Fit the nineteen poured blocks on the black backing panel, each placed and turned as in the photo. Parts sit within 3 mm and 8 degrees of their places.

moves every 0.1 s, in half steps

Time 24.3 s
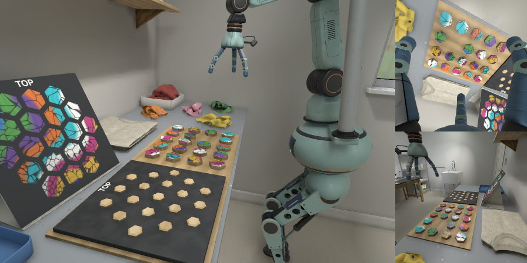C520 R535523506500600500467500406142t500418647i571541647m429541647e618439521

hold
B500501500
B500503501
B500507501
B500511501
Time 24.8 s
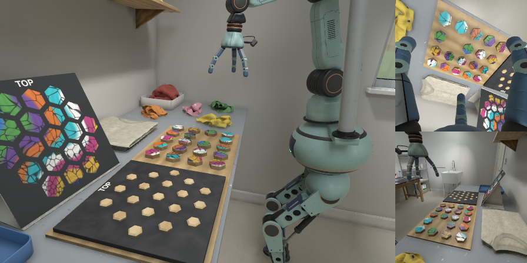C520 R534523505500600500467500405142t500418647i571541647m429541647e618439520

B501514502
B501517503
B501520503
B501523503
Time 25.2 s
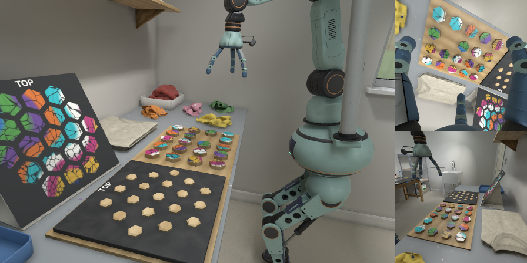C520 R532523498500600500468500405142t500418647i571541647m429541647e615439513

B501525504
B501528505
B501530505
B501533505
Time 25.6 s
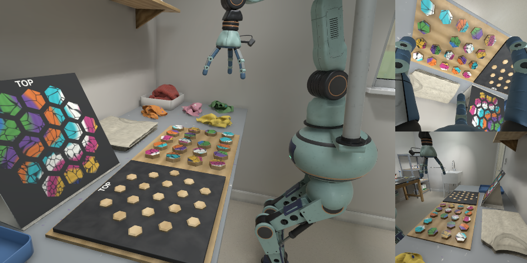C520 R528523485500600500469500405142t500418647i571541647m429541647e611439501

B501534505
B501536505
B501538506
B501538506
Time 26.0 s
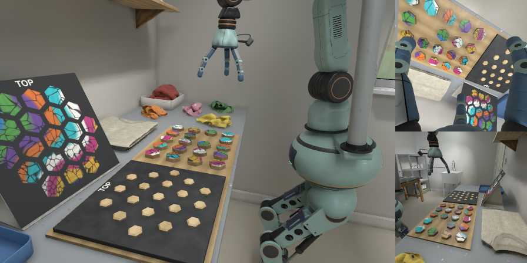C520 R523523468500600500471500404142t500418647i571541647m429541647e606439486

B501539506
B501539506
B501538506
B501538506
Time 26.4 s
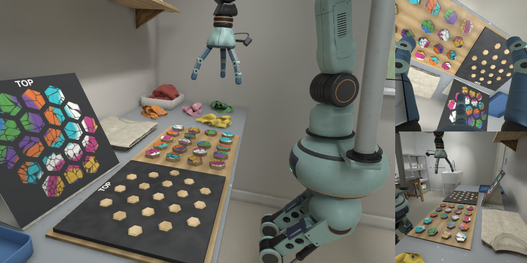C520 R518523450500600500473500404142t500418647i571541647m429541647e600439470

B502537506
B502537506
B501536506
B501534505
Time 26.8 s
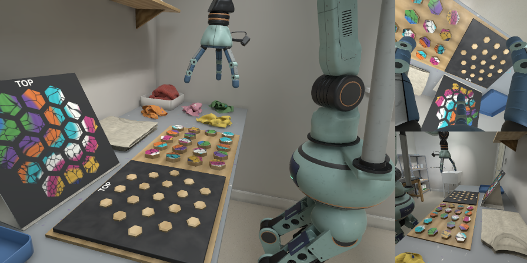C520 R513523433500600500474500403142t500418647i571541647m429541647e596439454

B501532505
B501531505
B501528504
B501525504
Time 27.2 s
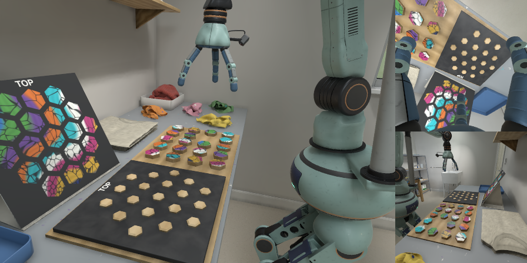C520 R510523419500600500476500403142t500418647i571541647m429541647e592439441

B501522503
B500520503
B500517503
B501513502
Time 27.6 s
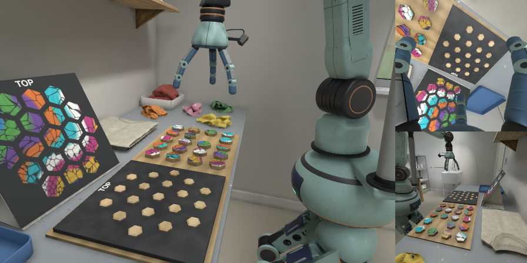C520 R508523409500600500477500403142t500418647i571541647m429541647e589439432

B501510501
B500507501
hold
hold
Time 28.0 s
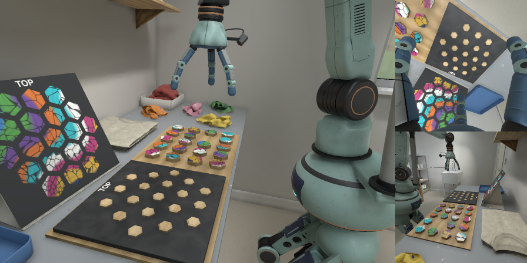C520 R507523406500600500477500403142t500418647i571541647m429541647e589439429

hold
hold
hold
hold
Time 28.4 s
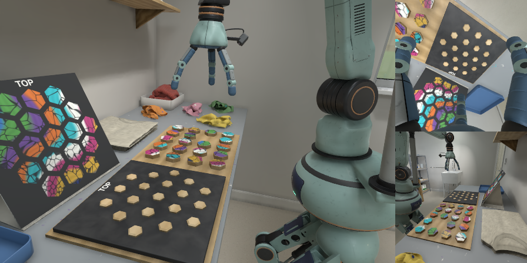C520 R507523406500600500477500403142t500418647i571541647m429541647e589439429

hold
R502502506500502500500t500502500i498499500m502499500
R505504514500506500500t500512500i490494500m510494500
R511508533500516500500i490494500m510494500
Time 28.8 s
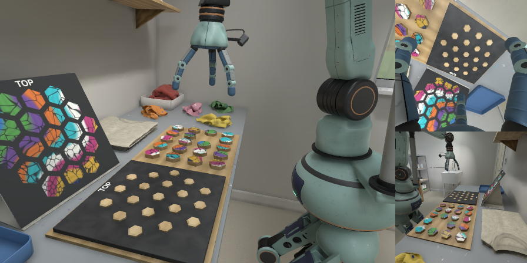C520 R507523408500600500475500403139t500422647i567539647m433539647e589439430

R518514556500526500500t500510499i491495499m509495499
R524520580500536500500t500507499i491495499m509495499
R528526597500544500500t500506500i490495500m510495500
R532532605500548500500t500505500i489494500m511494500
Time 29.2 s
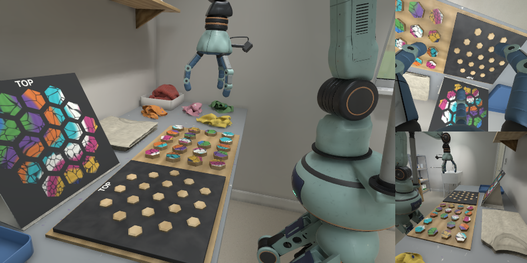C520 R512528424500600499451499413111t500435646i554531646m446531646e595437432

R532536607502550500500t500506500i489494500m511494500
R532538607502550498500t500507500i490494500m510494500
R534542607502550498500t500508500i490494500m510494500
R532544603502548500500t500509500i496497500m504497500
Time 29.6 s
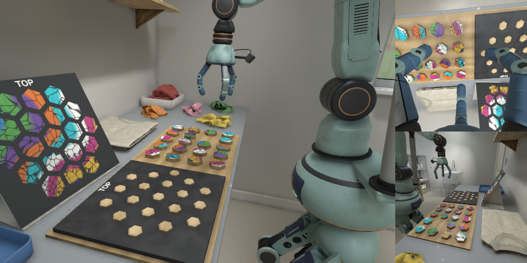C520 R519536448500600499422499437086t500443646i542524647m458524647e597437433

R530546601502548500500t500509500i496497500m504497500
R528548599502546498500t500509500i497498500m503498500
R528550599502544498500t500502500i499499500m501499500
R528554597502544500500t500509499i487493497m513493497
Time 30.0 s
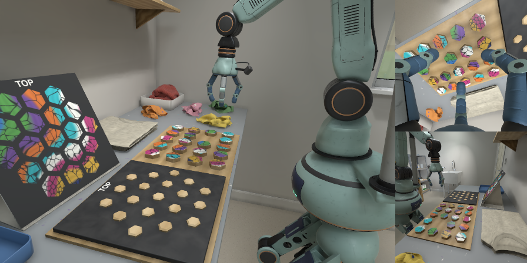C520 R526547470500600499405500468074t500453646i538522647m462522647e592438436

R527556592502542500500t500505500i498499500m502499500
R527558590502542498500t500502500i499500500m501500500
R525560590502542498500t500501500i505503501m495503501
R523562588502540500500
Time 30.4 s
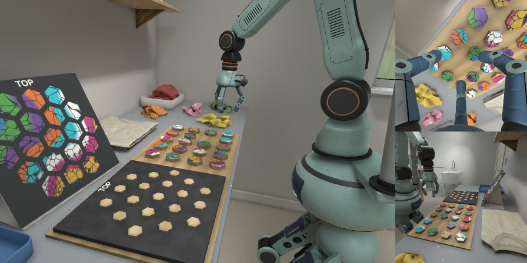C520 R532559490500600499400500500066t500457646i535520646m465520646e583442445

R523566586502538500500t500501500
R523568584502538500500
R523570582502538500500
R524574580502538498500
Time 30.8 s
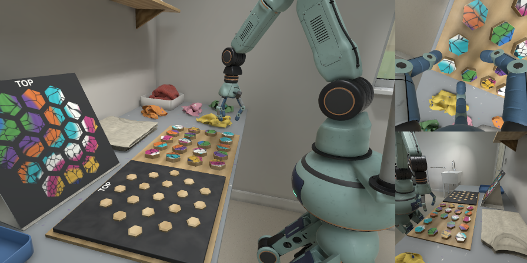C520 R538574508500600499404500529068t500458646i536521646m463521646e575449460

R522574576502534498500
R519568566502530500500
R514556551502524500500
R509538535502516500500
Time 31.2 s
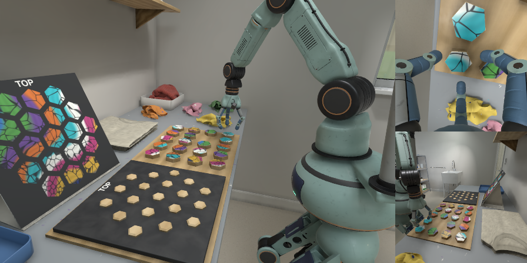C520 R542588523500600499414501550068t500458646i537521646m463521646e570459474

R504522520502508500500
R503512508502504500500
hold
hold
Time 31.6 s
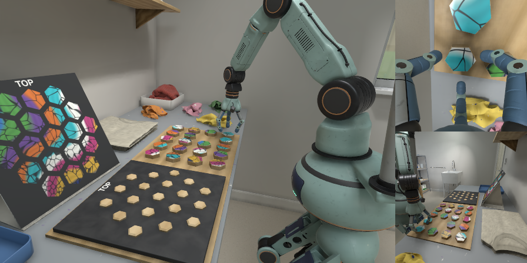C520 R543592525500600500416500554068t500458646i537521646m463521646e570462477

hold
R502522502
R504542506500502500500
R502538504
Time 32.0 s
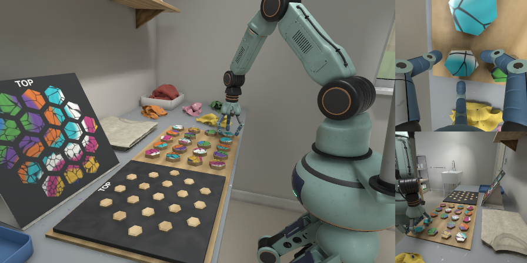C520 R543597526500600500416500555068t500458646i537521646m463521646e568464479

R500522502
hold
hold
hold
Rt500511500i490494500m510494500
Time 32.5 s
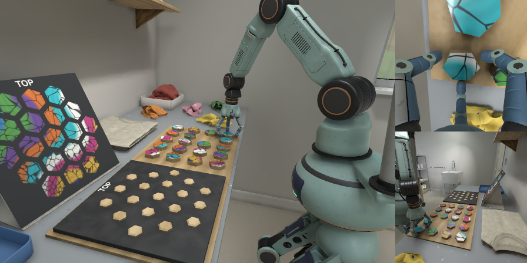C520 R543599526500600500416500555068t500458646i537521646m463521646e568466481

Rt500503500i496498500m504498500
Rt500503500
Rt500504500i496498500m504498500
Rt500504500i496498500m504498500
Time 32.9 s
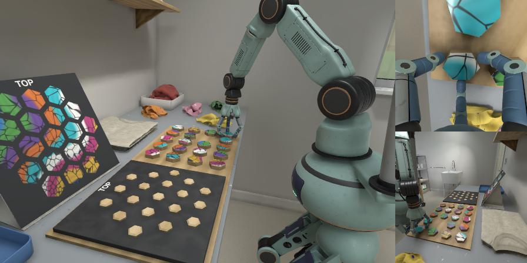C520 R543599526500600500416500555056t500464646i531518646m469518646e568466481

Rt500504500i496498500m504498500
Rt500501500
Rt500504499i495497498m505497498
R500496500
R500490500t500505499i494496499m505497499
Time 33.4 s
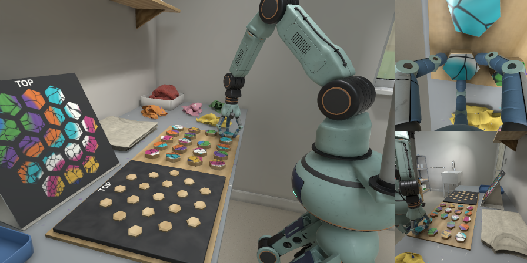C520 R543599526500600500416500555050t500467646i529517646m471516646e568466481

R498478498500498500500i495496499m505497499
R497466492500494500500
R490464477500484500500
R479466456498470500500
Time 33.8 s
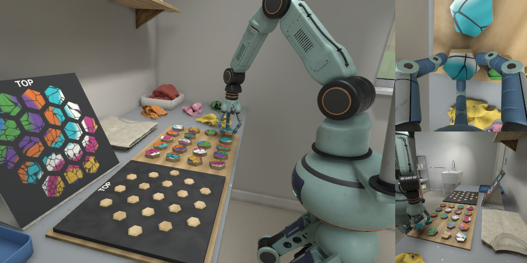C520 R542592524500600500413500550050t500467647i529517647m472516646e569461476

R465474433498452500500
R455486412500436500500
R448494397500426500500
R445496391500422500500
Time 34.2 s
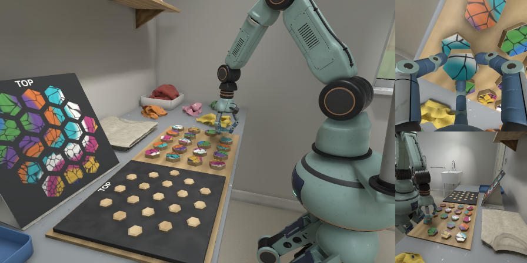C520 R533589506500600500400500507050t500467647i529517647m472516646e567456465

R443496389498418500500
R441498387498416500500
R443500389498418500500
R443500387498418502500
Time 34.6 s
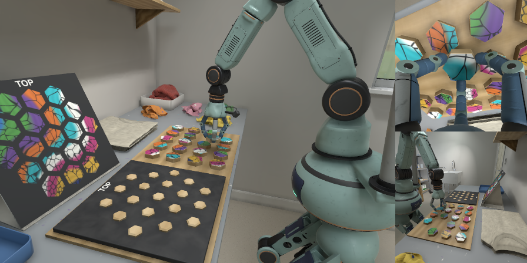C520 R520588481501600501415501447050t500467647i529517647m472516646e563454454

R443498387498418502500
R443500387498418500500
R443500389498420500500
R441502389498420500500
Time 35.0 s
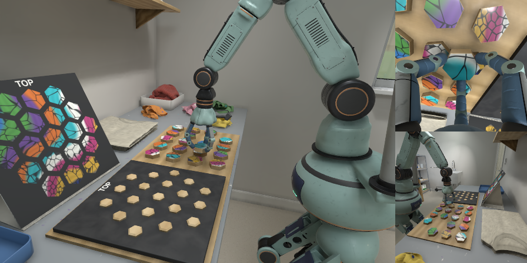C520 R508588456501600501463501407050t500467647i529517647m472516646e558455443

R441502389498418502500
R443502387498418502500
R443502387498418500500
R443504391498420500500
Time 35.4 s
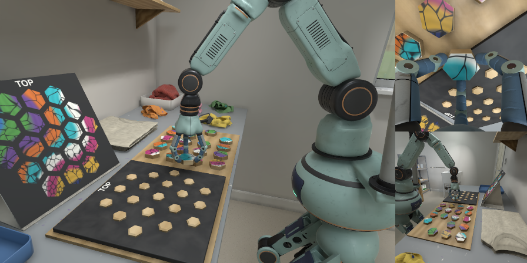C520 R495588431500600501524500403050t500467647i529517647m472516646e551459432

R446504397498424502500
R455504412498436502500
R465504431498450500500
R477504458500470500500
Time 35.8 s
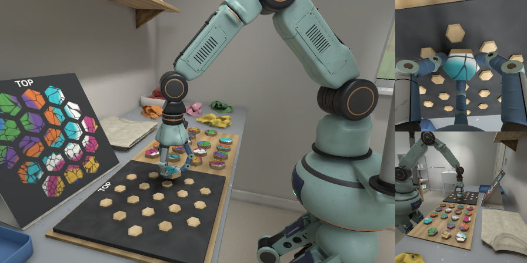C520 R485589412501600500567500426050t500467647i529517647m472516646e545465423

R488504479500484502500
hold
R500500500
hold
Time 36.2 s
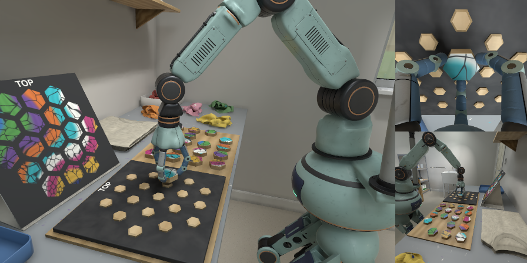C520 R483590409500600500573500431050t500467647i529517647m472516646e544466422

hold
R498514498
R498526494500502500500
R498526494
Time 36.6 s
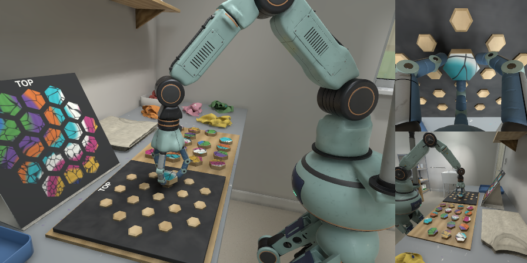C520 R483593408500600500572500431050t500467647i529517647m472516646e543468421

R498518498
R500512500
R500508502
hold
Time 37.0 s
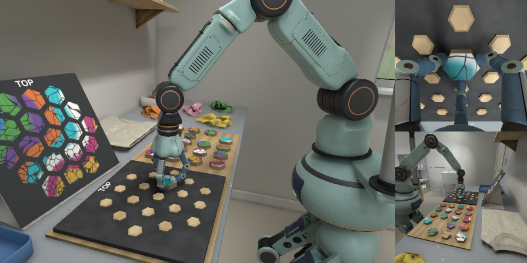C520 R483596408500600500572500431050t500467647i529517647m472516646e541469421

R500500500
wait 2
R500502500t500502499i497498499m502498499
Rt500501500i499500500m501500500
R500500500t500498500i502501500m498501500
R500496500t500496500i504502500m496502500
R500486500t500491500i507504500m493504500
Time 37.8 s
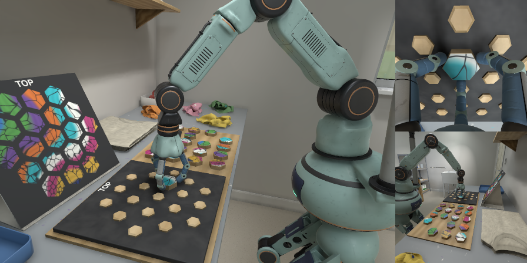C520 R483596408500600500572500431055t500465647i531518647m470518646e542469421

R500478500t500493500
R500472504500502500500
R501470514500504500500
R499478534500506500500
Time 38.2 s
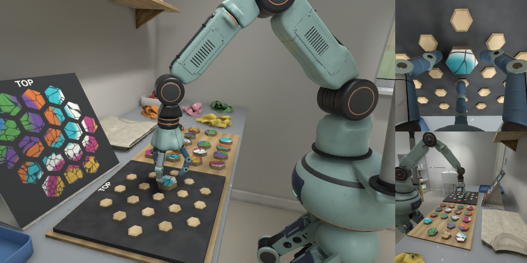C520 R483590409499600500571501430067t500458647i536521647m464521646e544466422

R499490556500510500500
R500498580500514500500
R498498598500518500500
R497502608500520500500
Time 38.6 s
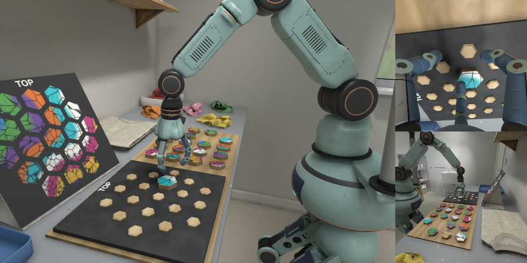C520 R483588426499600500563500423068t500458647i536521647m464521646e545465430

R497506612500522500500
R499510616502522500500
R499510616502520500500
R499508614500522500500
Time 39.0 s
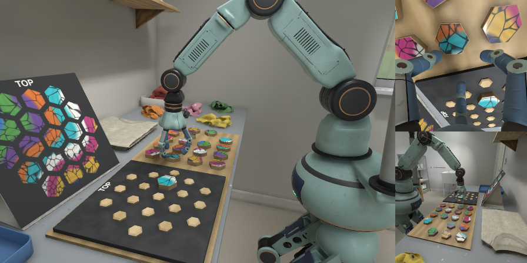C520 R482590451499600500550500413068t500458647i536521647m464521646e544467441

R499504612500522500500
R499502614502520500500
R499502616502520500500
R497500616500522500500
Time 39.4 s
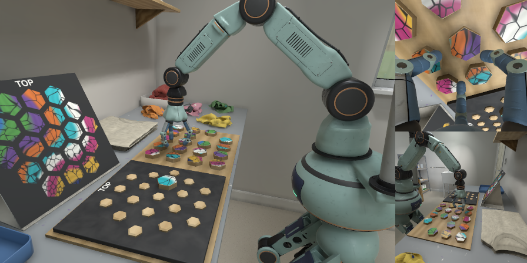C520 R482591477499600500535500406068t500458647i536521647m464521646e544471453

R497500614500522500500
R499502616502522500500
R499502616502522500500
R497502614502520500500
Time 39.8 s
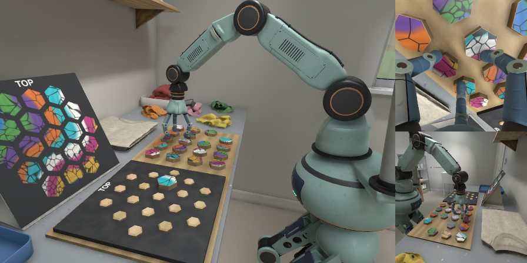C520 R482591502500600499519500402068t500458647i536521647m464521646e543478466

R497502614502520500500
R499504616500522500500
R499506612500522500500
R498508600502518500500
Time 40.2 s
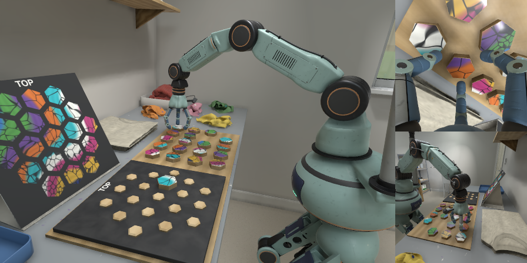C520 R481592527500600499503499400068t500458647i536521647m464521646e543492479

R498508580502514500500
R499506556502510500500
R499506534502506500500
R499504514
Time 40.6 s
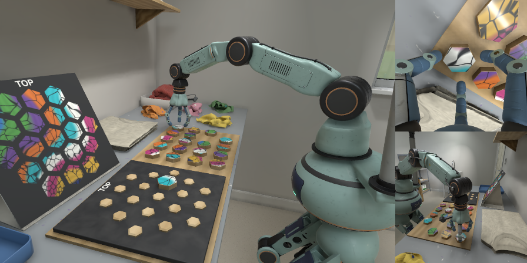C520 R481593540500600500495500400068t500458647i536521647m464521646e543503486

hold
R500500500
hold
R500502500t500506500i495497500m505497500
R498516498t500501500i498499500m502499500
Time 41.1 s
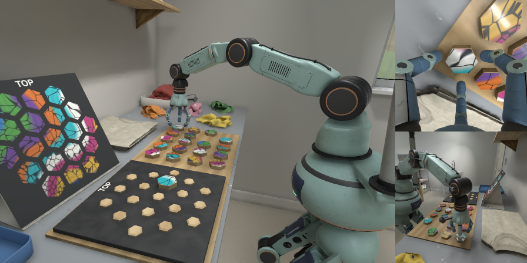C520 R481594541500600500495500400066t500459647i536521647m465520646e543504486

R498528498t500505499i494496499m506497499
R498526500t500505500i495497500m504498500
R498516500m504498500
R500508500t500504500i496498500m503498500
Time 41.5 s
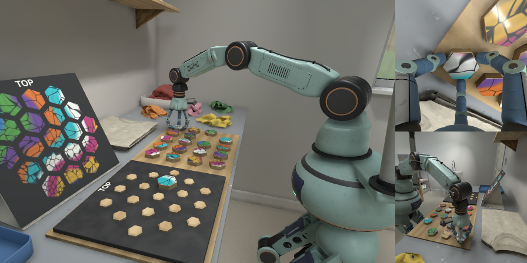C520 R481598541500600500495500400054t500465646i530517647m470518646e542507486

Rt500501500i499499500m501499500
Rt500504499i495497499m505497499
Ri494497498
R500494500t500505499m506497499
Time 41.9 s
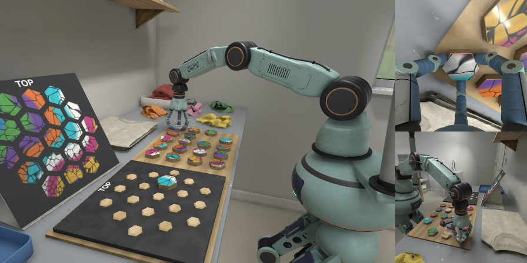C520 R481599541500600500495500400050t500466646i528516646m471517646e542507486

R500484498m505497499
R500472494i495497499
R499462486500498500500
R497462466500494500500
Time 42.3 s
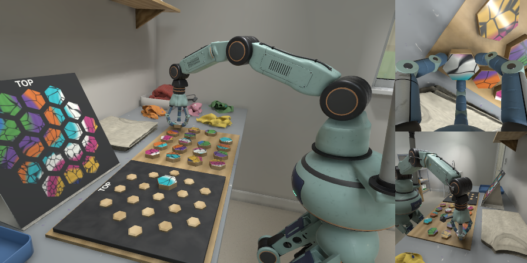C520 R481592538500600500496500400050t500467646i528517646m471517646e543502485

R495468443500488500500
R494480419498482500500
R492492401498480500500
R491498389500478500500
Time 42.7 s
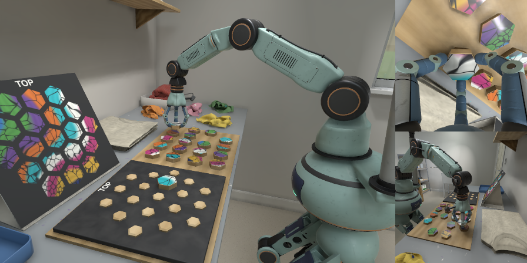C520 R479589520500600500510500400050t500467646i528517646m471517646e543489476

R491498385500476500500
R491496383500476500500
R491498387498476498500
R489498387498476498500
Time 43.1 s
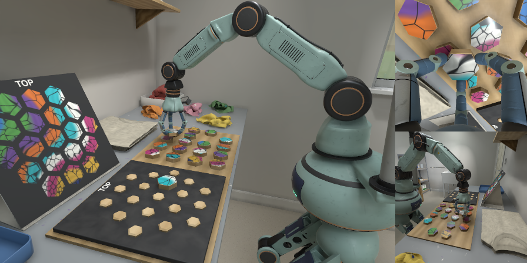C520 R477588494500600500528500404050t500467646i528517646m471517646e542478463

R489498385500476500500
R491500383500478500500
R492500381498476500500
R489500383498476500500
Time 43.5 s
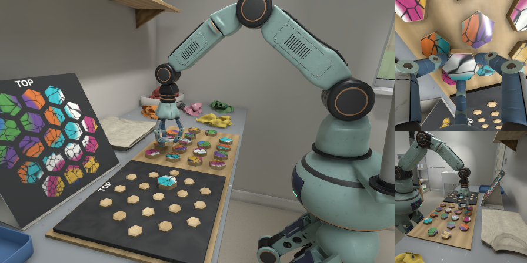C520 R475588468500600500545500411050t500467646i528517646m471517646e541473450

R489502387498476500500
R489502387498476500500
R491502383500476500500
R491502385500478500500
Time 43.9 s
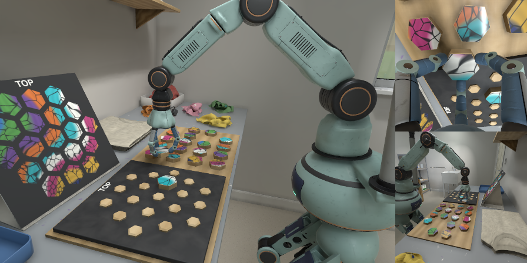C520 R473589443500600501560501420050t500467646i528517646m471517646e540471439

R489502387498478500500
R490504399498478500500
R492504419498482500500
R497504444498488500500
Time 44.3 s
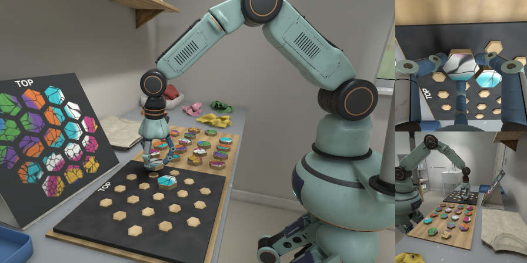C520 R471589423500600500571500430050t500467646i528517646m471517646e539472429

R499504466500494500500
R499502486
hold
hold
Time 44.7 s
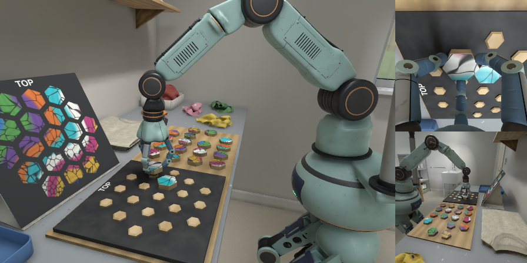C520 R471590420500600500572500431050t500467646i528517646m471517646e538473427

hold
R500500500
R500508500
R500520500500498500500m506498498
R502524500
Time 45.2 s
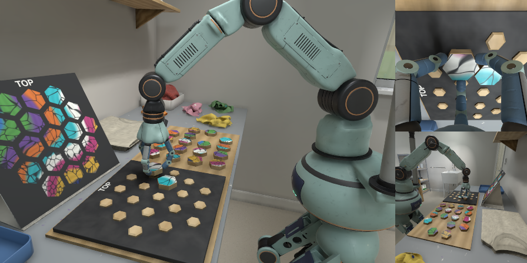C520 R471592420500600500573500431050t500467646i528517646m471517646e538474427

R500520500
R500514502
R500510502
R500506500
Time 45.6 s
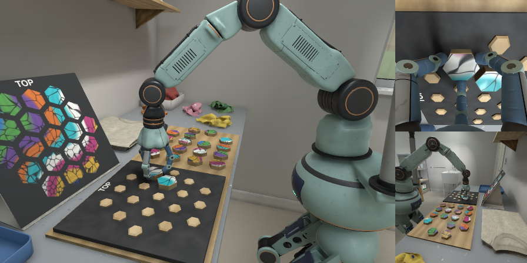C520 R471595420500600500573500431050t500467646i529516647m472517646e536475427

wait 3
R500502500t500502499i497498499m502498499
Rt500501500i499500500m501500500
R500500500t500498500i502501500m498501500
R500496500t500496500i504502500m497502500
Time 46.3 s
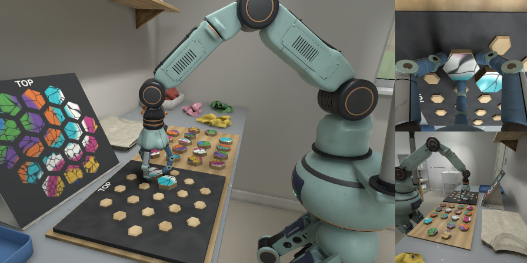C520 R471596420500600500573500431052t500466646i530517647m471518646e536476426

R500486500t500492500i508504500m493504500
R502478500i506504500
R502472506m496502500
R501470514500502500500i501501500
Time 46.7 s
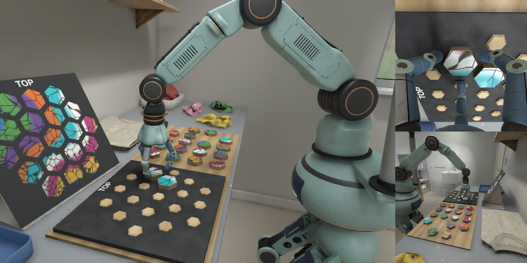C520 R471592420500600500573500431067t500459646i536521647m465521646e538473427

R501478536500508500500
R503492560500516500500
R503496585500522500500
R506498603500524500500
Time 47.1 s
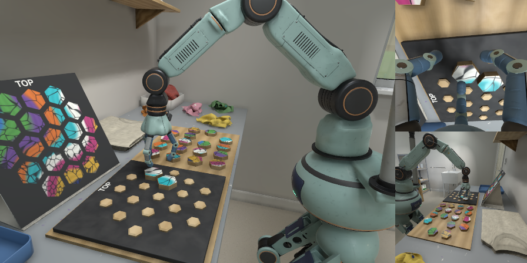C520 R472589433500600500565500424067t500458646i536521647m464521646e540471433

R507504615500528500500
R506510621500530500500
R506512621500530500500
R508512623502530500500
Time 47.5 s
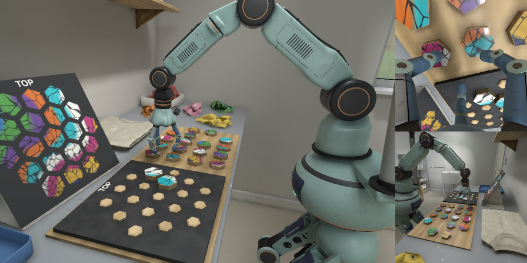C520 R473590459500600499547499412067t500458646i536521647m464521646e540473445

R508508625502530500500
R506504625502530500500
R506500625500530500500
R506502623500530500500
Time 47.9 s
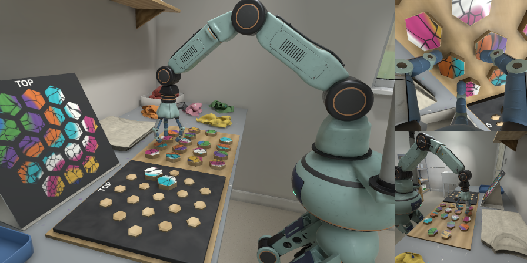C520 R474591486500600499525499403067t500458646i536521647m464521646e540478458

R506504623502530500500
R506506621502530500500
R507508607502526500500
R505510587500522500500
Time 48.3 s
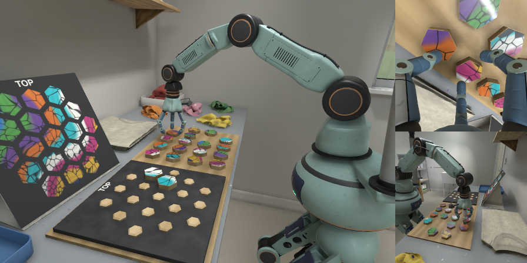C520 R476592512500600500504500400067t500458646i536521647m464521646e540487471

R503510560500514500500
R501510536502508500500
R501504516502504500500
hold
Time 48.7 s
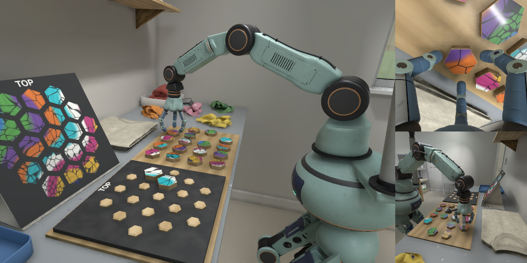C520 R477594521500600500496500400067t500458646i536521647m464521646e540493476

hold
hold
R498514500t500511500i491495500m509494500
R496526500t500503500i496498499m503498500
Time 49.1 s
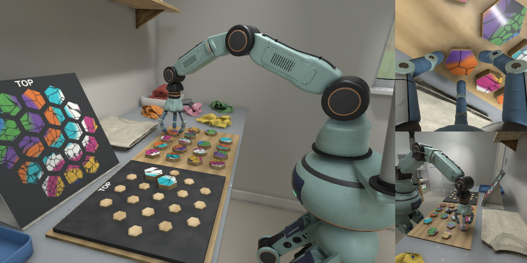C520 R477596521500600500496500400058t500463647i533519647m468519646e540494476

R498526500t500503500i497498500m502498500
R498516500t500505500i496497500m503498500
Rt500505500i496498500
Rt500505500i496498500
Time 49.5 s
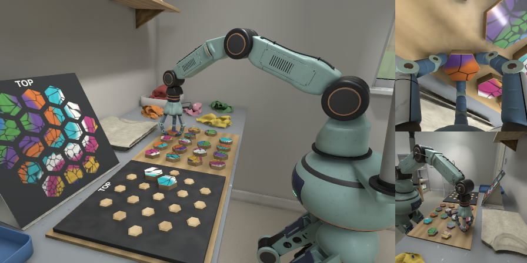C520 R476599521500600500496500400052t500467647i530517647m470517646e539496476

R500500500t500502499
Rt500504498i494496498m505497498
R500492500
R500484498t500505499i494496498m506497499
R500472494500504500500
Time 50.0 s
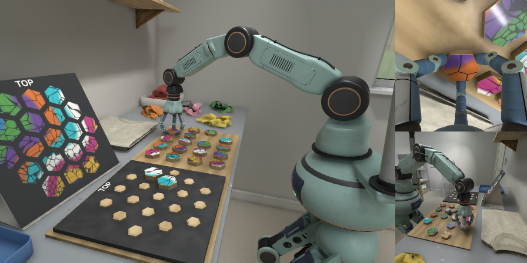C520 R476597521500600500496500400050t500467646i529517646m471517646e539495476

R497464486500508500500
R493462465500518500500
R489468443500530500500
R483478418500544500500
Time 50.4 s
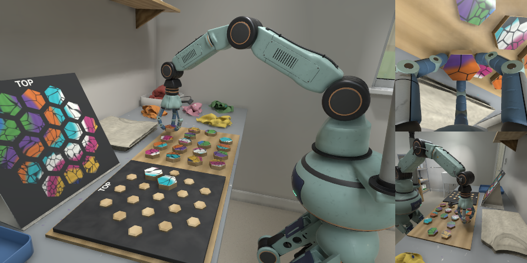C520 R474589511500600500478500403050t500468646i529517646m471517647e540488471

R480490402500552500500
R477496392500558500500
R475498384500562500500
R475498382500564500500
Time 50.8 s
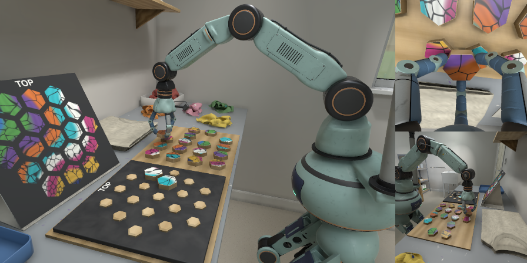C520 R469588487500600501438500422050t500468646i529517646m471517647e539481459

R475498382498564500500
R475500382498564500500
R475500384498564500500
R475498384498564500500
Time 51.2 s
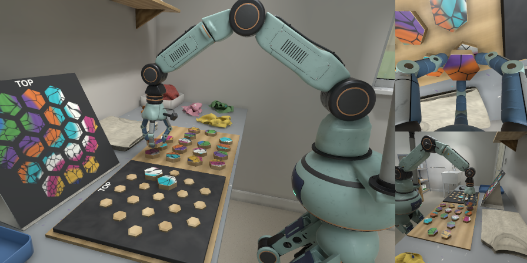C520 R464588461500600500408500460050t500468646i529517646m471517647e536479447

R475500382500564500500
R473500381500564500500
R473502381498566500500
R475502382498566500500
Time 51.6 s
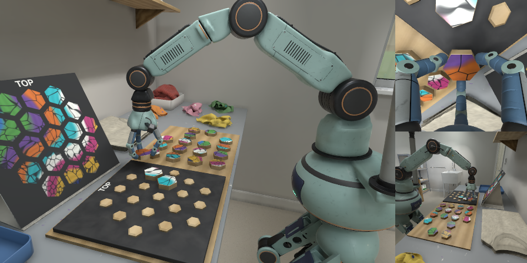C520 R458588435500600500400500507050t500468646i529517646m471517647e533480435

R475502384500564502500
R475502382500564502500
R477504386500562500500
R478506398498556500500
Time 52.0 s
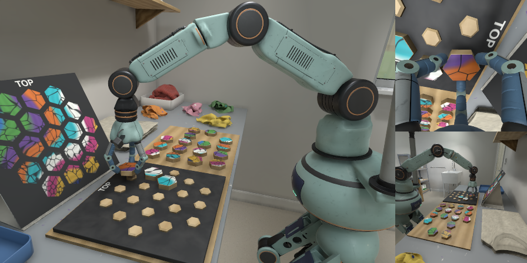C520 R453589410500600501414500552050t500468646i529517646m471517647e530486422

R481506416498546502500
R487504443500532502500
R493502465500520500500
R497502486
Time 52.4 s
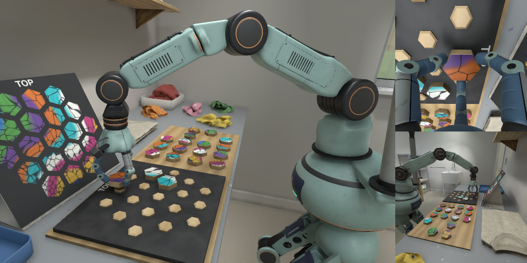C520 R450590398500600500427500569050t500468646i529517646m471517647e528492415

R498500498
hold
hold
R502514502
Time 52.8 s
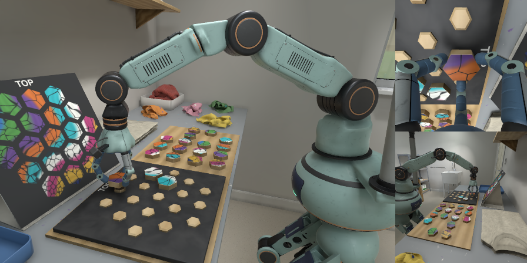C520 R450590398500600500427500569050t500468646i529517646m471517647e528492415

R504528502
R502528502
R500520500
R500512500
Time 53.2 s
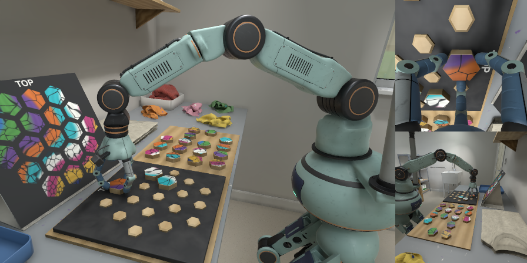C520 R451595399500600500427500569050t500468646i529517646m471517647e527494415

R500508500
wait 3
R500502500t500503499i496497499m504497498
Rt500501500i499499500m501499500
R500500500t500499500i501501500m499501500
R500496500t500497500i503502500m497502500
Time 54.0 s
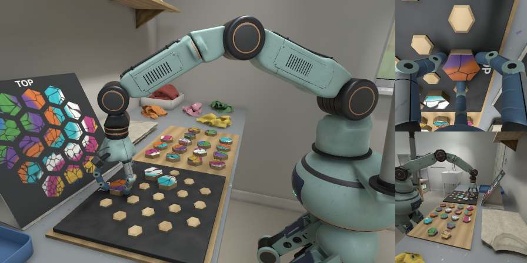C520 R451596399500600500427500569052t500466647i530517647m470517647e527494415

R500488500t500495500i504503500m496503500
R500478500t500492500i507504500m494504500
R502470504500498500500i505503500m495503500
R503470512500494500500
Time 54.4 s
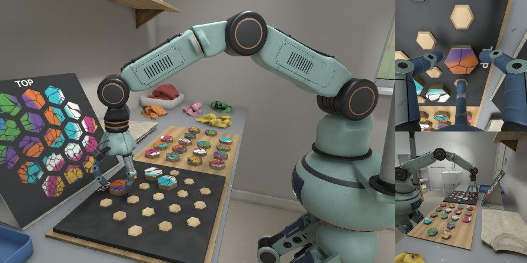C520 R451591399500600500426500568067t500458647i536521647m465521646e528492415

R505478533500486500500t500499500
R508488553500478500500
R512496573500468500500
R517498592500462500500
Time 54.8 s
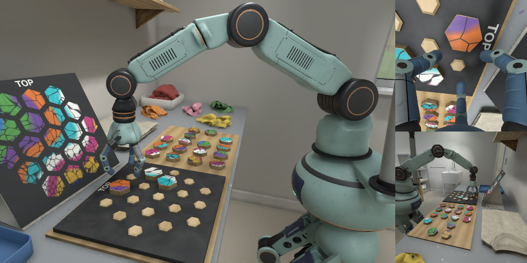C520 R453589412500600500415500552068t500458647i536521647m464521646e530487421

R520498602500458500500
R520498606500456500500
R519500608500454500500
R519504608500454498500
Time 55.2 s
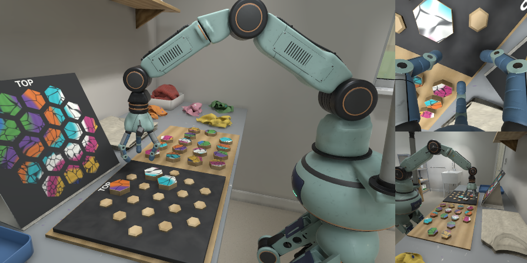C520 R457589436499600499402500521068t500458647i536521647m464521646e532481432

R518508606500454498500
R518514604502454500500
R517518590502460500500
R514520575500468500500
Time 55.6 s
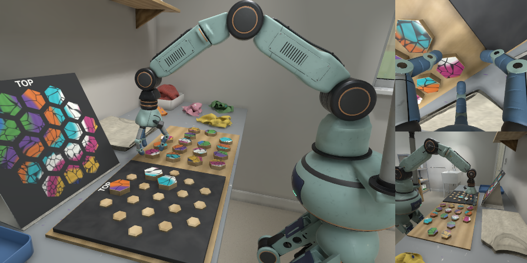C520 R461592457500600500401500489068t500458647i536521647m464521646e534482443

R510518553500478500500
R506512531502486500500
R503508512
hold
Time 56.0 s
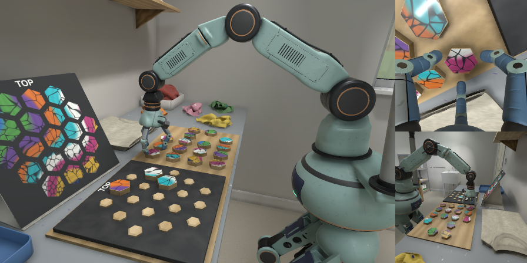C520 R462594463500600500402500480068t500458647i536521647m464521646e533483447

R500500500
hold
R500502500t500506500i495497500m505497500
R500514500t500501500i498499500m502499500
R498524502t500505499i494496499m506496499
R498522502500498500500t500505500i496497500m504497500
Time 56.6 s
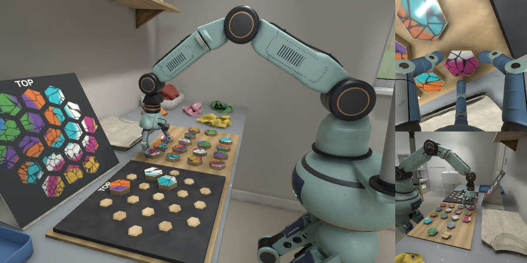C520 R462597463500600500402500481061t500461646i533519646m467519646e532485447

R500514500i496498500
Rt500504500i496498500m503498500
R500502500t500501500i499500500m501500500
Rt500504499i495497499m505497499
R500500500
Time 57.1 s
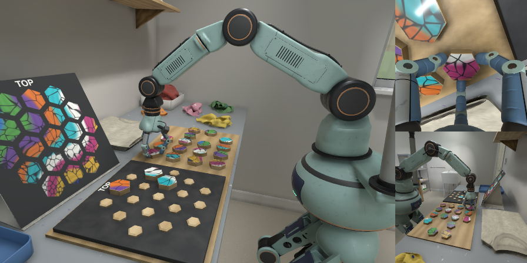C520 R462599463500600500402500480051t500467646i529517646m471517646e532486447

R500492500t500505499i494497499m506497499
R500484498
R502472496500504500500
R507464493500510500500
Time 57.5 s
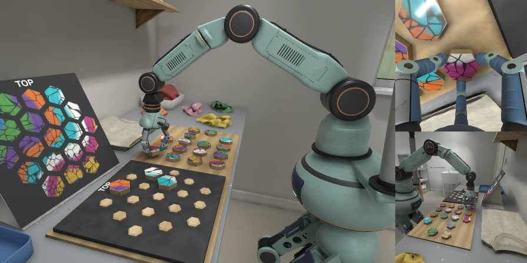C520 R462594462500600500402500482050t500467646i529517647m471517647e533484447

R516464481500524500500i495496498
R527468466500540500500
R536480451500556500500
R543494439498568498500
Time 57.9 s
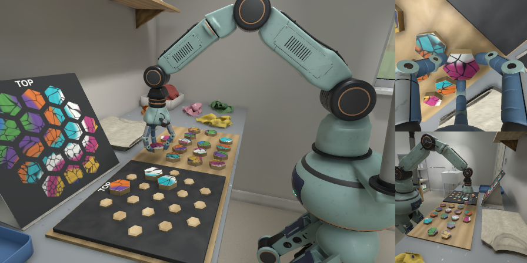C520 R469589454500600500401500516050t500467646i529516646m471517647e538475443

R549498434498576498500
R552498432500580500500
R552498430500582500500
R554498428500582500500
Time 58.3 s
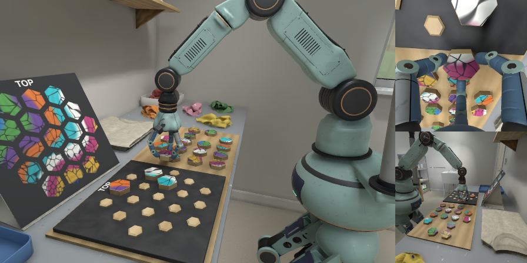C520 R480589439500600500428500569050t500467646i529516646m471517647e543467436

R554498430500582500500
R552500430498584498500
R552502430498584498500
R552502432500582500500
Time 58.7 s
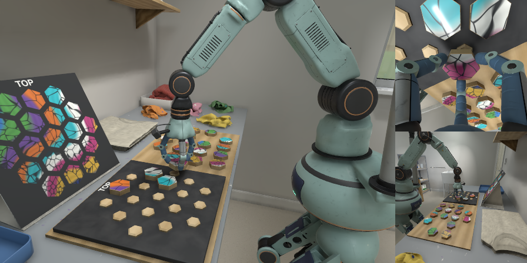C520 R492589423500600500481500598050t500467646i529516646m471517647e549461430

R547504440500572500500
R538504449498560500500i494498499m505496498
R525506466498540500500
R514504481500524500500
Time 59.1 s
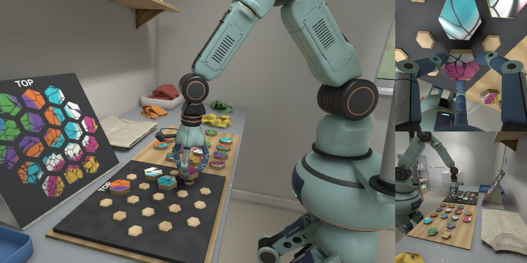C520 R499590414499600500520500598050t500467646i529517646m471516646e552458425

R507502491500512498500
hold
hold
hold
R500512500
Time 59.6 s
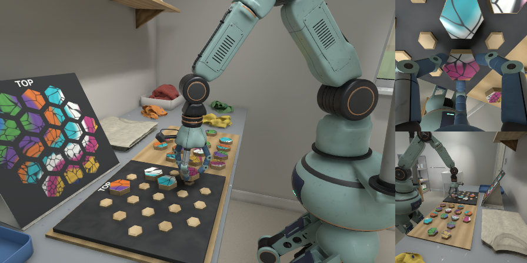C520 R499590413500600500523500597050t500467646i528517647m471516646e552459424

R500524500500498502500i495496498
R498524500
R500520500
R500512500
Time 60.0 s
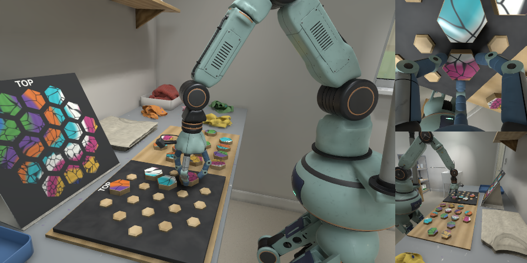C520 R499595413499600500522500597050t500467647i529516646m471516646e549461424

R500506500
R500504500
hold
hold
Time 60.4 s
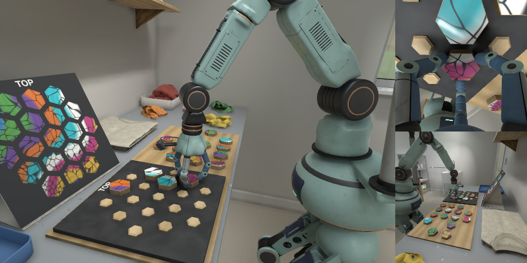C520 R499596413499600500522500597050t500467647i529516646m471516646e548462424

hold
Rt500502499i498498499m503499499
R500502500t500501500i499500500m500500501
R500500500t500498500i502501500m498501500
R500496500t500496500i504502500m496502500
R500486500t500491500i507504500m493504500
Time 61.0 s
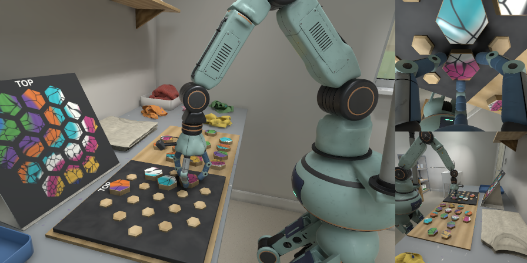C520 R499596413499600500522500597055t500465647i531518646m469517647e549461424

R500478502t500493500
R500472506m497502500
R501470512500502500500m499501500
R504478530500504498500
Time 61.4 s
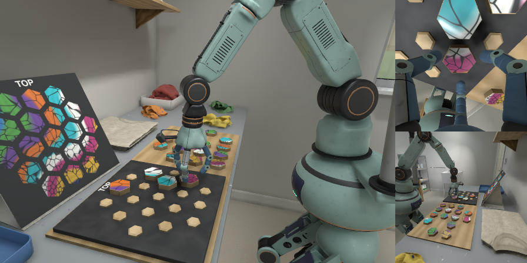C520 R499590414499600500523500597067t500458647i536521646m464520647e552458425

R506490551500508500500
R508498573500510500500
R509500589500512500500
R510504601500514500500
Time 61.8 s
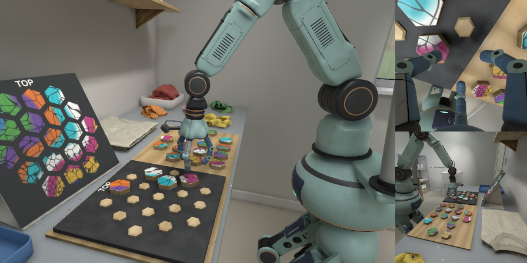C520 R501589429500600499530501595067t500458647i536521646m464521647e554456432

R510510599500514500500
R509518591502512498500
R508522573502510498500
R506520551502508500500
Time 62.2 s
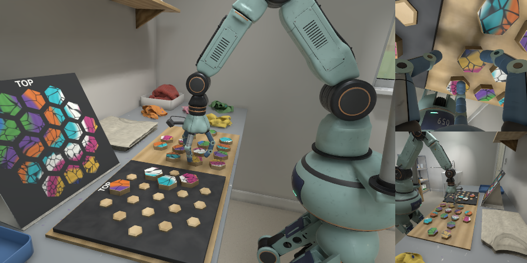C520 R503592449500600499539501592067t500458647i536521646m464521647e553458441

R504516530
R501508514
R500502504
hold
hold
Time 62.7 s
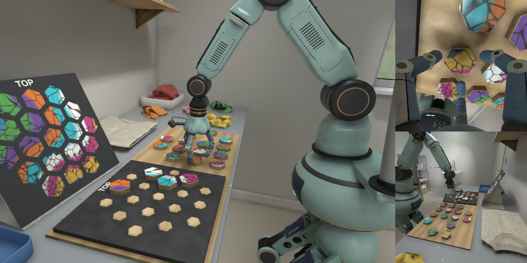C520 R503594453500600500540500592067t500458647i536521646m464521647e552460443

R500514498t500511500i491495500m509495500
R502526498500498500500t500503500i496498500m504498500
R500524500t500503500m503498500
R500516500t500505500i496498500m504498500
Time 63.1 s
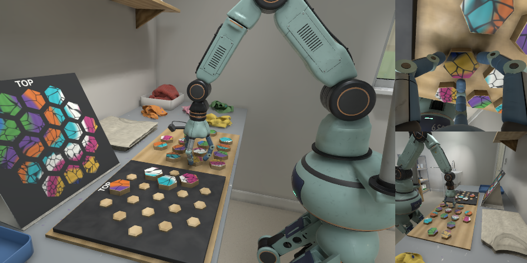C520 R504598453500600500539500592057t500463647i532518646m469518647e550462443

Rt500505500
Rt500505500m504498500
Rt500502499m503498499
Rt500505499i495497499m506496498
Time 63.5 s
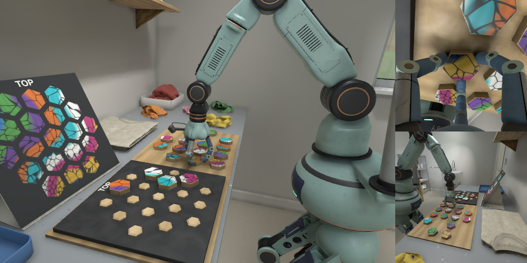C520 R504599453500600500539500592051t500467647i530517647m471517647e549462443

R500494500i495497498
R500484500t500504499
R500472498500496500500
R501464490500492500500
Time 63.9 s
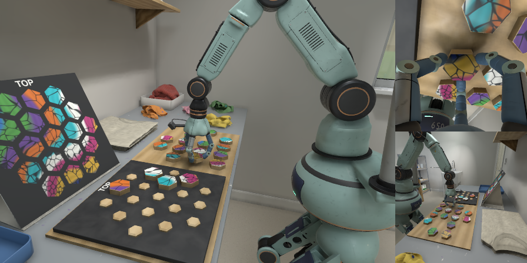C520 R504595452500600500538500593050t500467647i529517646m471516647e551460443

R502462476500478500500
R501466460500462500500
R503480442500444498500
R504492430500432498500
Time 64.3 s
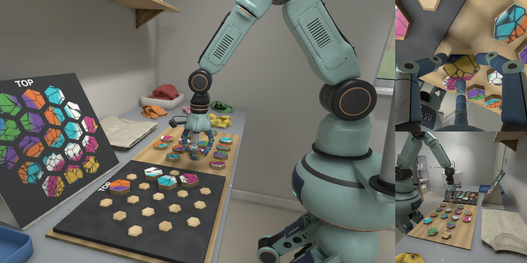C520 R504589442500600500505500600050t500467647i529517646m471516647e555456438

R504498420498424500500
R505498418498422500500
R507498418498422500500
R507500416498422500500
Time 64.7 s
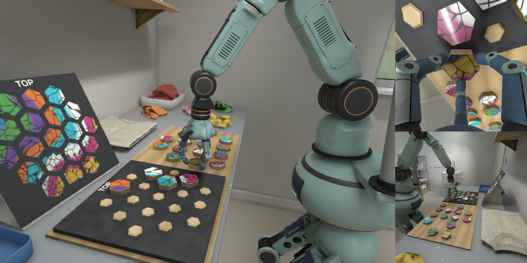C520 R506588424500600500448500586050t500467647i529517646m471516647e556455430

R505500418500422500500
R505500418500420500500
R505500416498420500500
R505502418498422500500
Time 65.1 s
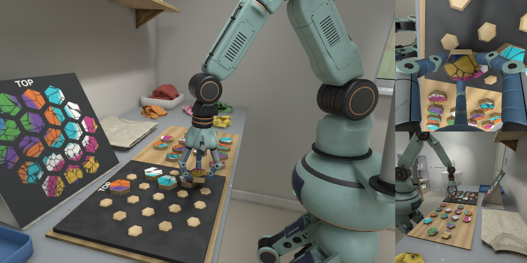C520 R507588406500600500409500540050t500467647i529517646m471516647e556455422

R505502418498420500500
R504502420498424498500
R504504430500432498500
R503506442500444500500
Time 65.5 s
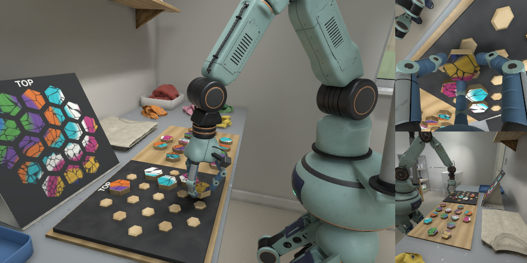C520 R507589389500600501401500487050t500467647i529517646m471516647e555457414

R503504460498462500500
R502502476498478500500
R501502490498490500500
hold
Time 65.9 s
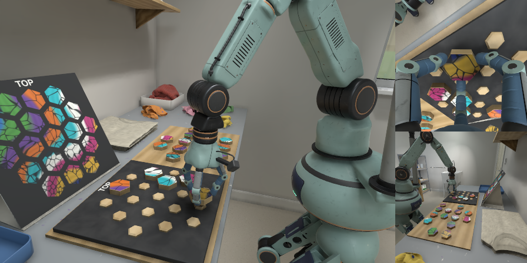C520 R508590385500600500404500472050t500467647i529517646m471516647e554458411

R500500500500500500500
hold
hold
R500514502
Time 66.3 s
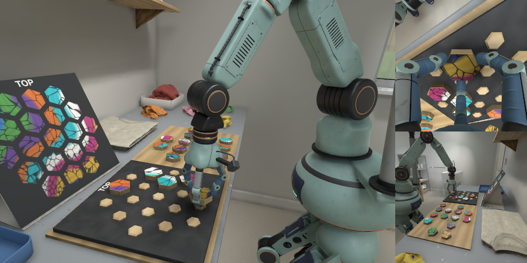C520 R508590385500600500404500472050t500467647i529517646m471516647e554458411

R500526502
R500526502
R500518500
R502512500
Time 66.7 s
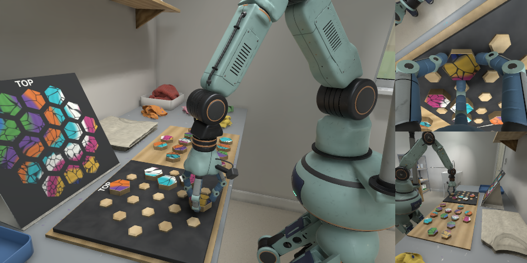C520 R508595385500600500404500472050t500467647i529517646m471516647e552461410

R500508500
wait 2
R500500500
hold
Rt500503499i497497499m504498499
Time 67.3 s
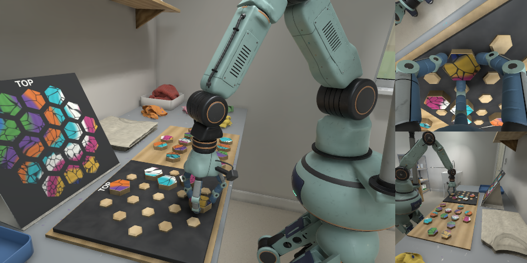C520 R508596385500600500404500472050t500467647i529517646m472516647e551462410

Rt500501500i499499500m501499500
R500502500t500499500i501501500m499501500
R500500500t500497500i503502500m497502500
R500496500t500495500i504503500m495503500
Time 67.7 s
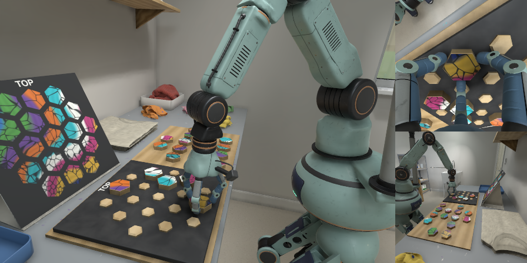C520 R508596385500600500404500472055t500465647i532518646m470517647e551462410

R500486500t500492500i507504500m493504500
R500478500i504502500
R502472504500502500500m497502500
R505470514500504500500
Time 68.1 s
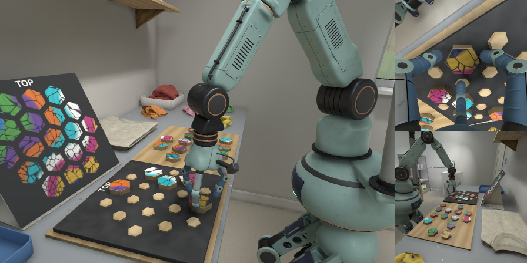C520 R508591386500600500404500473067t500458647i536521646m464521647e554459411

R509478535500508500500
R513490557500514500500
R520496580500522500500
R524498598500526500500
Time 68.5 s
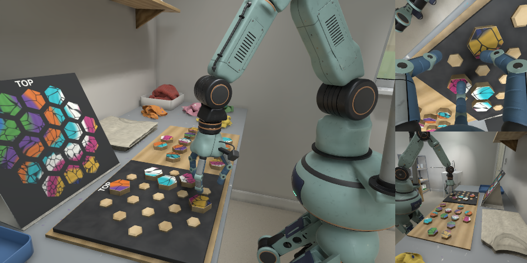C520 R512588400500600499401500486067t500458647i536521646m464521647e557455418

R527498609500528500500
R529498615502530500500
R531500617502530498500
R531504619502530498500
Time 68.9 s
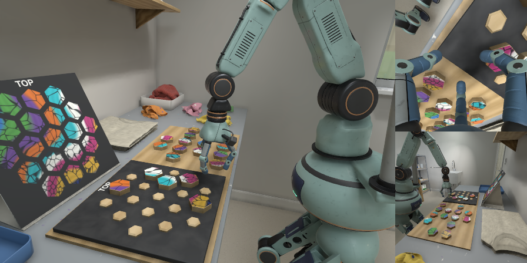C520 R518588425500600499400500508067t500458647i536521646m464521647e562451429

R531508619502532500500
R529510617502532500500
R529510617502530500500
R529510615502530500500
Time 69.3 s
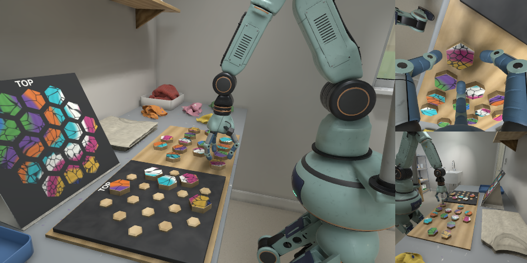C520 R524590451499600499405500531067t500458647i536521646m464521647e564450440

R529508615502530498500
R529504617502530498500
R529502619502532500500
R529502619502532500500
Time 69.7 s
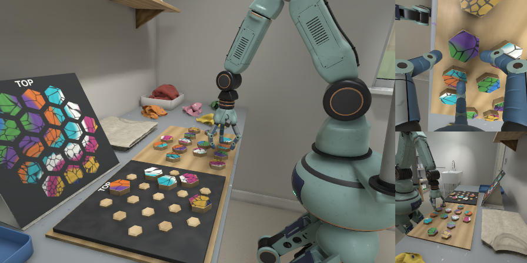C520 R531591477499600499415500552067t500458647i536521646m464521647e565452451

R529504619502530498500
R527506615502528498500
R524508604502526500500
R519512584500522500500
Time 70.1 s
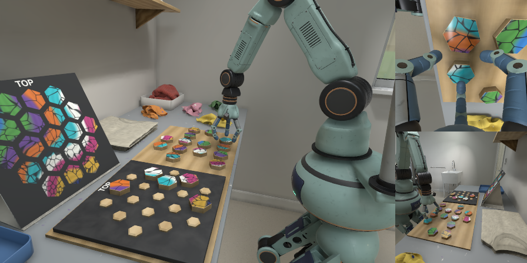C520 R537593500500600499427500569067t500458647i536521646m464521647e567455463

R513512559502516500500
R507510533502510500500
R503506514
hold
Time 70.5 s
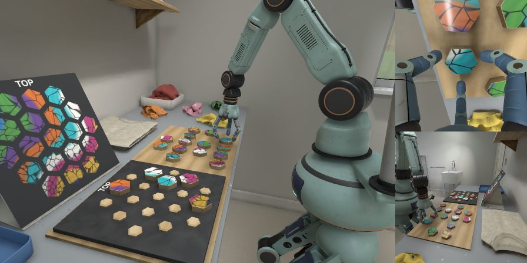C520 R538594507500600500432500573067t500458647i536521646m464521647e567458469

hold
R500500500
R500502500t500506500i495497500m505497500
R500512500t500502500i498499500m502499500
R500522500500498498500t500505499i494497499m506496499
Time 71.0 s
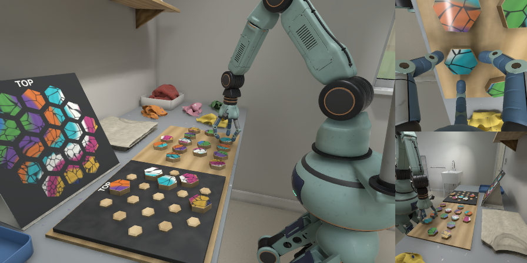C520 R538595507500600500432500573061t500461647i534519646m466519647e566459469

R500522502t500506500i496498500m505497500
R500516500t500505500
Rt500504500i497498500m504498500
Rt500503500i496498500
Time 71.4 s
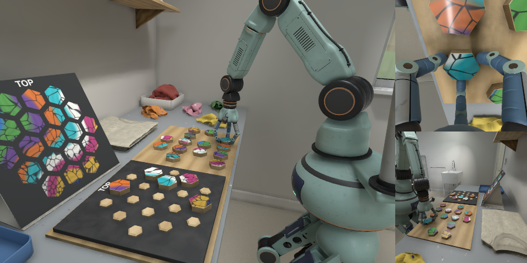C520 R538599507500600500431500573052t500466647i530518646m471517647e564461471

R500500500t500503499i497498499m504498499
Rt500504499i495497499m506497499
R500494500
R500484500t500504499m505497498
R496472496500498500500
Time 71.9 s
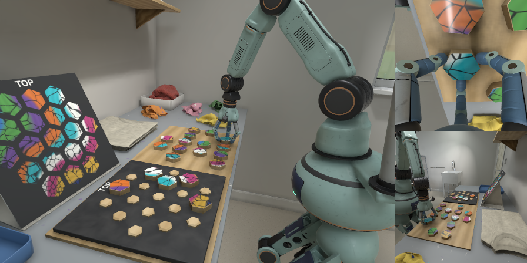C520 R538597507500600500431500573050t500467646i530517646m472516647e565460470

R491464489500494500500
R476464474500482500500
R461468459500470500500
R445482441500460500500
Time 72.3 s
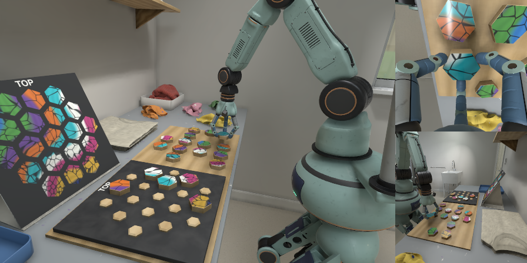C520 R533590501500600500422500563050t500467646i530517646m472516646e567456464

R432492426500450500500
R423498416498444500500
R421498413498442500500
R419498413498440502500
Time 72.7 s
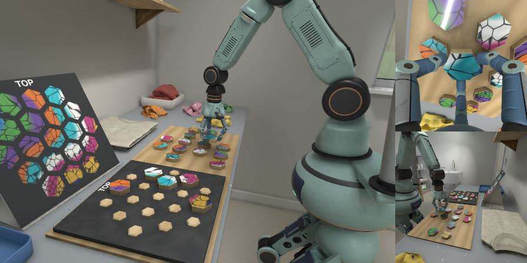C520 R517589484501600500404501527050t500467646i530517646m472516646e561456455

R419498413500440502500
R421500413500442500500
R421500413498442500500
R419500413498440502500
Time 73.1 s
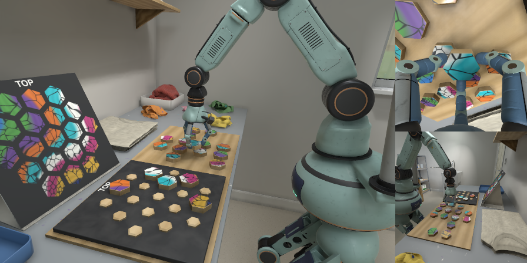C520 R500588464501600501402501482050t500467646i530517646m472516646e553459447

R419500413498442502500
R421500413498442500500
R419500413500440500500
R419500413500440502500
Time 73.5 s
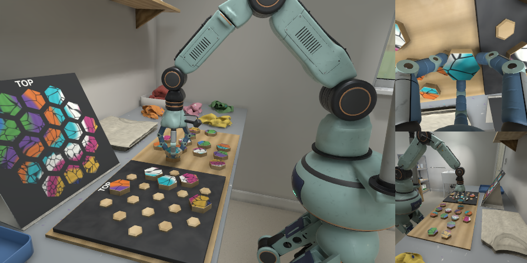C520 R482588445501600501420501440050t500467646i530517646m472516646e544466438

R421500413498442502500
R421502413498442502500
R421504415498442500500
R430506424500448500500
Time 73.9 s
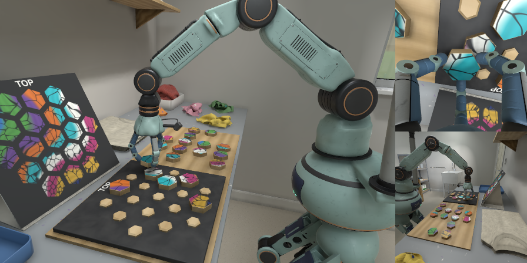C520 R464589426501600500454501411050t500467646i530517646m472516646e535477429

R443506437500458502500
R461504457498472502500
R478504476498484502500
R489504489500492502500
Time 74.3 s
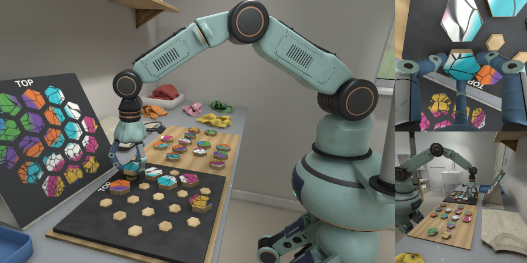C520 R455590415500600500476500403050t500467646i530517646m472516646e531485424

hold
hold
hold
hold
R498512502i495498498m504497499
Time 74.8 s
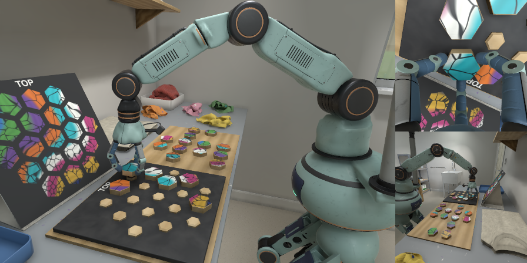C520 R455590415500600500477500403050t500467646i530517646m472516646e530485424

R498524502500502500500
R500524500
R500516500
R500512500
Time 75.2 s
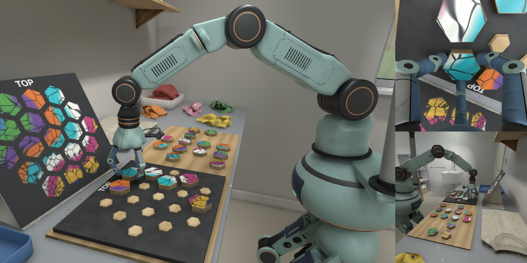C520 R454595415500600500476500403050t500467646i529517646m471516646e529488424

R500508500
R500504500
hold
hold
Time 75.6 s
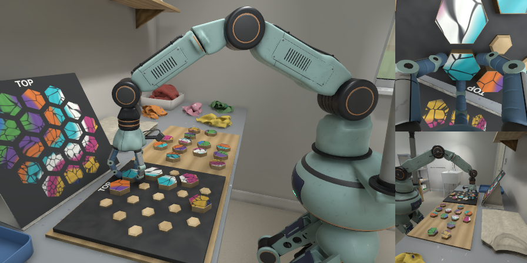C520 R454596415500600500476500403050t500467646i529517646m471516646e529488424

hold
R500502500t500502500i498498500m502499500
Rt500501500i499500500m501500500
R500500500t500498500i502501500m498501500
R500496500t500496500i503502500m496502500
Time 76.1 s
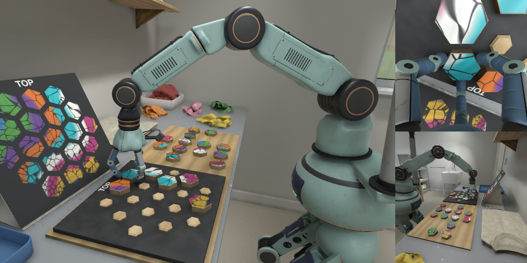C520 R454596415500600500476500403052t500466647i530518646m471517647e529488424

R500488500t500491500i507504500m493504500
R500478502t500493500i505503500
R502470504
R505468512
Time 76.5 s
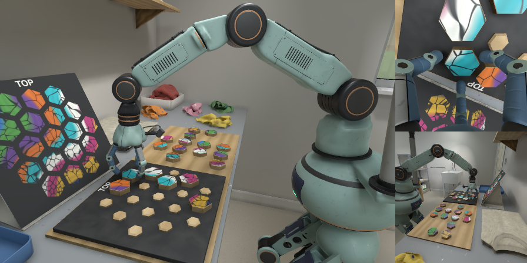C520 R455592416500600500476500403066t500458647i536521646m464520647e530486424

R514478531500502500500i501500501
R524490554500504500500
R532496577500504500500
R539498591500504500500
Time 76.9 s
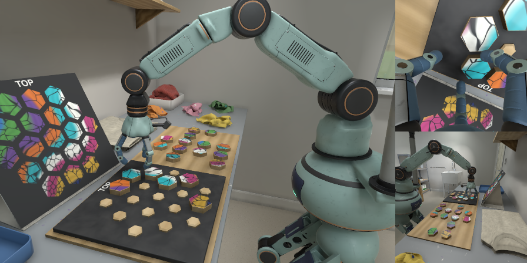C520 R459589427500600500474500403068t500458647i537521647m464520647e533480429

R544500602500506498500
R545502608500506498500
R545506608500506500500
R545510610500506500500
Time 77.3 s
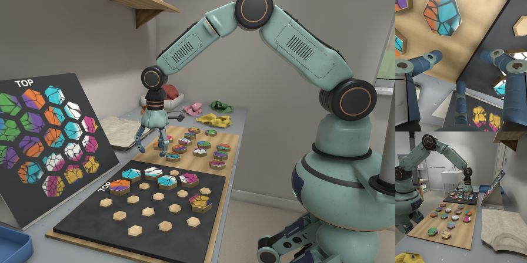C520 R469589450500600500470500405068t500458647i537521647m464520647e538474441

R545510608502506500500
R546510606502506500500
R546506606500506498500
R543502608500508498500
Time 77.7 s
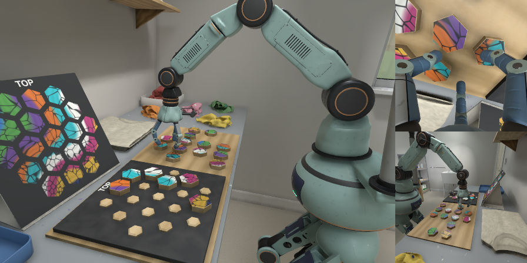C520 R479591474500600500465500406068t500458647i537521647m464520647e542472452

R545502610500508500500
R547502610500506500500
R545502608502506500500
R544504606502506500500
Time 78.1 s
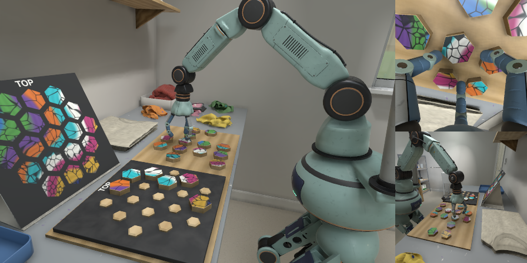C520 R489591498500600500460499408068t500458647i537521647m464520647e547473463

R541508594502506500500
R534512579500504498500
R522512554500502498500
R514510531
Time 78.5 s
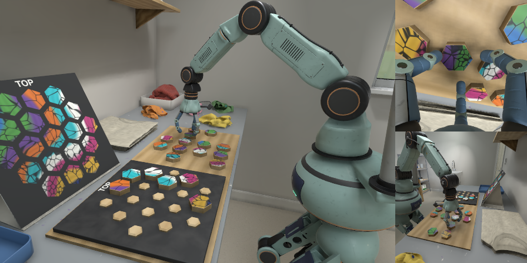C520 R496594515500600499458499409068t500458647i537521647m464520647e549476472

R505504512502502500500
hold
hold
R500500500
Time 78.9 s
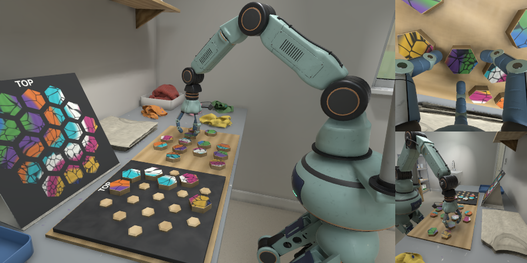C520 R497594516500600500457500410068t500458647i537521647m464520647e549477473

R500502500t500506500i494497500m505497500
R500512500t500502500i497498500m502499500
R498520500t500505499i493496499m506497499
R498518500t500505500i495497500m504498500
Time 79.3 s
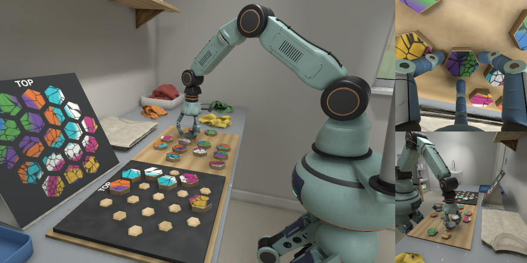C520 R497597516500600500457500410057t500463646i531518647m468518646e548478474

R500512500m504498500
Rt500504500i496498500m504498500
Rt500501500i498499500m501500500
Rt500504499i494497498m505497499
hold
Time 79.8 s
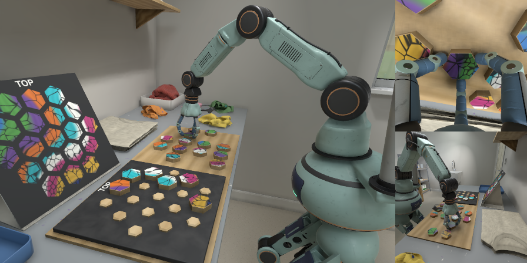C520 R497598516500600500457500410051t500466647i528517647m471517646e548479474

R500492500t500505499i494496498m506496499
R498482500
R498472496500502500500
R497464486
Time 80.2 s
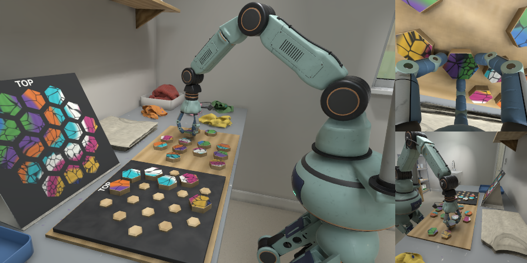C520 R497594516500600500456500410050t500467647i528516646m471516647e549477473

R495468461500506500500
R491476439500510500500
R487488415500512500500
R482494394500516500500
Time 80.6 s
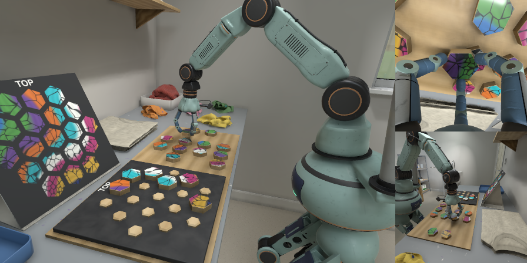C520 R494589500500600501449500414050t500467647i528516646m471516647e550471465

R480496380500518500500
R482498378498518500500
R482498378498518500500
R480498378498518500500
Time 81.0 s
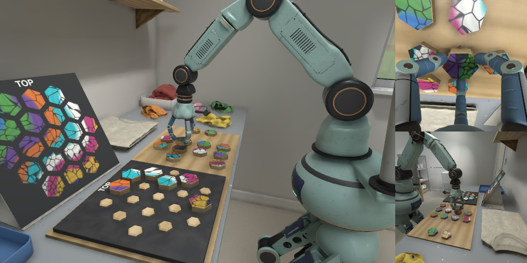C520 R490589473500600500438500422050t500467647i528516646m471516647e549465453

R478498374498520500500
R480498374500520500500
R480494376500518500500
R480492378498518500500
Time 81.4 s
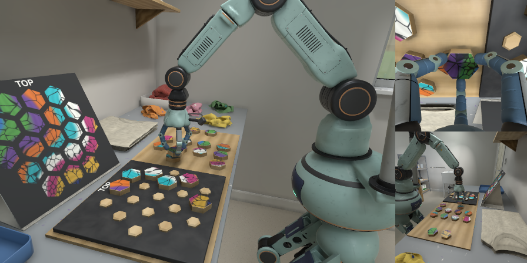C520 R485588446500600501427501432050t500467647i528516646m471516647e547464440

R480492374498520500500
R480496376498520500500
R480498374498520500500
R480500376498518500500
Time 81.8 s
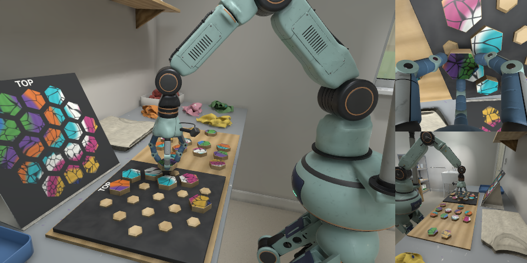C520 R481587418501600500418501443050t500467647i528516646m471516647e545465428

R480502376500518500500
R478502376500518502500
R480504376498520502500
R480506376498520500500
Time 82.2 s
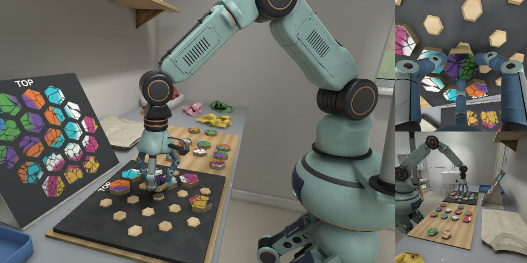C520 R477588390500600501410500456050t500467647i528516646m471516647e542470415

R478510376498518500500
R480512380498518502500
R483512392498516502500
R487508411500514500500
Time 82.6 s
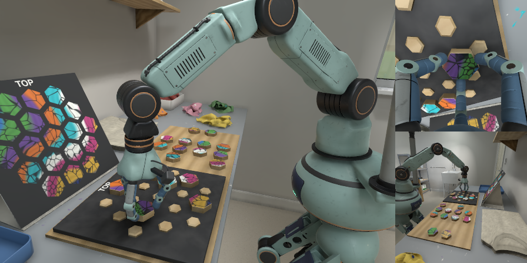C520 R473590365500600500405500468050t500467647i528516646m471516647e538480401

R491504441500510500500
R493502465
R497502484
hold
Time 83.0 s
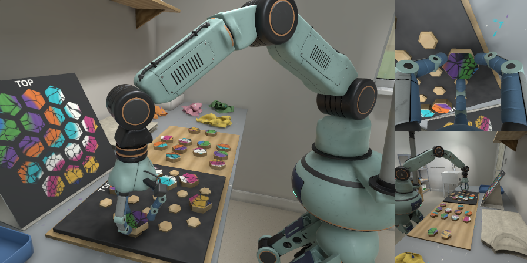C520 R472590358500600500404500471050t500467647i528516646m471516647e537485396

hold
hold
hold
R500508500500502500500
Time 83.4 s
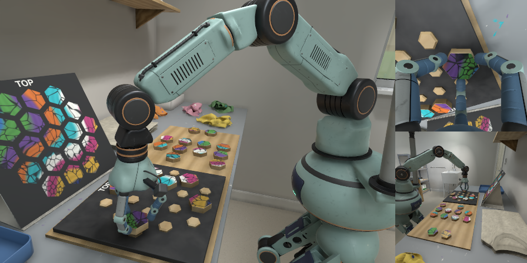C520 R471591358500600500404500471050t500467647i528516646m471516647e537485396

R498516500
R498518500
R500516500
R500512500
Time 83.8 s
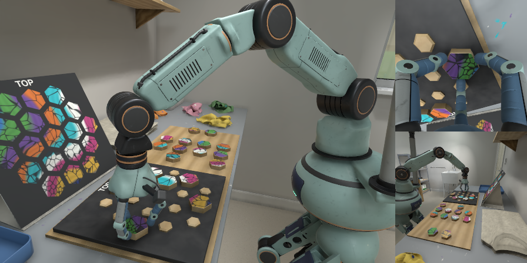C520 R471594358500600500404500472050t500467647i528516646m471516647e536487395

R500508500
hold
hold
hold
R500502500t500502500i498499500m503498499
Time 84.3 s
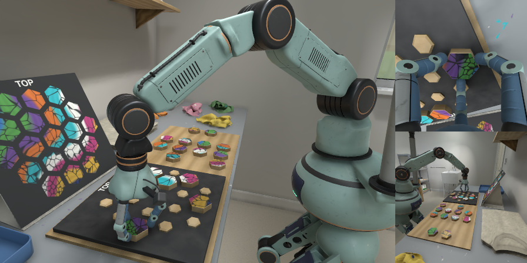C520 R471595358500600500404500472050t500466647i528516646m471516647e536487395

Rt500499500i499500500m501500500
R500500500t500498500i502501500m498501500
R500496500t500496500i503502500m496502500
R500488500t500492500i508504500m492504500
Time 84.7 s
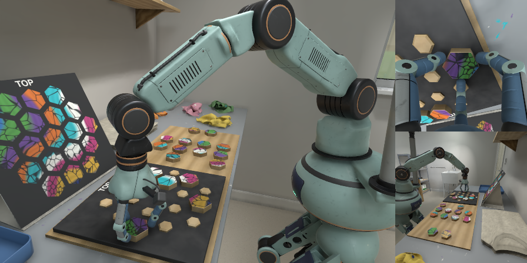C520 R471594358500600500404500472056t500463647i531518647m468518647e536487395

R500478500t500494500m494504500
R502472504i504503500
R503472514
R507484537
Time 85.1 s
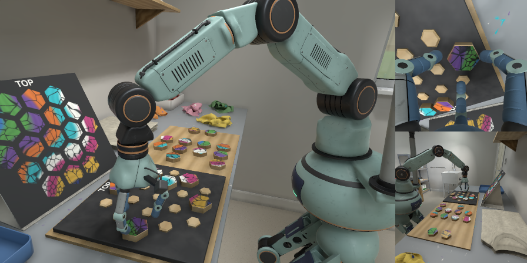C520 R472589361500600500404500472067t500458647i536521647m464521647e538484397

R509492559
R515498584
R518498600
R519496612
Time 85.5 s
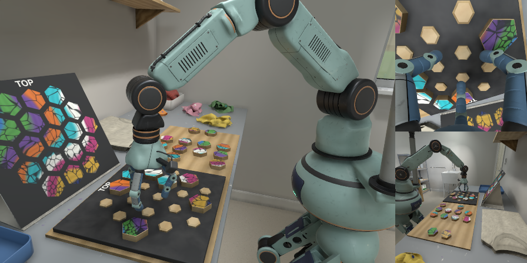C520 R475588380500600500404500472067t500458647i536521647m464521647e540475406

R519496618
R520498620500502500500
R520498620
R520498622
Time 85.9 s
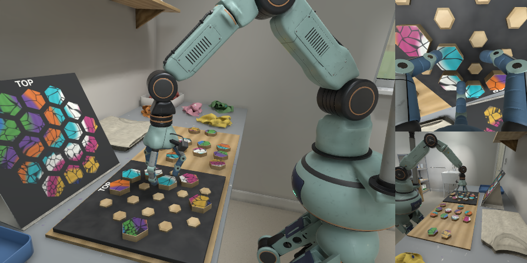C520 R479588406500600499404499473068t500458647i536521647m464521647e543468419

R521500618
R521500618
R521500618
R520502620
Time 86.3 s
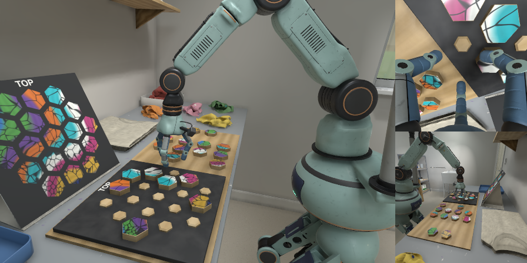C520 R484588433500600499404499473068t500458647i536521647m463521647e546464432

R521506618502502498500
R520510620
R521512618
R520512620
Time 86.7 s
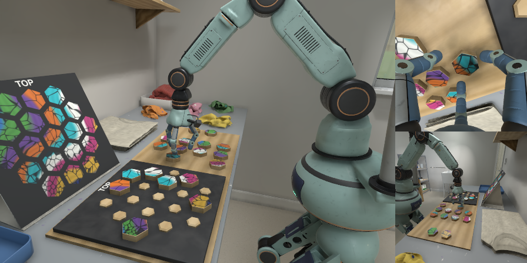C520 R489590459500600500404500473068t500458647i536521647m463521647e547464444

R519508618
R519504618
R521502618500502500500
R520502620
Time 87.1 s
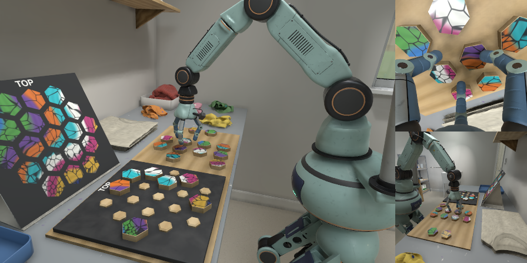C520 R493591486500600499403500474068t500458647i536521647m463521647e548467456

R520502620
R520502620
R521504618
R520504620
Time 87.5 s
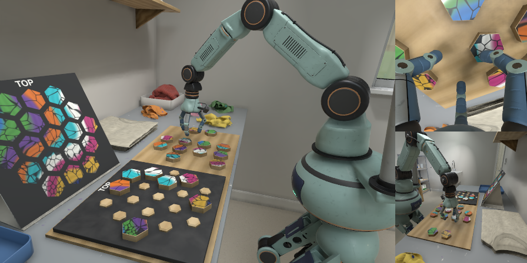C520 R497591512500600499403500474068t500458647i536521647m463521647e550473469

R519506616502502500500
R518508606
R515510585
R509512557
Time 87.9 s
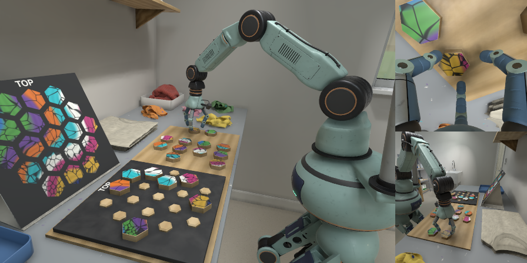C520 R501593533500600499403500475068t500458647i536521647m463521647e551481481

R503510532
R501506516
hold
hold
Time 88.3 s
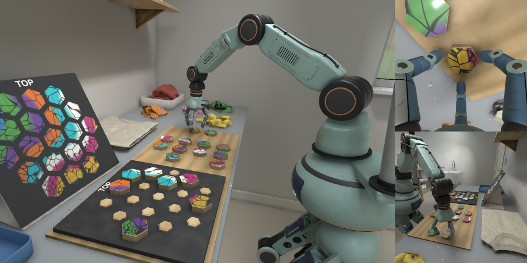C520 R501594536500600500403500475068t500458647i536521647m463521647e551484483

R500500498
R500502498t500506500i495497500m505497500
R500512498t500502500i498499500m502499500
R502522498500498500500t500505499i494496499m507496499
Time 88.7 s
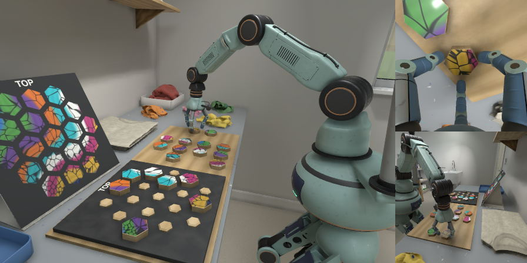C520 R502596536500600500403500475061t500461647i533519647m466520647e551484483

R502522500t500506500i495497500m505497500
R500514500t500505500
R498506500t500505500i496498500m504498500
R500502500t500502499i497498499m503498499
Rt500503499i495497498m506497498
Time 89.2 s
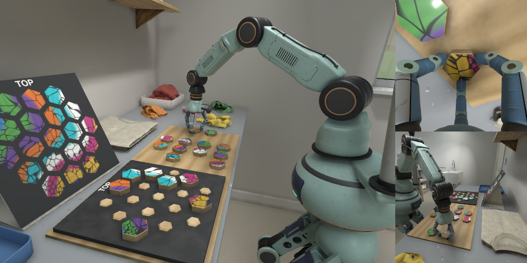C520 R502599536500600500403500474051t500467646i529517647m471517647e551486484

R500500500t500503499
R500492500m505497499
R500484500
R500472496
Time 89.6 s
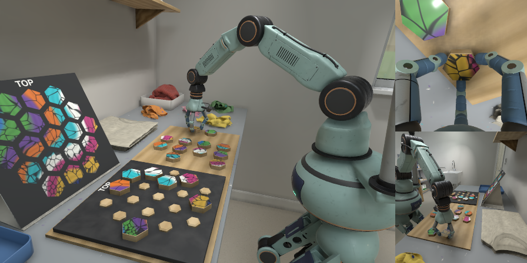C520 R502597536500600500403500474050t500466646i529516646m471517646e551485484

R501464486500504502500
R503464464500508500500
R505468442500512500500
R506480420500518500500
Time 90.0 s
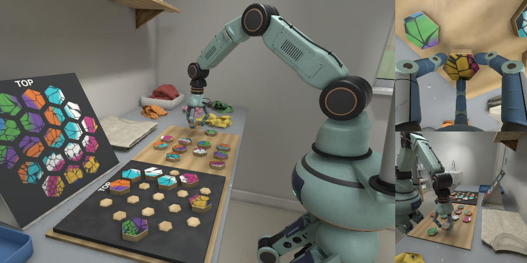C520 R502589526499600500402499481050t500466646i529516646m471517647e553477478

R508492400500522500500
R509498388498524498500
R509498384498524498500
R507498384498526500500
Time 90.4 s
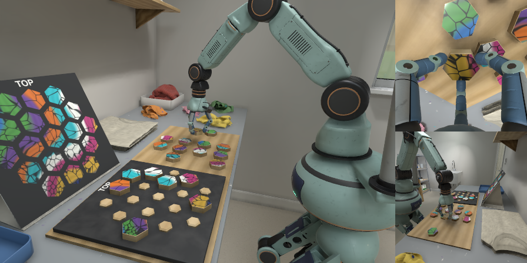C520 R504589502500600500400500499050t500466646i529516646m471517647e554466466

R509496382500526500500
R509498384500524500500
R509498384498526500500
R507500382498526500500
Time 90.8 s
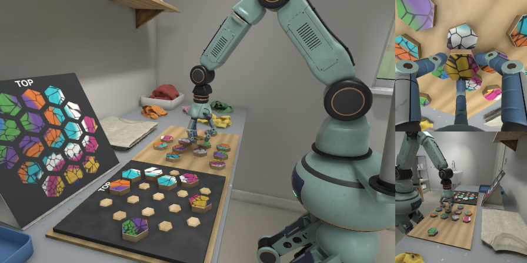C520 R506588476500600501402500519050t500466646i529516646m471517647e556459453

R509500382498526500500
R509500382498526500500
R507500384498526500500
R507500384498526500500
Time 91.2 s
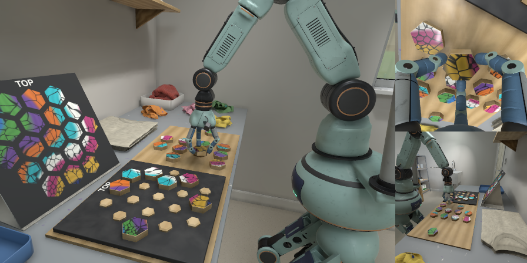C520 R508588450500600501407499538050t500466646i529516646m471517647e558455442

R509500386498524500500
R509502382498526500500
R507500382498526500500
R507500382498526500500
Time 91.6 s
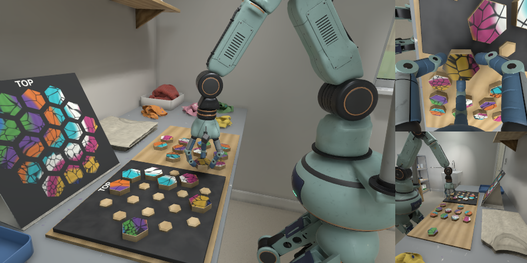C520 R510588425500600501416499555050t500466646i529516646m471517647e558453431

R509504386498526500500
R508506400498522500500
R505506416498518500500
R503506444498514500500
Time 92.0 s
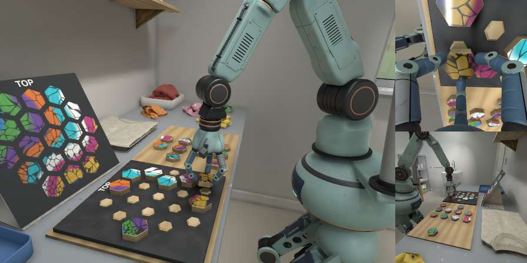C520 R512590404500600500426500567048t500467646i527516646m472516646e558454421

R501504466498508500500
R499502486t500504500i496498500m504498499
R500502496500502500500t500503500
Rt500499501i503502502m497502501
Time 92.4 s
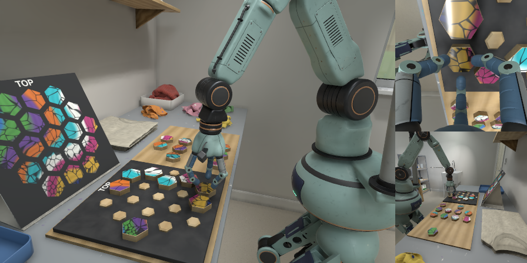C520 R512590401500600500428500569038t500472646i523513645m477513645e557455419

R500500500
Ri503502501
R500496500t500492500i508504500m492504500
R500486500t500488500i510506500m490506500
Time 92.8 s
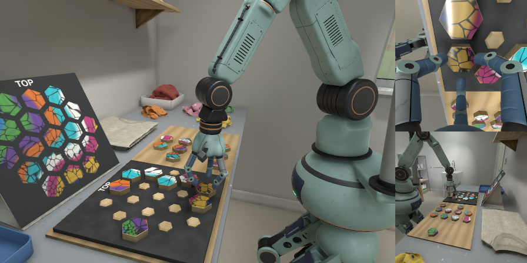C520 R512589401500600500428500569053t500465647i530517647m470517646e557455419

R500476500t500490500
R500472500i505503500
R500476500
R500484500500502500500
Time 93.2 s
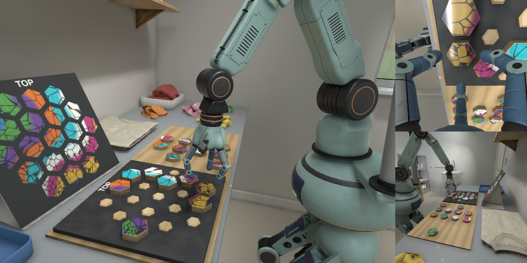C520 R512584401500600500428500569068t500458647i536521647m464521646e561452420

R502496500
R502502498500502500500
R500504498500502500500
R500504500500502500500
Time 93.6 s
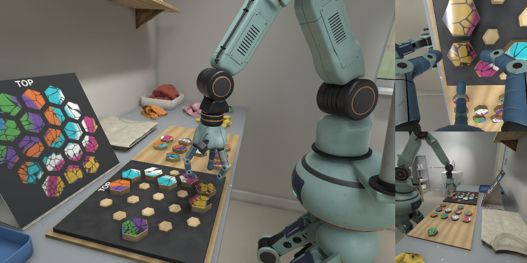C520 R512584401500600500429500570068t500458647i536521647m464521646e561452420

R500504500
hold
hold
R502502504
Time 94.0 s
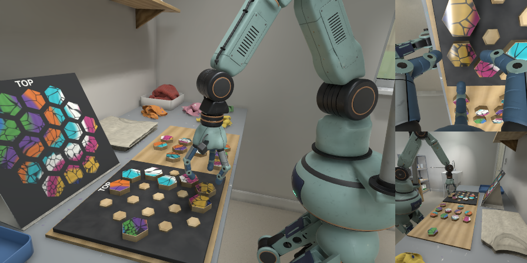C520 R512585401500600500429500571068t500458647i536521647m464521646e561452420

R501506512
R499516532
R500522554
R502516576
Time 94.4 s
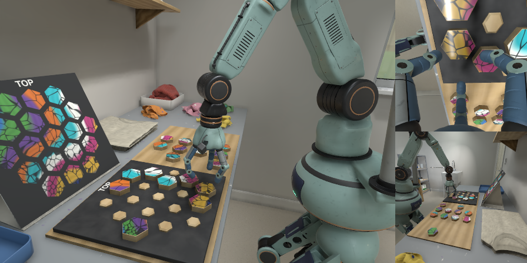C520 R512588410500600500429500571068t500458647i536521647m464521646e559453423

R502504594
R502498604
R501500608
R501504610
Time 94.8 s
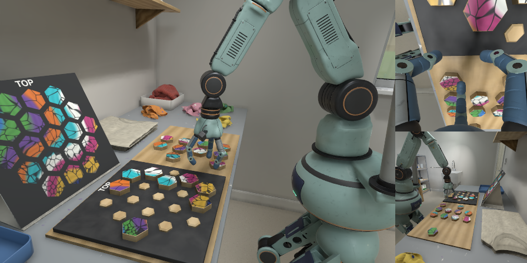C520 R513588433500600499429500571068t500458647i536521647m464521646e560452432

R501508610
R501512612
R501514608502498500500
R499510610
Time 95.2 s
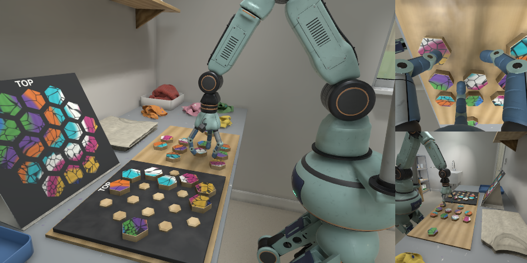C520 R513591457500600499429500570068t500458647i536521647m464521646e558454443

R499506610
R501504608
R501504606
R500508596
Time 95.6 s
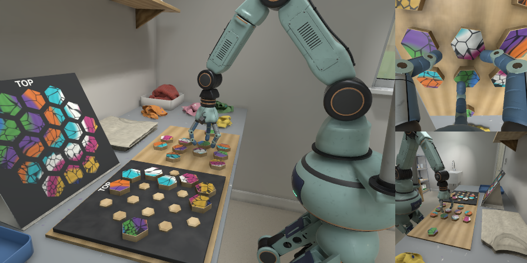C520 R513592481500600500429500570068t500458647i536521647m464521646e557458454

R500510576
R500510552
R502510530
R501506514
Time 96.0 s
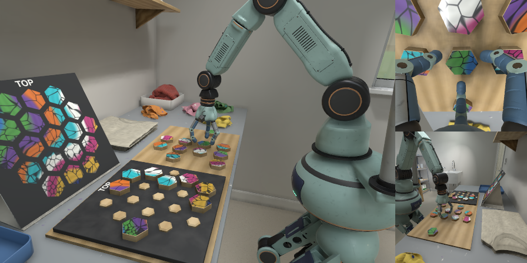C520 R513594491500600500429500570068t500458647i536521647m464521646e556462461

hold
hold
hold
R500514502500498498500t500511500i491494500m509494500
R500524502t500503499i496497499m504498499
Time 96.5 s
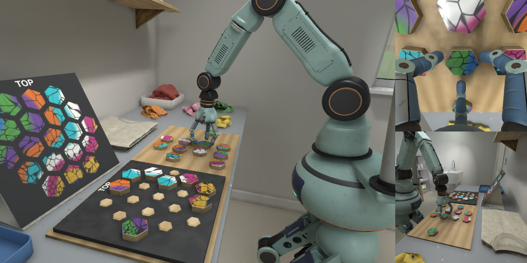C520 R513596492500600500428500569058t500463647i533519647m467519646e555463461

R498522502t500503500i497498500m503498500
R500514500t500505500i495498500m504498500
R500508500t500504500i496498500m503498500
Rt500505500i496498500m503498500
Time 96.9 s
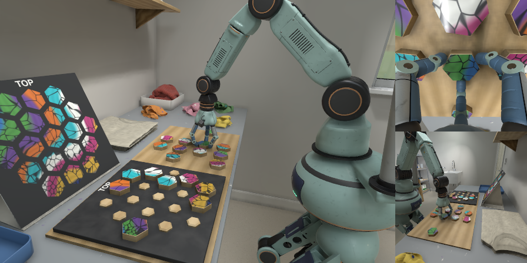C520 R513599492500600500428500569051t500467647i529517647m470517646e554465462

Rt500502500
R500498500t500504499i494497498m505497499
R500492500
R500484500t500505498i494496498m506497498
R498472496500498500500
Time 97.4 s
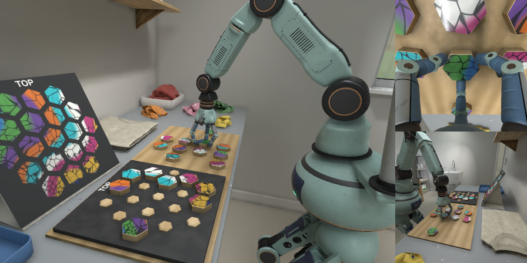C520 R513596492500600500428500569050t500467646i528517646m471517646e554464462

R495464488500496500500t500505499m506497499
R486464469498492500500
R476468448498488500500
R468480427500482500500
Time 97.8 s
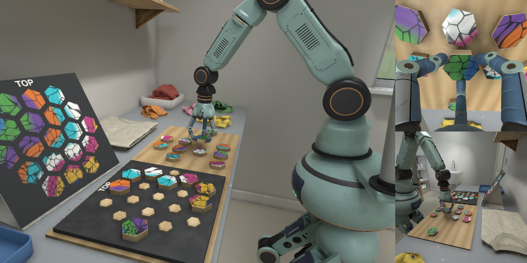C520 R509589483500600500423500564050t500467647i528517646m471517647e557459457

R461492411500478500500
R456498400500476500500
R452498396500474500500
R454498396498474500500
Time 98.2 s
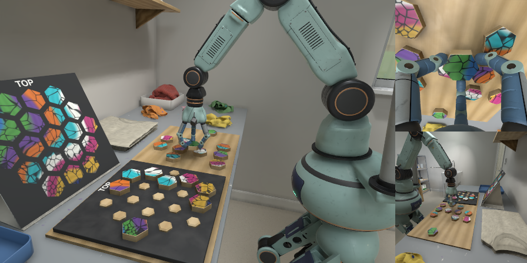C520 R499588461501600501412500548050t500467647i528517646m471517647e554459447

R454498396498474500500
R452500396498474500500
R452500396498474502500
R454498394498472502500
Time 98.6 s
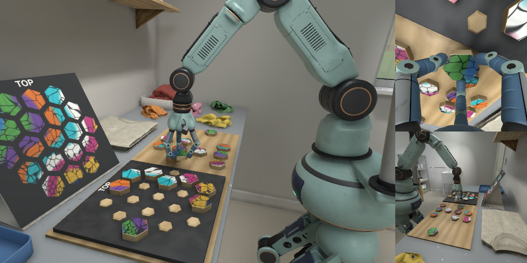C520 R489588438500600500404500529050t500467647i528517646m471517647e549461437

R453498392500472500500
R454500396500474500500
R452500394498474500500
R452500398498474502500
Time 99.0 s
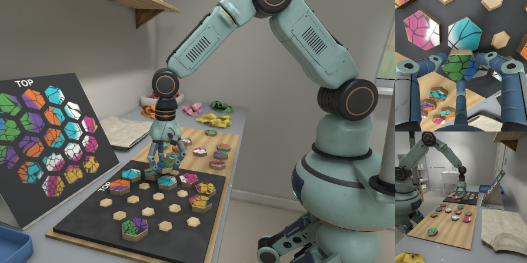C520 R479588415501600500400501510050t500467647i528517646m471517647e544466426

R452502394498474502500
R452502394498474500500
R452502394500474500500
R452502396500474502500
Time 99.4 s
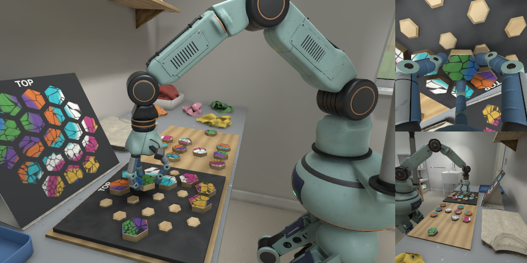C520 R468588391501600501401501490050t500467647i528517646m471517647e538475414

R454504396498474502500
R459506406498476500500
R466506425498482500500
R476506450498488502500
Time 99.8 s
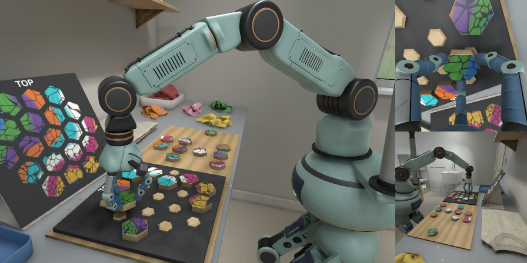C520 R460589373501600500403501474050t500467647i528517646m471517647e533488404

R486506471500492502500
R495504486
R498500496
hold
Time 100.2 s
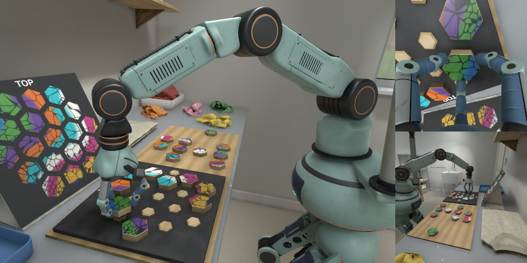C520 R459590370500600500404500471050t500467647i528517646m471517647e532491401

hold
R500512500
R500524500
R500526502
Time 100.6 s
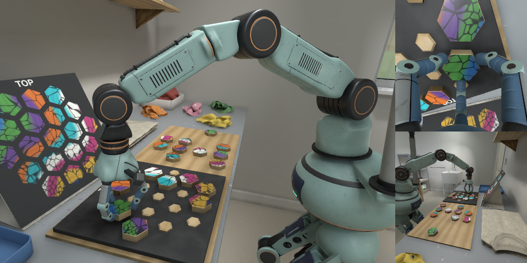C520 R459593370500600500404500472050t500467647i528517646m471517647e531493401

R500518502
R500510500
R500508498
hold
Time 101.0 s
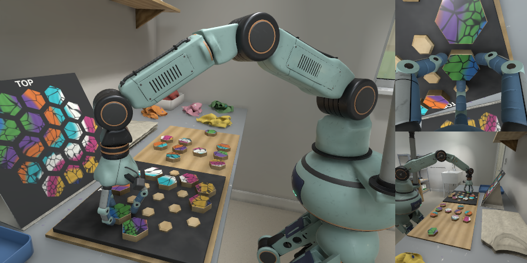C520 R459596370500600500404500472050t500467647i528516646m471517647e531494401

R500502500
hold
hold
R500502500t500502499i498498499m503498499
Rt500501500i499500500m501500500
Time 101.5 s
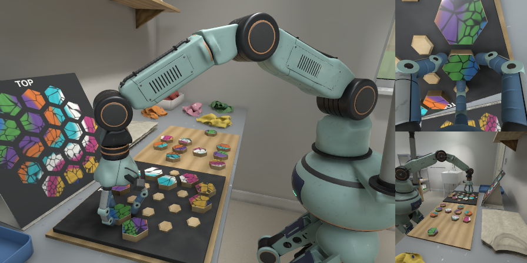C520 R459596370500600500404500472051t500467647i529517646m471517646e531494401

R500500500t500498500i502501500m498501500
R500496500t500496500i503502500m496502500
R500486500t500491500i507504500m492504500
R500476502m494503500
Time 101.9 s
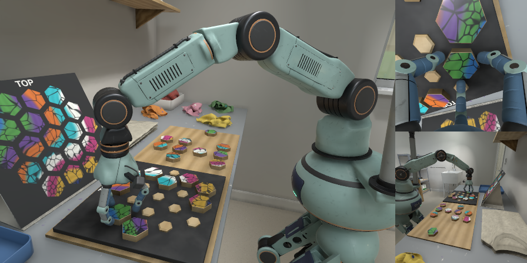C520 R459594370500600500404500472062t500460647i533519647m466520647e531494401

R502470504500502500500t500496500
R503470512t500499500m499501500
R510480531500502500500
R516490551500504500500
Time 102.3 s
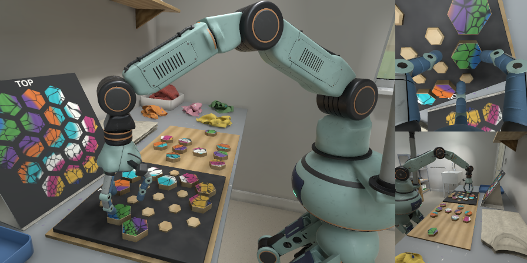C520 R461589375500600500404500473068t500458647i536521647m464521647e533488403

R520496574500506500500
R525498590500508500500
R528498601500508498500
R530498607500508498500
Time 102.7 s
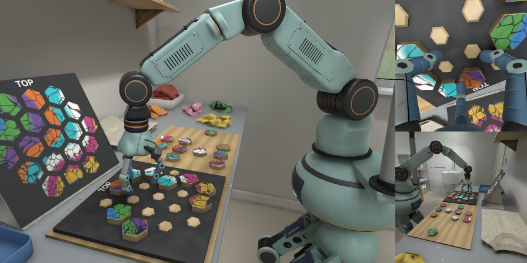C520 R466588395500600500402500479068t500458647i536521647m464521647e536479413

R528498607500510500500
R529498609500510500500
R530500607502508498500
R530500607502508498500
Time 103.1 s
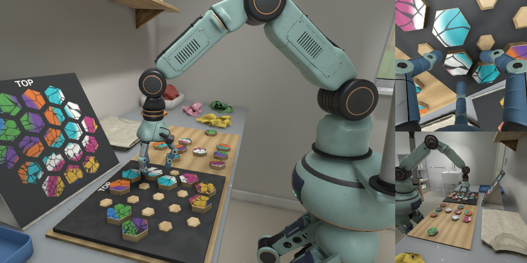C520 R472588419500600500401500485068t500458647i536521647m464521647e539471425

R530500607500508500500
R530502607500510500500
R529508609502510500500
R530514605502508500500
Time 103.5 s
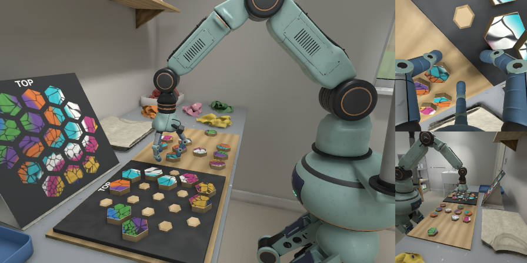C520 R479589442500600500400500492068t500458647i536521647m464521647e543468436

R523518590500508500500
R520522574500506498500
R514522553502504498500
R507516533
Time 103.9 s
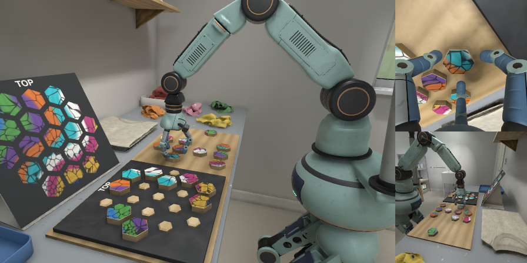C520 R483594457500600500400500496068t500458647i536521647m464521647e543469444

R503508512
hold
R500500500
hold
R500502500t500506500i495497500m505497500
R502514500t500502500i498499500m502499500
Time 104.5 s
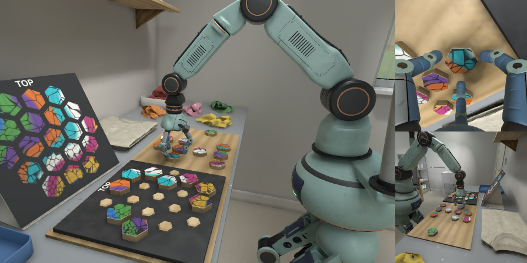C520 R483594458500600500400500496066t500459647i535521647m464520647e542470445

R502524500t500505499i494496499m506496499
R500522500500500502500t500505500i496497500m504498500
R500514500i496498500m504498500
Rt500504500i496498500m504498500
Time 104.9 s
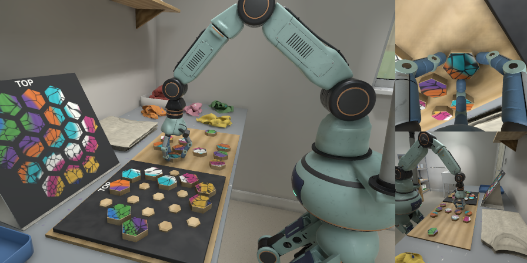C520 R483599458500600500400500496053t500465647i530517646m470517646e541472445

R500502500t500502500i498499500m502499500
Rt500504499i495497499m505497499
hold
R500492500t500505499i494497499m506497499
R500484500
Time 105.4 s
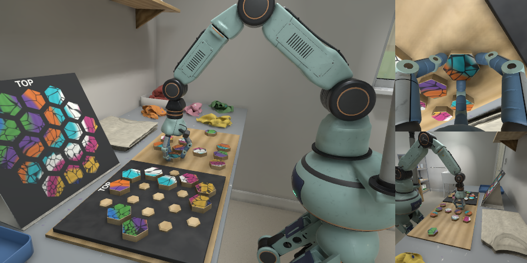C520 R483598458500600500400500496050t500467647i529517646m471517646e541471445

R500472496500496500500
R501464486500490500500i494496498
R501462466500476500500
R503468444500460498500
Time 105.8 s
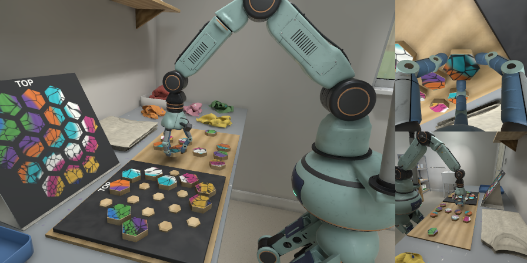C520 R483591454499600500401499487050t500467647i529517647m471517647e544467443

R504480420500444498500
R506492402500432500500
R505496392498422500500
R505498388498418500500
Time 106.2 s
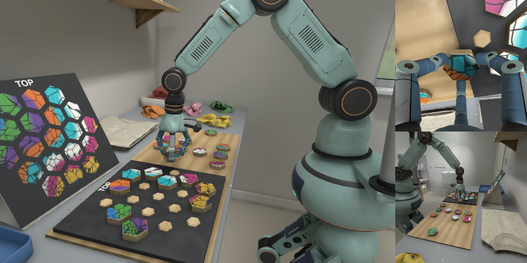C520 R484588434500600500419500441050t500467647i529516646m471517647e546464434

R505500384500418500500
R505500384500418500500
R505500384498418500500
R505500384498418500500
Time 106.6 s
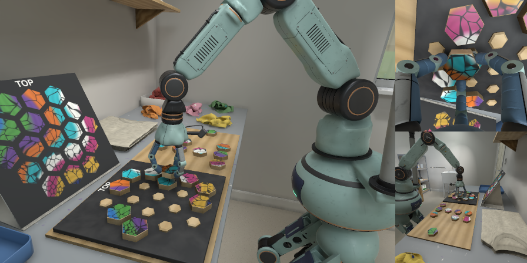C520 R485588409500600500469500405050t500467647i529516646m471517647e546464422

R505500384500418500500
R505500384500418500500
R505502386498418498500
R505504388498420498500
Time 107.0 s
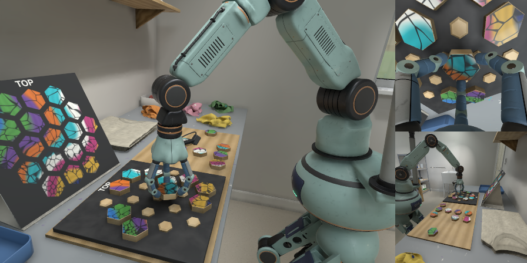C520 R487588383500600501531500405050t500467647i529516646m471517647e545467410

R506506402498430500500i494497499m506496498
R505506418498440502500
R503504444498460502500
R501504466500476500500
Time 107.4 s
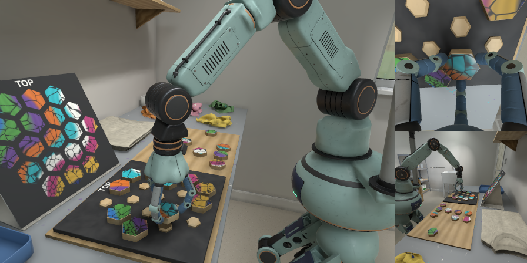C520 R488590365500600500569500428050t500467647i529517647m471516647e545471401

R501502486500488500500
hold
R500500500
hold
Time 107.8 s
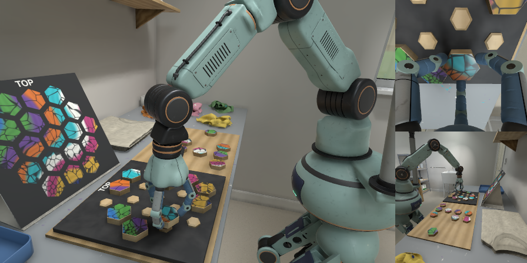C520 R488590363500600500573500431050t500467647i529517647m471516647e545472399

R498502500
R498512500500502500500
R500522500
R500524500500502500500
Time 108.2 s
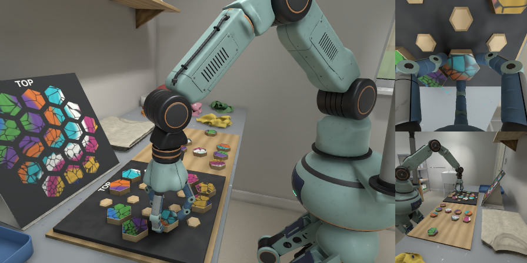C520 R488593363500600500572500431050t500467647i529517647m471516647e544473399

R500520500
R500512500
R500506500
hold
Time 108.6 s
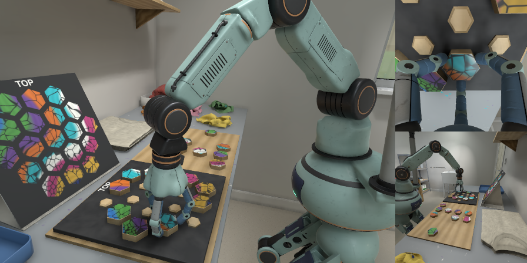C520 R488596363500600500572500430050t500467647i529517647m471516647e543475398

R500502500
hold
hold
Rt500503499i496497498m504498498
R500502500t500501500i499499500m501499500
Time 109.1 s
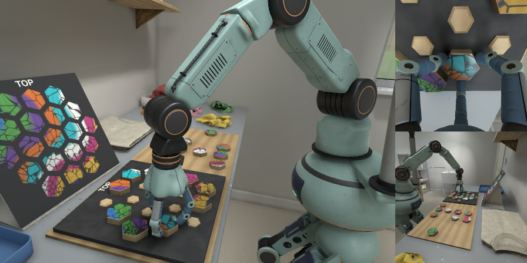C520 R488596363500600500572500430050t500467647i529517647m471517646e543475398

R500500500t500499500i501501500m499501500
R500496500t500497500i503502500m497502500
R500486500t500495500i504503500m496502500
R500478502t500492500i507504500m493504500
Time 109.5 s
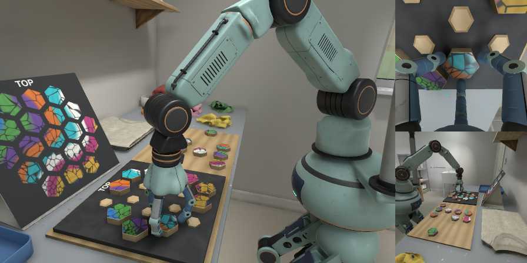C520 R488594363500600500572500430058t500463647i532519647m468518647e543475399

R502472506i505503500m495503500
R505470512
R514480531500502500500t500499500
R522490554500504500500
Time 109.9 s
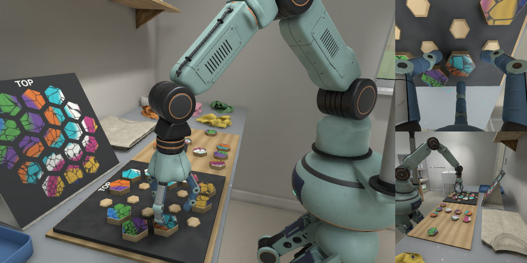C520 R490589368499600500571500430068t500458647i536521647m464521647e546470402

R530496577500504500500
R538496595500506500500
R544496606500506500500
R545498610500506498500
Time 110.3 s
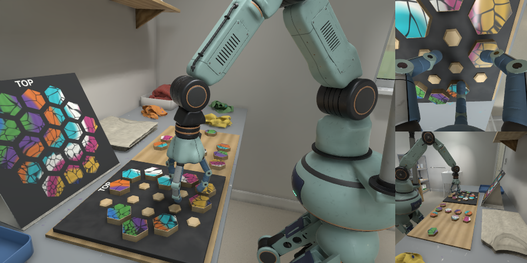C520 R498588389499600499568500427068t500458647i536521647m464521647e551461412

R545498612502506498500
R545498612502508500500
R545500612502508500500
R543500610500506498500
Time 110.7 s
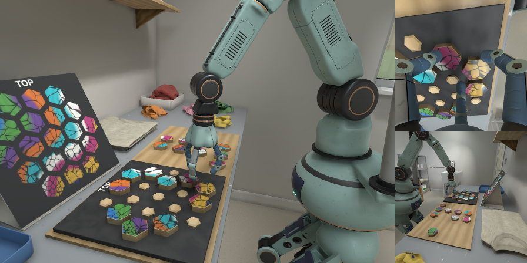C520 R508588414499600500564500423068t500458647i536521647m464521647e557455424

R545502612500506498500
R543504610502506500500
R543508610502506500500
R545514610502506498500
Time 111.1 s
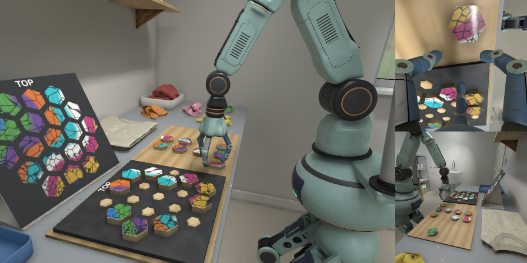C520 R518589438499600499560500420068t500458647i536521647m464521647e562451435

R543516610502506498500
R543516610502508498500
R538516595
R532514579500504500500
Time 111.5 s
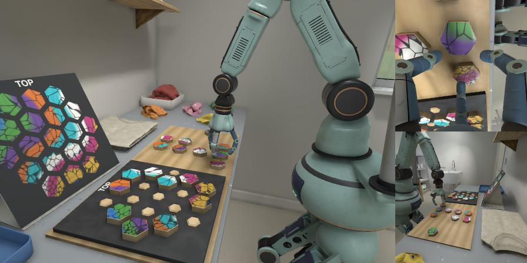C520 R527593460500600499557499418068t500458647i536521647m464521647e563452445

R522512556
R512508531502502500500
R505506514
hold
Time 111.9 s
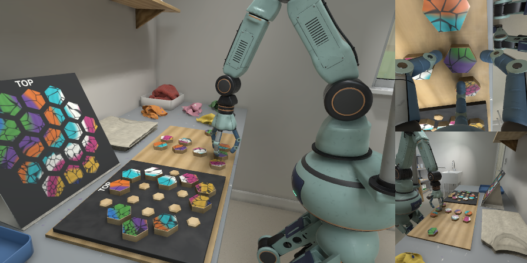C520 R529594467500600500556500417068t500458647i536521647m464521647e563453449

hold
hold
R498502502t500505500i496497500m504498500
R498506504
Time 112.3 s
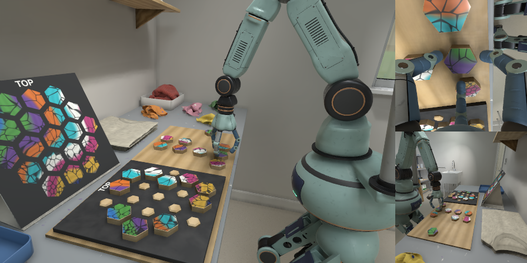C520 R529595467500600500556500417064t500460647i535520647m465520647e562453449

R498512504t500501500i498499500m501499500
R498516502t500505499i493496499m506496499
R498516500t500501500i499499500m502499500
R500512500t500501500
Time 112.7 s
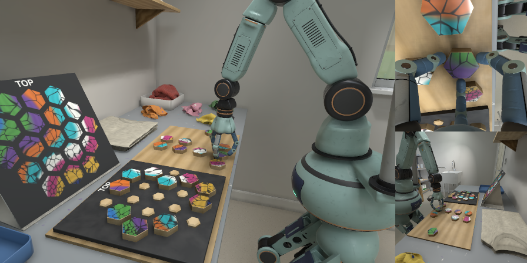C520 R529598467500600500556500417055t500464647i531517647m469518646e560455451

hold
Ri501501500
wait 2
Rt500505500i495497500m504498500
hold
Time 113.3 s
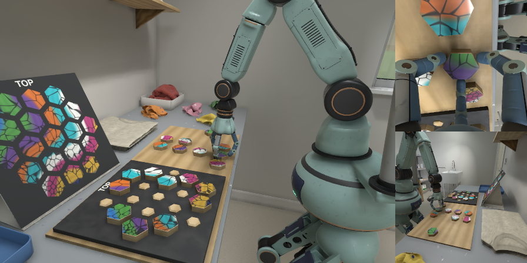C520 R529598467500600500556500417053t500466647i530517647m470517647e560456451

Rt500502500i498499500m501499500
Rt500503499i496498499m504497499
Rt500504499i495497498m506497498
Rt500505499i493496498m507496498
R500496500
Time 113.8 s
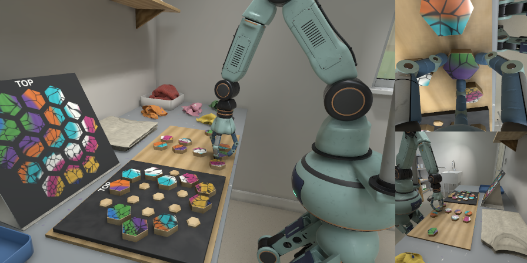C520 R529598467500600500556500417050t500467647i529516647m471517646e560456451

R500490500
R498478498
R496466496500504498500
R487464485500516498500
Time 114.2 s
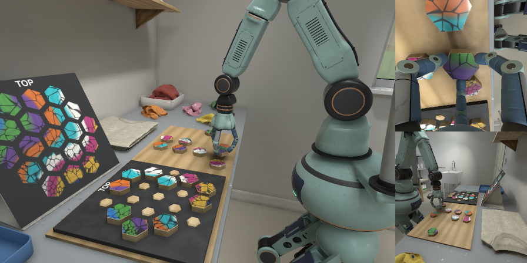C520 R528593467500600500553500415050t500467647i529516647m471516646e563453449

R474466470500532500500
R464476453500548500500
R453488440500562500500
R441496431500572500500
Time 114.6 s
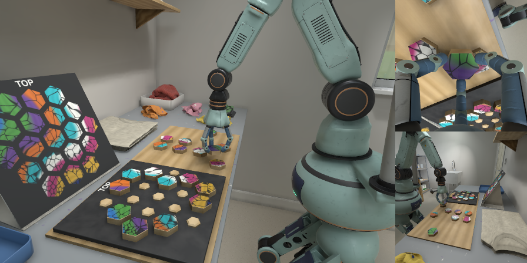C520 R519588456500600500517500401050t500467647i529516647m471516646e564451443

R438498425500580500500
R436498423500582500500
R438500423500582500500
R438500425500582502500
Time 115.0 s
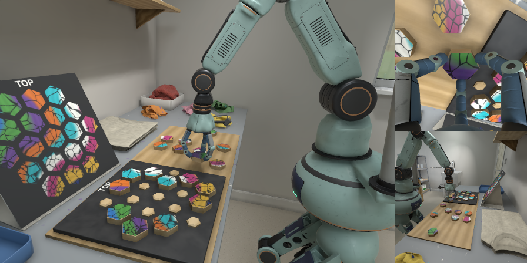C520 R505588439501600501458501409050t500467647i528516647m471516646e557454436

R436498425500582502500
R436496423498584502500
R438498423498582502500
R436500423500582502500
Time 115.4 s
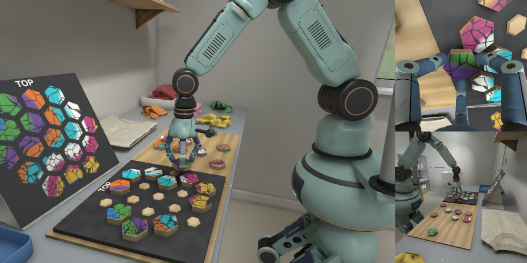C520 R491587422500600500413501451050t500467647i528516647m471516646e550460429

R436502423500582502500
R436502423500582502500
R436502423498582502500
R436502423498582502500
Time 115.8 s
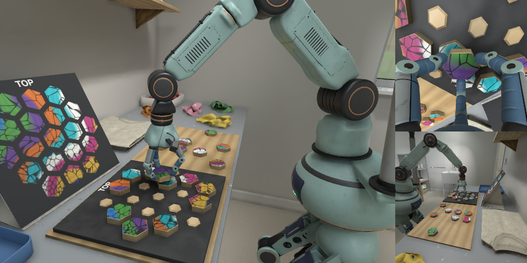C520 R477588405500600500401500511050t500467647i528516647m471516646e543468421

R436502423500584500500
R442504427500578500500
R451506440500564502500
R462506455500550502500
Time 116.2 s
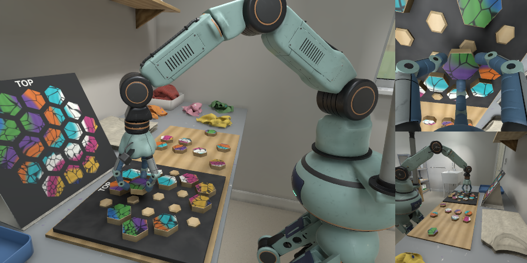C520 R465589390501600501420500560050t500467647i528516647m471516646e536479413

R476506470500532502500
R487504483498516502500
hold
R498500500500502502500
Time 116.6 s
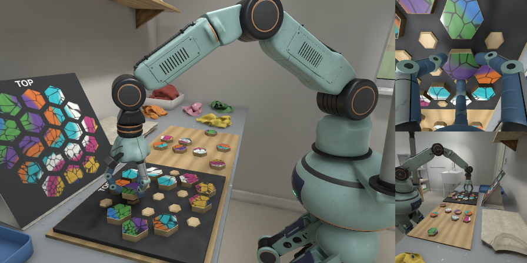C520 R463590387500600500427500569050t500467647i528516647m471516646e534482410

hold
hold
R500512500
R500522500i495496499m506497499
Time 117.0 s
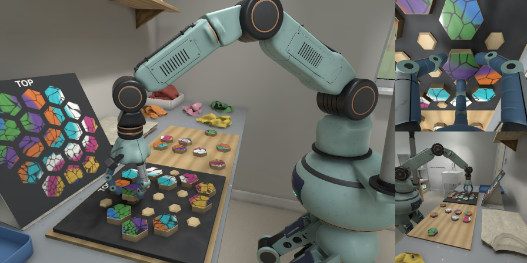C520 R463591387500600500427500569050t500467647i529516647m471516646e534483410

R500524502
R500518502
R500512500
R500508498
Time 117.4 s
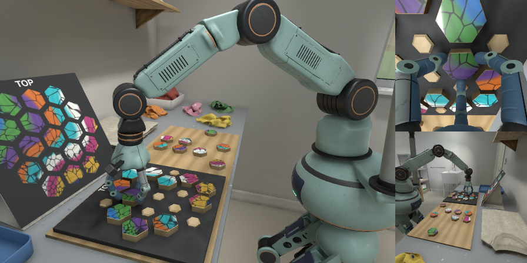C520 R463595387500600500427500569050t500467647i529516647m472517647e533485410

hold
R500502500
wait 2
Rt500503499i497499499m503498499
R500502500t500499500i499500500m501500500
R500500500t500498500i502501500m498501500
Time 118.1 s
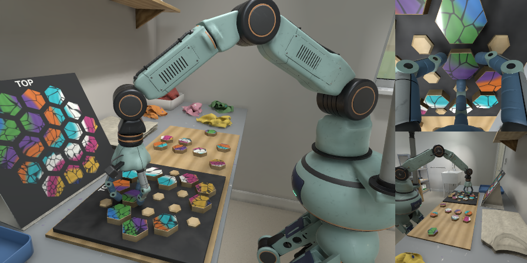C520 R463595387500600500427500569052t500466647i529516647m471517647e533485410

R500496500t500496500i504502500m496502500
R500488500t500491500i508505500m492504500
R500478502t500493500
R502472506t500496500i504503500m496502500
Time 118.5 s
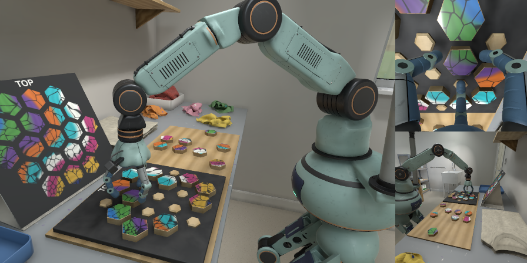C520 R463592387500600500427500569067t500458647i536521647m464520647e533484410

R505472512
R509480533
R515492557
R521498582
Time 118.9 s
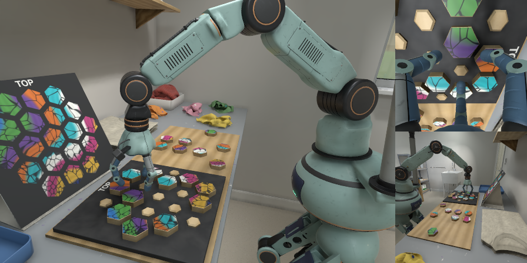C520 R465588396500600500427500569068t500458647i537521647m464521647e536478414

R528498601
R531498613
R531498617
R531498619
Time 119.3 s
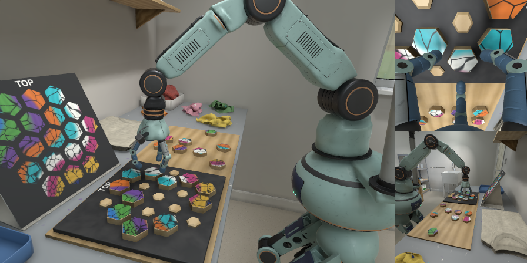C520 R472588421499600500427500569068t500458647i537521647m464521647e540471426

R531500617
R533502619
R533504619
R533510617
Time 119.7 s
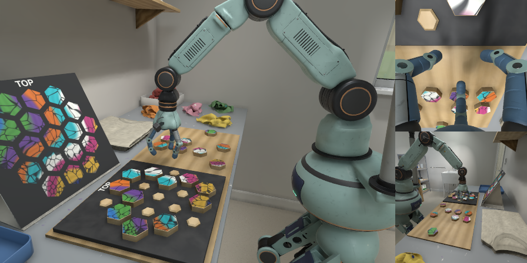C520 R479589447499600500427500569068t500458647i537521647m464521647e543468438

R533514619
R531514617
R531510619500502498500
R530508621
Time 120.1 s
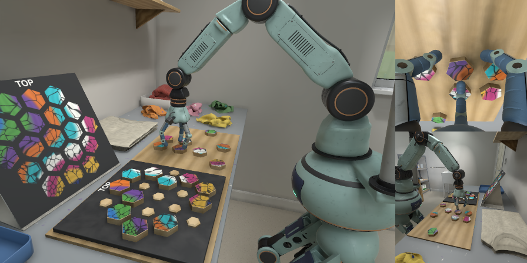C520 R486591473500600499428501569068t500458647i537521647m464521647e545468450

R531506617
R528508601
R523510582
R515512557502500500500
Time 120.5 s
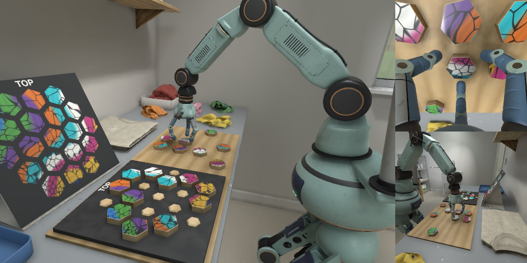C520 R492593494500600499428501569068t500458647i537521647m464521647e547471461

R509510535
R503506514
R500502504
hold
hold
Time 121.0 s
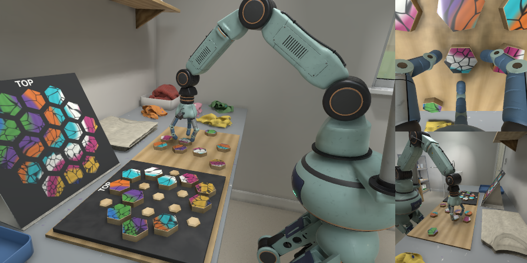C520 R492594497500600500428500569068t500458647i537521647m464521647e547473464

R502514498t500506500i494497500m505497500
R502526498t500502499i497498499m503499499
R500524498500498500500t500505499i493496499m507496499
R498514500t500505500i495497500m504498500
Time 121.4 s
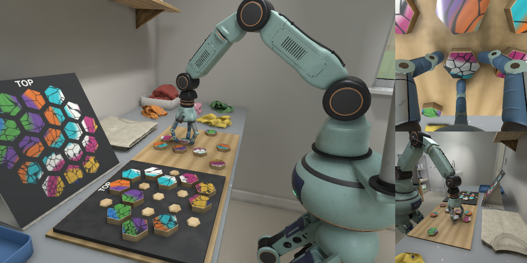C520 R492598497500600500427500569060t500461646i533519646m468519646e546475464

R500506500t500504500m504498500
Rt500504500i496498500m503498500
Rt500501500i498499499m501499500
R500498500t500504499i494497498m505497499
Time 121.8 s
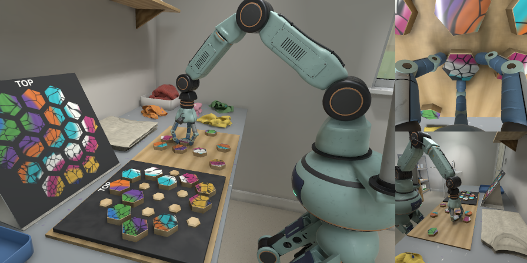C520 R492599497500600500427500569052t500466646i529517647m471517646e545475464

R500492500
R500484498t500504499i495497499m506497499
R500472494500498500500t500504499
R499462486500494500500
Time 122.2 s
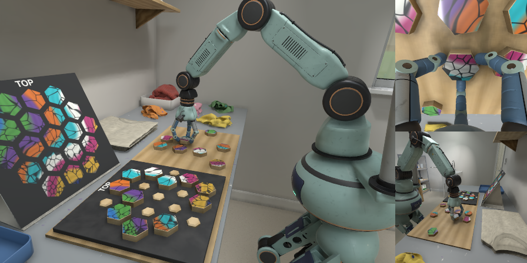C520 R492595496500600500427500568050t500466646i528516646m471516646e547473463

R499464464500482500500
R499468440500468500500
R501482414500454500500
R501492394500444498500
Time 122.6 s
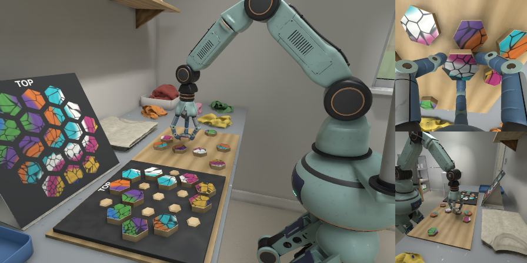C520 R492589484500600500413499550050t500466646i529516646m472516647e549466456

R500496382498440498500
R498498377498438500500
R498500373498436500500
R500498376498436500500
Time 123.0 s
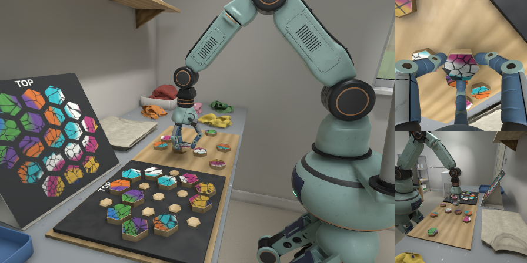C520 R492589457500600500400500505050t500466646i529516646m472516647e550462444

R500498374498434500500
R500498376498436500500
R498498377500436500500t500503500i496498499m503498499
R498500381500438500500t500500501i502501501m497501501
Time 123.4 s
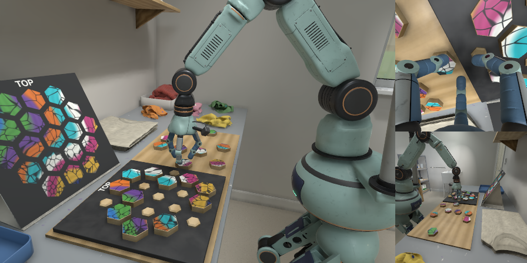C520 R492588429500600501410500456040t500470645i524514645m477514645e550460431

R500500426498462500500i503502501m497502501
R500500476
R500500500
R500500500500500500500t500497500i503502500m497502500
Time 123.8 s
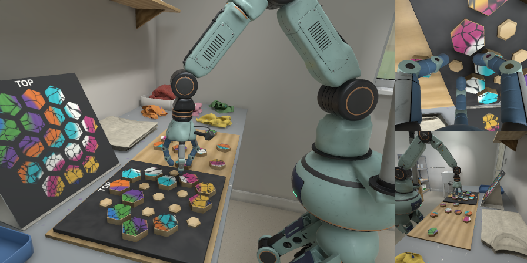C520 R492588420500600500419500441045t500470646i526515646m474515646e550460427

R500492498t500488500i510506500m490506500
R500480500
R500466506
R499456510
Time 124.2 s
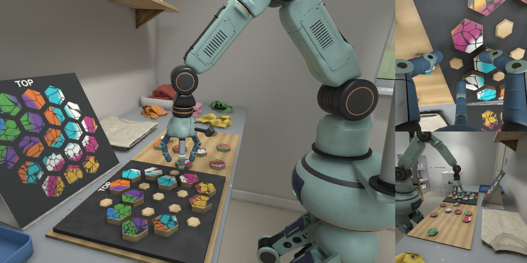C520 R492584420500600501419500441066t500458646i535521646m465521646e552458427

R500444526
R500438546
R501454562
R500482570
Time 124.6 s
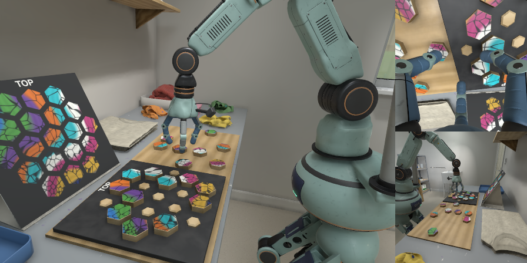C520 R492572429500600500419500441068t500458646i536521646m464521646e559453431

R499502558
R499506538
R500504520500500500500
hold
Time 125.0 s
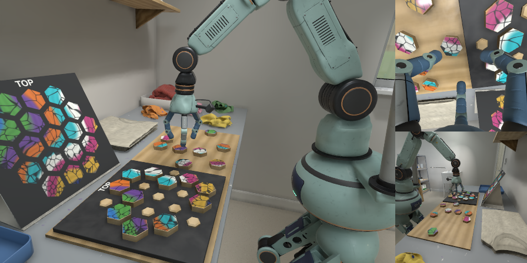C520 R492573438500600500419500441068t500458646i536521646m464521646e558453435

hold
R500502500t500502500i498499500m502499500
R500508504500502500500t500504500i496498500m504497500
R503520510500504500500t500504500
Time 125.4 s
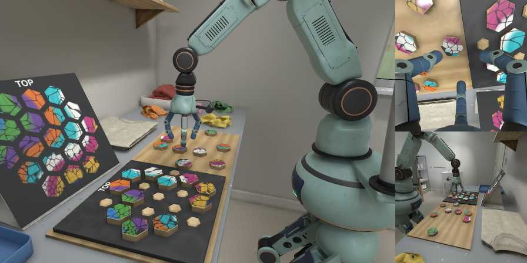C520 R492574439500600500419500442065t500459646i535520646m465520646e558454435

R505538518500506500500t500501500i498499500m502499500
R504566522500508500500t500504499i494496499m506497499
R506588525500508500500t500501500i498499500m502499500
R505580518t500504500i495497499m505497499
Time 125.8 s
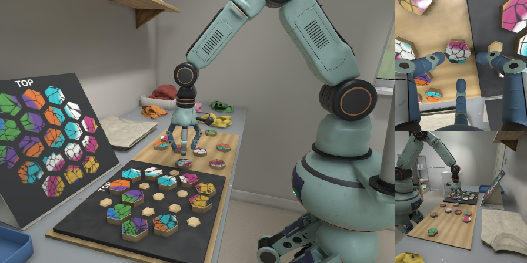C520 R493587443500600500416500446055t500463646i530518646m470517646e551459437

R503554512500502500500t500500501i502501501m498501501
R502526506500502500500
R502508502
hold
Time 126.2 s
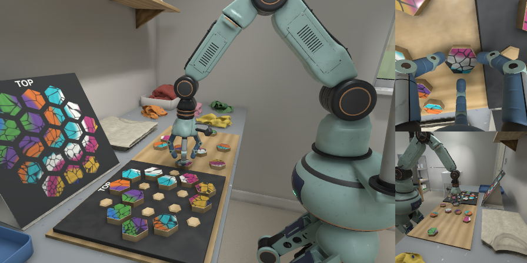C520 R494594445500600500415500447057t500463647i531518647m469518647e547463439

hold
R498500500500526500500t500495500i505503500m495503500
R498500500500554500500
R500500500500570500500
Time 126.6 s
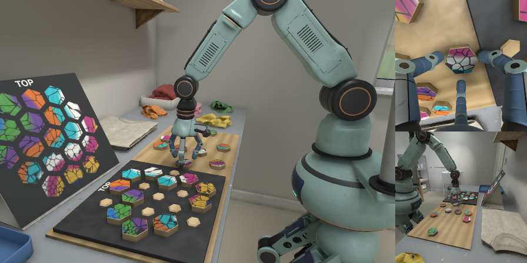C520 R493594445500600500406500465064t500460647i535520647m465520647e547463439

R500500500500580500500
R500500500500584500500
R500500500500584500500
R500500500500568500500
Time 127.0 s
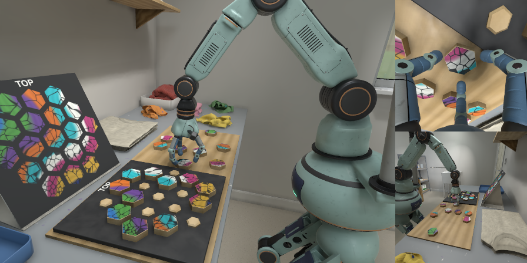C520 R493594445500600500403500525068t500459647i536521647m464521647e547463439

R500500500500550500500
R500500500500526500500
hold
hold
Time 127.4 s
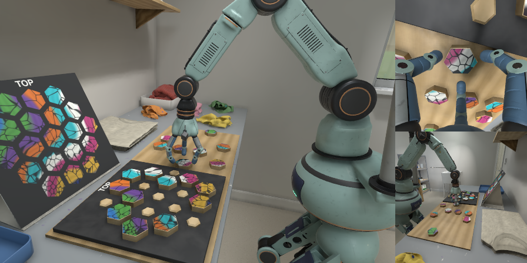C520 R493594445500600500412500547068t500459647i536521647m464521647e547463439

R502510498502500500500
R502520498
R502520498
R500512500
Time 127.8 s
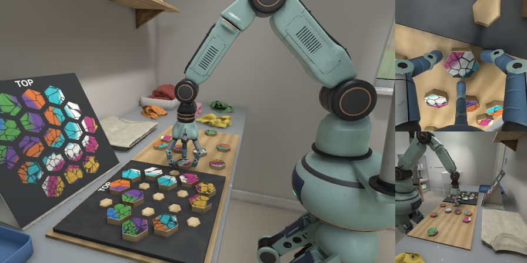C520 R494598445500600500412500547068t500458647i536521647m464521647e546465439

R500506500
hold
hold
hold
Rt500511500i490494500m509494500
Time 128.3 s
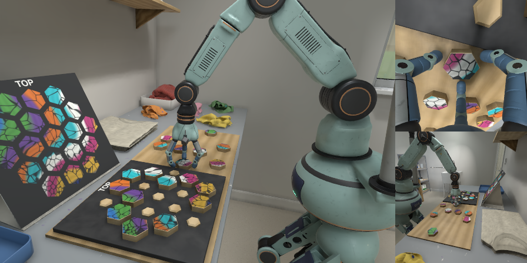C520 R494598445500600500412500547067t500459647i536521647m464521647e545465439

Rt500504499i495497499m505497499
Rt500504500i497498500m503498500
Rt500501500i499499500m501499500
Rt500505499i495497499m505497499
Rt500504500i496498500m504498500
Ri497498499m503498499
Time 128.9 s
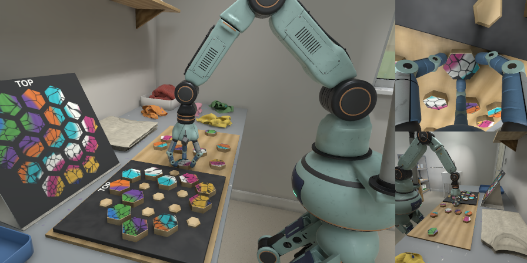C520 R494598445500600500412500547051t500467646i529517647m471517646e545465439

Rt500504499i495497498m505497498
R500496502
R500488502
R500478498
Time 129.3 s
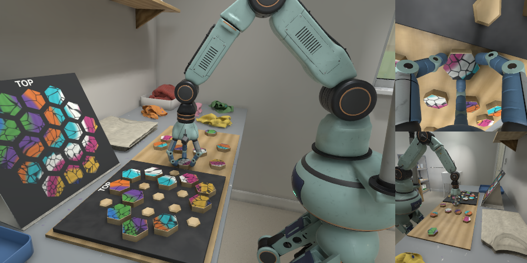C520 R494597445500600500412500547050t500467646i529517646m471516646e546465439

R501468492
R500464478498494500500
R497464458498484500500
R497476436500478500500
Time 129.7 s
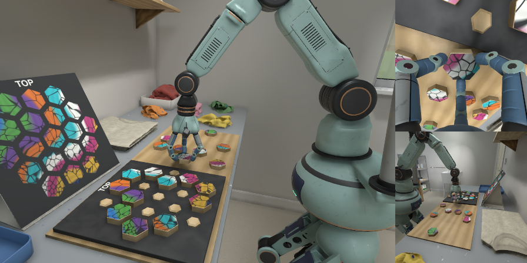C520 R494590440500600500409500542050t500467646i529517646m471516646e550460436

R497486415500472500500
R498494404500466500500
R496498397500464500500
R497500393500462500500
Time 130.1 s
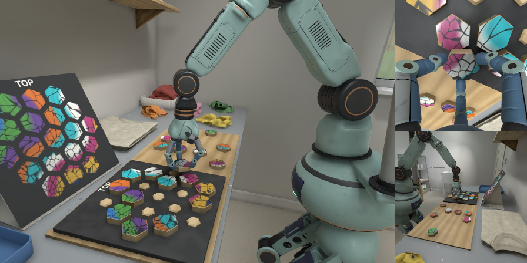C520 R493588419500600500402500519050t500467646i529517646m471516646e550460427

R495500391498462500500
R497500391498464498500
R497502393500464500500
R496504399500464500500
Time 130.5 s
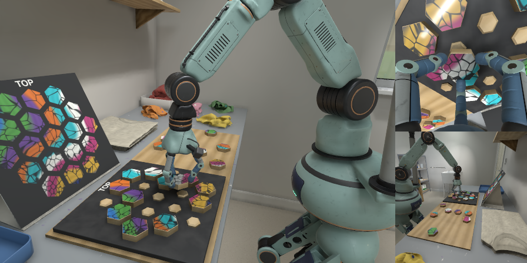C520 R492588395500600501400500490050t500467646i529517646m471516646e549462416

R497506415498470500500
R497506436498478500500
R499504462498486500500
R500504478498492500500
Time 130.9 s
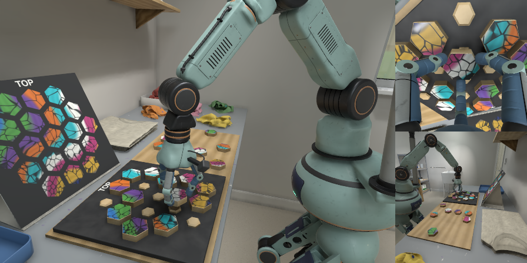C520 R492589381500600500404500473050t500467646i529517646m471516646e547466409

hold
hold
hold
R500512500
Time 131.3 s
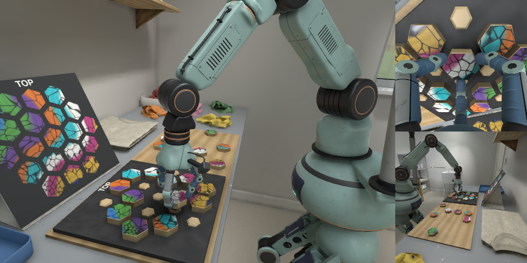C520 R492589380500600500404500472050t500467646i529517646m471516646e547466408

R500524500
R500522502
R500514502
R500508500
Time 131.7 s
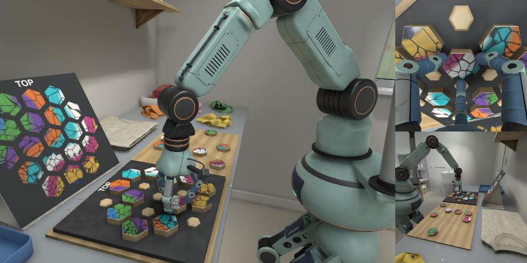C520 R492594380500600500404500472050t500467646i529517646m471516646e545468408

R500506500
hold
hold
hold
R500498500t500502500i498499500m502499500
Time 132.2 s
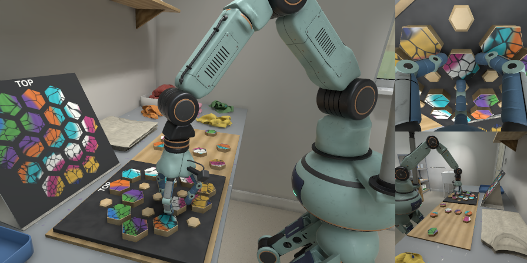C520 R492594380500600500404500472050t500467646i529517646m471516646e545469408

Rt500499500i499500500m501500500
R500496500t500498500i501501500m499501500
R500494500
R500488500
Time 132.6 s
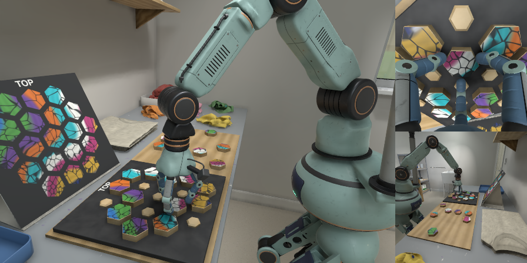C520 R492593380500600500404500472053t500465646i530517646m470517646e545468408

R502482500
R504478504t500499500i501500500m499500500
R505478512500506500500
R515486533500516500500m499501500
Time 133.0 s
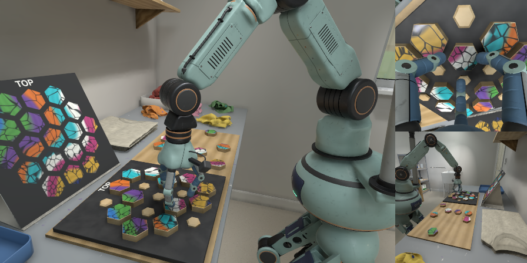C520 R492589382500600500403500475055t500464646i531518646m469517646e548465409

R528494556500526500500
R538498579500538500500
R546498596500548500500
R552498606502552500500
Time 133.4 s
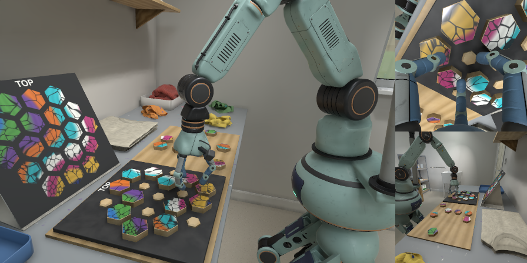C520 R501588400499600499400500506055t500464646i531518646m469518646e553459418

R553498611502554498500
R555500613500554498500
R555502613500554500500
R555508615502556500500
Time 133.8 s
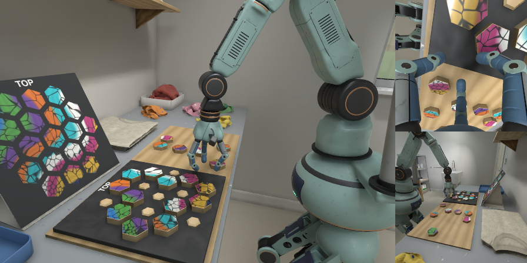C520 R513589425499600499411500546055t500464646i531518646m469518646e559453429

R553514611502554498500
R548520598502548498500
R538522579502538500500
R526520554502526500500
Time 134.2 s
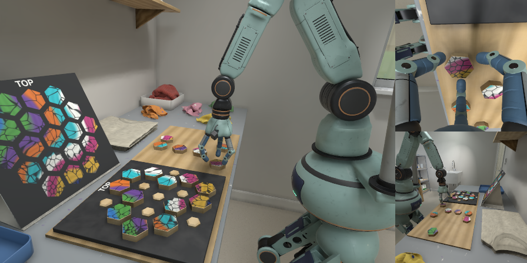C520 R523593445499600500431500572055t500464646i531518646m469518646e561452438

R515516533502516498500
R507508515
R502502504500502500500
R500500500
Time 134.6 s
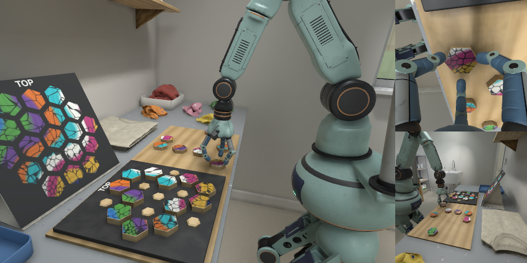C520 R524594448500600500435500576055t500464646i531517646m469518646e561453441

hold
R498502500t500497500i503502500m497501500
R500512498500498500500
R500520498
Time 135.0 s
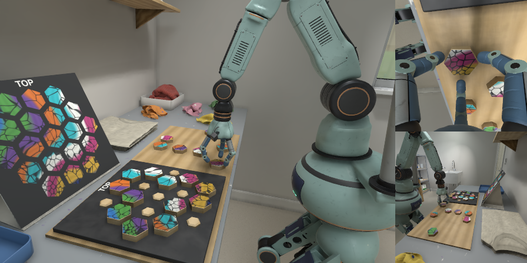C520 R524596448500600500434500575060t500462646i533519646m467519646e560453441

R500518498
R500512500
hold
R500502500
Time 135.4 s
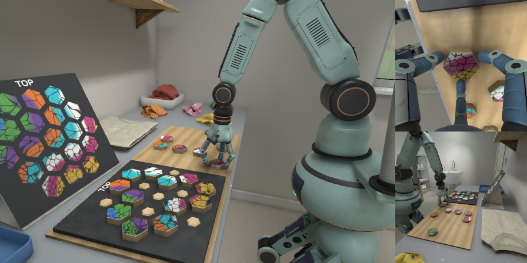C520 R524598448500600500434500575061t500461646i534519646m466519646e557455441

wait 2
Rt500505500i496498500m504498500
hold
Rt500505500
Rt500504500i497498500m504498500
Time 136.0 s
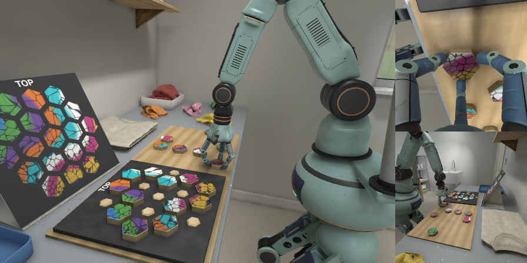C520 R524598448500600500434500575052t500467647i530518646m470517646e557455441

Ri497498500
Rt500503499i497498499m503498499
Rt500504499i495497499m504497499
R500492500502498500500
R500484500t500503499
R498472496500502500500
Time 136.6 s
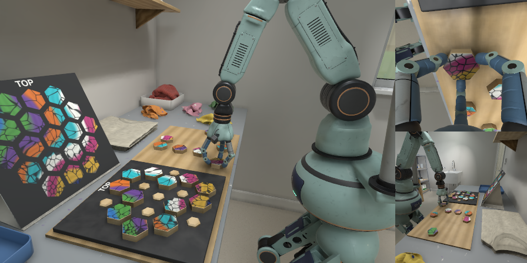C520 R524597448500600501433499575051t500467646i529517646m471517646e559454441

R497464488500506500500
R493464467500512500500
R486470445500518500500
R478482422500526500500
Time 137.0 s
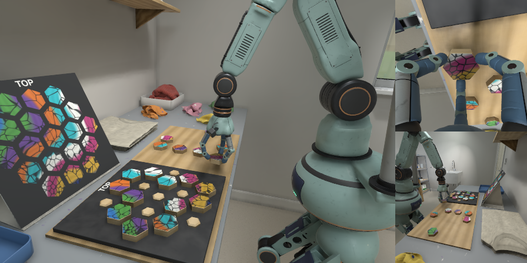C520 R523589441500600501440499580051t500467646i529517646m471516646e564450436

R475492406500532500500
R474496398498536500500
R471496391498538500500
R471498387498540500500
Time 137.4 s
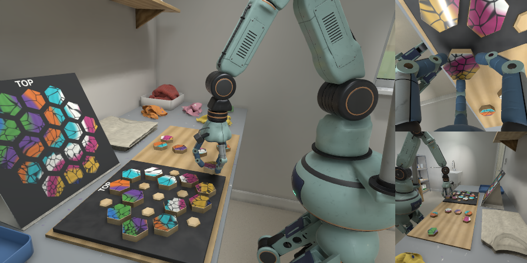C520 R517588418500600501464499593051t500467646i529517646m471516646e562451427

R473500389500538500500
R471500387500540500500
R471502387498540502500
R471504389498540502500
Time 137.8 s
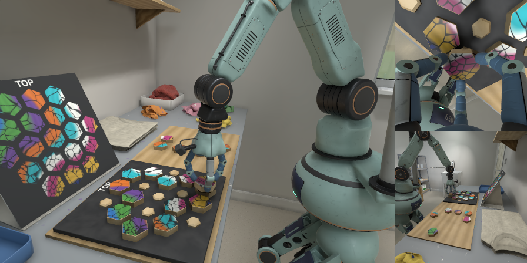C520 R510588394500600501492499600051t500467646i529517646m471516646e557455416

R471504391498538500500
R474504402498534500500
R480506420498528502500
R486506445498520502500
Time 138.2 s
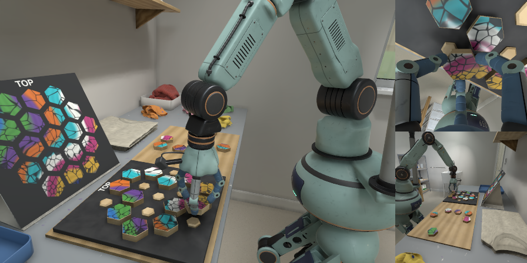C520 R505589373500600501518499598051t500467646i529517646m471516646e553461405

R493504467498512500500m505499499
R497502486
hold
R500500502
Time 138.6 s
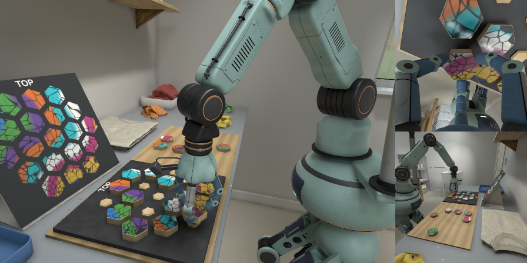C520 R504589368500600500523500597051t500467646i529517646m471517646e552463403

hold
hold
hold
R498512498500502502500
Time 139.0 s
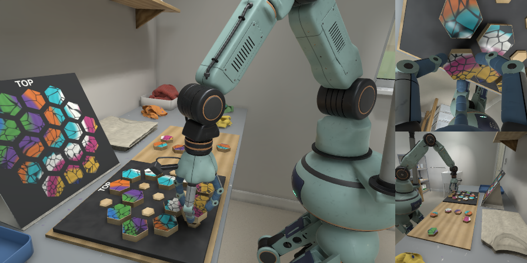C520 R504590368500600500523500597050t500467646i529517646m471517646e552463403

R498524498m504497499
R500522498502502500500
R500514500
R500508500
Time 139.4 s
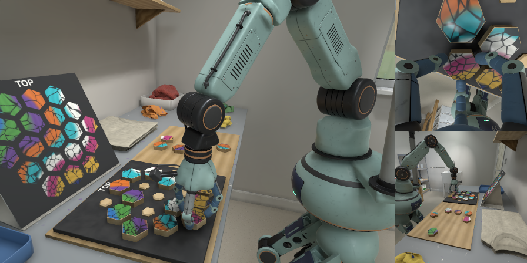C520 R504594368500600501525499597050t500467646i529517646m471517646e550465401

R500506500
R500504500
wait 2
Rt500502499i498499499m502499499
R500498500t500501500i499500500m501500500
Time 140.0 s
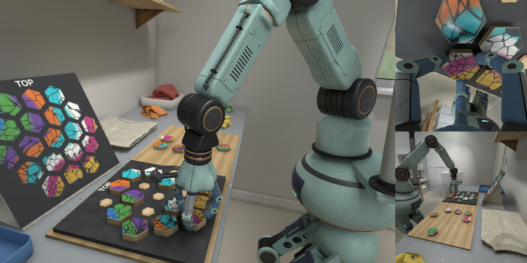C520 R504594368500600501525499597051t500467646i529517646m470517646e550466401

Rt500498500i502501500m498501500
R500496500
R500488500
R500482502t500499500
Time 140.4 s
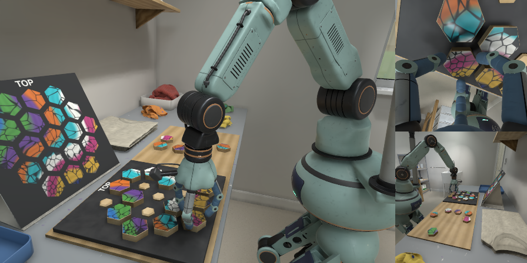C520 R504593368500600501525499597054t500465646i531518646m469518646e551465401

R502478506
R505478512t500499500
R509484533
R514494555500502500500
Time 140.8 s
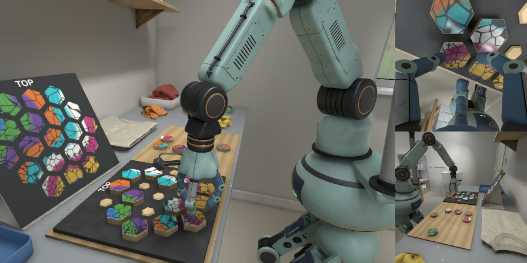C520 R505589373499600501525499597055t500464646i531518646m469518646e553461404

R519498582500504500500
R524498598500504500500
R528496607500504500500
R529496613500504498500
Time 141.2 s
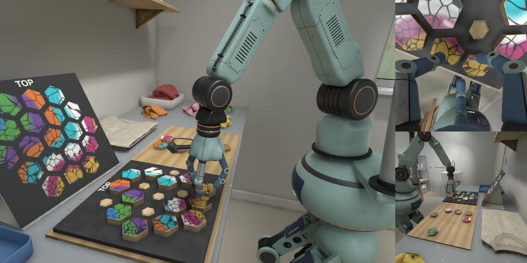C520 R511588395499600500528500596055t500464646i531518646m469518646e557456415

R529498613
R529500615500504500500
R529500615
R529500615502504500500
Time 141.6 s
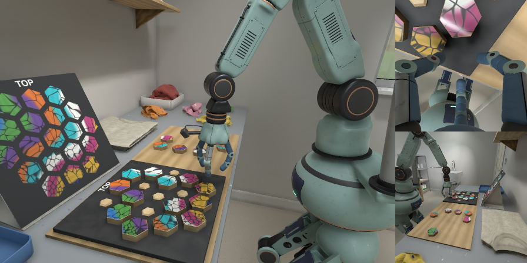C520 R517588420499600499530501595055t500464646i531518646m469518646e561451427

R527504613
R529510615502504498500
R529514613502504498500
R527514613502504500500
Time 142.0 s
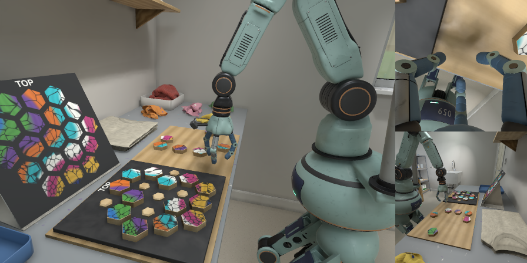C520 R523590445500600500533501594055t500464646i531518646m469518646e563450437

R527510615502504500500
R529506617
R527506615502504500500
R527508613
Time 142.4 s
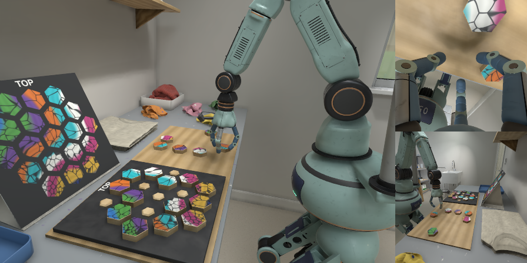C520 R529592470499600500536501593055t500464646i531518646m469518646e565451449

R524508600500504498500
R519510582
R513512557
R507512535
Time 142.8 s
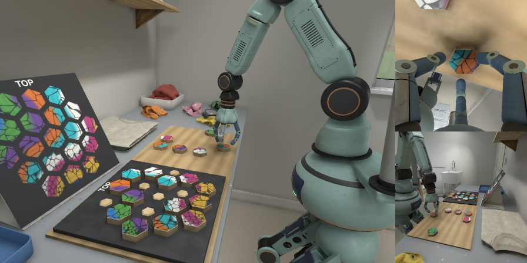C520 R533594486500600499537501593055t500464646i531518646m469518646e565454458

R503506514
R502502504502502500500
R500500500
hold
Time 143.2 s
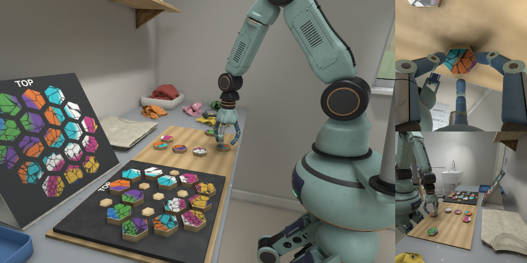C520 R534595487500600500538500593055t500464646i531518646m469518646e564455459

hold
hold
R500512498500498500500t500497500i503502500m497502500
R500524496500496500500
R500524498
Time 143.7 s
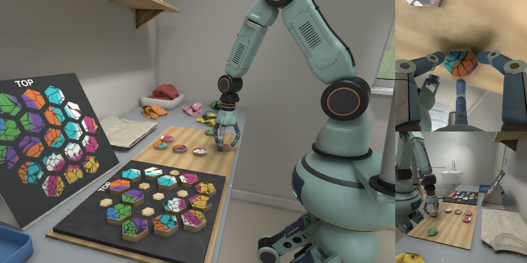C520 R534597487500600500536500593060t500462646i533519646m467519646e563457460

R500514500
R500506500
hold
hold
Rt500505500i496498500m504498500
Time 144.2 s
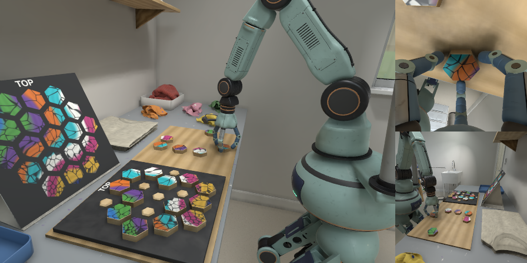C520 R534599487500600500536500593062t500461646i534520646m466519646e562458461

hold
Ri496498500
Rt500504500i496497500m504498500
Rm504498500
Ri497498499
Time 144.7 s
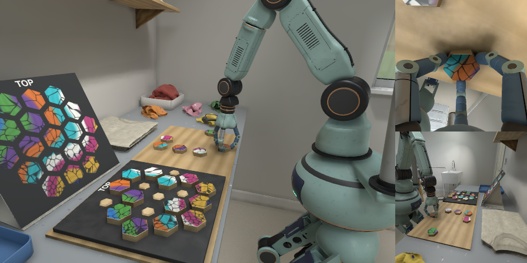C520 R534599487500600500536500593051t500467647i529517647m471517647e562458461

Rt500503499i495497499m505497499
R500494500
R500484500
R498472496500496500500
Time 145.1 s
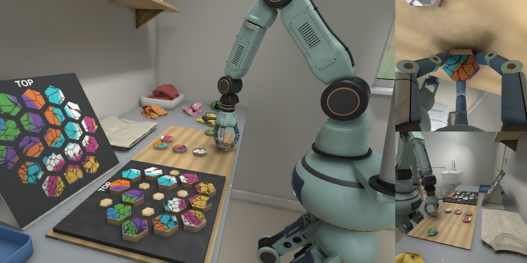C520 R534597487500600500536500593051t500467646i529517647m471517647e563457460

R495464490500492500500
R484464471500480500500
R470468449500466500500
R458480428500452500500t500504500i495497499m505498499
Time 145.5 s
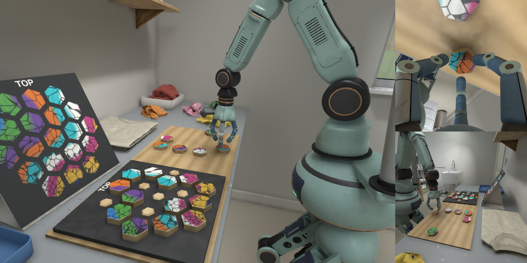C520 R529589479500600500517500599043t500470646i525515646m475514646e566452454

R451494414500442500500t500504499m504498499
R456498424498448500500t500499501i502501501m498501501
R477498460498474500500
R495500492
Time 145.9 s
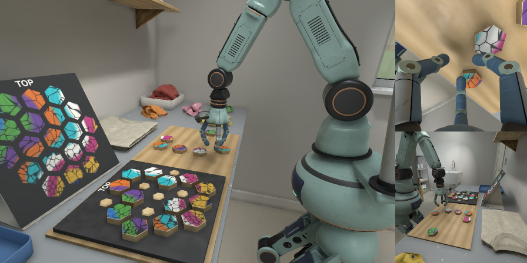C520 R522589466500600500488500599043t500470647i525515646m474515646e564452447

hold
R500500500500500500500t500498500i503501500m498501500
R502502502t500489500i510506500m490506500
R505504506500498500500t500489500i510506500
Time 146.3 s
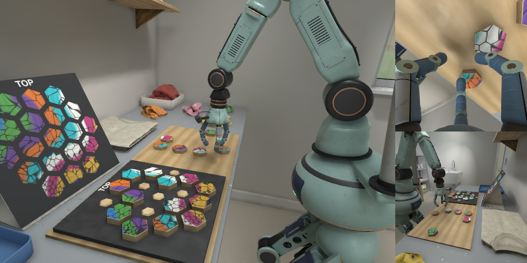C520 R522589467500600500488500599057t500463647i531518647m469518647e563452447

R516510521500496500500
R527518538500492500500
R536518553500490500500
R539516559500488500500
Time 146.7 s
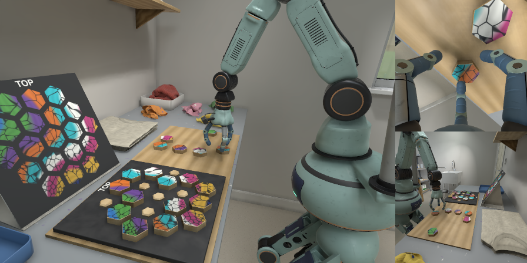C520 R528592476500600500482500598068t500458647i536521647m464521647e563453452

R534512549500490500500
R524512532500494500500
R511508513500496500500
R504502504
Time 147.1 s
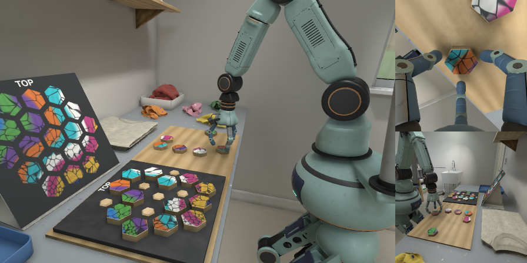C520 R533594482500600500477500597068t500458647i536521647m464521647e564454456

hold
R500500500
Rt500503500i498499500m502499500
R500510500t500508500i493496500m507496500
R500522500t500504499i495497499m505497499
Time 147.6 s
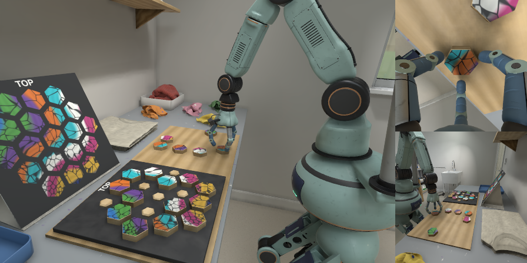C520 R533596482500600500477500597059t500463647i533519647m467519647e563455457

R500522500500498500500t500505500i495497500m504497500
R500516500t500505500i496498500m504498500
R500508500t500504500i496498500
Rt500501500i499499500m501500500
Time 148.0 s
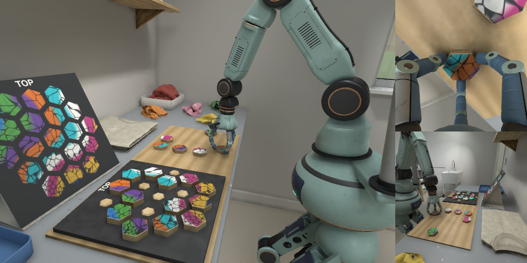C520 R533599482500600500476500597051t500467647i529517647m471517646e561457458

Rt500503499i495497499m505497499
Rt500504499
R500496500t500505499i494496499m506497499
R500488500
R498476498i494497498
R497466492500496500500m505497498
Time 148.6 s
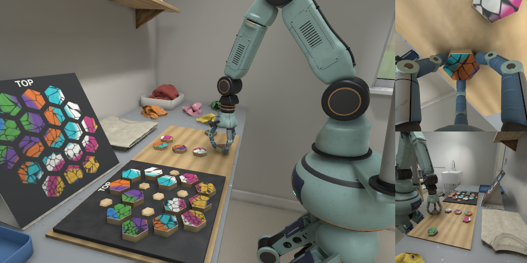C520 R533596482500600500476500597050t500467647i529517647m471517647e563455457

R488464477500488500500
R475466458500478500500
R463478439500468500500
R454490424500460498500
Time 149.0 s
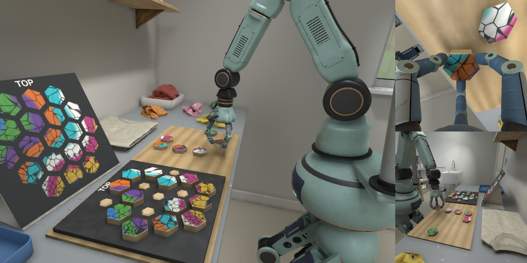C520 R528589473500600500461500592050t500467647i529517646m471517646e566451450

R447496413500456500500
R443498405500452500500
R444498403498450500500
R442500403498450500500
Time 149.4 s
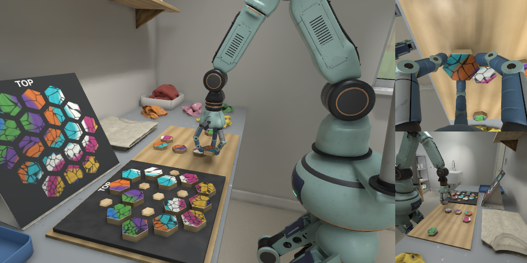C520 R516589453501600501431500572050t500467647i529517646m471517646e561452441

R441500405498450502500
R442498403498450502500
R442498403498450500500
R442500403498450500500
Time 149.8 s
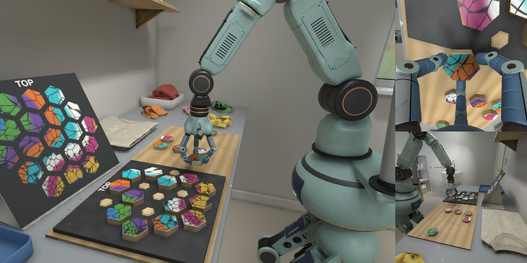C520 R503588431500600501409500541050t500467647i529517646m471517646e555456432

R441500405498450500500
R441500405498450500500
R442502403498450502500
R444504403498450502500
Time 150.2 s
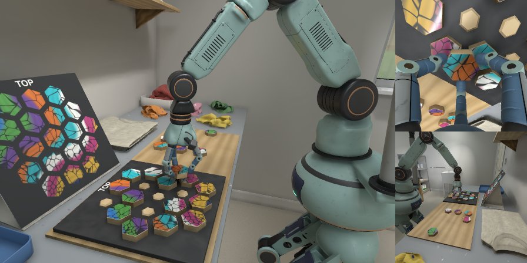C520 R490588410500600500400500504050t500467647i529517646m471517646e548462423

R449504414500456500500
R456506428500462500500
R468506447498472502500
R480506468498484502500i495496499
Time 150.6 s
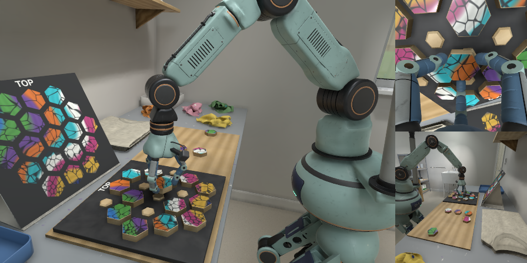C520 R480590394500600501403501475050t500467647i529517646m471517646e542469414

R491504485500492500500
hold
R500500500498500502500
hold
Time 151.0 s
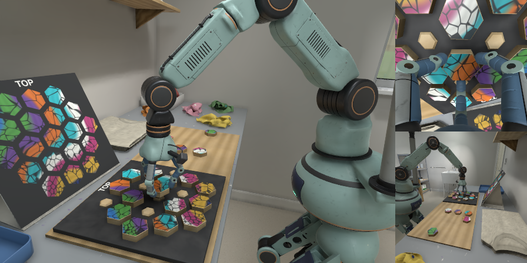C520 R479590391500600500404500472050t500467647i529516647m471517646e542471413

hold
R500512500
R502522500
R502522500
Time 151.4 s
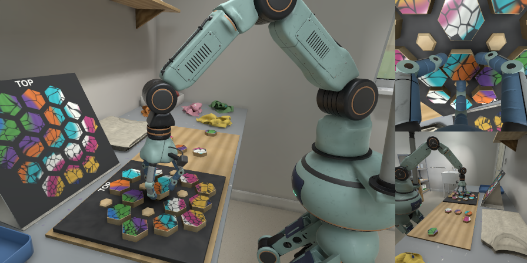C520 R479593392500600500404500472050t500467647i529516647m471517646e541472413

R500518500
R500512500
R500506500
R500504500
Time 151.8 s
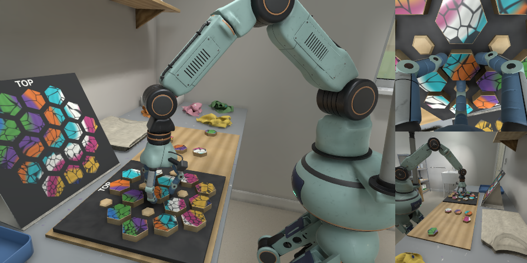C520 R479595392500600500404500472050t500467647i529516647m471517646e540473413

hold
hold
hold
Rt500502499i497498499m502498499
R500502500t500501500i499500500m501500500
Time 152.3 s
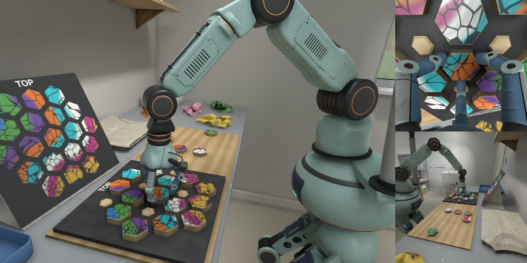C520 R479596392500600500404500472051t500467647i529516647m471517646e540473413

R500500500t500498500i502501500m498501500
R500496500t500496500i504502500m497502500
R500486500t500491500i508504500m493504500
R500478500i506504500
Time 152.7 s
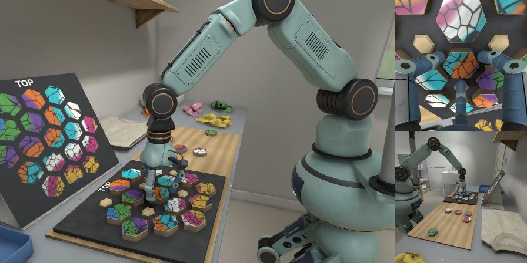C520 R479594392500600500404500472063t500460647i534519647m466519646e540473413

R502472504500498500500t500496500
R505470512500496500500t500499500i501501500
R511478535500490500500
R520490556500482500500
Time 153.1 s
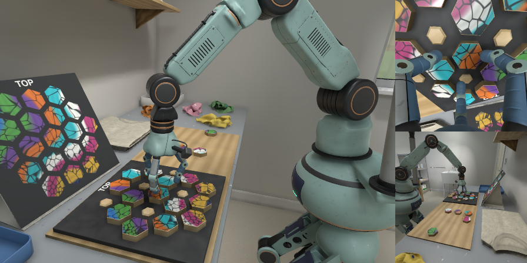C520 R481589397500600500406499466068t500458647i536521647m464521646e543468416

R528496578500474500500
R536498597500470498500
R539498608502466498500
R541498612502464500500
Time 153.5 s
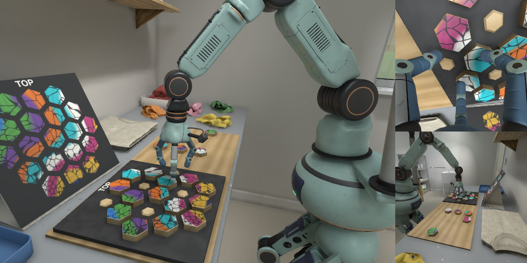C520 R489588419500600500417500445068t500458647i536521647m464521646e548462425

R539500612500464500500
R541502612500464498500
R541508614502464498500
R541514616502462500500
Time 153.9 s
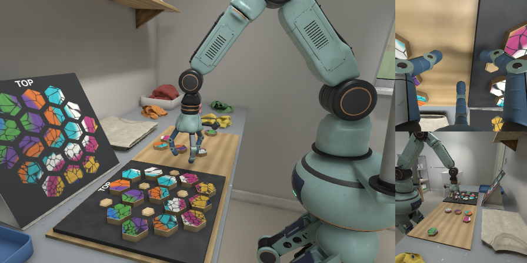C520 R498589443500600499435499424068t500458647i536521647m464521646e552459437

R539516612502462500500
R539516610502464498500
R536516599502468498500
R528514578500474500500
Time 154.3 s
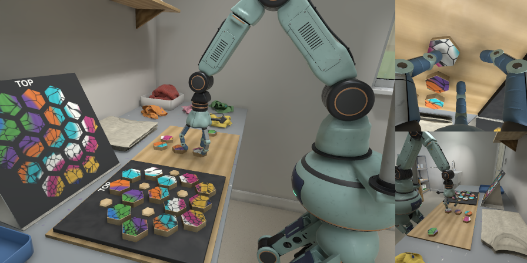C520 R506593466500600500456500410068t500458647i536521647m464521646e554459447

R520512556500482500500
R511510533502490500500
R505506514502494500500
hold
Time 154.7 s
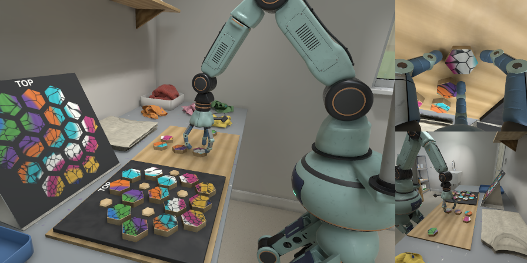C520 R508594473500600500463500407068t500458647i536521647m464521646e554460452

hold
hold
R500510500
R498520500
R498518500
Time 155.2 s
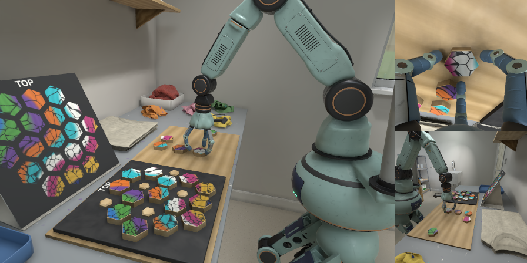C520 R508597473500600500463500407068t500458647i536521647m464521646e553462452

R500512500
hold
R500502500
hold
hold
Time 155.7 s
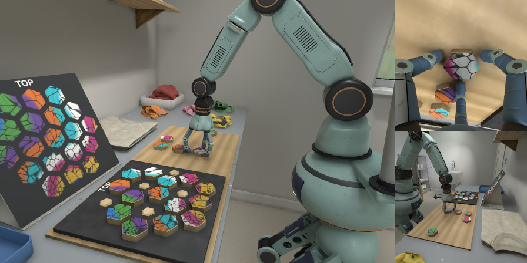C520 R508598473500600500463500407068t500458647i536521647m464521646e552463453

Rt500506500i495497500m505497500
Rt500502500i498499500m502499500
Rt500505499i493496498m506497499
Rt500505500i495497500m504498500
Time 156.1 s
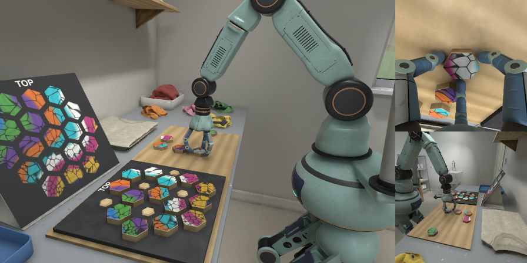C520 R508598473500600500463500407058t500463646i532518646m468519646e552463453

hold
Rt500504501i497498501m503498501
Rt500504500i497498500m503498500
Rt500502499m501499499
Rt500504498i494496498m505497498
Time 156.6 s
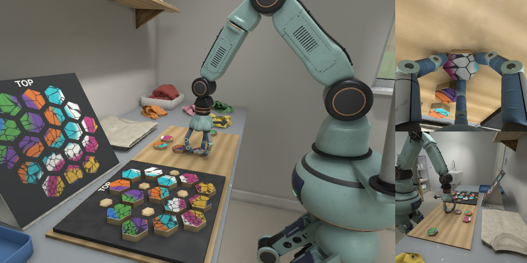C520 R508598473500600500463500407051t500467647i529517647m470517646e552463453

hold
R500498500t500505499i494496498m506497499
R500492500
R500484498m505497499
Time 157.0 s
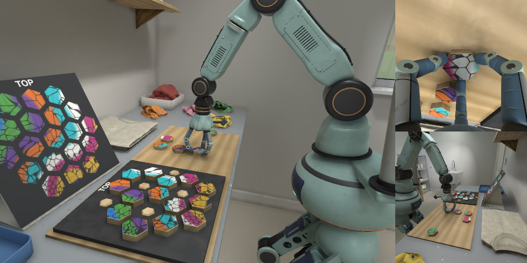C520 R508598473500600500463500407050t500467646i528516647m471517646e552462452

R500474494500504500500
R499464488500510500500
R494462469500524500500
R490470449500538500500
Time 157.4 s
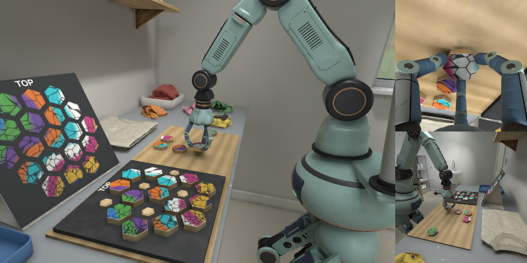C520 R508591469500600500454500411050t500467647i528516647m471517646e556458449

R488482425500554498500
R485494411500566498500
R482498400500574500500
R482498394500580502500
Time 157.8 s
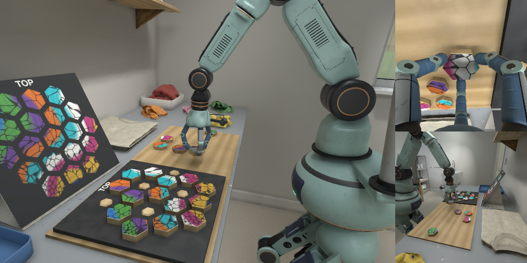C520 R504588450500600501419501442050t500467647i528516647m471517646e556456440

R482498394500580502500
R483498392498580500500
R482500394498580500500
R480500394500580500500
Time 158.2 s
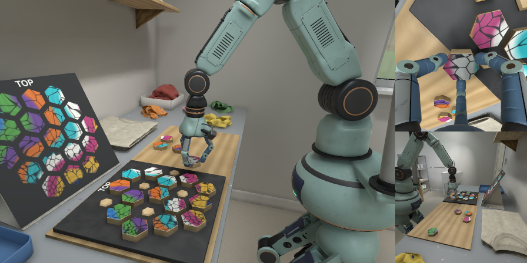C520 R500588427500600501400500498050t500467647i528516647m471517646e554457430

R482502394500580500500
R480502394498580502500
R485504409498568502500
R488506425498556502500
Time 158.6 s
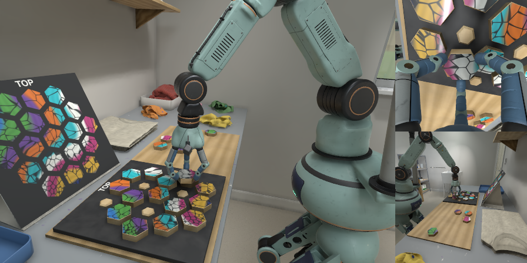C520 R497588404500600501414500552050t500467647i528516647m471517646e551459420

R490508447500540500500
R494506469500524500500
R499502488498512500500
hold
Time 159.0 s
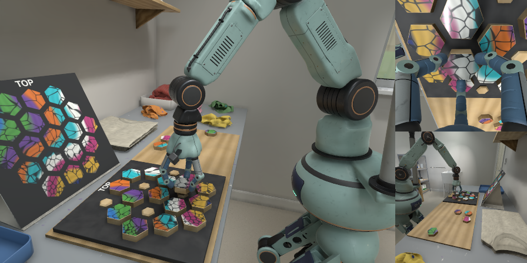C520 R496590396501600501428500569050t500467647i528516647m471517646e550462416

hold
hold
R498514500
R498524498
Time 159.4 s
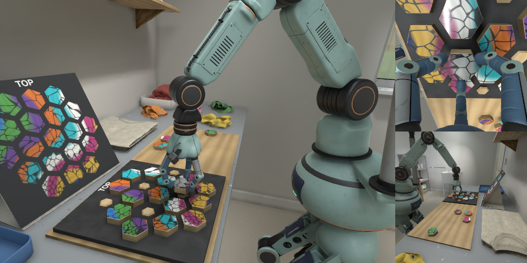C520 R495591396501600500428500569050t500467647i528516647m471517646e549462416

R498522498
R500514500
R500508500
R500504500
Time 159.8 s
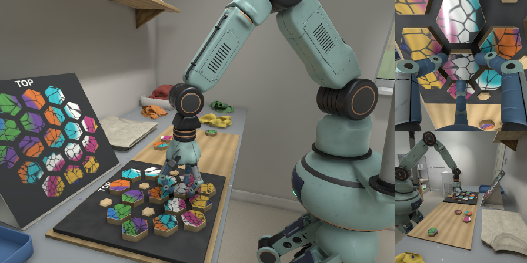C520 R495594396501600500428500569050t500467647i528516646m471517646e547464416

R500504500
hold
hold
hold
R500500500t500502499i497499499m503499499
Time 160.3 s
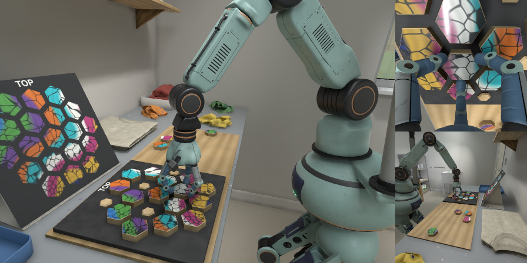C520 R495595396500600500428500569050t500467647i528516646m471517646e547464416

R500498500t500501500i500500501m501500500
R500496500t500498500i502501500m498501500
R498494500t500498500m498501500
R500490500
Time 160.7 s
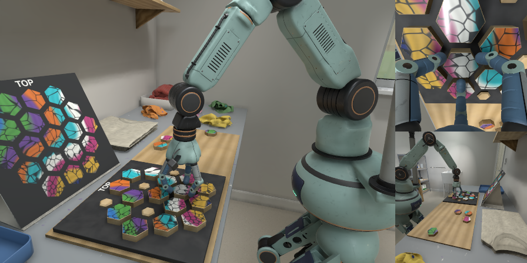C520 R495593396500600500428500569054t500465647i530517647m469518646e547464416

R500482500t500499500i501501500
R502478504i501501500m501500500
R503478514i501501500m501500500
R507484535500498500500
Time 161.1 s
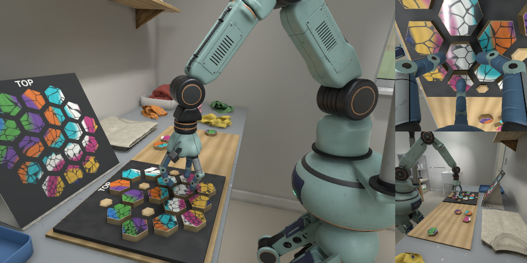C520 R496589398500600500427500569055t500464647i531518647m469518646e550461417

R511494557
R515498582500496500500
R520498598500494500500m499500500
R523498608
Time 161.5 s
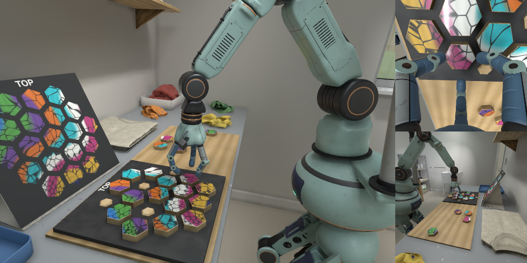C520 R499588417500600500425500566055t500464647i531518647m469518646e553458425

R523498616502496500500
R523502616502494500500
R523506616502494500500
R523510614502494500500
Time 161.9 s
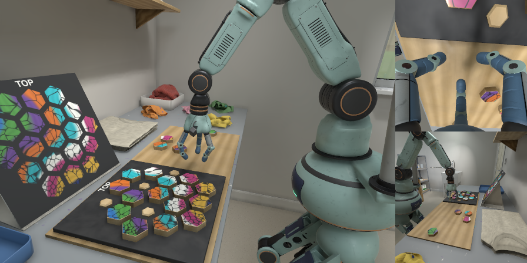C520 R505589443500600500423500563056t500464647i531518647m468518646e556456436

R523512614
R523510614500496498500
R525506616500494498500
R525504616502494500500
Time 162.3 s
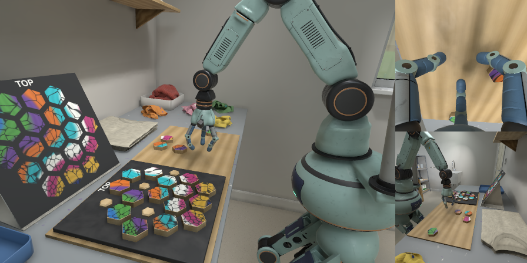C520 R510591468500600499420501560056t500464647i531518647m468518646e556457448

R523502616502494500500
R523500616502494500500
R523502614502494500500
R523502616502496500500
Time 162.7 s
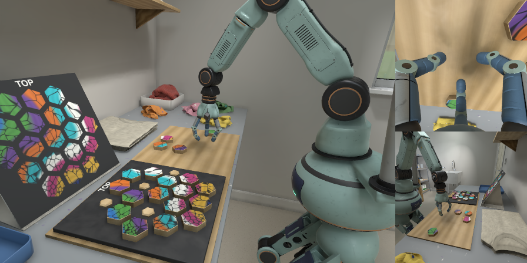C520 R515591494500600500418500557056t500464647i531518647m468518646e558460460

R523502616502496500500
R521504614502494500500
R523506612
R520508598502496500500
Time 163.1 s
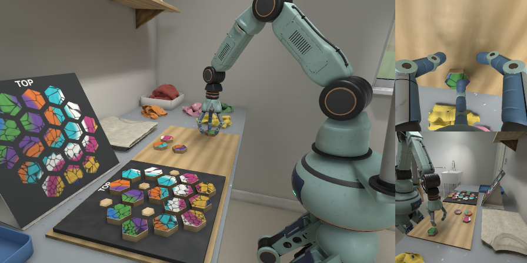C520 R520592519500600500416500554056t500464647i531518647m468518646e560466472

R517510584502496500500
R511512557
R505510535500498500500
R501506514
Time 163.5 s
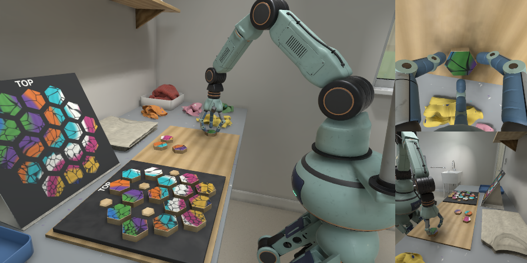C520 R522594530500600499415500552056t500464647i531518647m468518646e560471480

hold
hold
hold
R502510502502498500500t500497500i503501500m498502500
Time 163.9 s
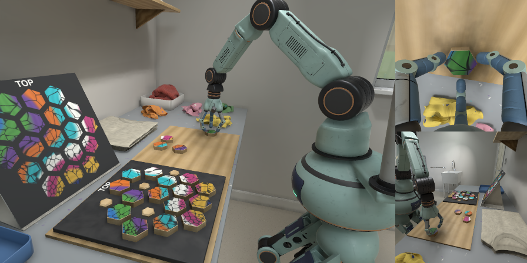C520 R522595530500600500415500552056t500464647i531518647m468518646e560471480

R502520504502496498500
R502520504t500497500
R500512502i501501500
hold
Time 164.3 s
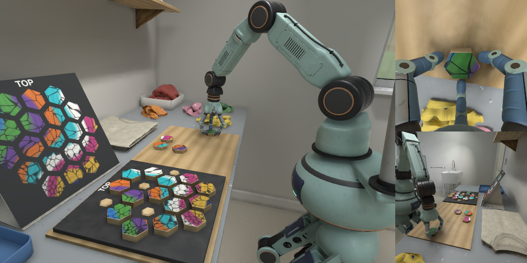C520 R522598531500600501414500551061t500461647i533519647m467520646e559473482

hold
hold
Rt500505500i496497500m504497500
hold
Rt500505500i496497500
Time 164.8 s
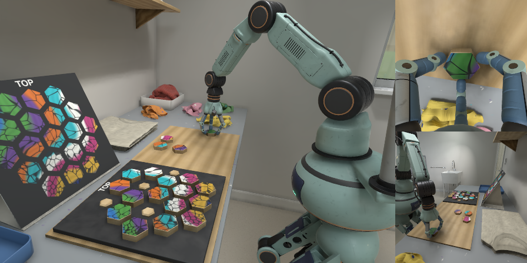C520 R522598531500600501414500551054t500465647i530517647m470518646e559473482

Rt500505500i496498500m504498500
Rt500502499i497499499
Rt500504499i494497499m505497499
R500496500i495496498
R500490500t500505499i494496498m506497498
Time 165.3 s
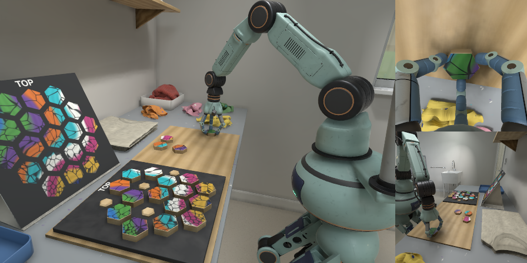C520 R522598531500600501414500551051t500467646i529517647m471517647e559473482

R498478498
R496468494
R490462479498504502500m505497499
R479464458498510500500
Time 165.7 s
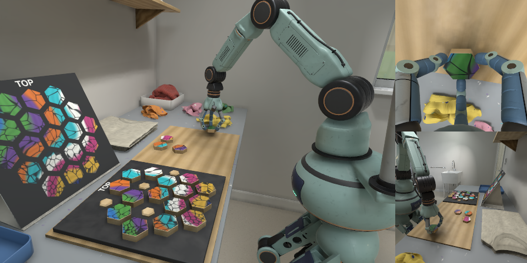C520 R521592529500600500414500552050t500467647i529516646m471517646e561469479

R467474435500516500500
R457488414500522500500
R452496402500524500500
R446498395500526500500
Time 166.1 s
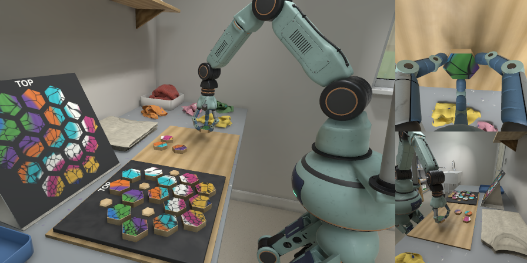C520 R513588511500600501423500564050t500467647i529516646m471517646e558464468

R445498391500526500500
R445498391498526500500
R445498391498528500500
R444498393500528502500
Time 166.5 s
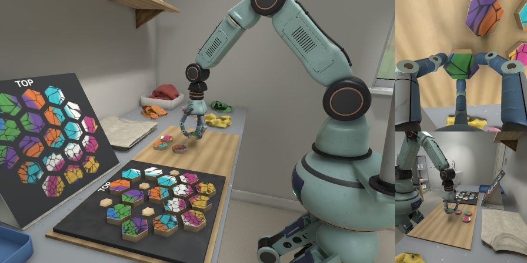C520 R500588488501600501438500578050t500467647i529516646m471517646e553463457

R445498391500528502500
R446498393498526500500
R444498393498526500500
R444500393498528502500
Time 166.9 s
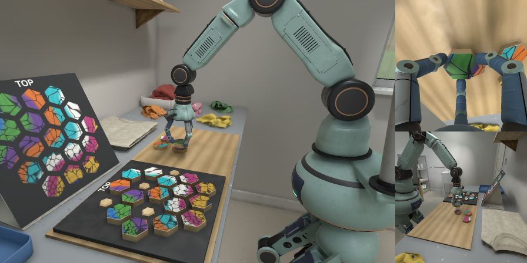C520 R488587464500600501455500589050t500467647i529516646m471517646e548464446

R445500391500528502500
R445500389500526500500
R445498391498526500500
R444500393498528502500
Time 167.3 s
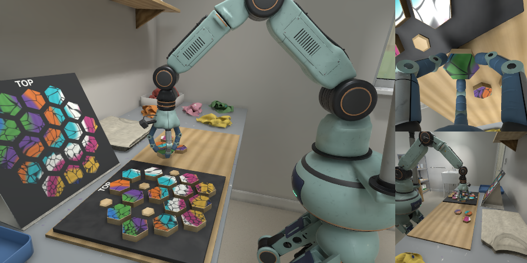C520 R476587440501600501474500596050t500467647i529516646m471517646e542468436

R444502393500528502500
R444502393500526500500
R445502391498526500500
R445502391498528502500
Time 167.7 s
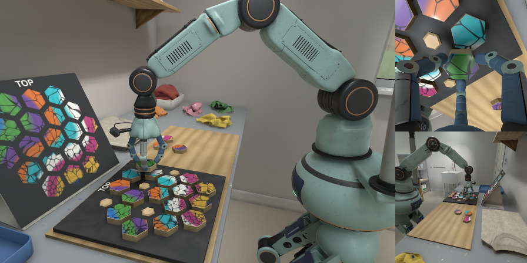C520 R464588416501600501494500600050t500467647i529516646m471517646e536477424

R445502391500528502500
R445504391500526502500
R450506400500524502500
R457506414500522502500
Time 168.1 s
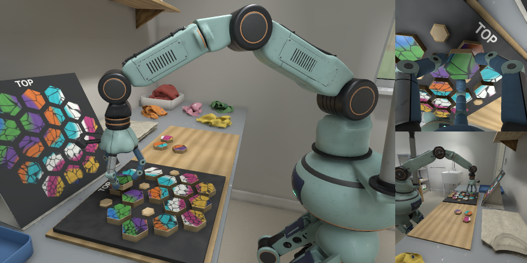C520 R452588392500600501514499599050t500467647i529516646m471517646e529491412

R465506437498516502500
R477506460498510500500
R488504477
R497502492500502502500
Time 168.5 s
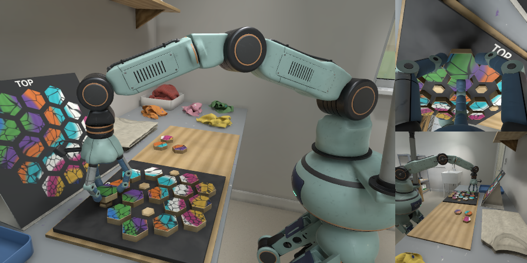C520 R447589382501600500523500597050t500467647i529516646m471517646e526501406

hold
R500498502
hold
R500506500
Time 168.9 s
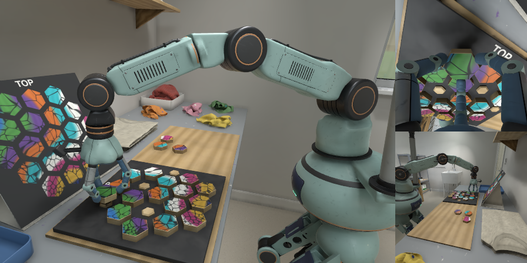C520 R447589382500600500523500597050t500467647i529516646m471517646e526501406

R500520500500502500500
R500524500
R500518500
R500510500
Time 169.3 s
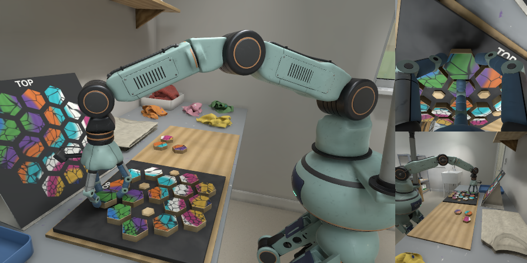C520 R447593382500600500524500597050t500467647i529516646m471517646e526503406

R500508500
hold
R500502500
hold
hold
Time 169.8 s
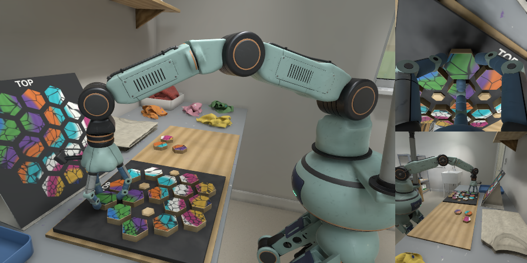C520 R447594382500600500524500597050t500467647i529516646m471517646e526504406

Rt500502499i498498499m503498499
R500498500t500499500i499500500m501500500
Rt500498500i502501500m498501500
R500494500t500498500
R500488500
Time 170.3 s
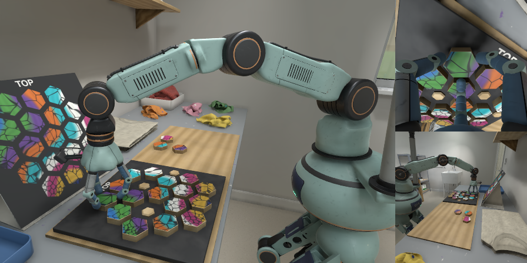C520 R447593382500600500524500597054t500465647i531517646m470517647e526503406

R500482502
R502478506
R503476514
R507484535i500501500
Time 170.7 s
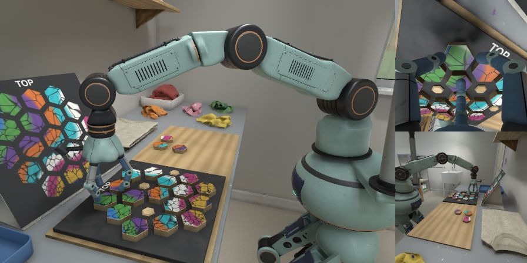C520 R447589384500600500524500597055t500464647i531517646m469518646e527499407

R513494559
R517496586
R520496604500498500500
R523498616
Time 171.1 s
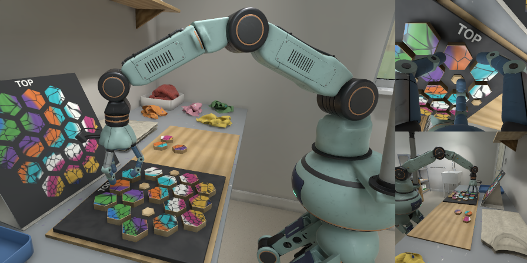C520 R451588404499600500523500597055t500464647i531518646m469518646e529490417

R524498620
R524498620
R524498622
R524502624
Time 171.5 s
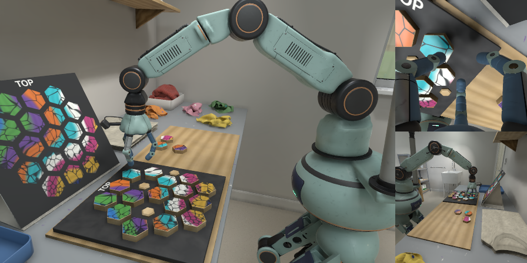C520 R457588431499600500523500597055t500464647i531518646m469518646e532482430

R526504624500498498500
R524508620
R524514620
R524516620
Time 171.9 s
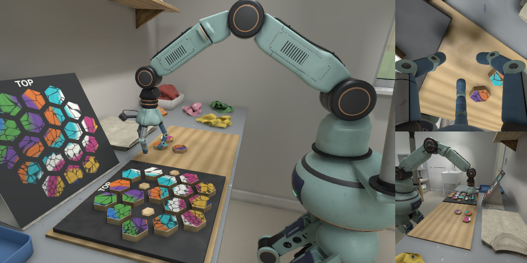C520 R462590458500600500522500597055t500464647i531518646m469518646e534481443

R523516618
R520514606502498500500
R517512586
R511510559
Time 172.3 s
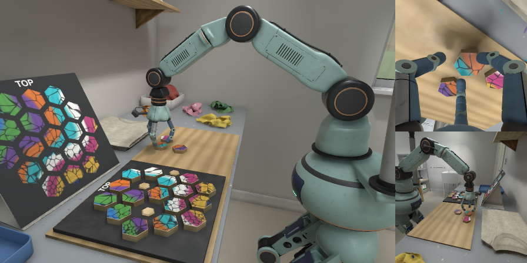C520 R466593479500600500522500598055t500464647i531518646m469518646e535483454

R507510535
R503506514
hold
R500500500500500500500
hold
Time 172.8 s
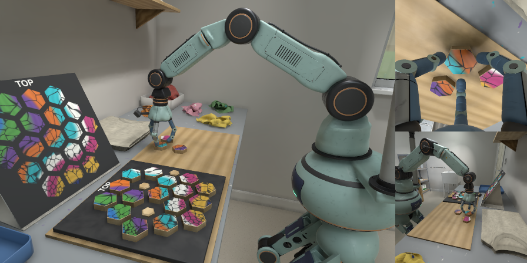C520 R467594482500600500521500598055t500464647i531518646m469518646e535484456

R500502500t500497500i503501500m497502500
R500512498
R502520498500498500500
R502518500
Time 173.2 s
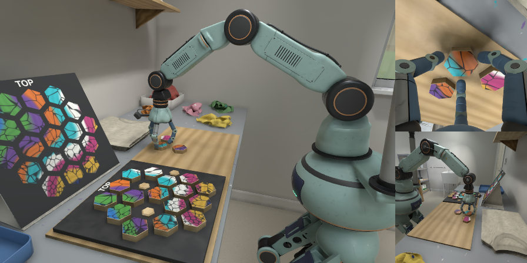C520 R467597482500600500521500598061t500461647i533519646m467519647e535485457

R502514500
hold
R500502500
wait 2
Rt500505500i496498500m504498500
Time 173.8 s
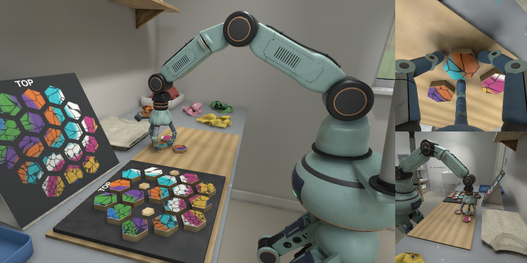C520 R467599482500600500521500598061t500461647i533519646m467519647e534486457

hold
Rt500505500i496498500m504498500
Rt500504500i496498500m504497500
Rt500503499i497498499m503498499
Rt500504499i495497499m505497499
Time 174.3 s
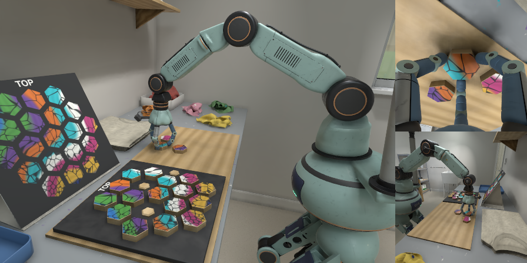C520 R467598482500600500521500598051t500467647i529517647m471517647e534486457

R500496500
R500488500
R500478498500498500500
R501468492500494500500
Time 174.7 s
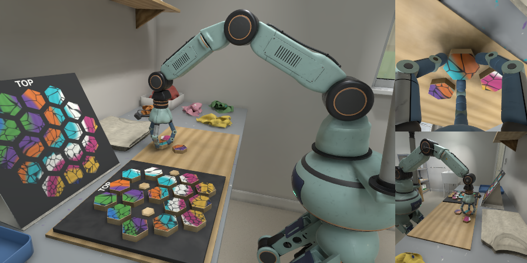C520 R467596482500600500520500598050t500467646i529517646m471517647e535485456

R500462478500484500500
R499464458500468500500
R499474434500450498500
R499488414500436498500
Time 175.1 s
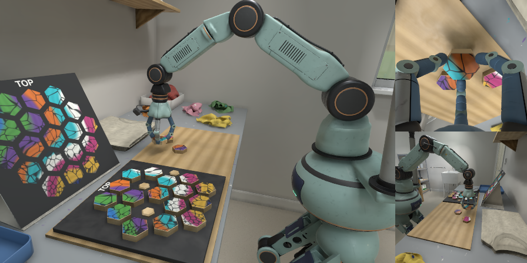C520 R467589473500600500497500600050t500467646i529517646m471517647e537479451

R498496400498424500500
R499498392498418500500
R499498388498416500500
R501498390500418500500
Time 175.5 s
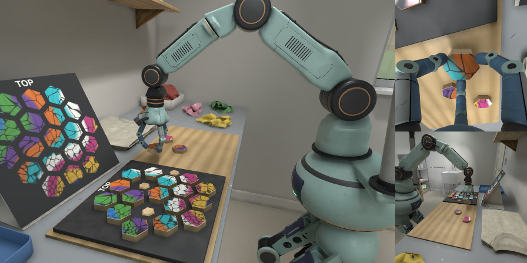C520 R467588450500600500440500580050t500467646i529517646m471517647e537475440

R501498392500418500500
R499498392498418500500
R499500390498416500500
R501502392498416498500
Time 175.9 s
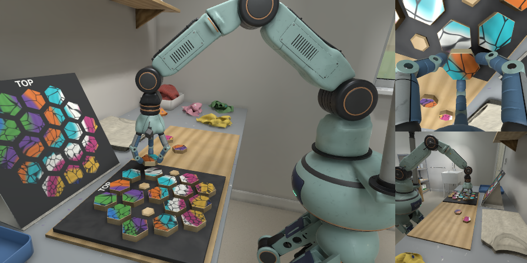C520 R467588426500600500404500529050t500467646i529517646m471517647e537474429

R500504398498422498500
R499506414500434500500
R499506436500450500500
R499506458498468500500
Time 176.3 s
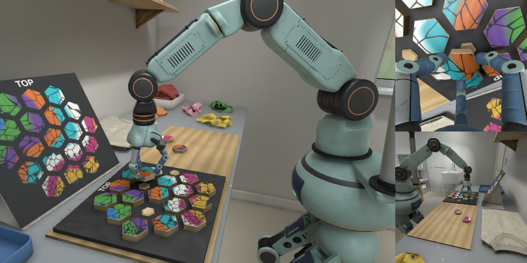C520 R467589406500600501402501479050t500467646i529517646m471517647e536476420

R500504478498484500500i496496498
R501502492
hold
hold
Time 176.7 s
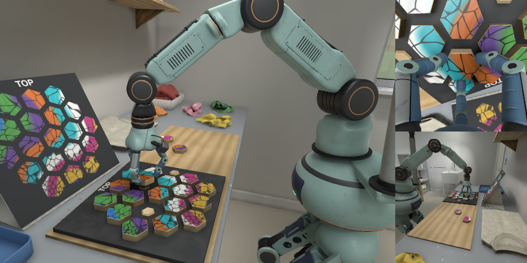C520 R467590403501600500404501472050t500467647i529516646m471517647e536477419

hold
R498512502
R498522502
R500522500
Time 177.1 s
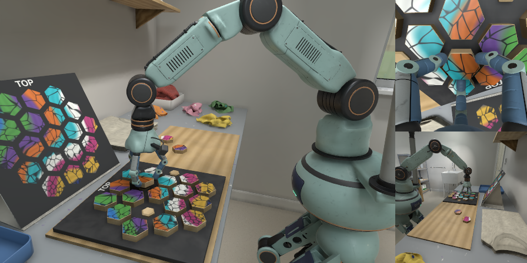C520 R467592404501600500404500472050t500467647i529516646m471517647e535478419

R500514500
R500508500
R500506500
Ri495498499
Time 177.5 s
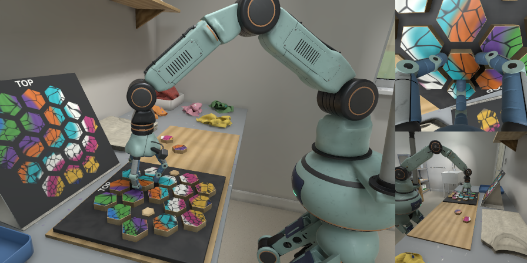C520 R467594404500600500404500472050t500467647i529516646m472516646e535479418

hold
hold
R500500500t500502499i498499499m502499499
R500498500t500499500i500499500m501500500
Rt500498500i502501500m498501500
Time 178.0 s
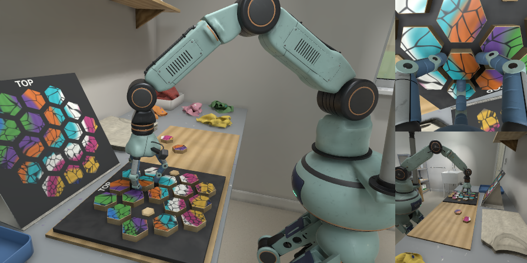C520 R467594403500600500404500472052t500466647i530517646m471517646e535479418

R500494500t500498500
R500488500
R500482500m498501500
R500478506500502500500
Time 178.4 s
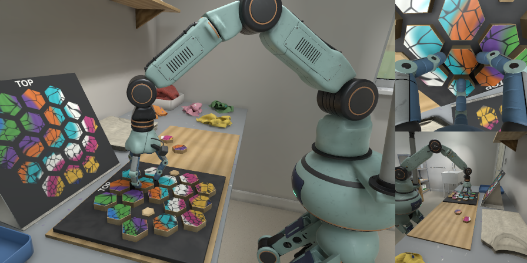C520 R467591404500600500404500472055t500464647i531517646m469518647e535478419

R501478514500506500500
R503486534500514500500
R503492558500522500500
R503498585500530500500
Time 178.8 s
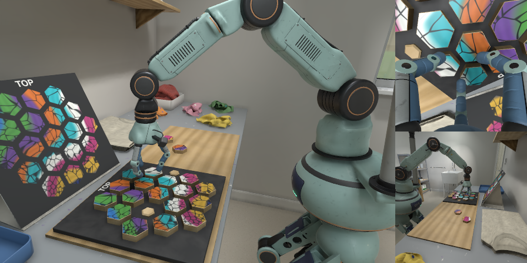C520 R467588413500600500401500485056t500464647i531518646m469518647e537475423

R504500601500538500500
R505498613500542500500
R506498619502544500500
R506502621502546500500
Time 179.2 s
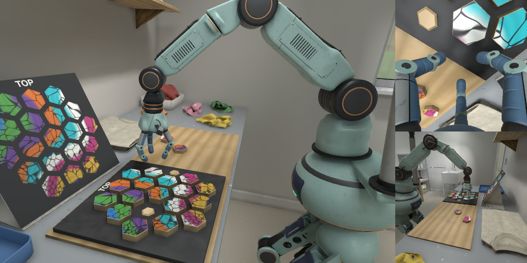C520 R468588438500600500401500517056t500464647i531518646m469518647e538473434

R506508621500546500500
R506512621500546500500
R504514619502544500500
R504510619502544500500
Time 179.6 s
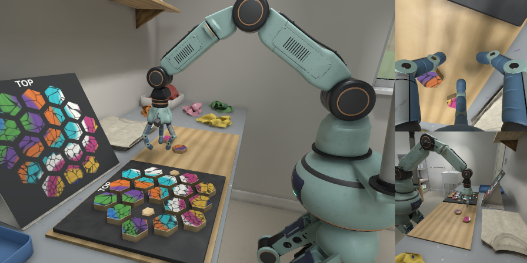C520 R470591465500600500413500550056t500464647i531518646m469518647e538476446

R506508619502544500500
R506506619502544500500
R507506617500544500500
R504508603500538500500
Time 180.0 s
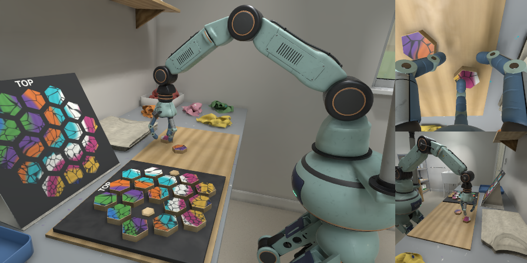C520 R471592491500600499434501575056t500464647i531518646m469518647e538482459

R503510583502532500500
R503512556502522500500
R501510534502512500500
R501506514
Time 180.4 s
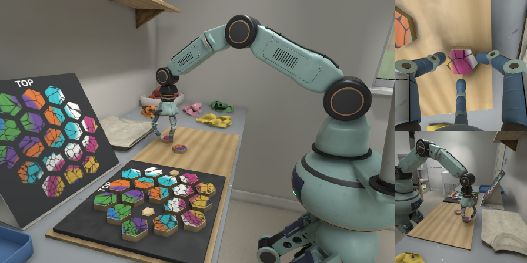C520 R472594502500600500446500584056t500464647i531518646m469518647e538487466

hold
R500500500500500500500
R500500500
R500502500t500497500i502502500m497501500
R500512498
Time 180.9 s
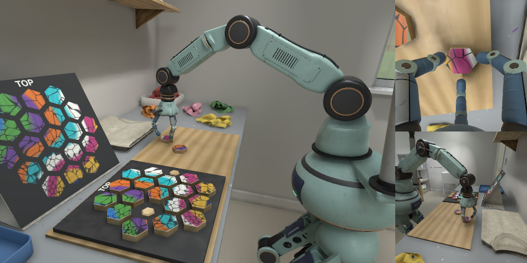C520 R472595502500600500446500584057t500464647i532518646m468518647e538488466

R500520498m498501500
R500520500
R500512500
hold
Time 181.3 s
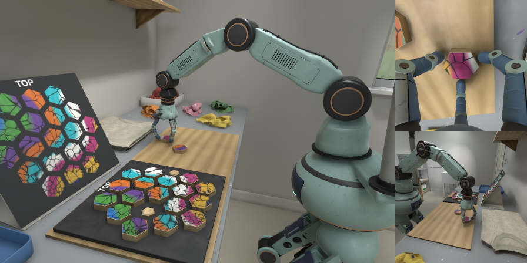C520 R472598502500600500446500584061t500461647i533519646m466519647e537490467

hold
hold
Rt500505500i497498500m504498500
hold
Rt500505500i496498500m504498500
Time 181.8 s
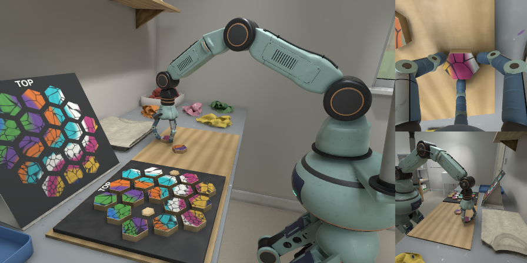C520 R472598502500600500446500584054t500466647i531518646m469518647e537490467

Rt500504500i497498500m504498500
Ri497498500
Ri498499500
Rt500504499i495497499m506497498
hold
R500496500t500505498i494496498m506496498
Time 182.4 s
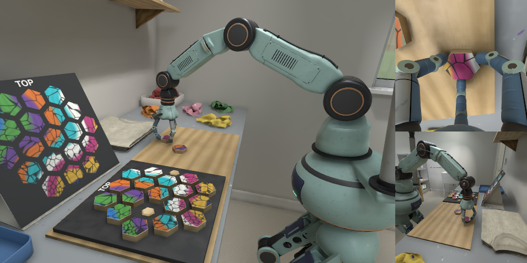C520 R472598502500600500446500584050t500468647i530517646m472517646e537490467

R500488500
R500478498500498502500t500505499
R502468494500496502500i494497499
R506464478500490500500
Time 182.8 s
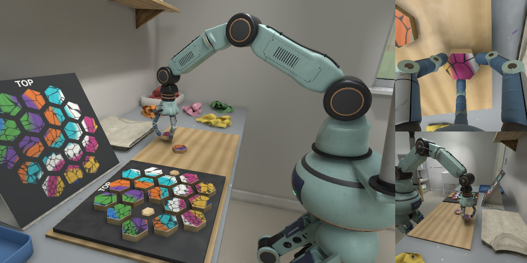C520 R472593501499600500444500583050t500468647i529517646m471517646e538486466

R508466456500480498500
R511476435500470500500
R517488417500460500500
R520496405500454500500
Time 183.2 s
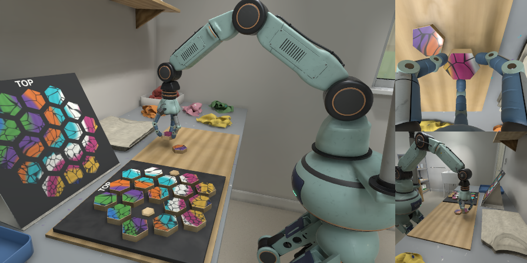C520 R475588485499600500425499566050t500468647i529517647m471517646e541477458

R520498395500450500500
R523498389500448498500
R523498389498446498500
R521500391498448500500
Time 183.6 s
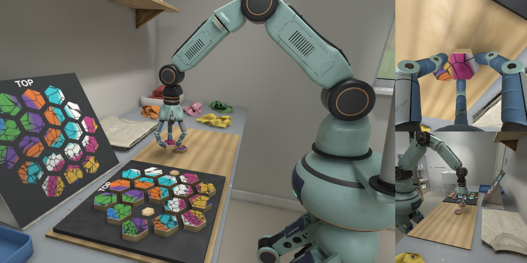C520 R480588462499600500405499532050t500468647i529517647m471517646e544469447

R521502391498448500500
R521500391500448498500
R523500391500448498500
R520502399498452500500
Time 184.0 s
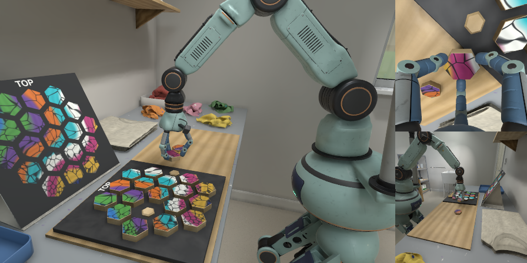C520 R484588438500600501400500493050t500468647i529517647m471517646e546464436

R517504415498458500500
R513504435498468500500
R509506459498480500500
R504504478500490500500
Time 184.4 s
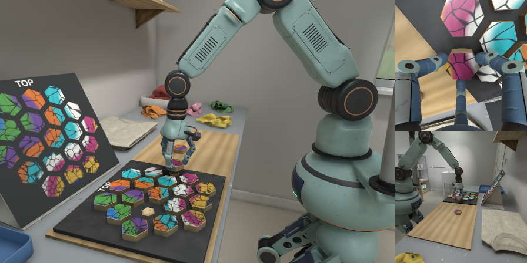C520 R487590425500600500404500472050t500468647i529517647m471517646e547463430

hold
hold
hold
R500512502
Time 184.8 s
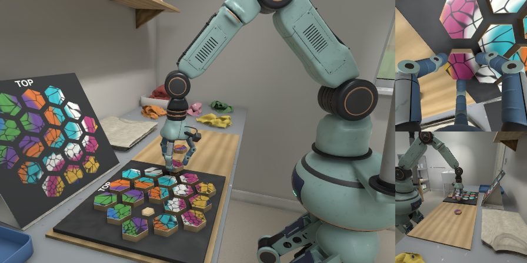C520 R487590425500600500404500472050t500468647i529517647m471517646e547463429

R502522502
R502520502
R500514500
R500510500
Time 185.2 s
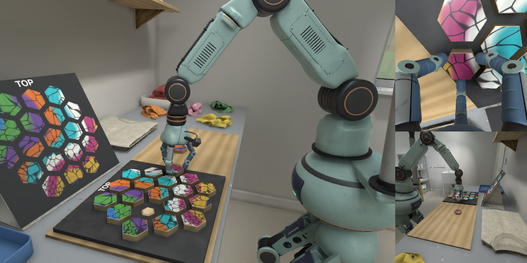C520 R487594425500600500404500472050t500468647i529517647m471517646e545465429

R500506500
hold
hold
Rt500504499i495497499m504498499
R500498500t500501500i498499500m501499500
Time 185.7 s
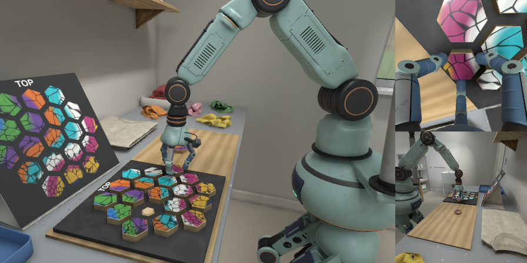C520 R487594425500600500404500472050t500468647i529517647m471517646e544466429

Rt500499500i501501500m499501500
R500496500t500497500i503501500m498501500
R500488500i502501500m498501500
R500482500
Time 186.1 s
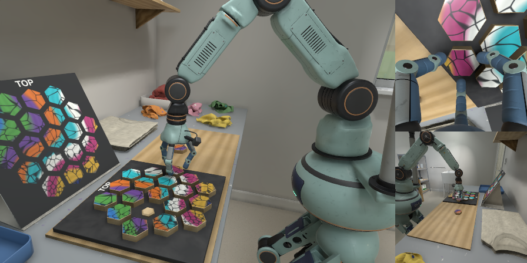C520 R487592425500600500404500472055t500465647i532518647m469518647e545465429

R500478504t500499500
R501478512
R501486532500498500500
R500494552500494500500
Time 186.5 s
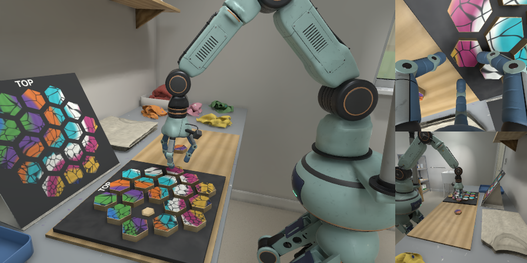C520 R487589430499600500404499471056t500464647i532518647m469518647e547463431

R500498574500492500500
R501500590500492500500
R500504600500490500500
R500508604500490500500
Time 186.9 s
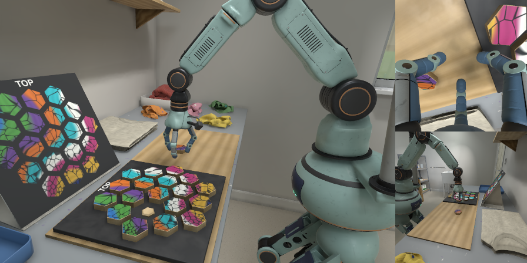C520 R487589450499600500407499464056t500464647i532518647m469518647e547463440

R501512606500490500500
R502516602500490500500
R501518590502492500500
R500518574502494500500
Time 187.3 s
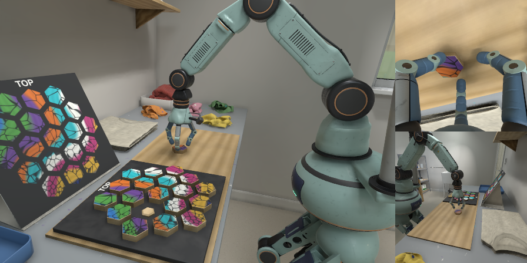C520 R488593472500600499409499458056t500464647i532518647m469518647e546467450

R500514552502494500500
R500510530
R501506514
hold
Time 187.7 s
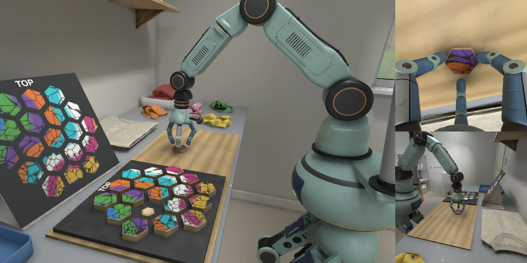C520 R488595478500600500410499456056t500464647i532518647m469518647e545470454

hold
hold
R500510498500498500500t500497500i502501500m497501500
R498520498
R498520500m498501500
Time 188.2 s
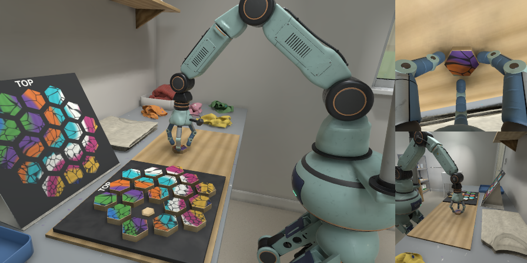C520 R488597477499600500411500455060t500462647i533519647m467519647e544471454

R500512500
hold
R500502500
hold
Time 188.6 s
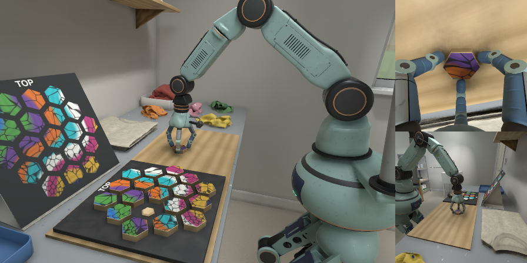C520 R487598477500600500411500455061t500461647i533519647m466519647e543472455

R500500500
Rt500506500i495497500m505498500
hold
Rt500506500i495497500m505498500
Rt500502500i498499500m501499500
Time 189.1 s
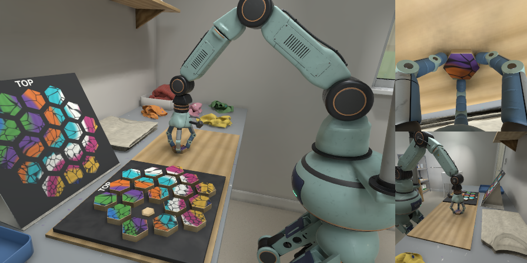C520 R488598477500600500411500455052t500467647i530517647m470517647e543472455

Rt500505498i494497498m505497498
Ri494496498
R500498500t500506498i493496498m506496498
R500492500500500498500t500505499
R500484500
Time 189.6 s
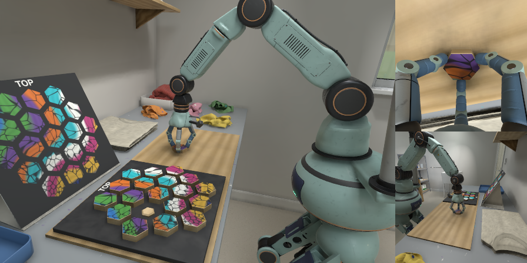C520 R488598477500600500411500455050t500468646i529517647m471517646e543472455

R500472494500502500500
R499464486500508500500
R495464463500524500500
R491470439500540500500
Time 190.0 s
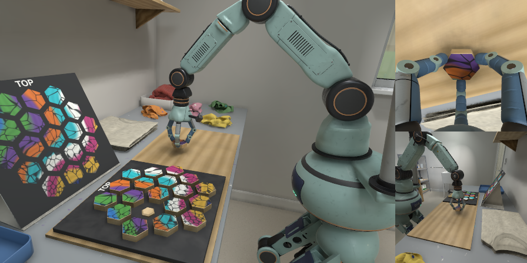C520 R487591474500600500407500463050t500468647i529517647m471517646e546468452

R489482413500556500500
R489492393500568500500
R486496380500576500500
R486496376500580500500
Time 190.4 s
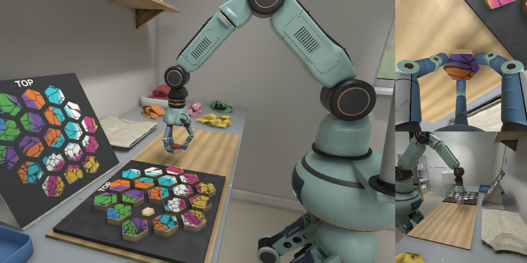C520 R484588452500600501401500510050t500468647i529517647m471517646e546465441

R486496376500580500500
R484498374498582500500
R484500376498582500500
R486500376500580500500i494495498m506498499
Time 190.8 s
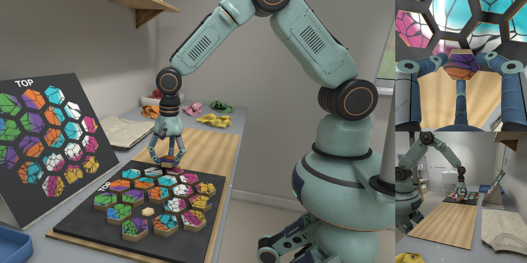C520 R481588424501600501424500565050t500468647i529517647m471517646e544465429

R486500374500582502500
R484502374500582502500
R484502376498580500500
R486504378498580500500
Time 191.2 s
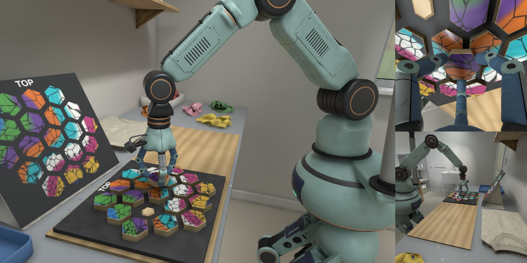C520 R478588396501600501475500597050t500468647i529516647m471517646e542470416

R488506395500570502500
R489506413500558502500
R493506441498540500500
R495506465498524500500
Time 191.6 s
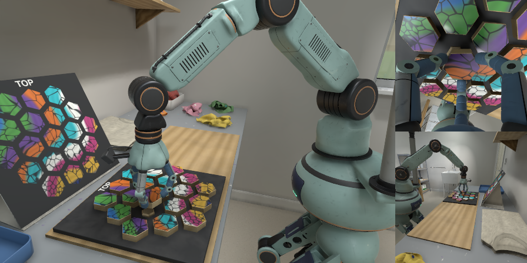C520 R476589377501600500519499598050t500468647i529516647m471517646e540475406

R497502484
R500500496500502502500
hold
Ri493496498m505496499
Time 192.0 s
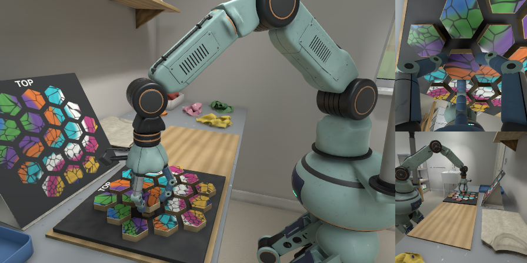C520 R475589375500600500523500597050t500468647i529516647m471517646e540476405

R500504500
R498514500500502500500
R498524500500504500500
R498522500500504500500
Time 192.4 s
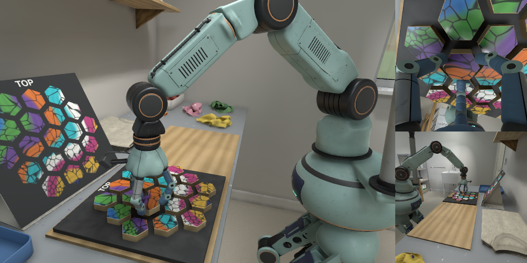C520 R475592375500600500525500597050t500467647i529517647m471517647e539478405

R500512500
R500508500
R500506500
R500504500
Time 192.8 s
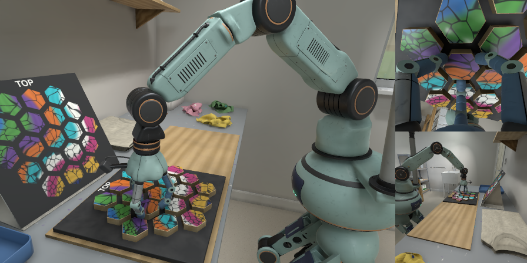C520 R475594375500600500525500597050t500467647i528517647m471517647e538479404

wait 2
R500500500t500503499i497498499m503499499
R500498500t500501500i499500500m500501500
Rt500498500i502501500m498501500
R500496500t500497500i502501500m498501500
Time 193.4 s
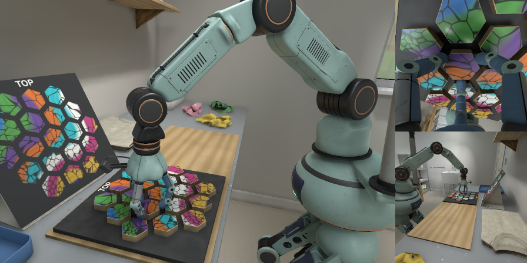C520 R475594375500600500525500597052t500467647i529517647m470517647e538479404

R500488500i502501500m498501500
R500482500
R500476500
R500476500
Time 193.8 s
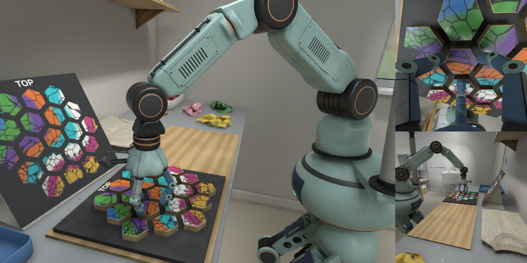C520 R475591375500600500525500597056t500464647i531518647m468518647e539477405

R500484500
hold
hold
hold
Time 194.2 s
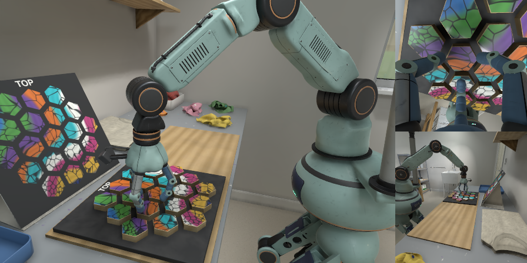C520 R475589375500600500525500597056t500464647i531518647m468518647e540476405

R502482500t500488500i511506500m490506500
R504462500t500476500i521512500m480512500
R510442505t500475500i522513500m479512500
R517432507
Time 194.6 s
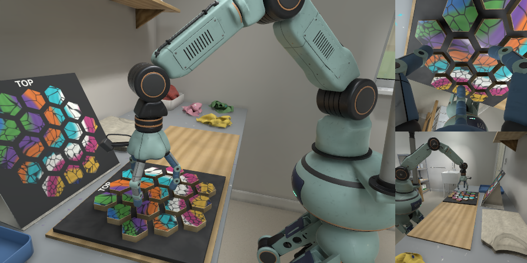C520 R477579376500600500525500597102t500440647i551529647m450529647e543471406

R527422512m493504499
R537424515
R539432515
R539444515
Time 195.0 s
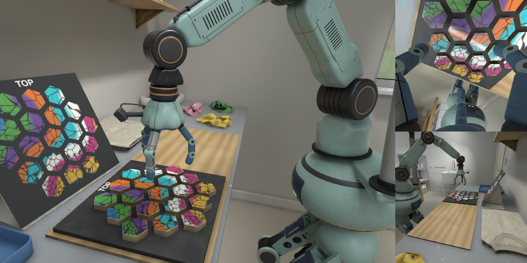C520 R485563379499600500525500597110t500437647i554532647m445532646e553460411

R533456515
R525468512
R514484505
hold
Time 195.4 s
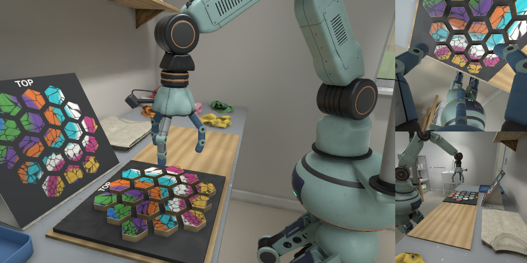C520 R489558381500600500525500597110t500437647i554532647m445532646e559454414

hold
hold
hold
hold
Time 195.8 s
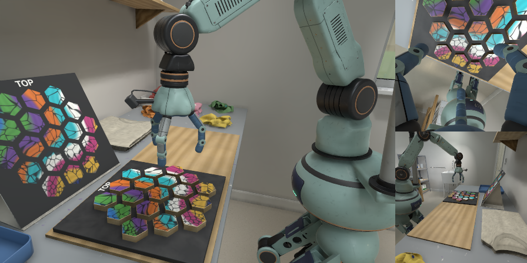C520 R489558381500600500525500597110t500437647i554532647m445532646e559454414

hold
hold
hold
hold
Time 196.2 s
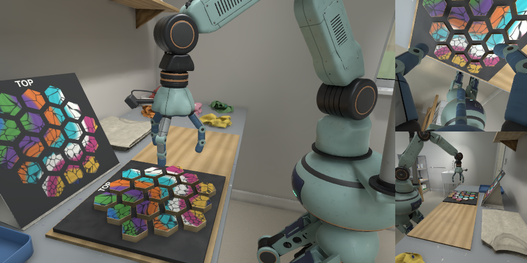C520 R489558381500600500525500597110t500437647i554532647m445532646e559454414

done
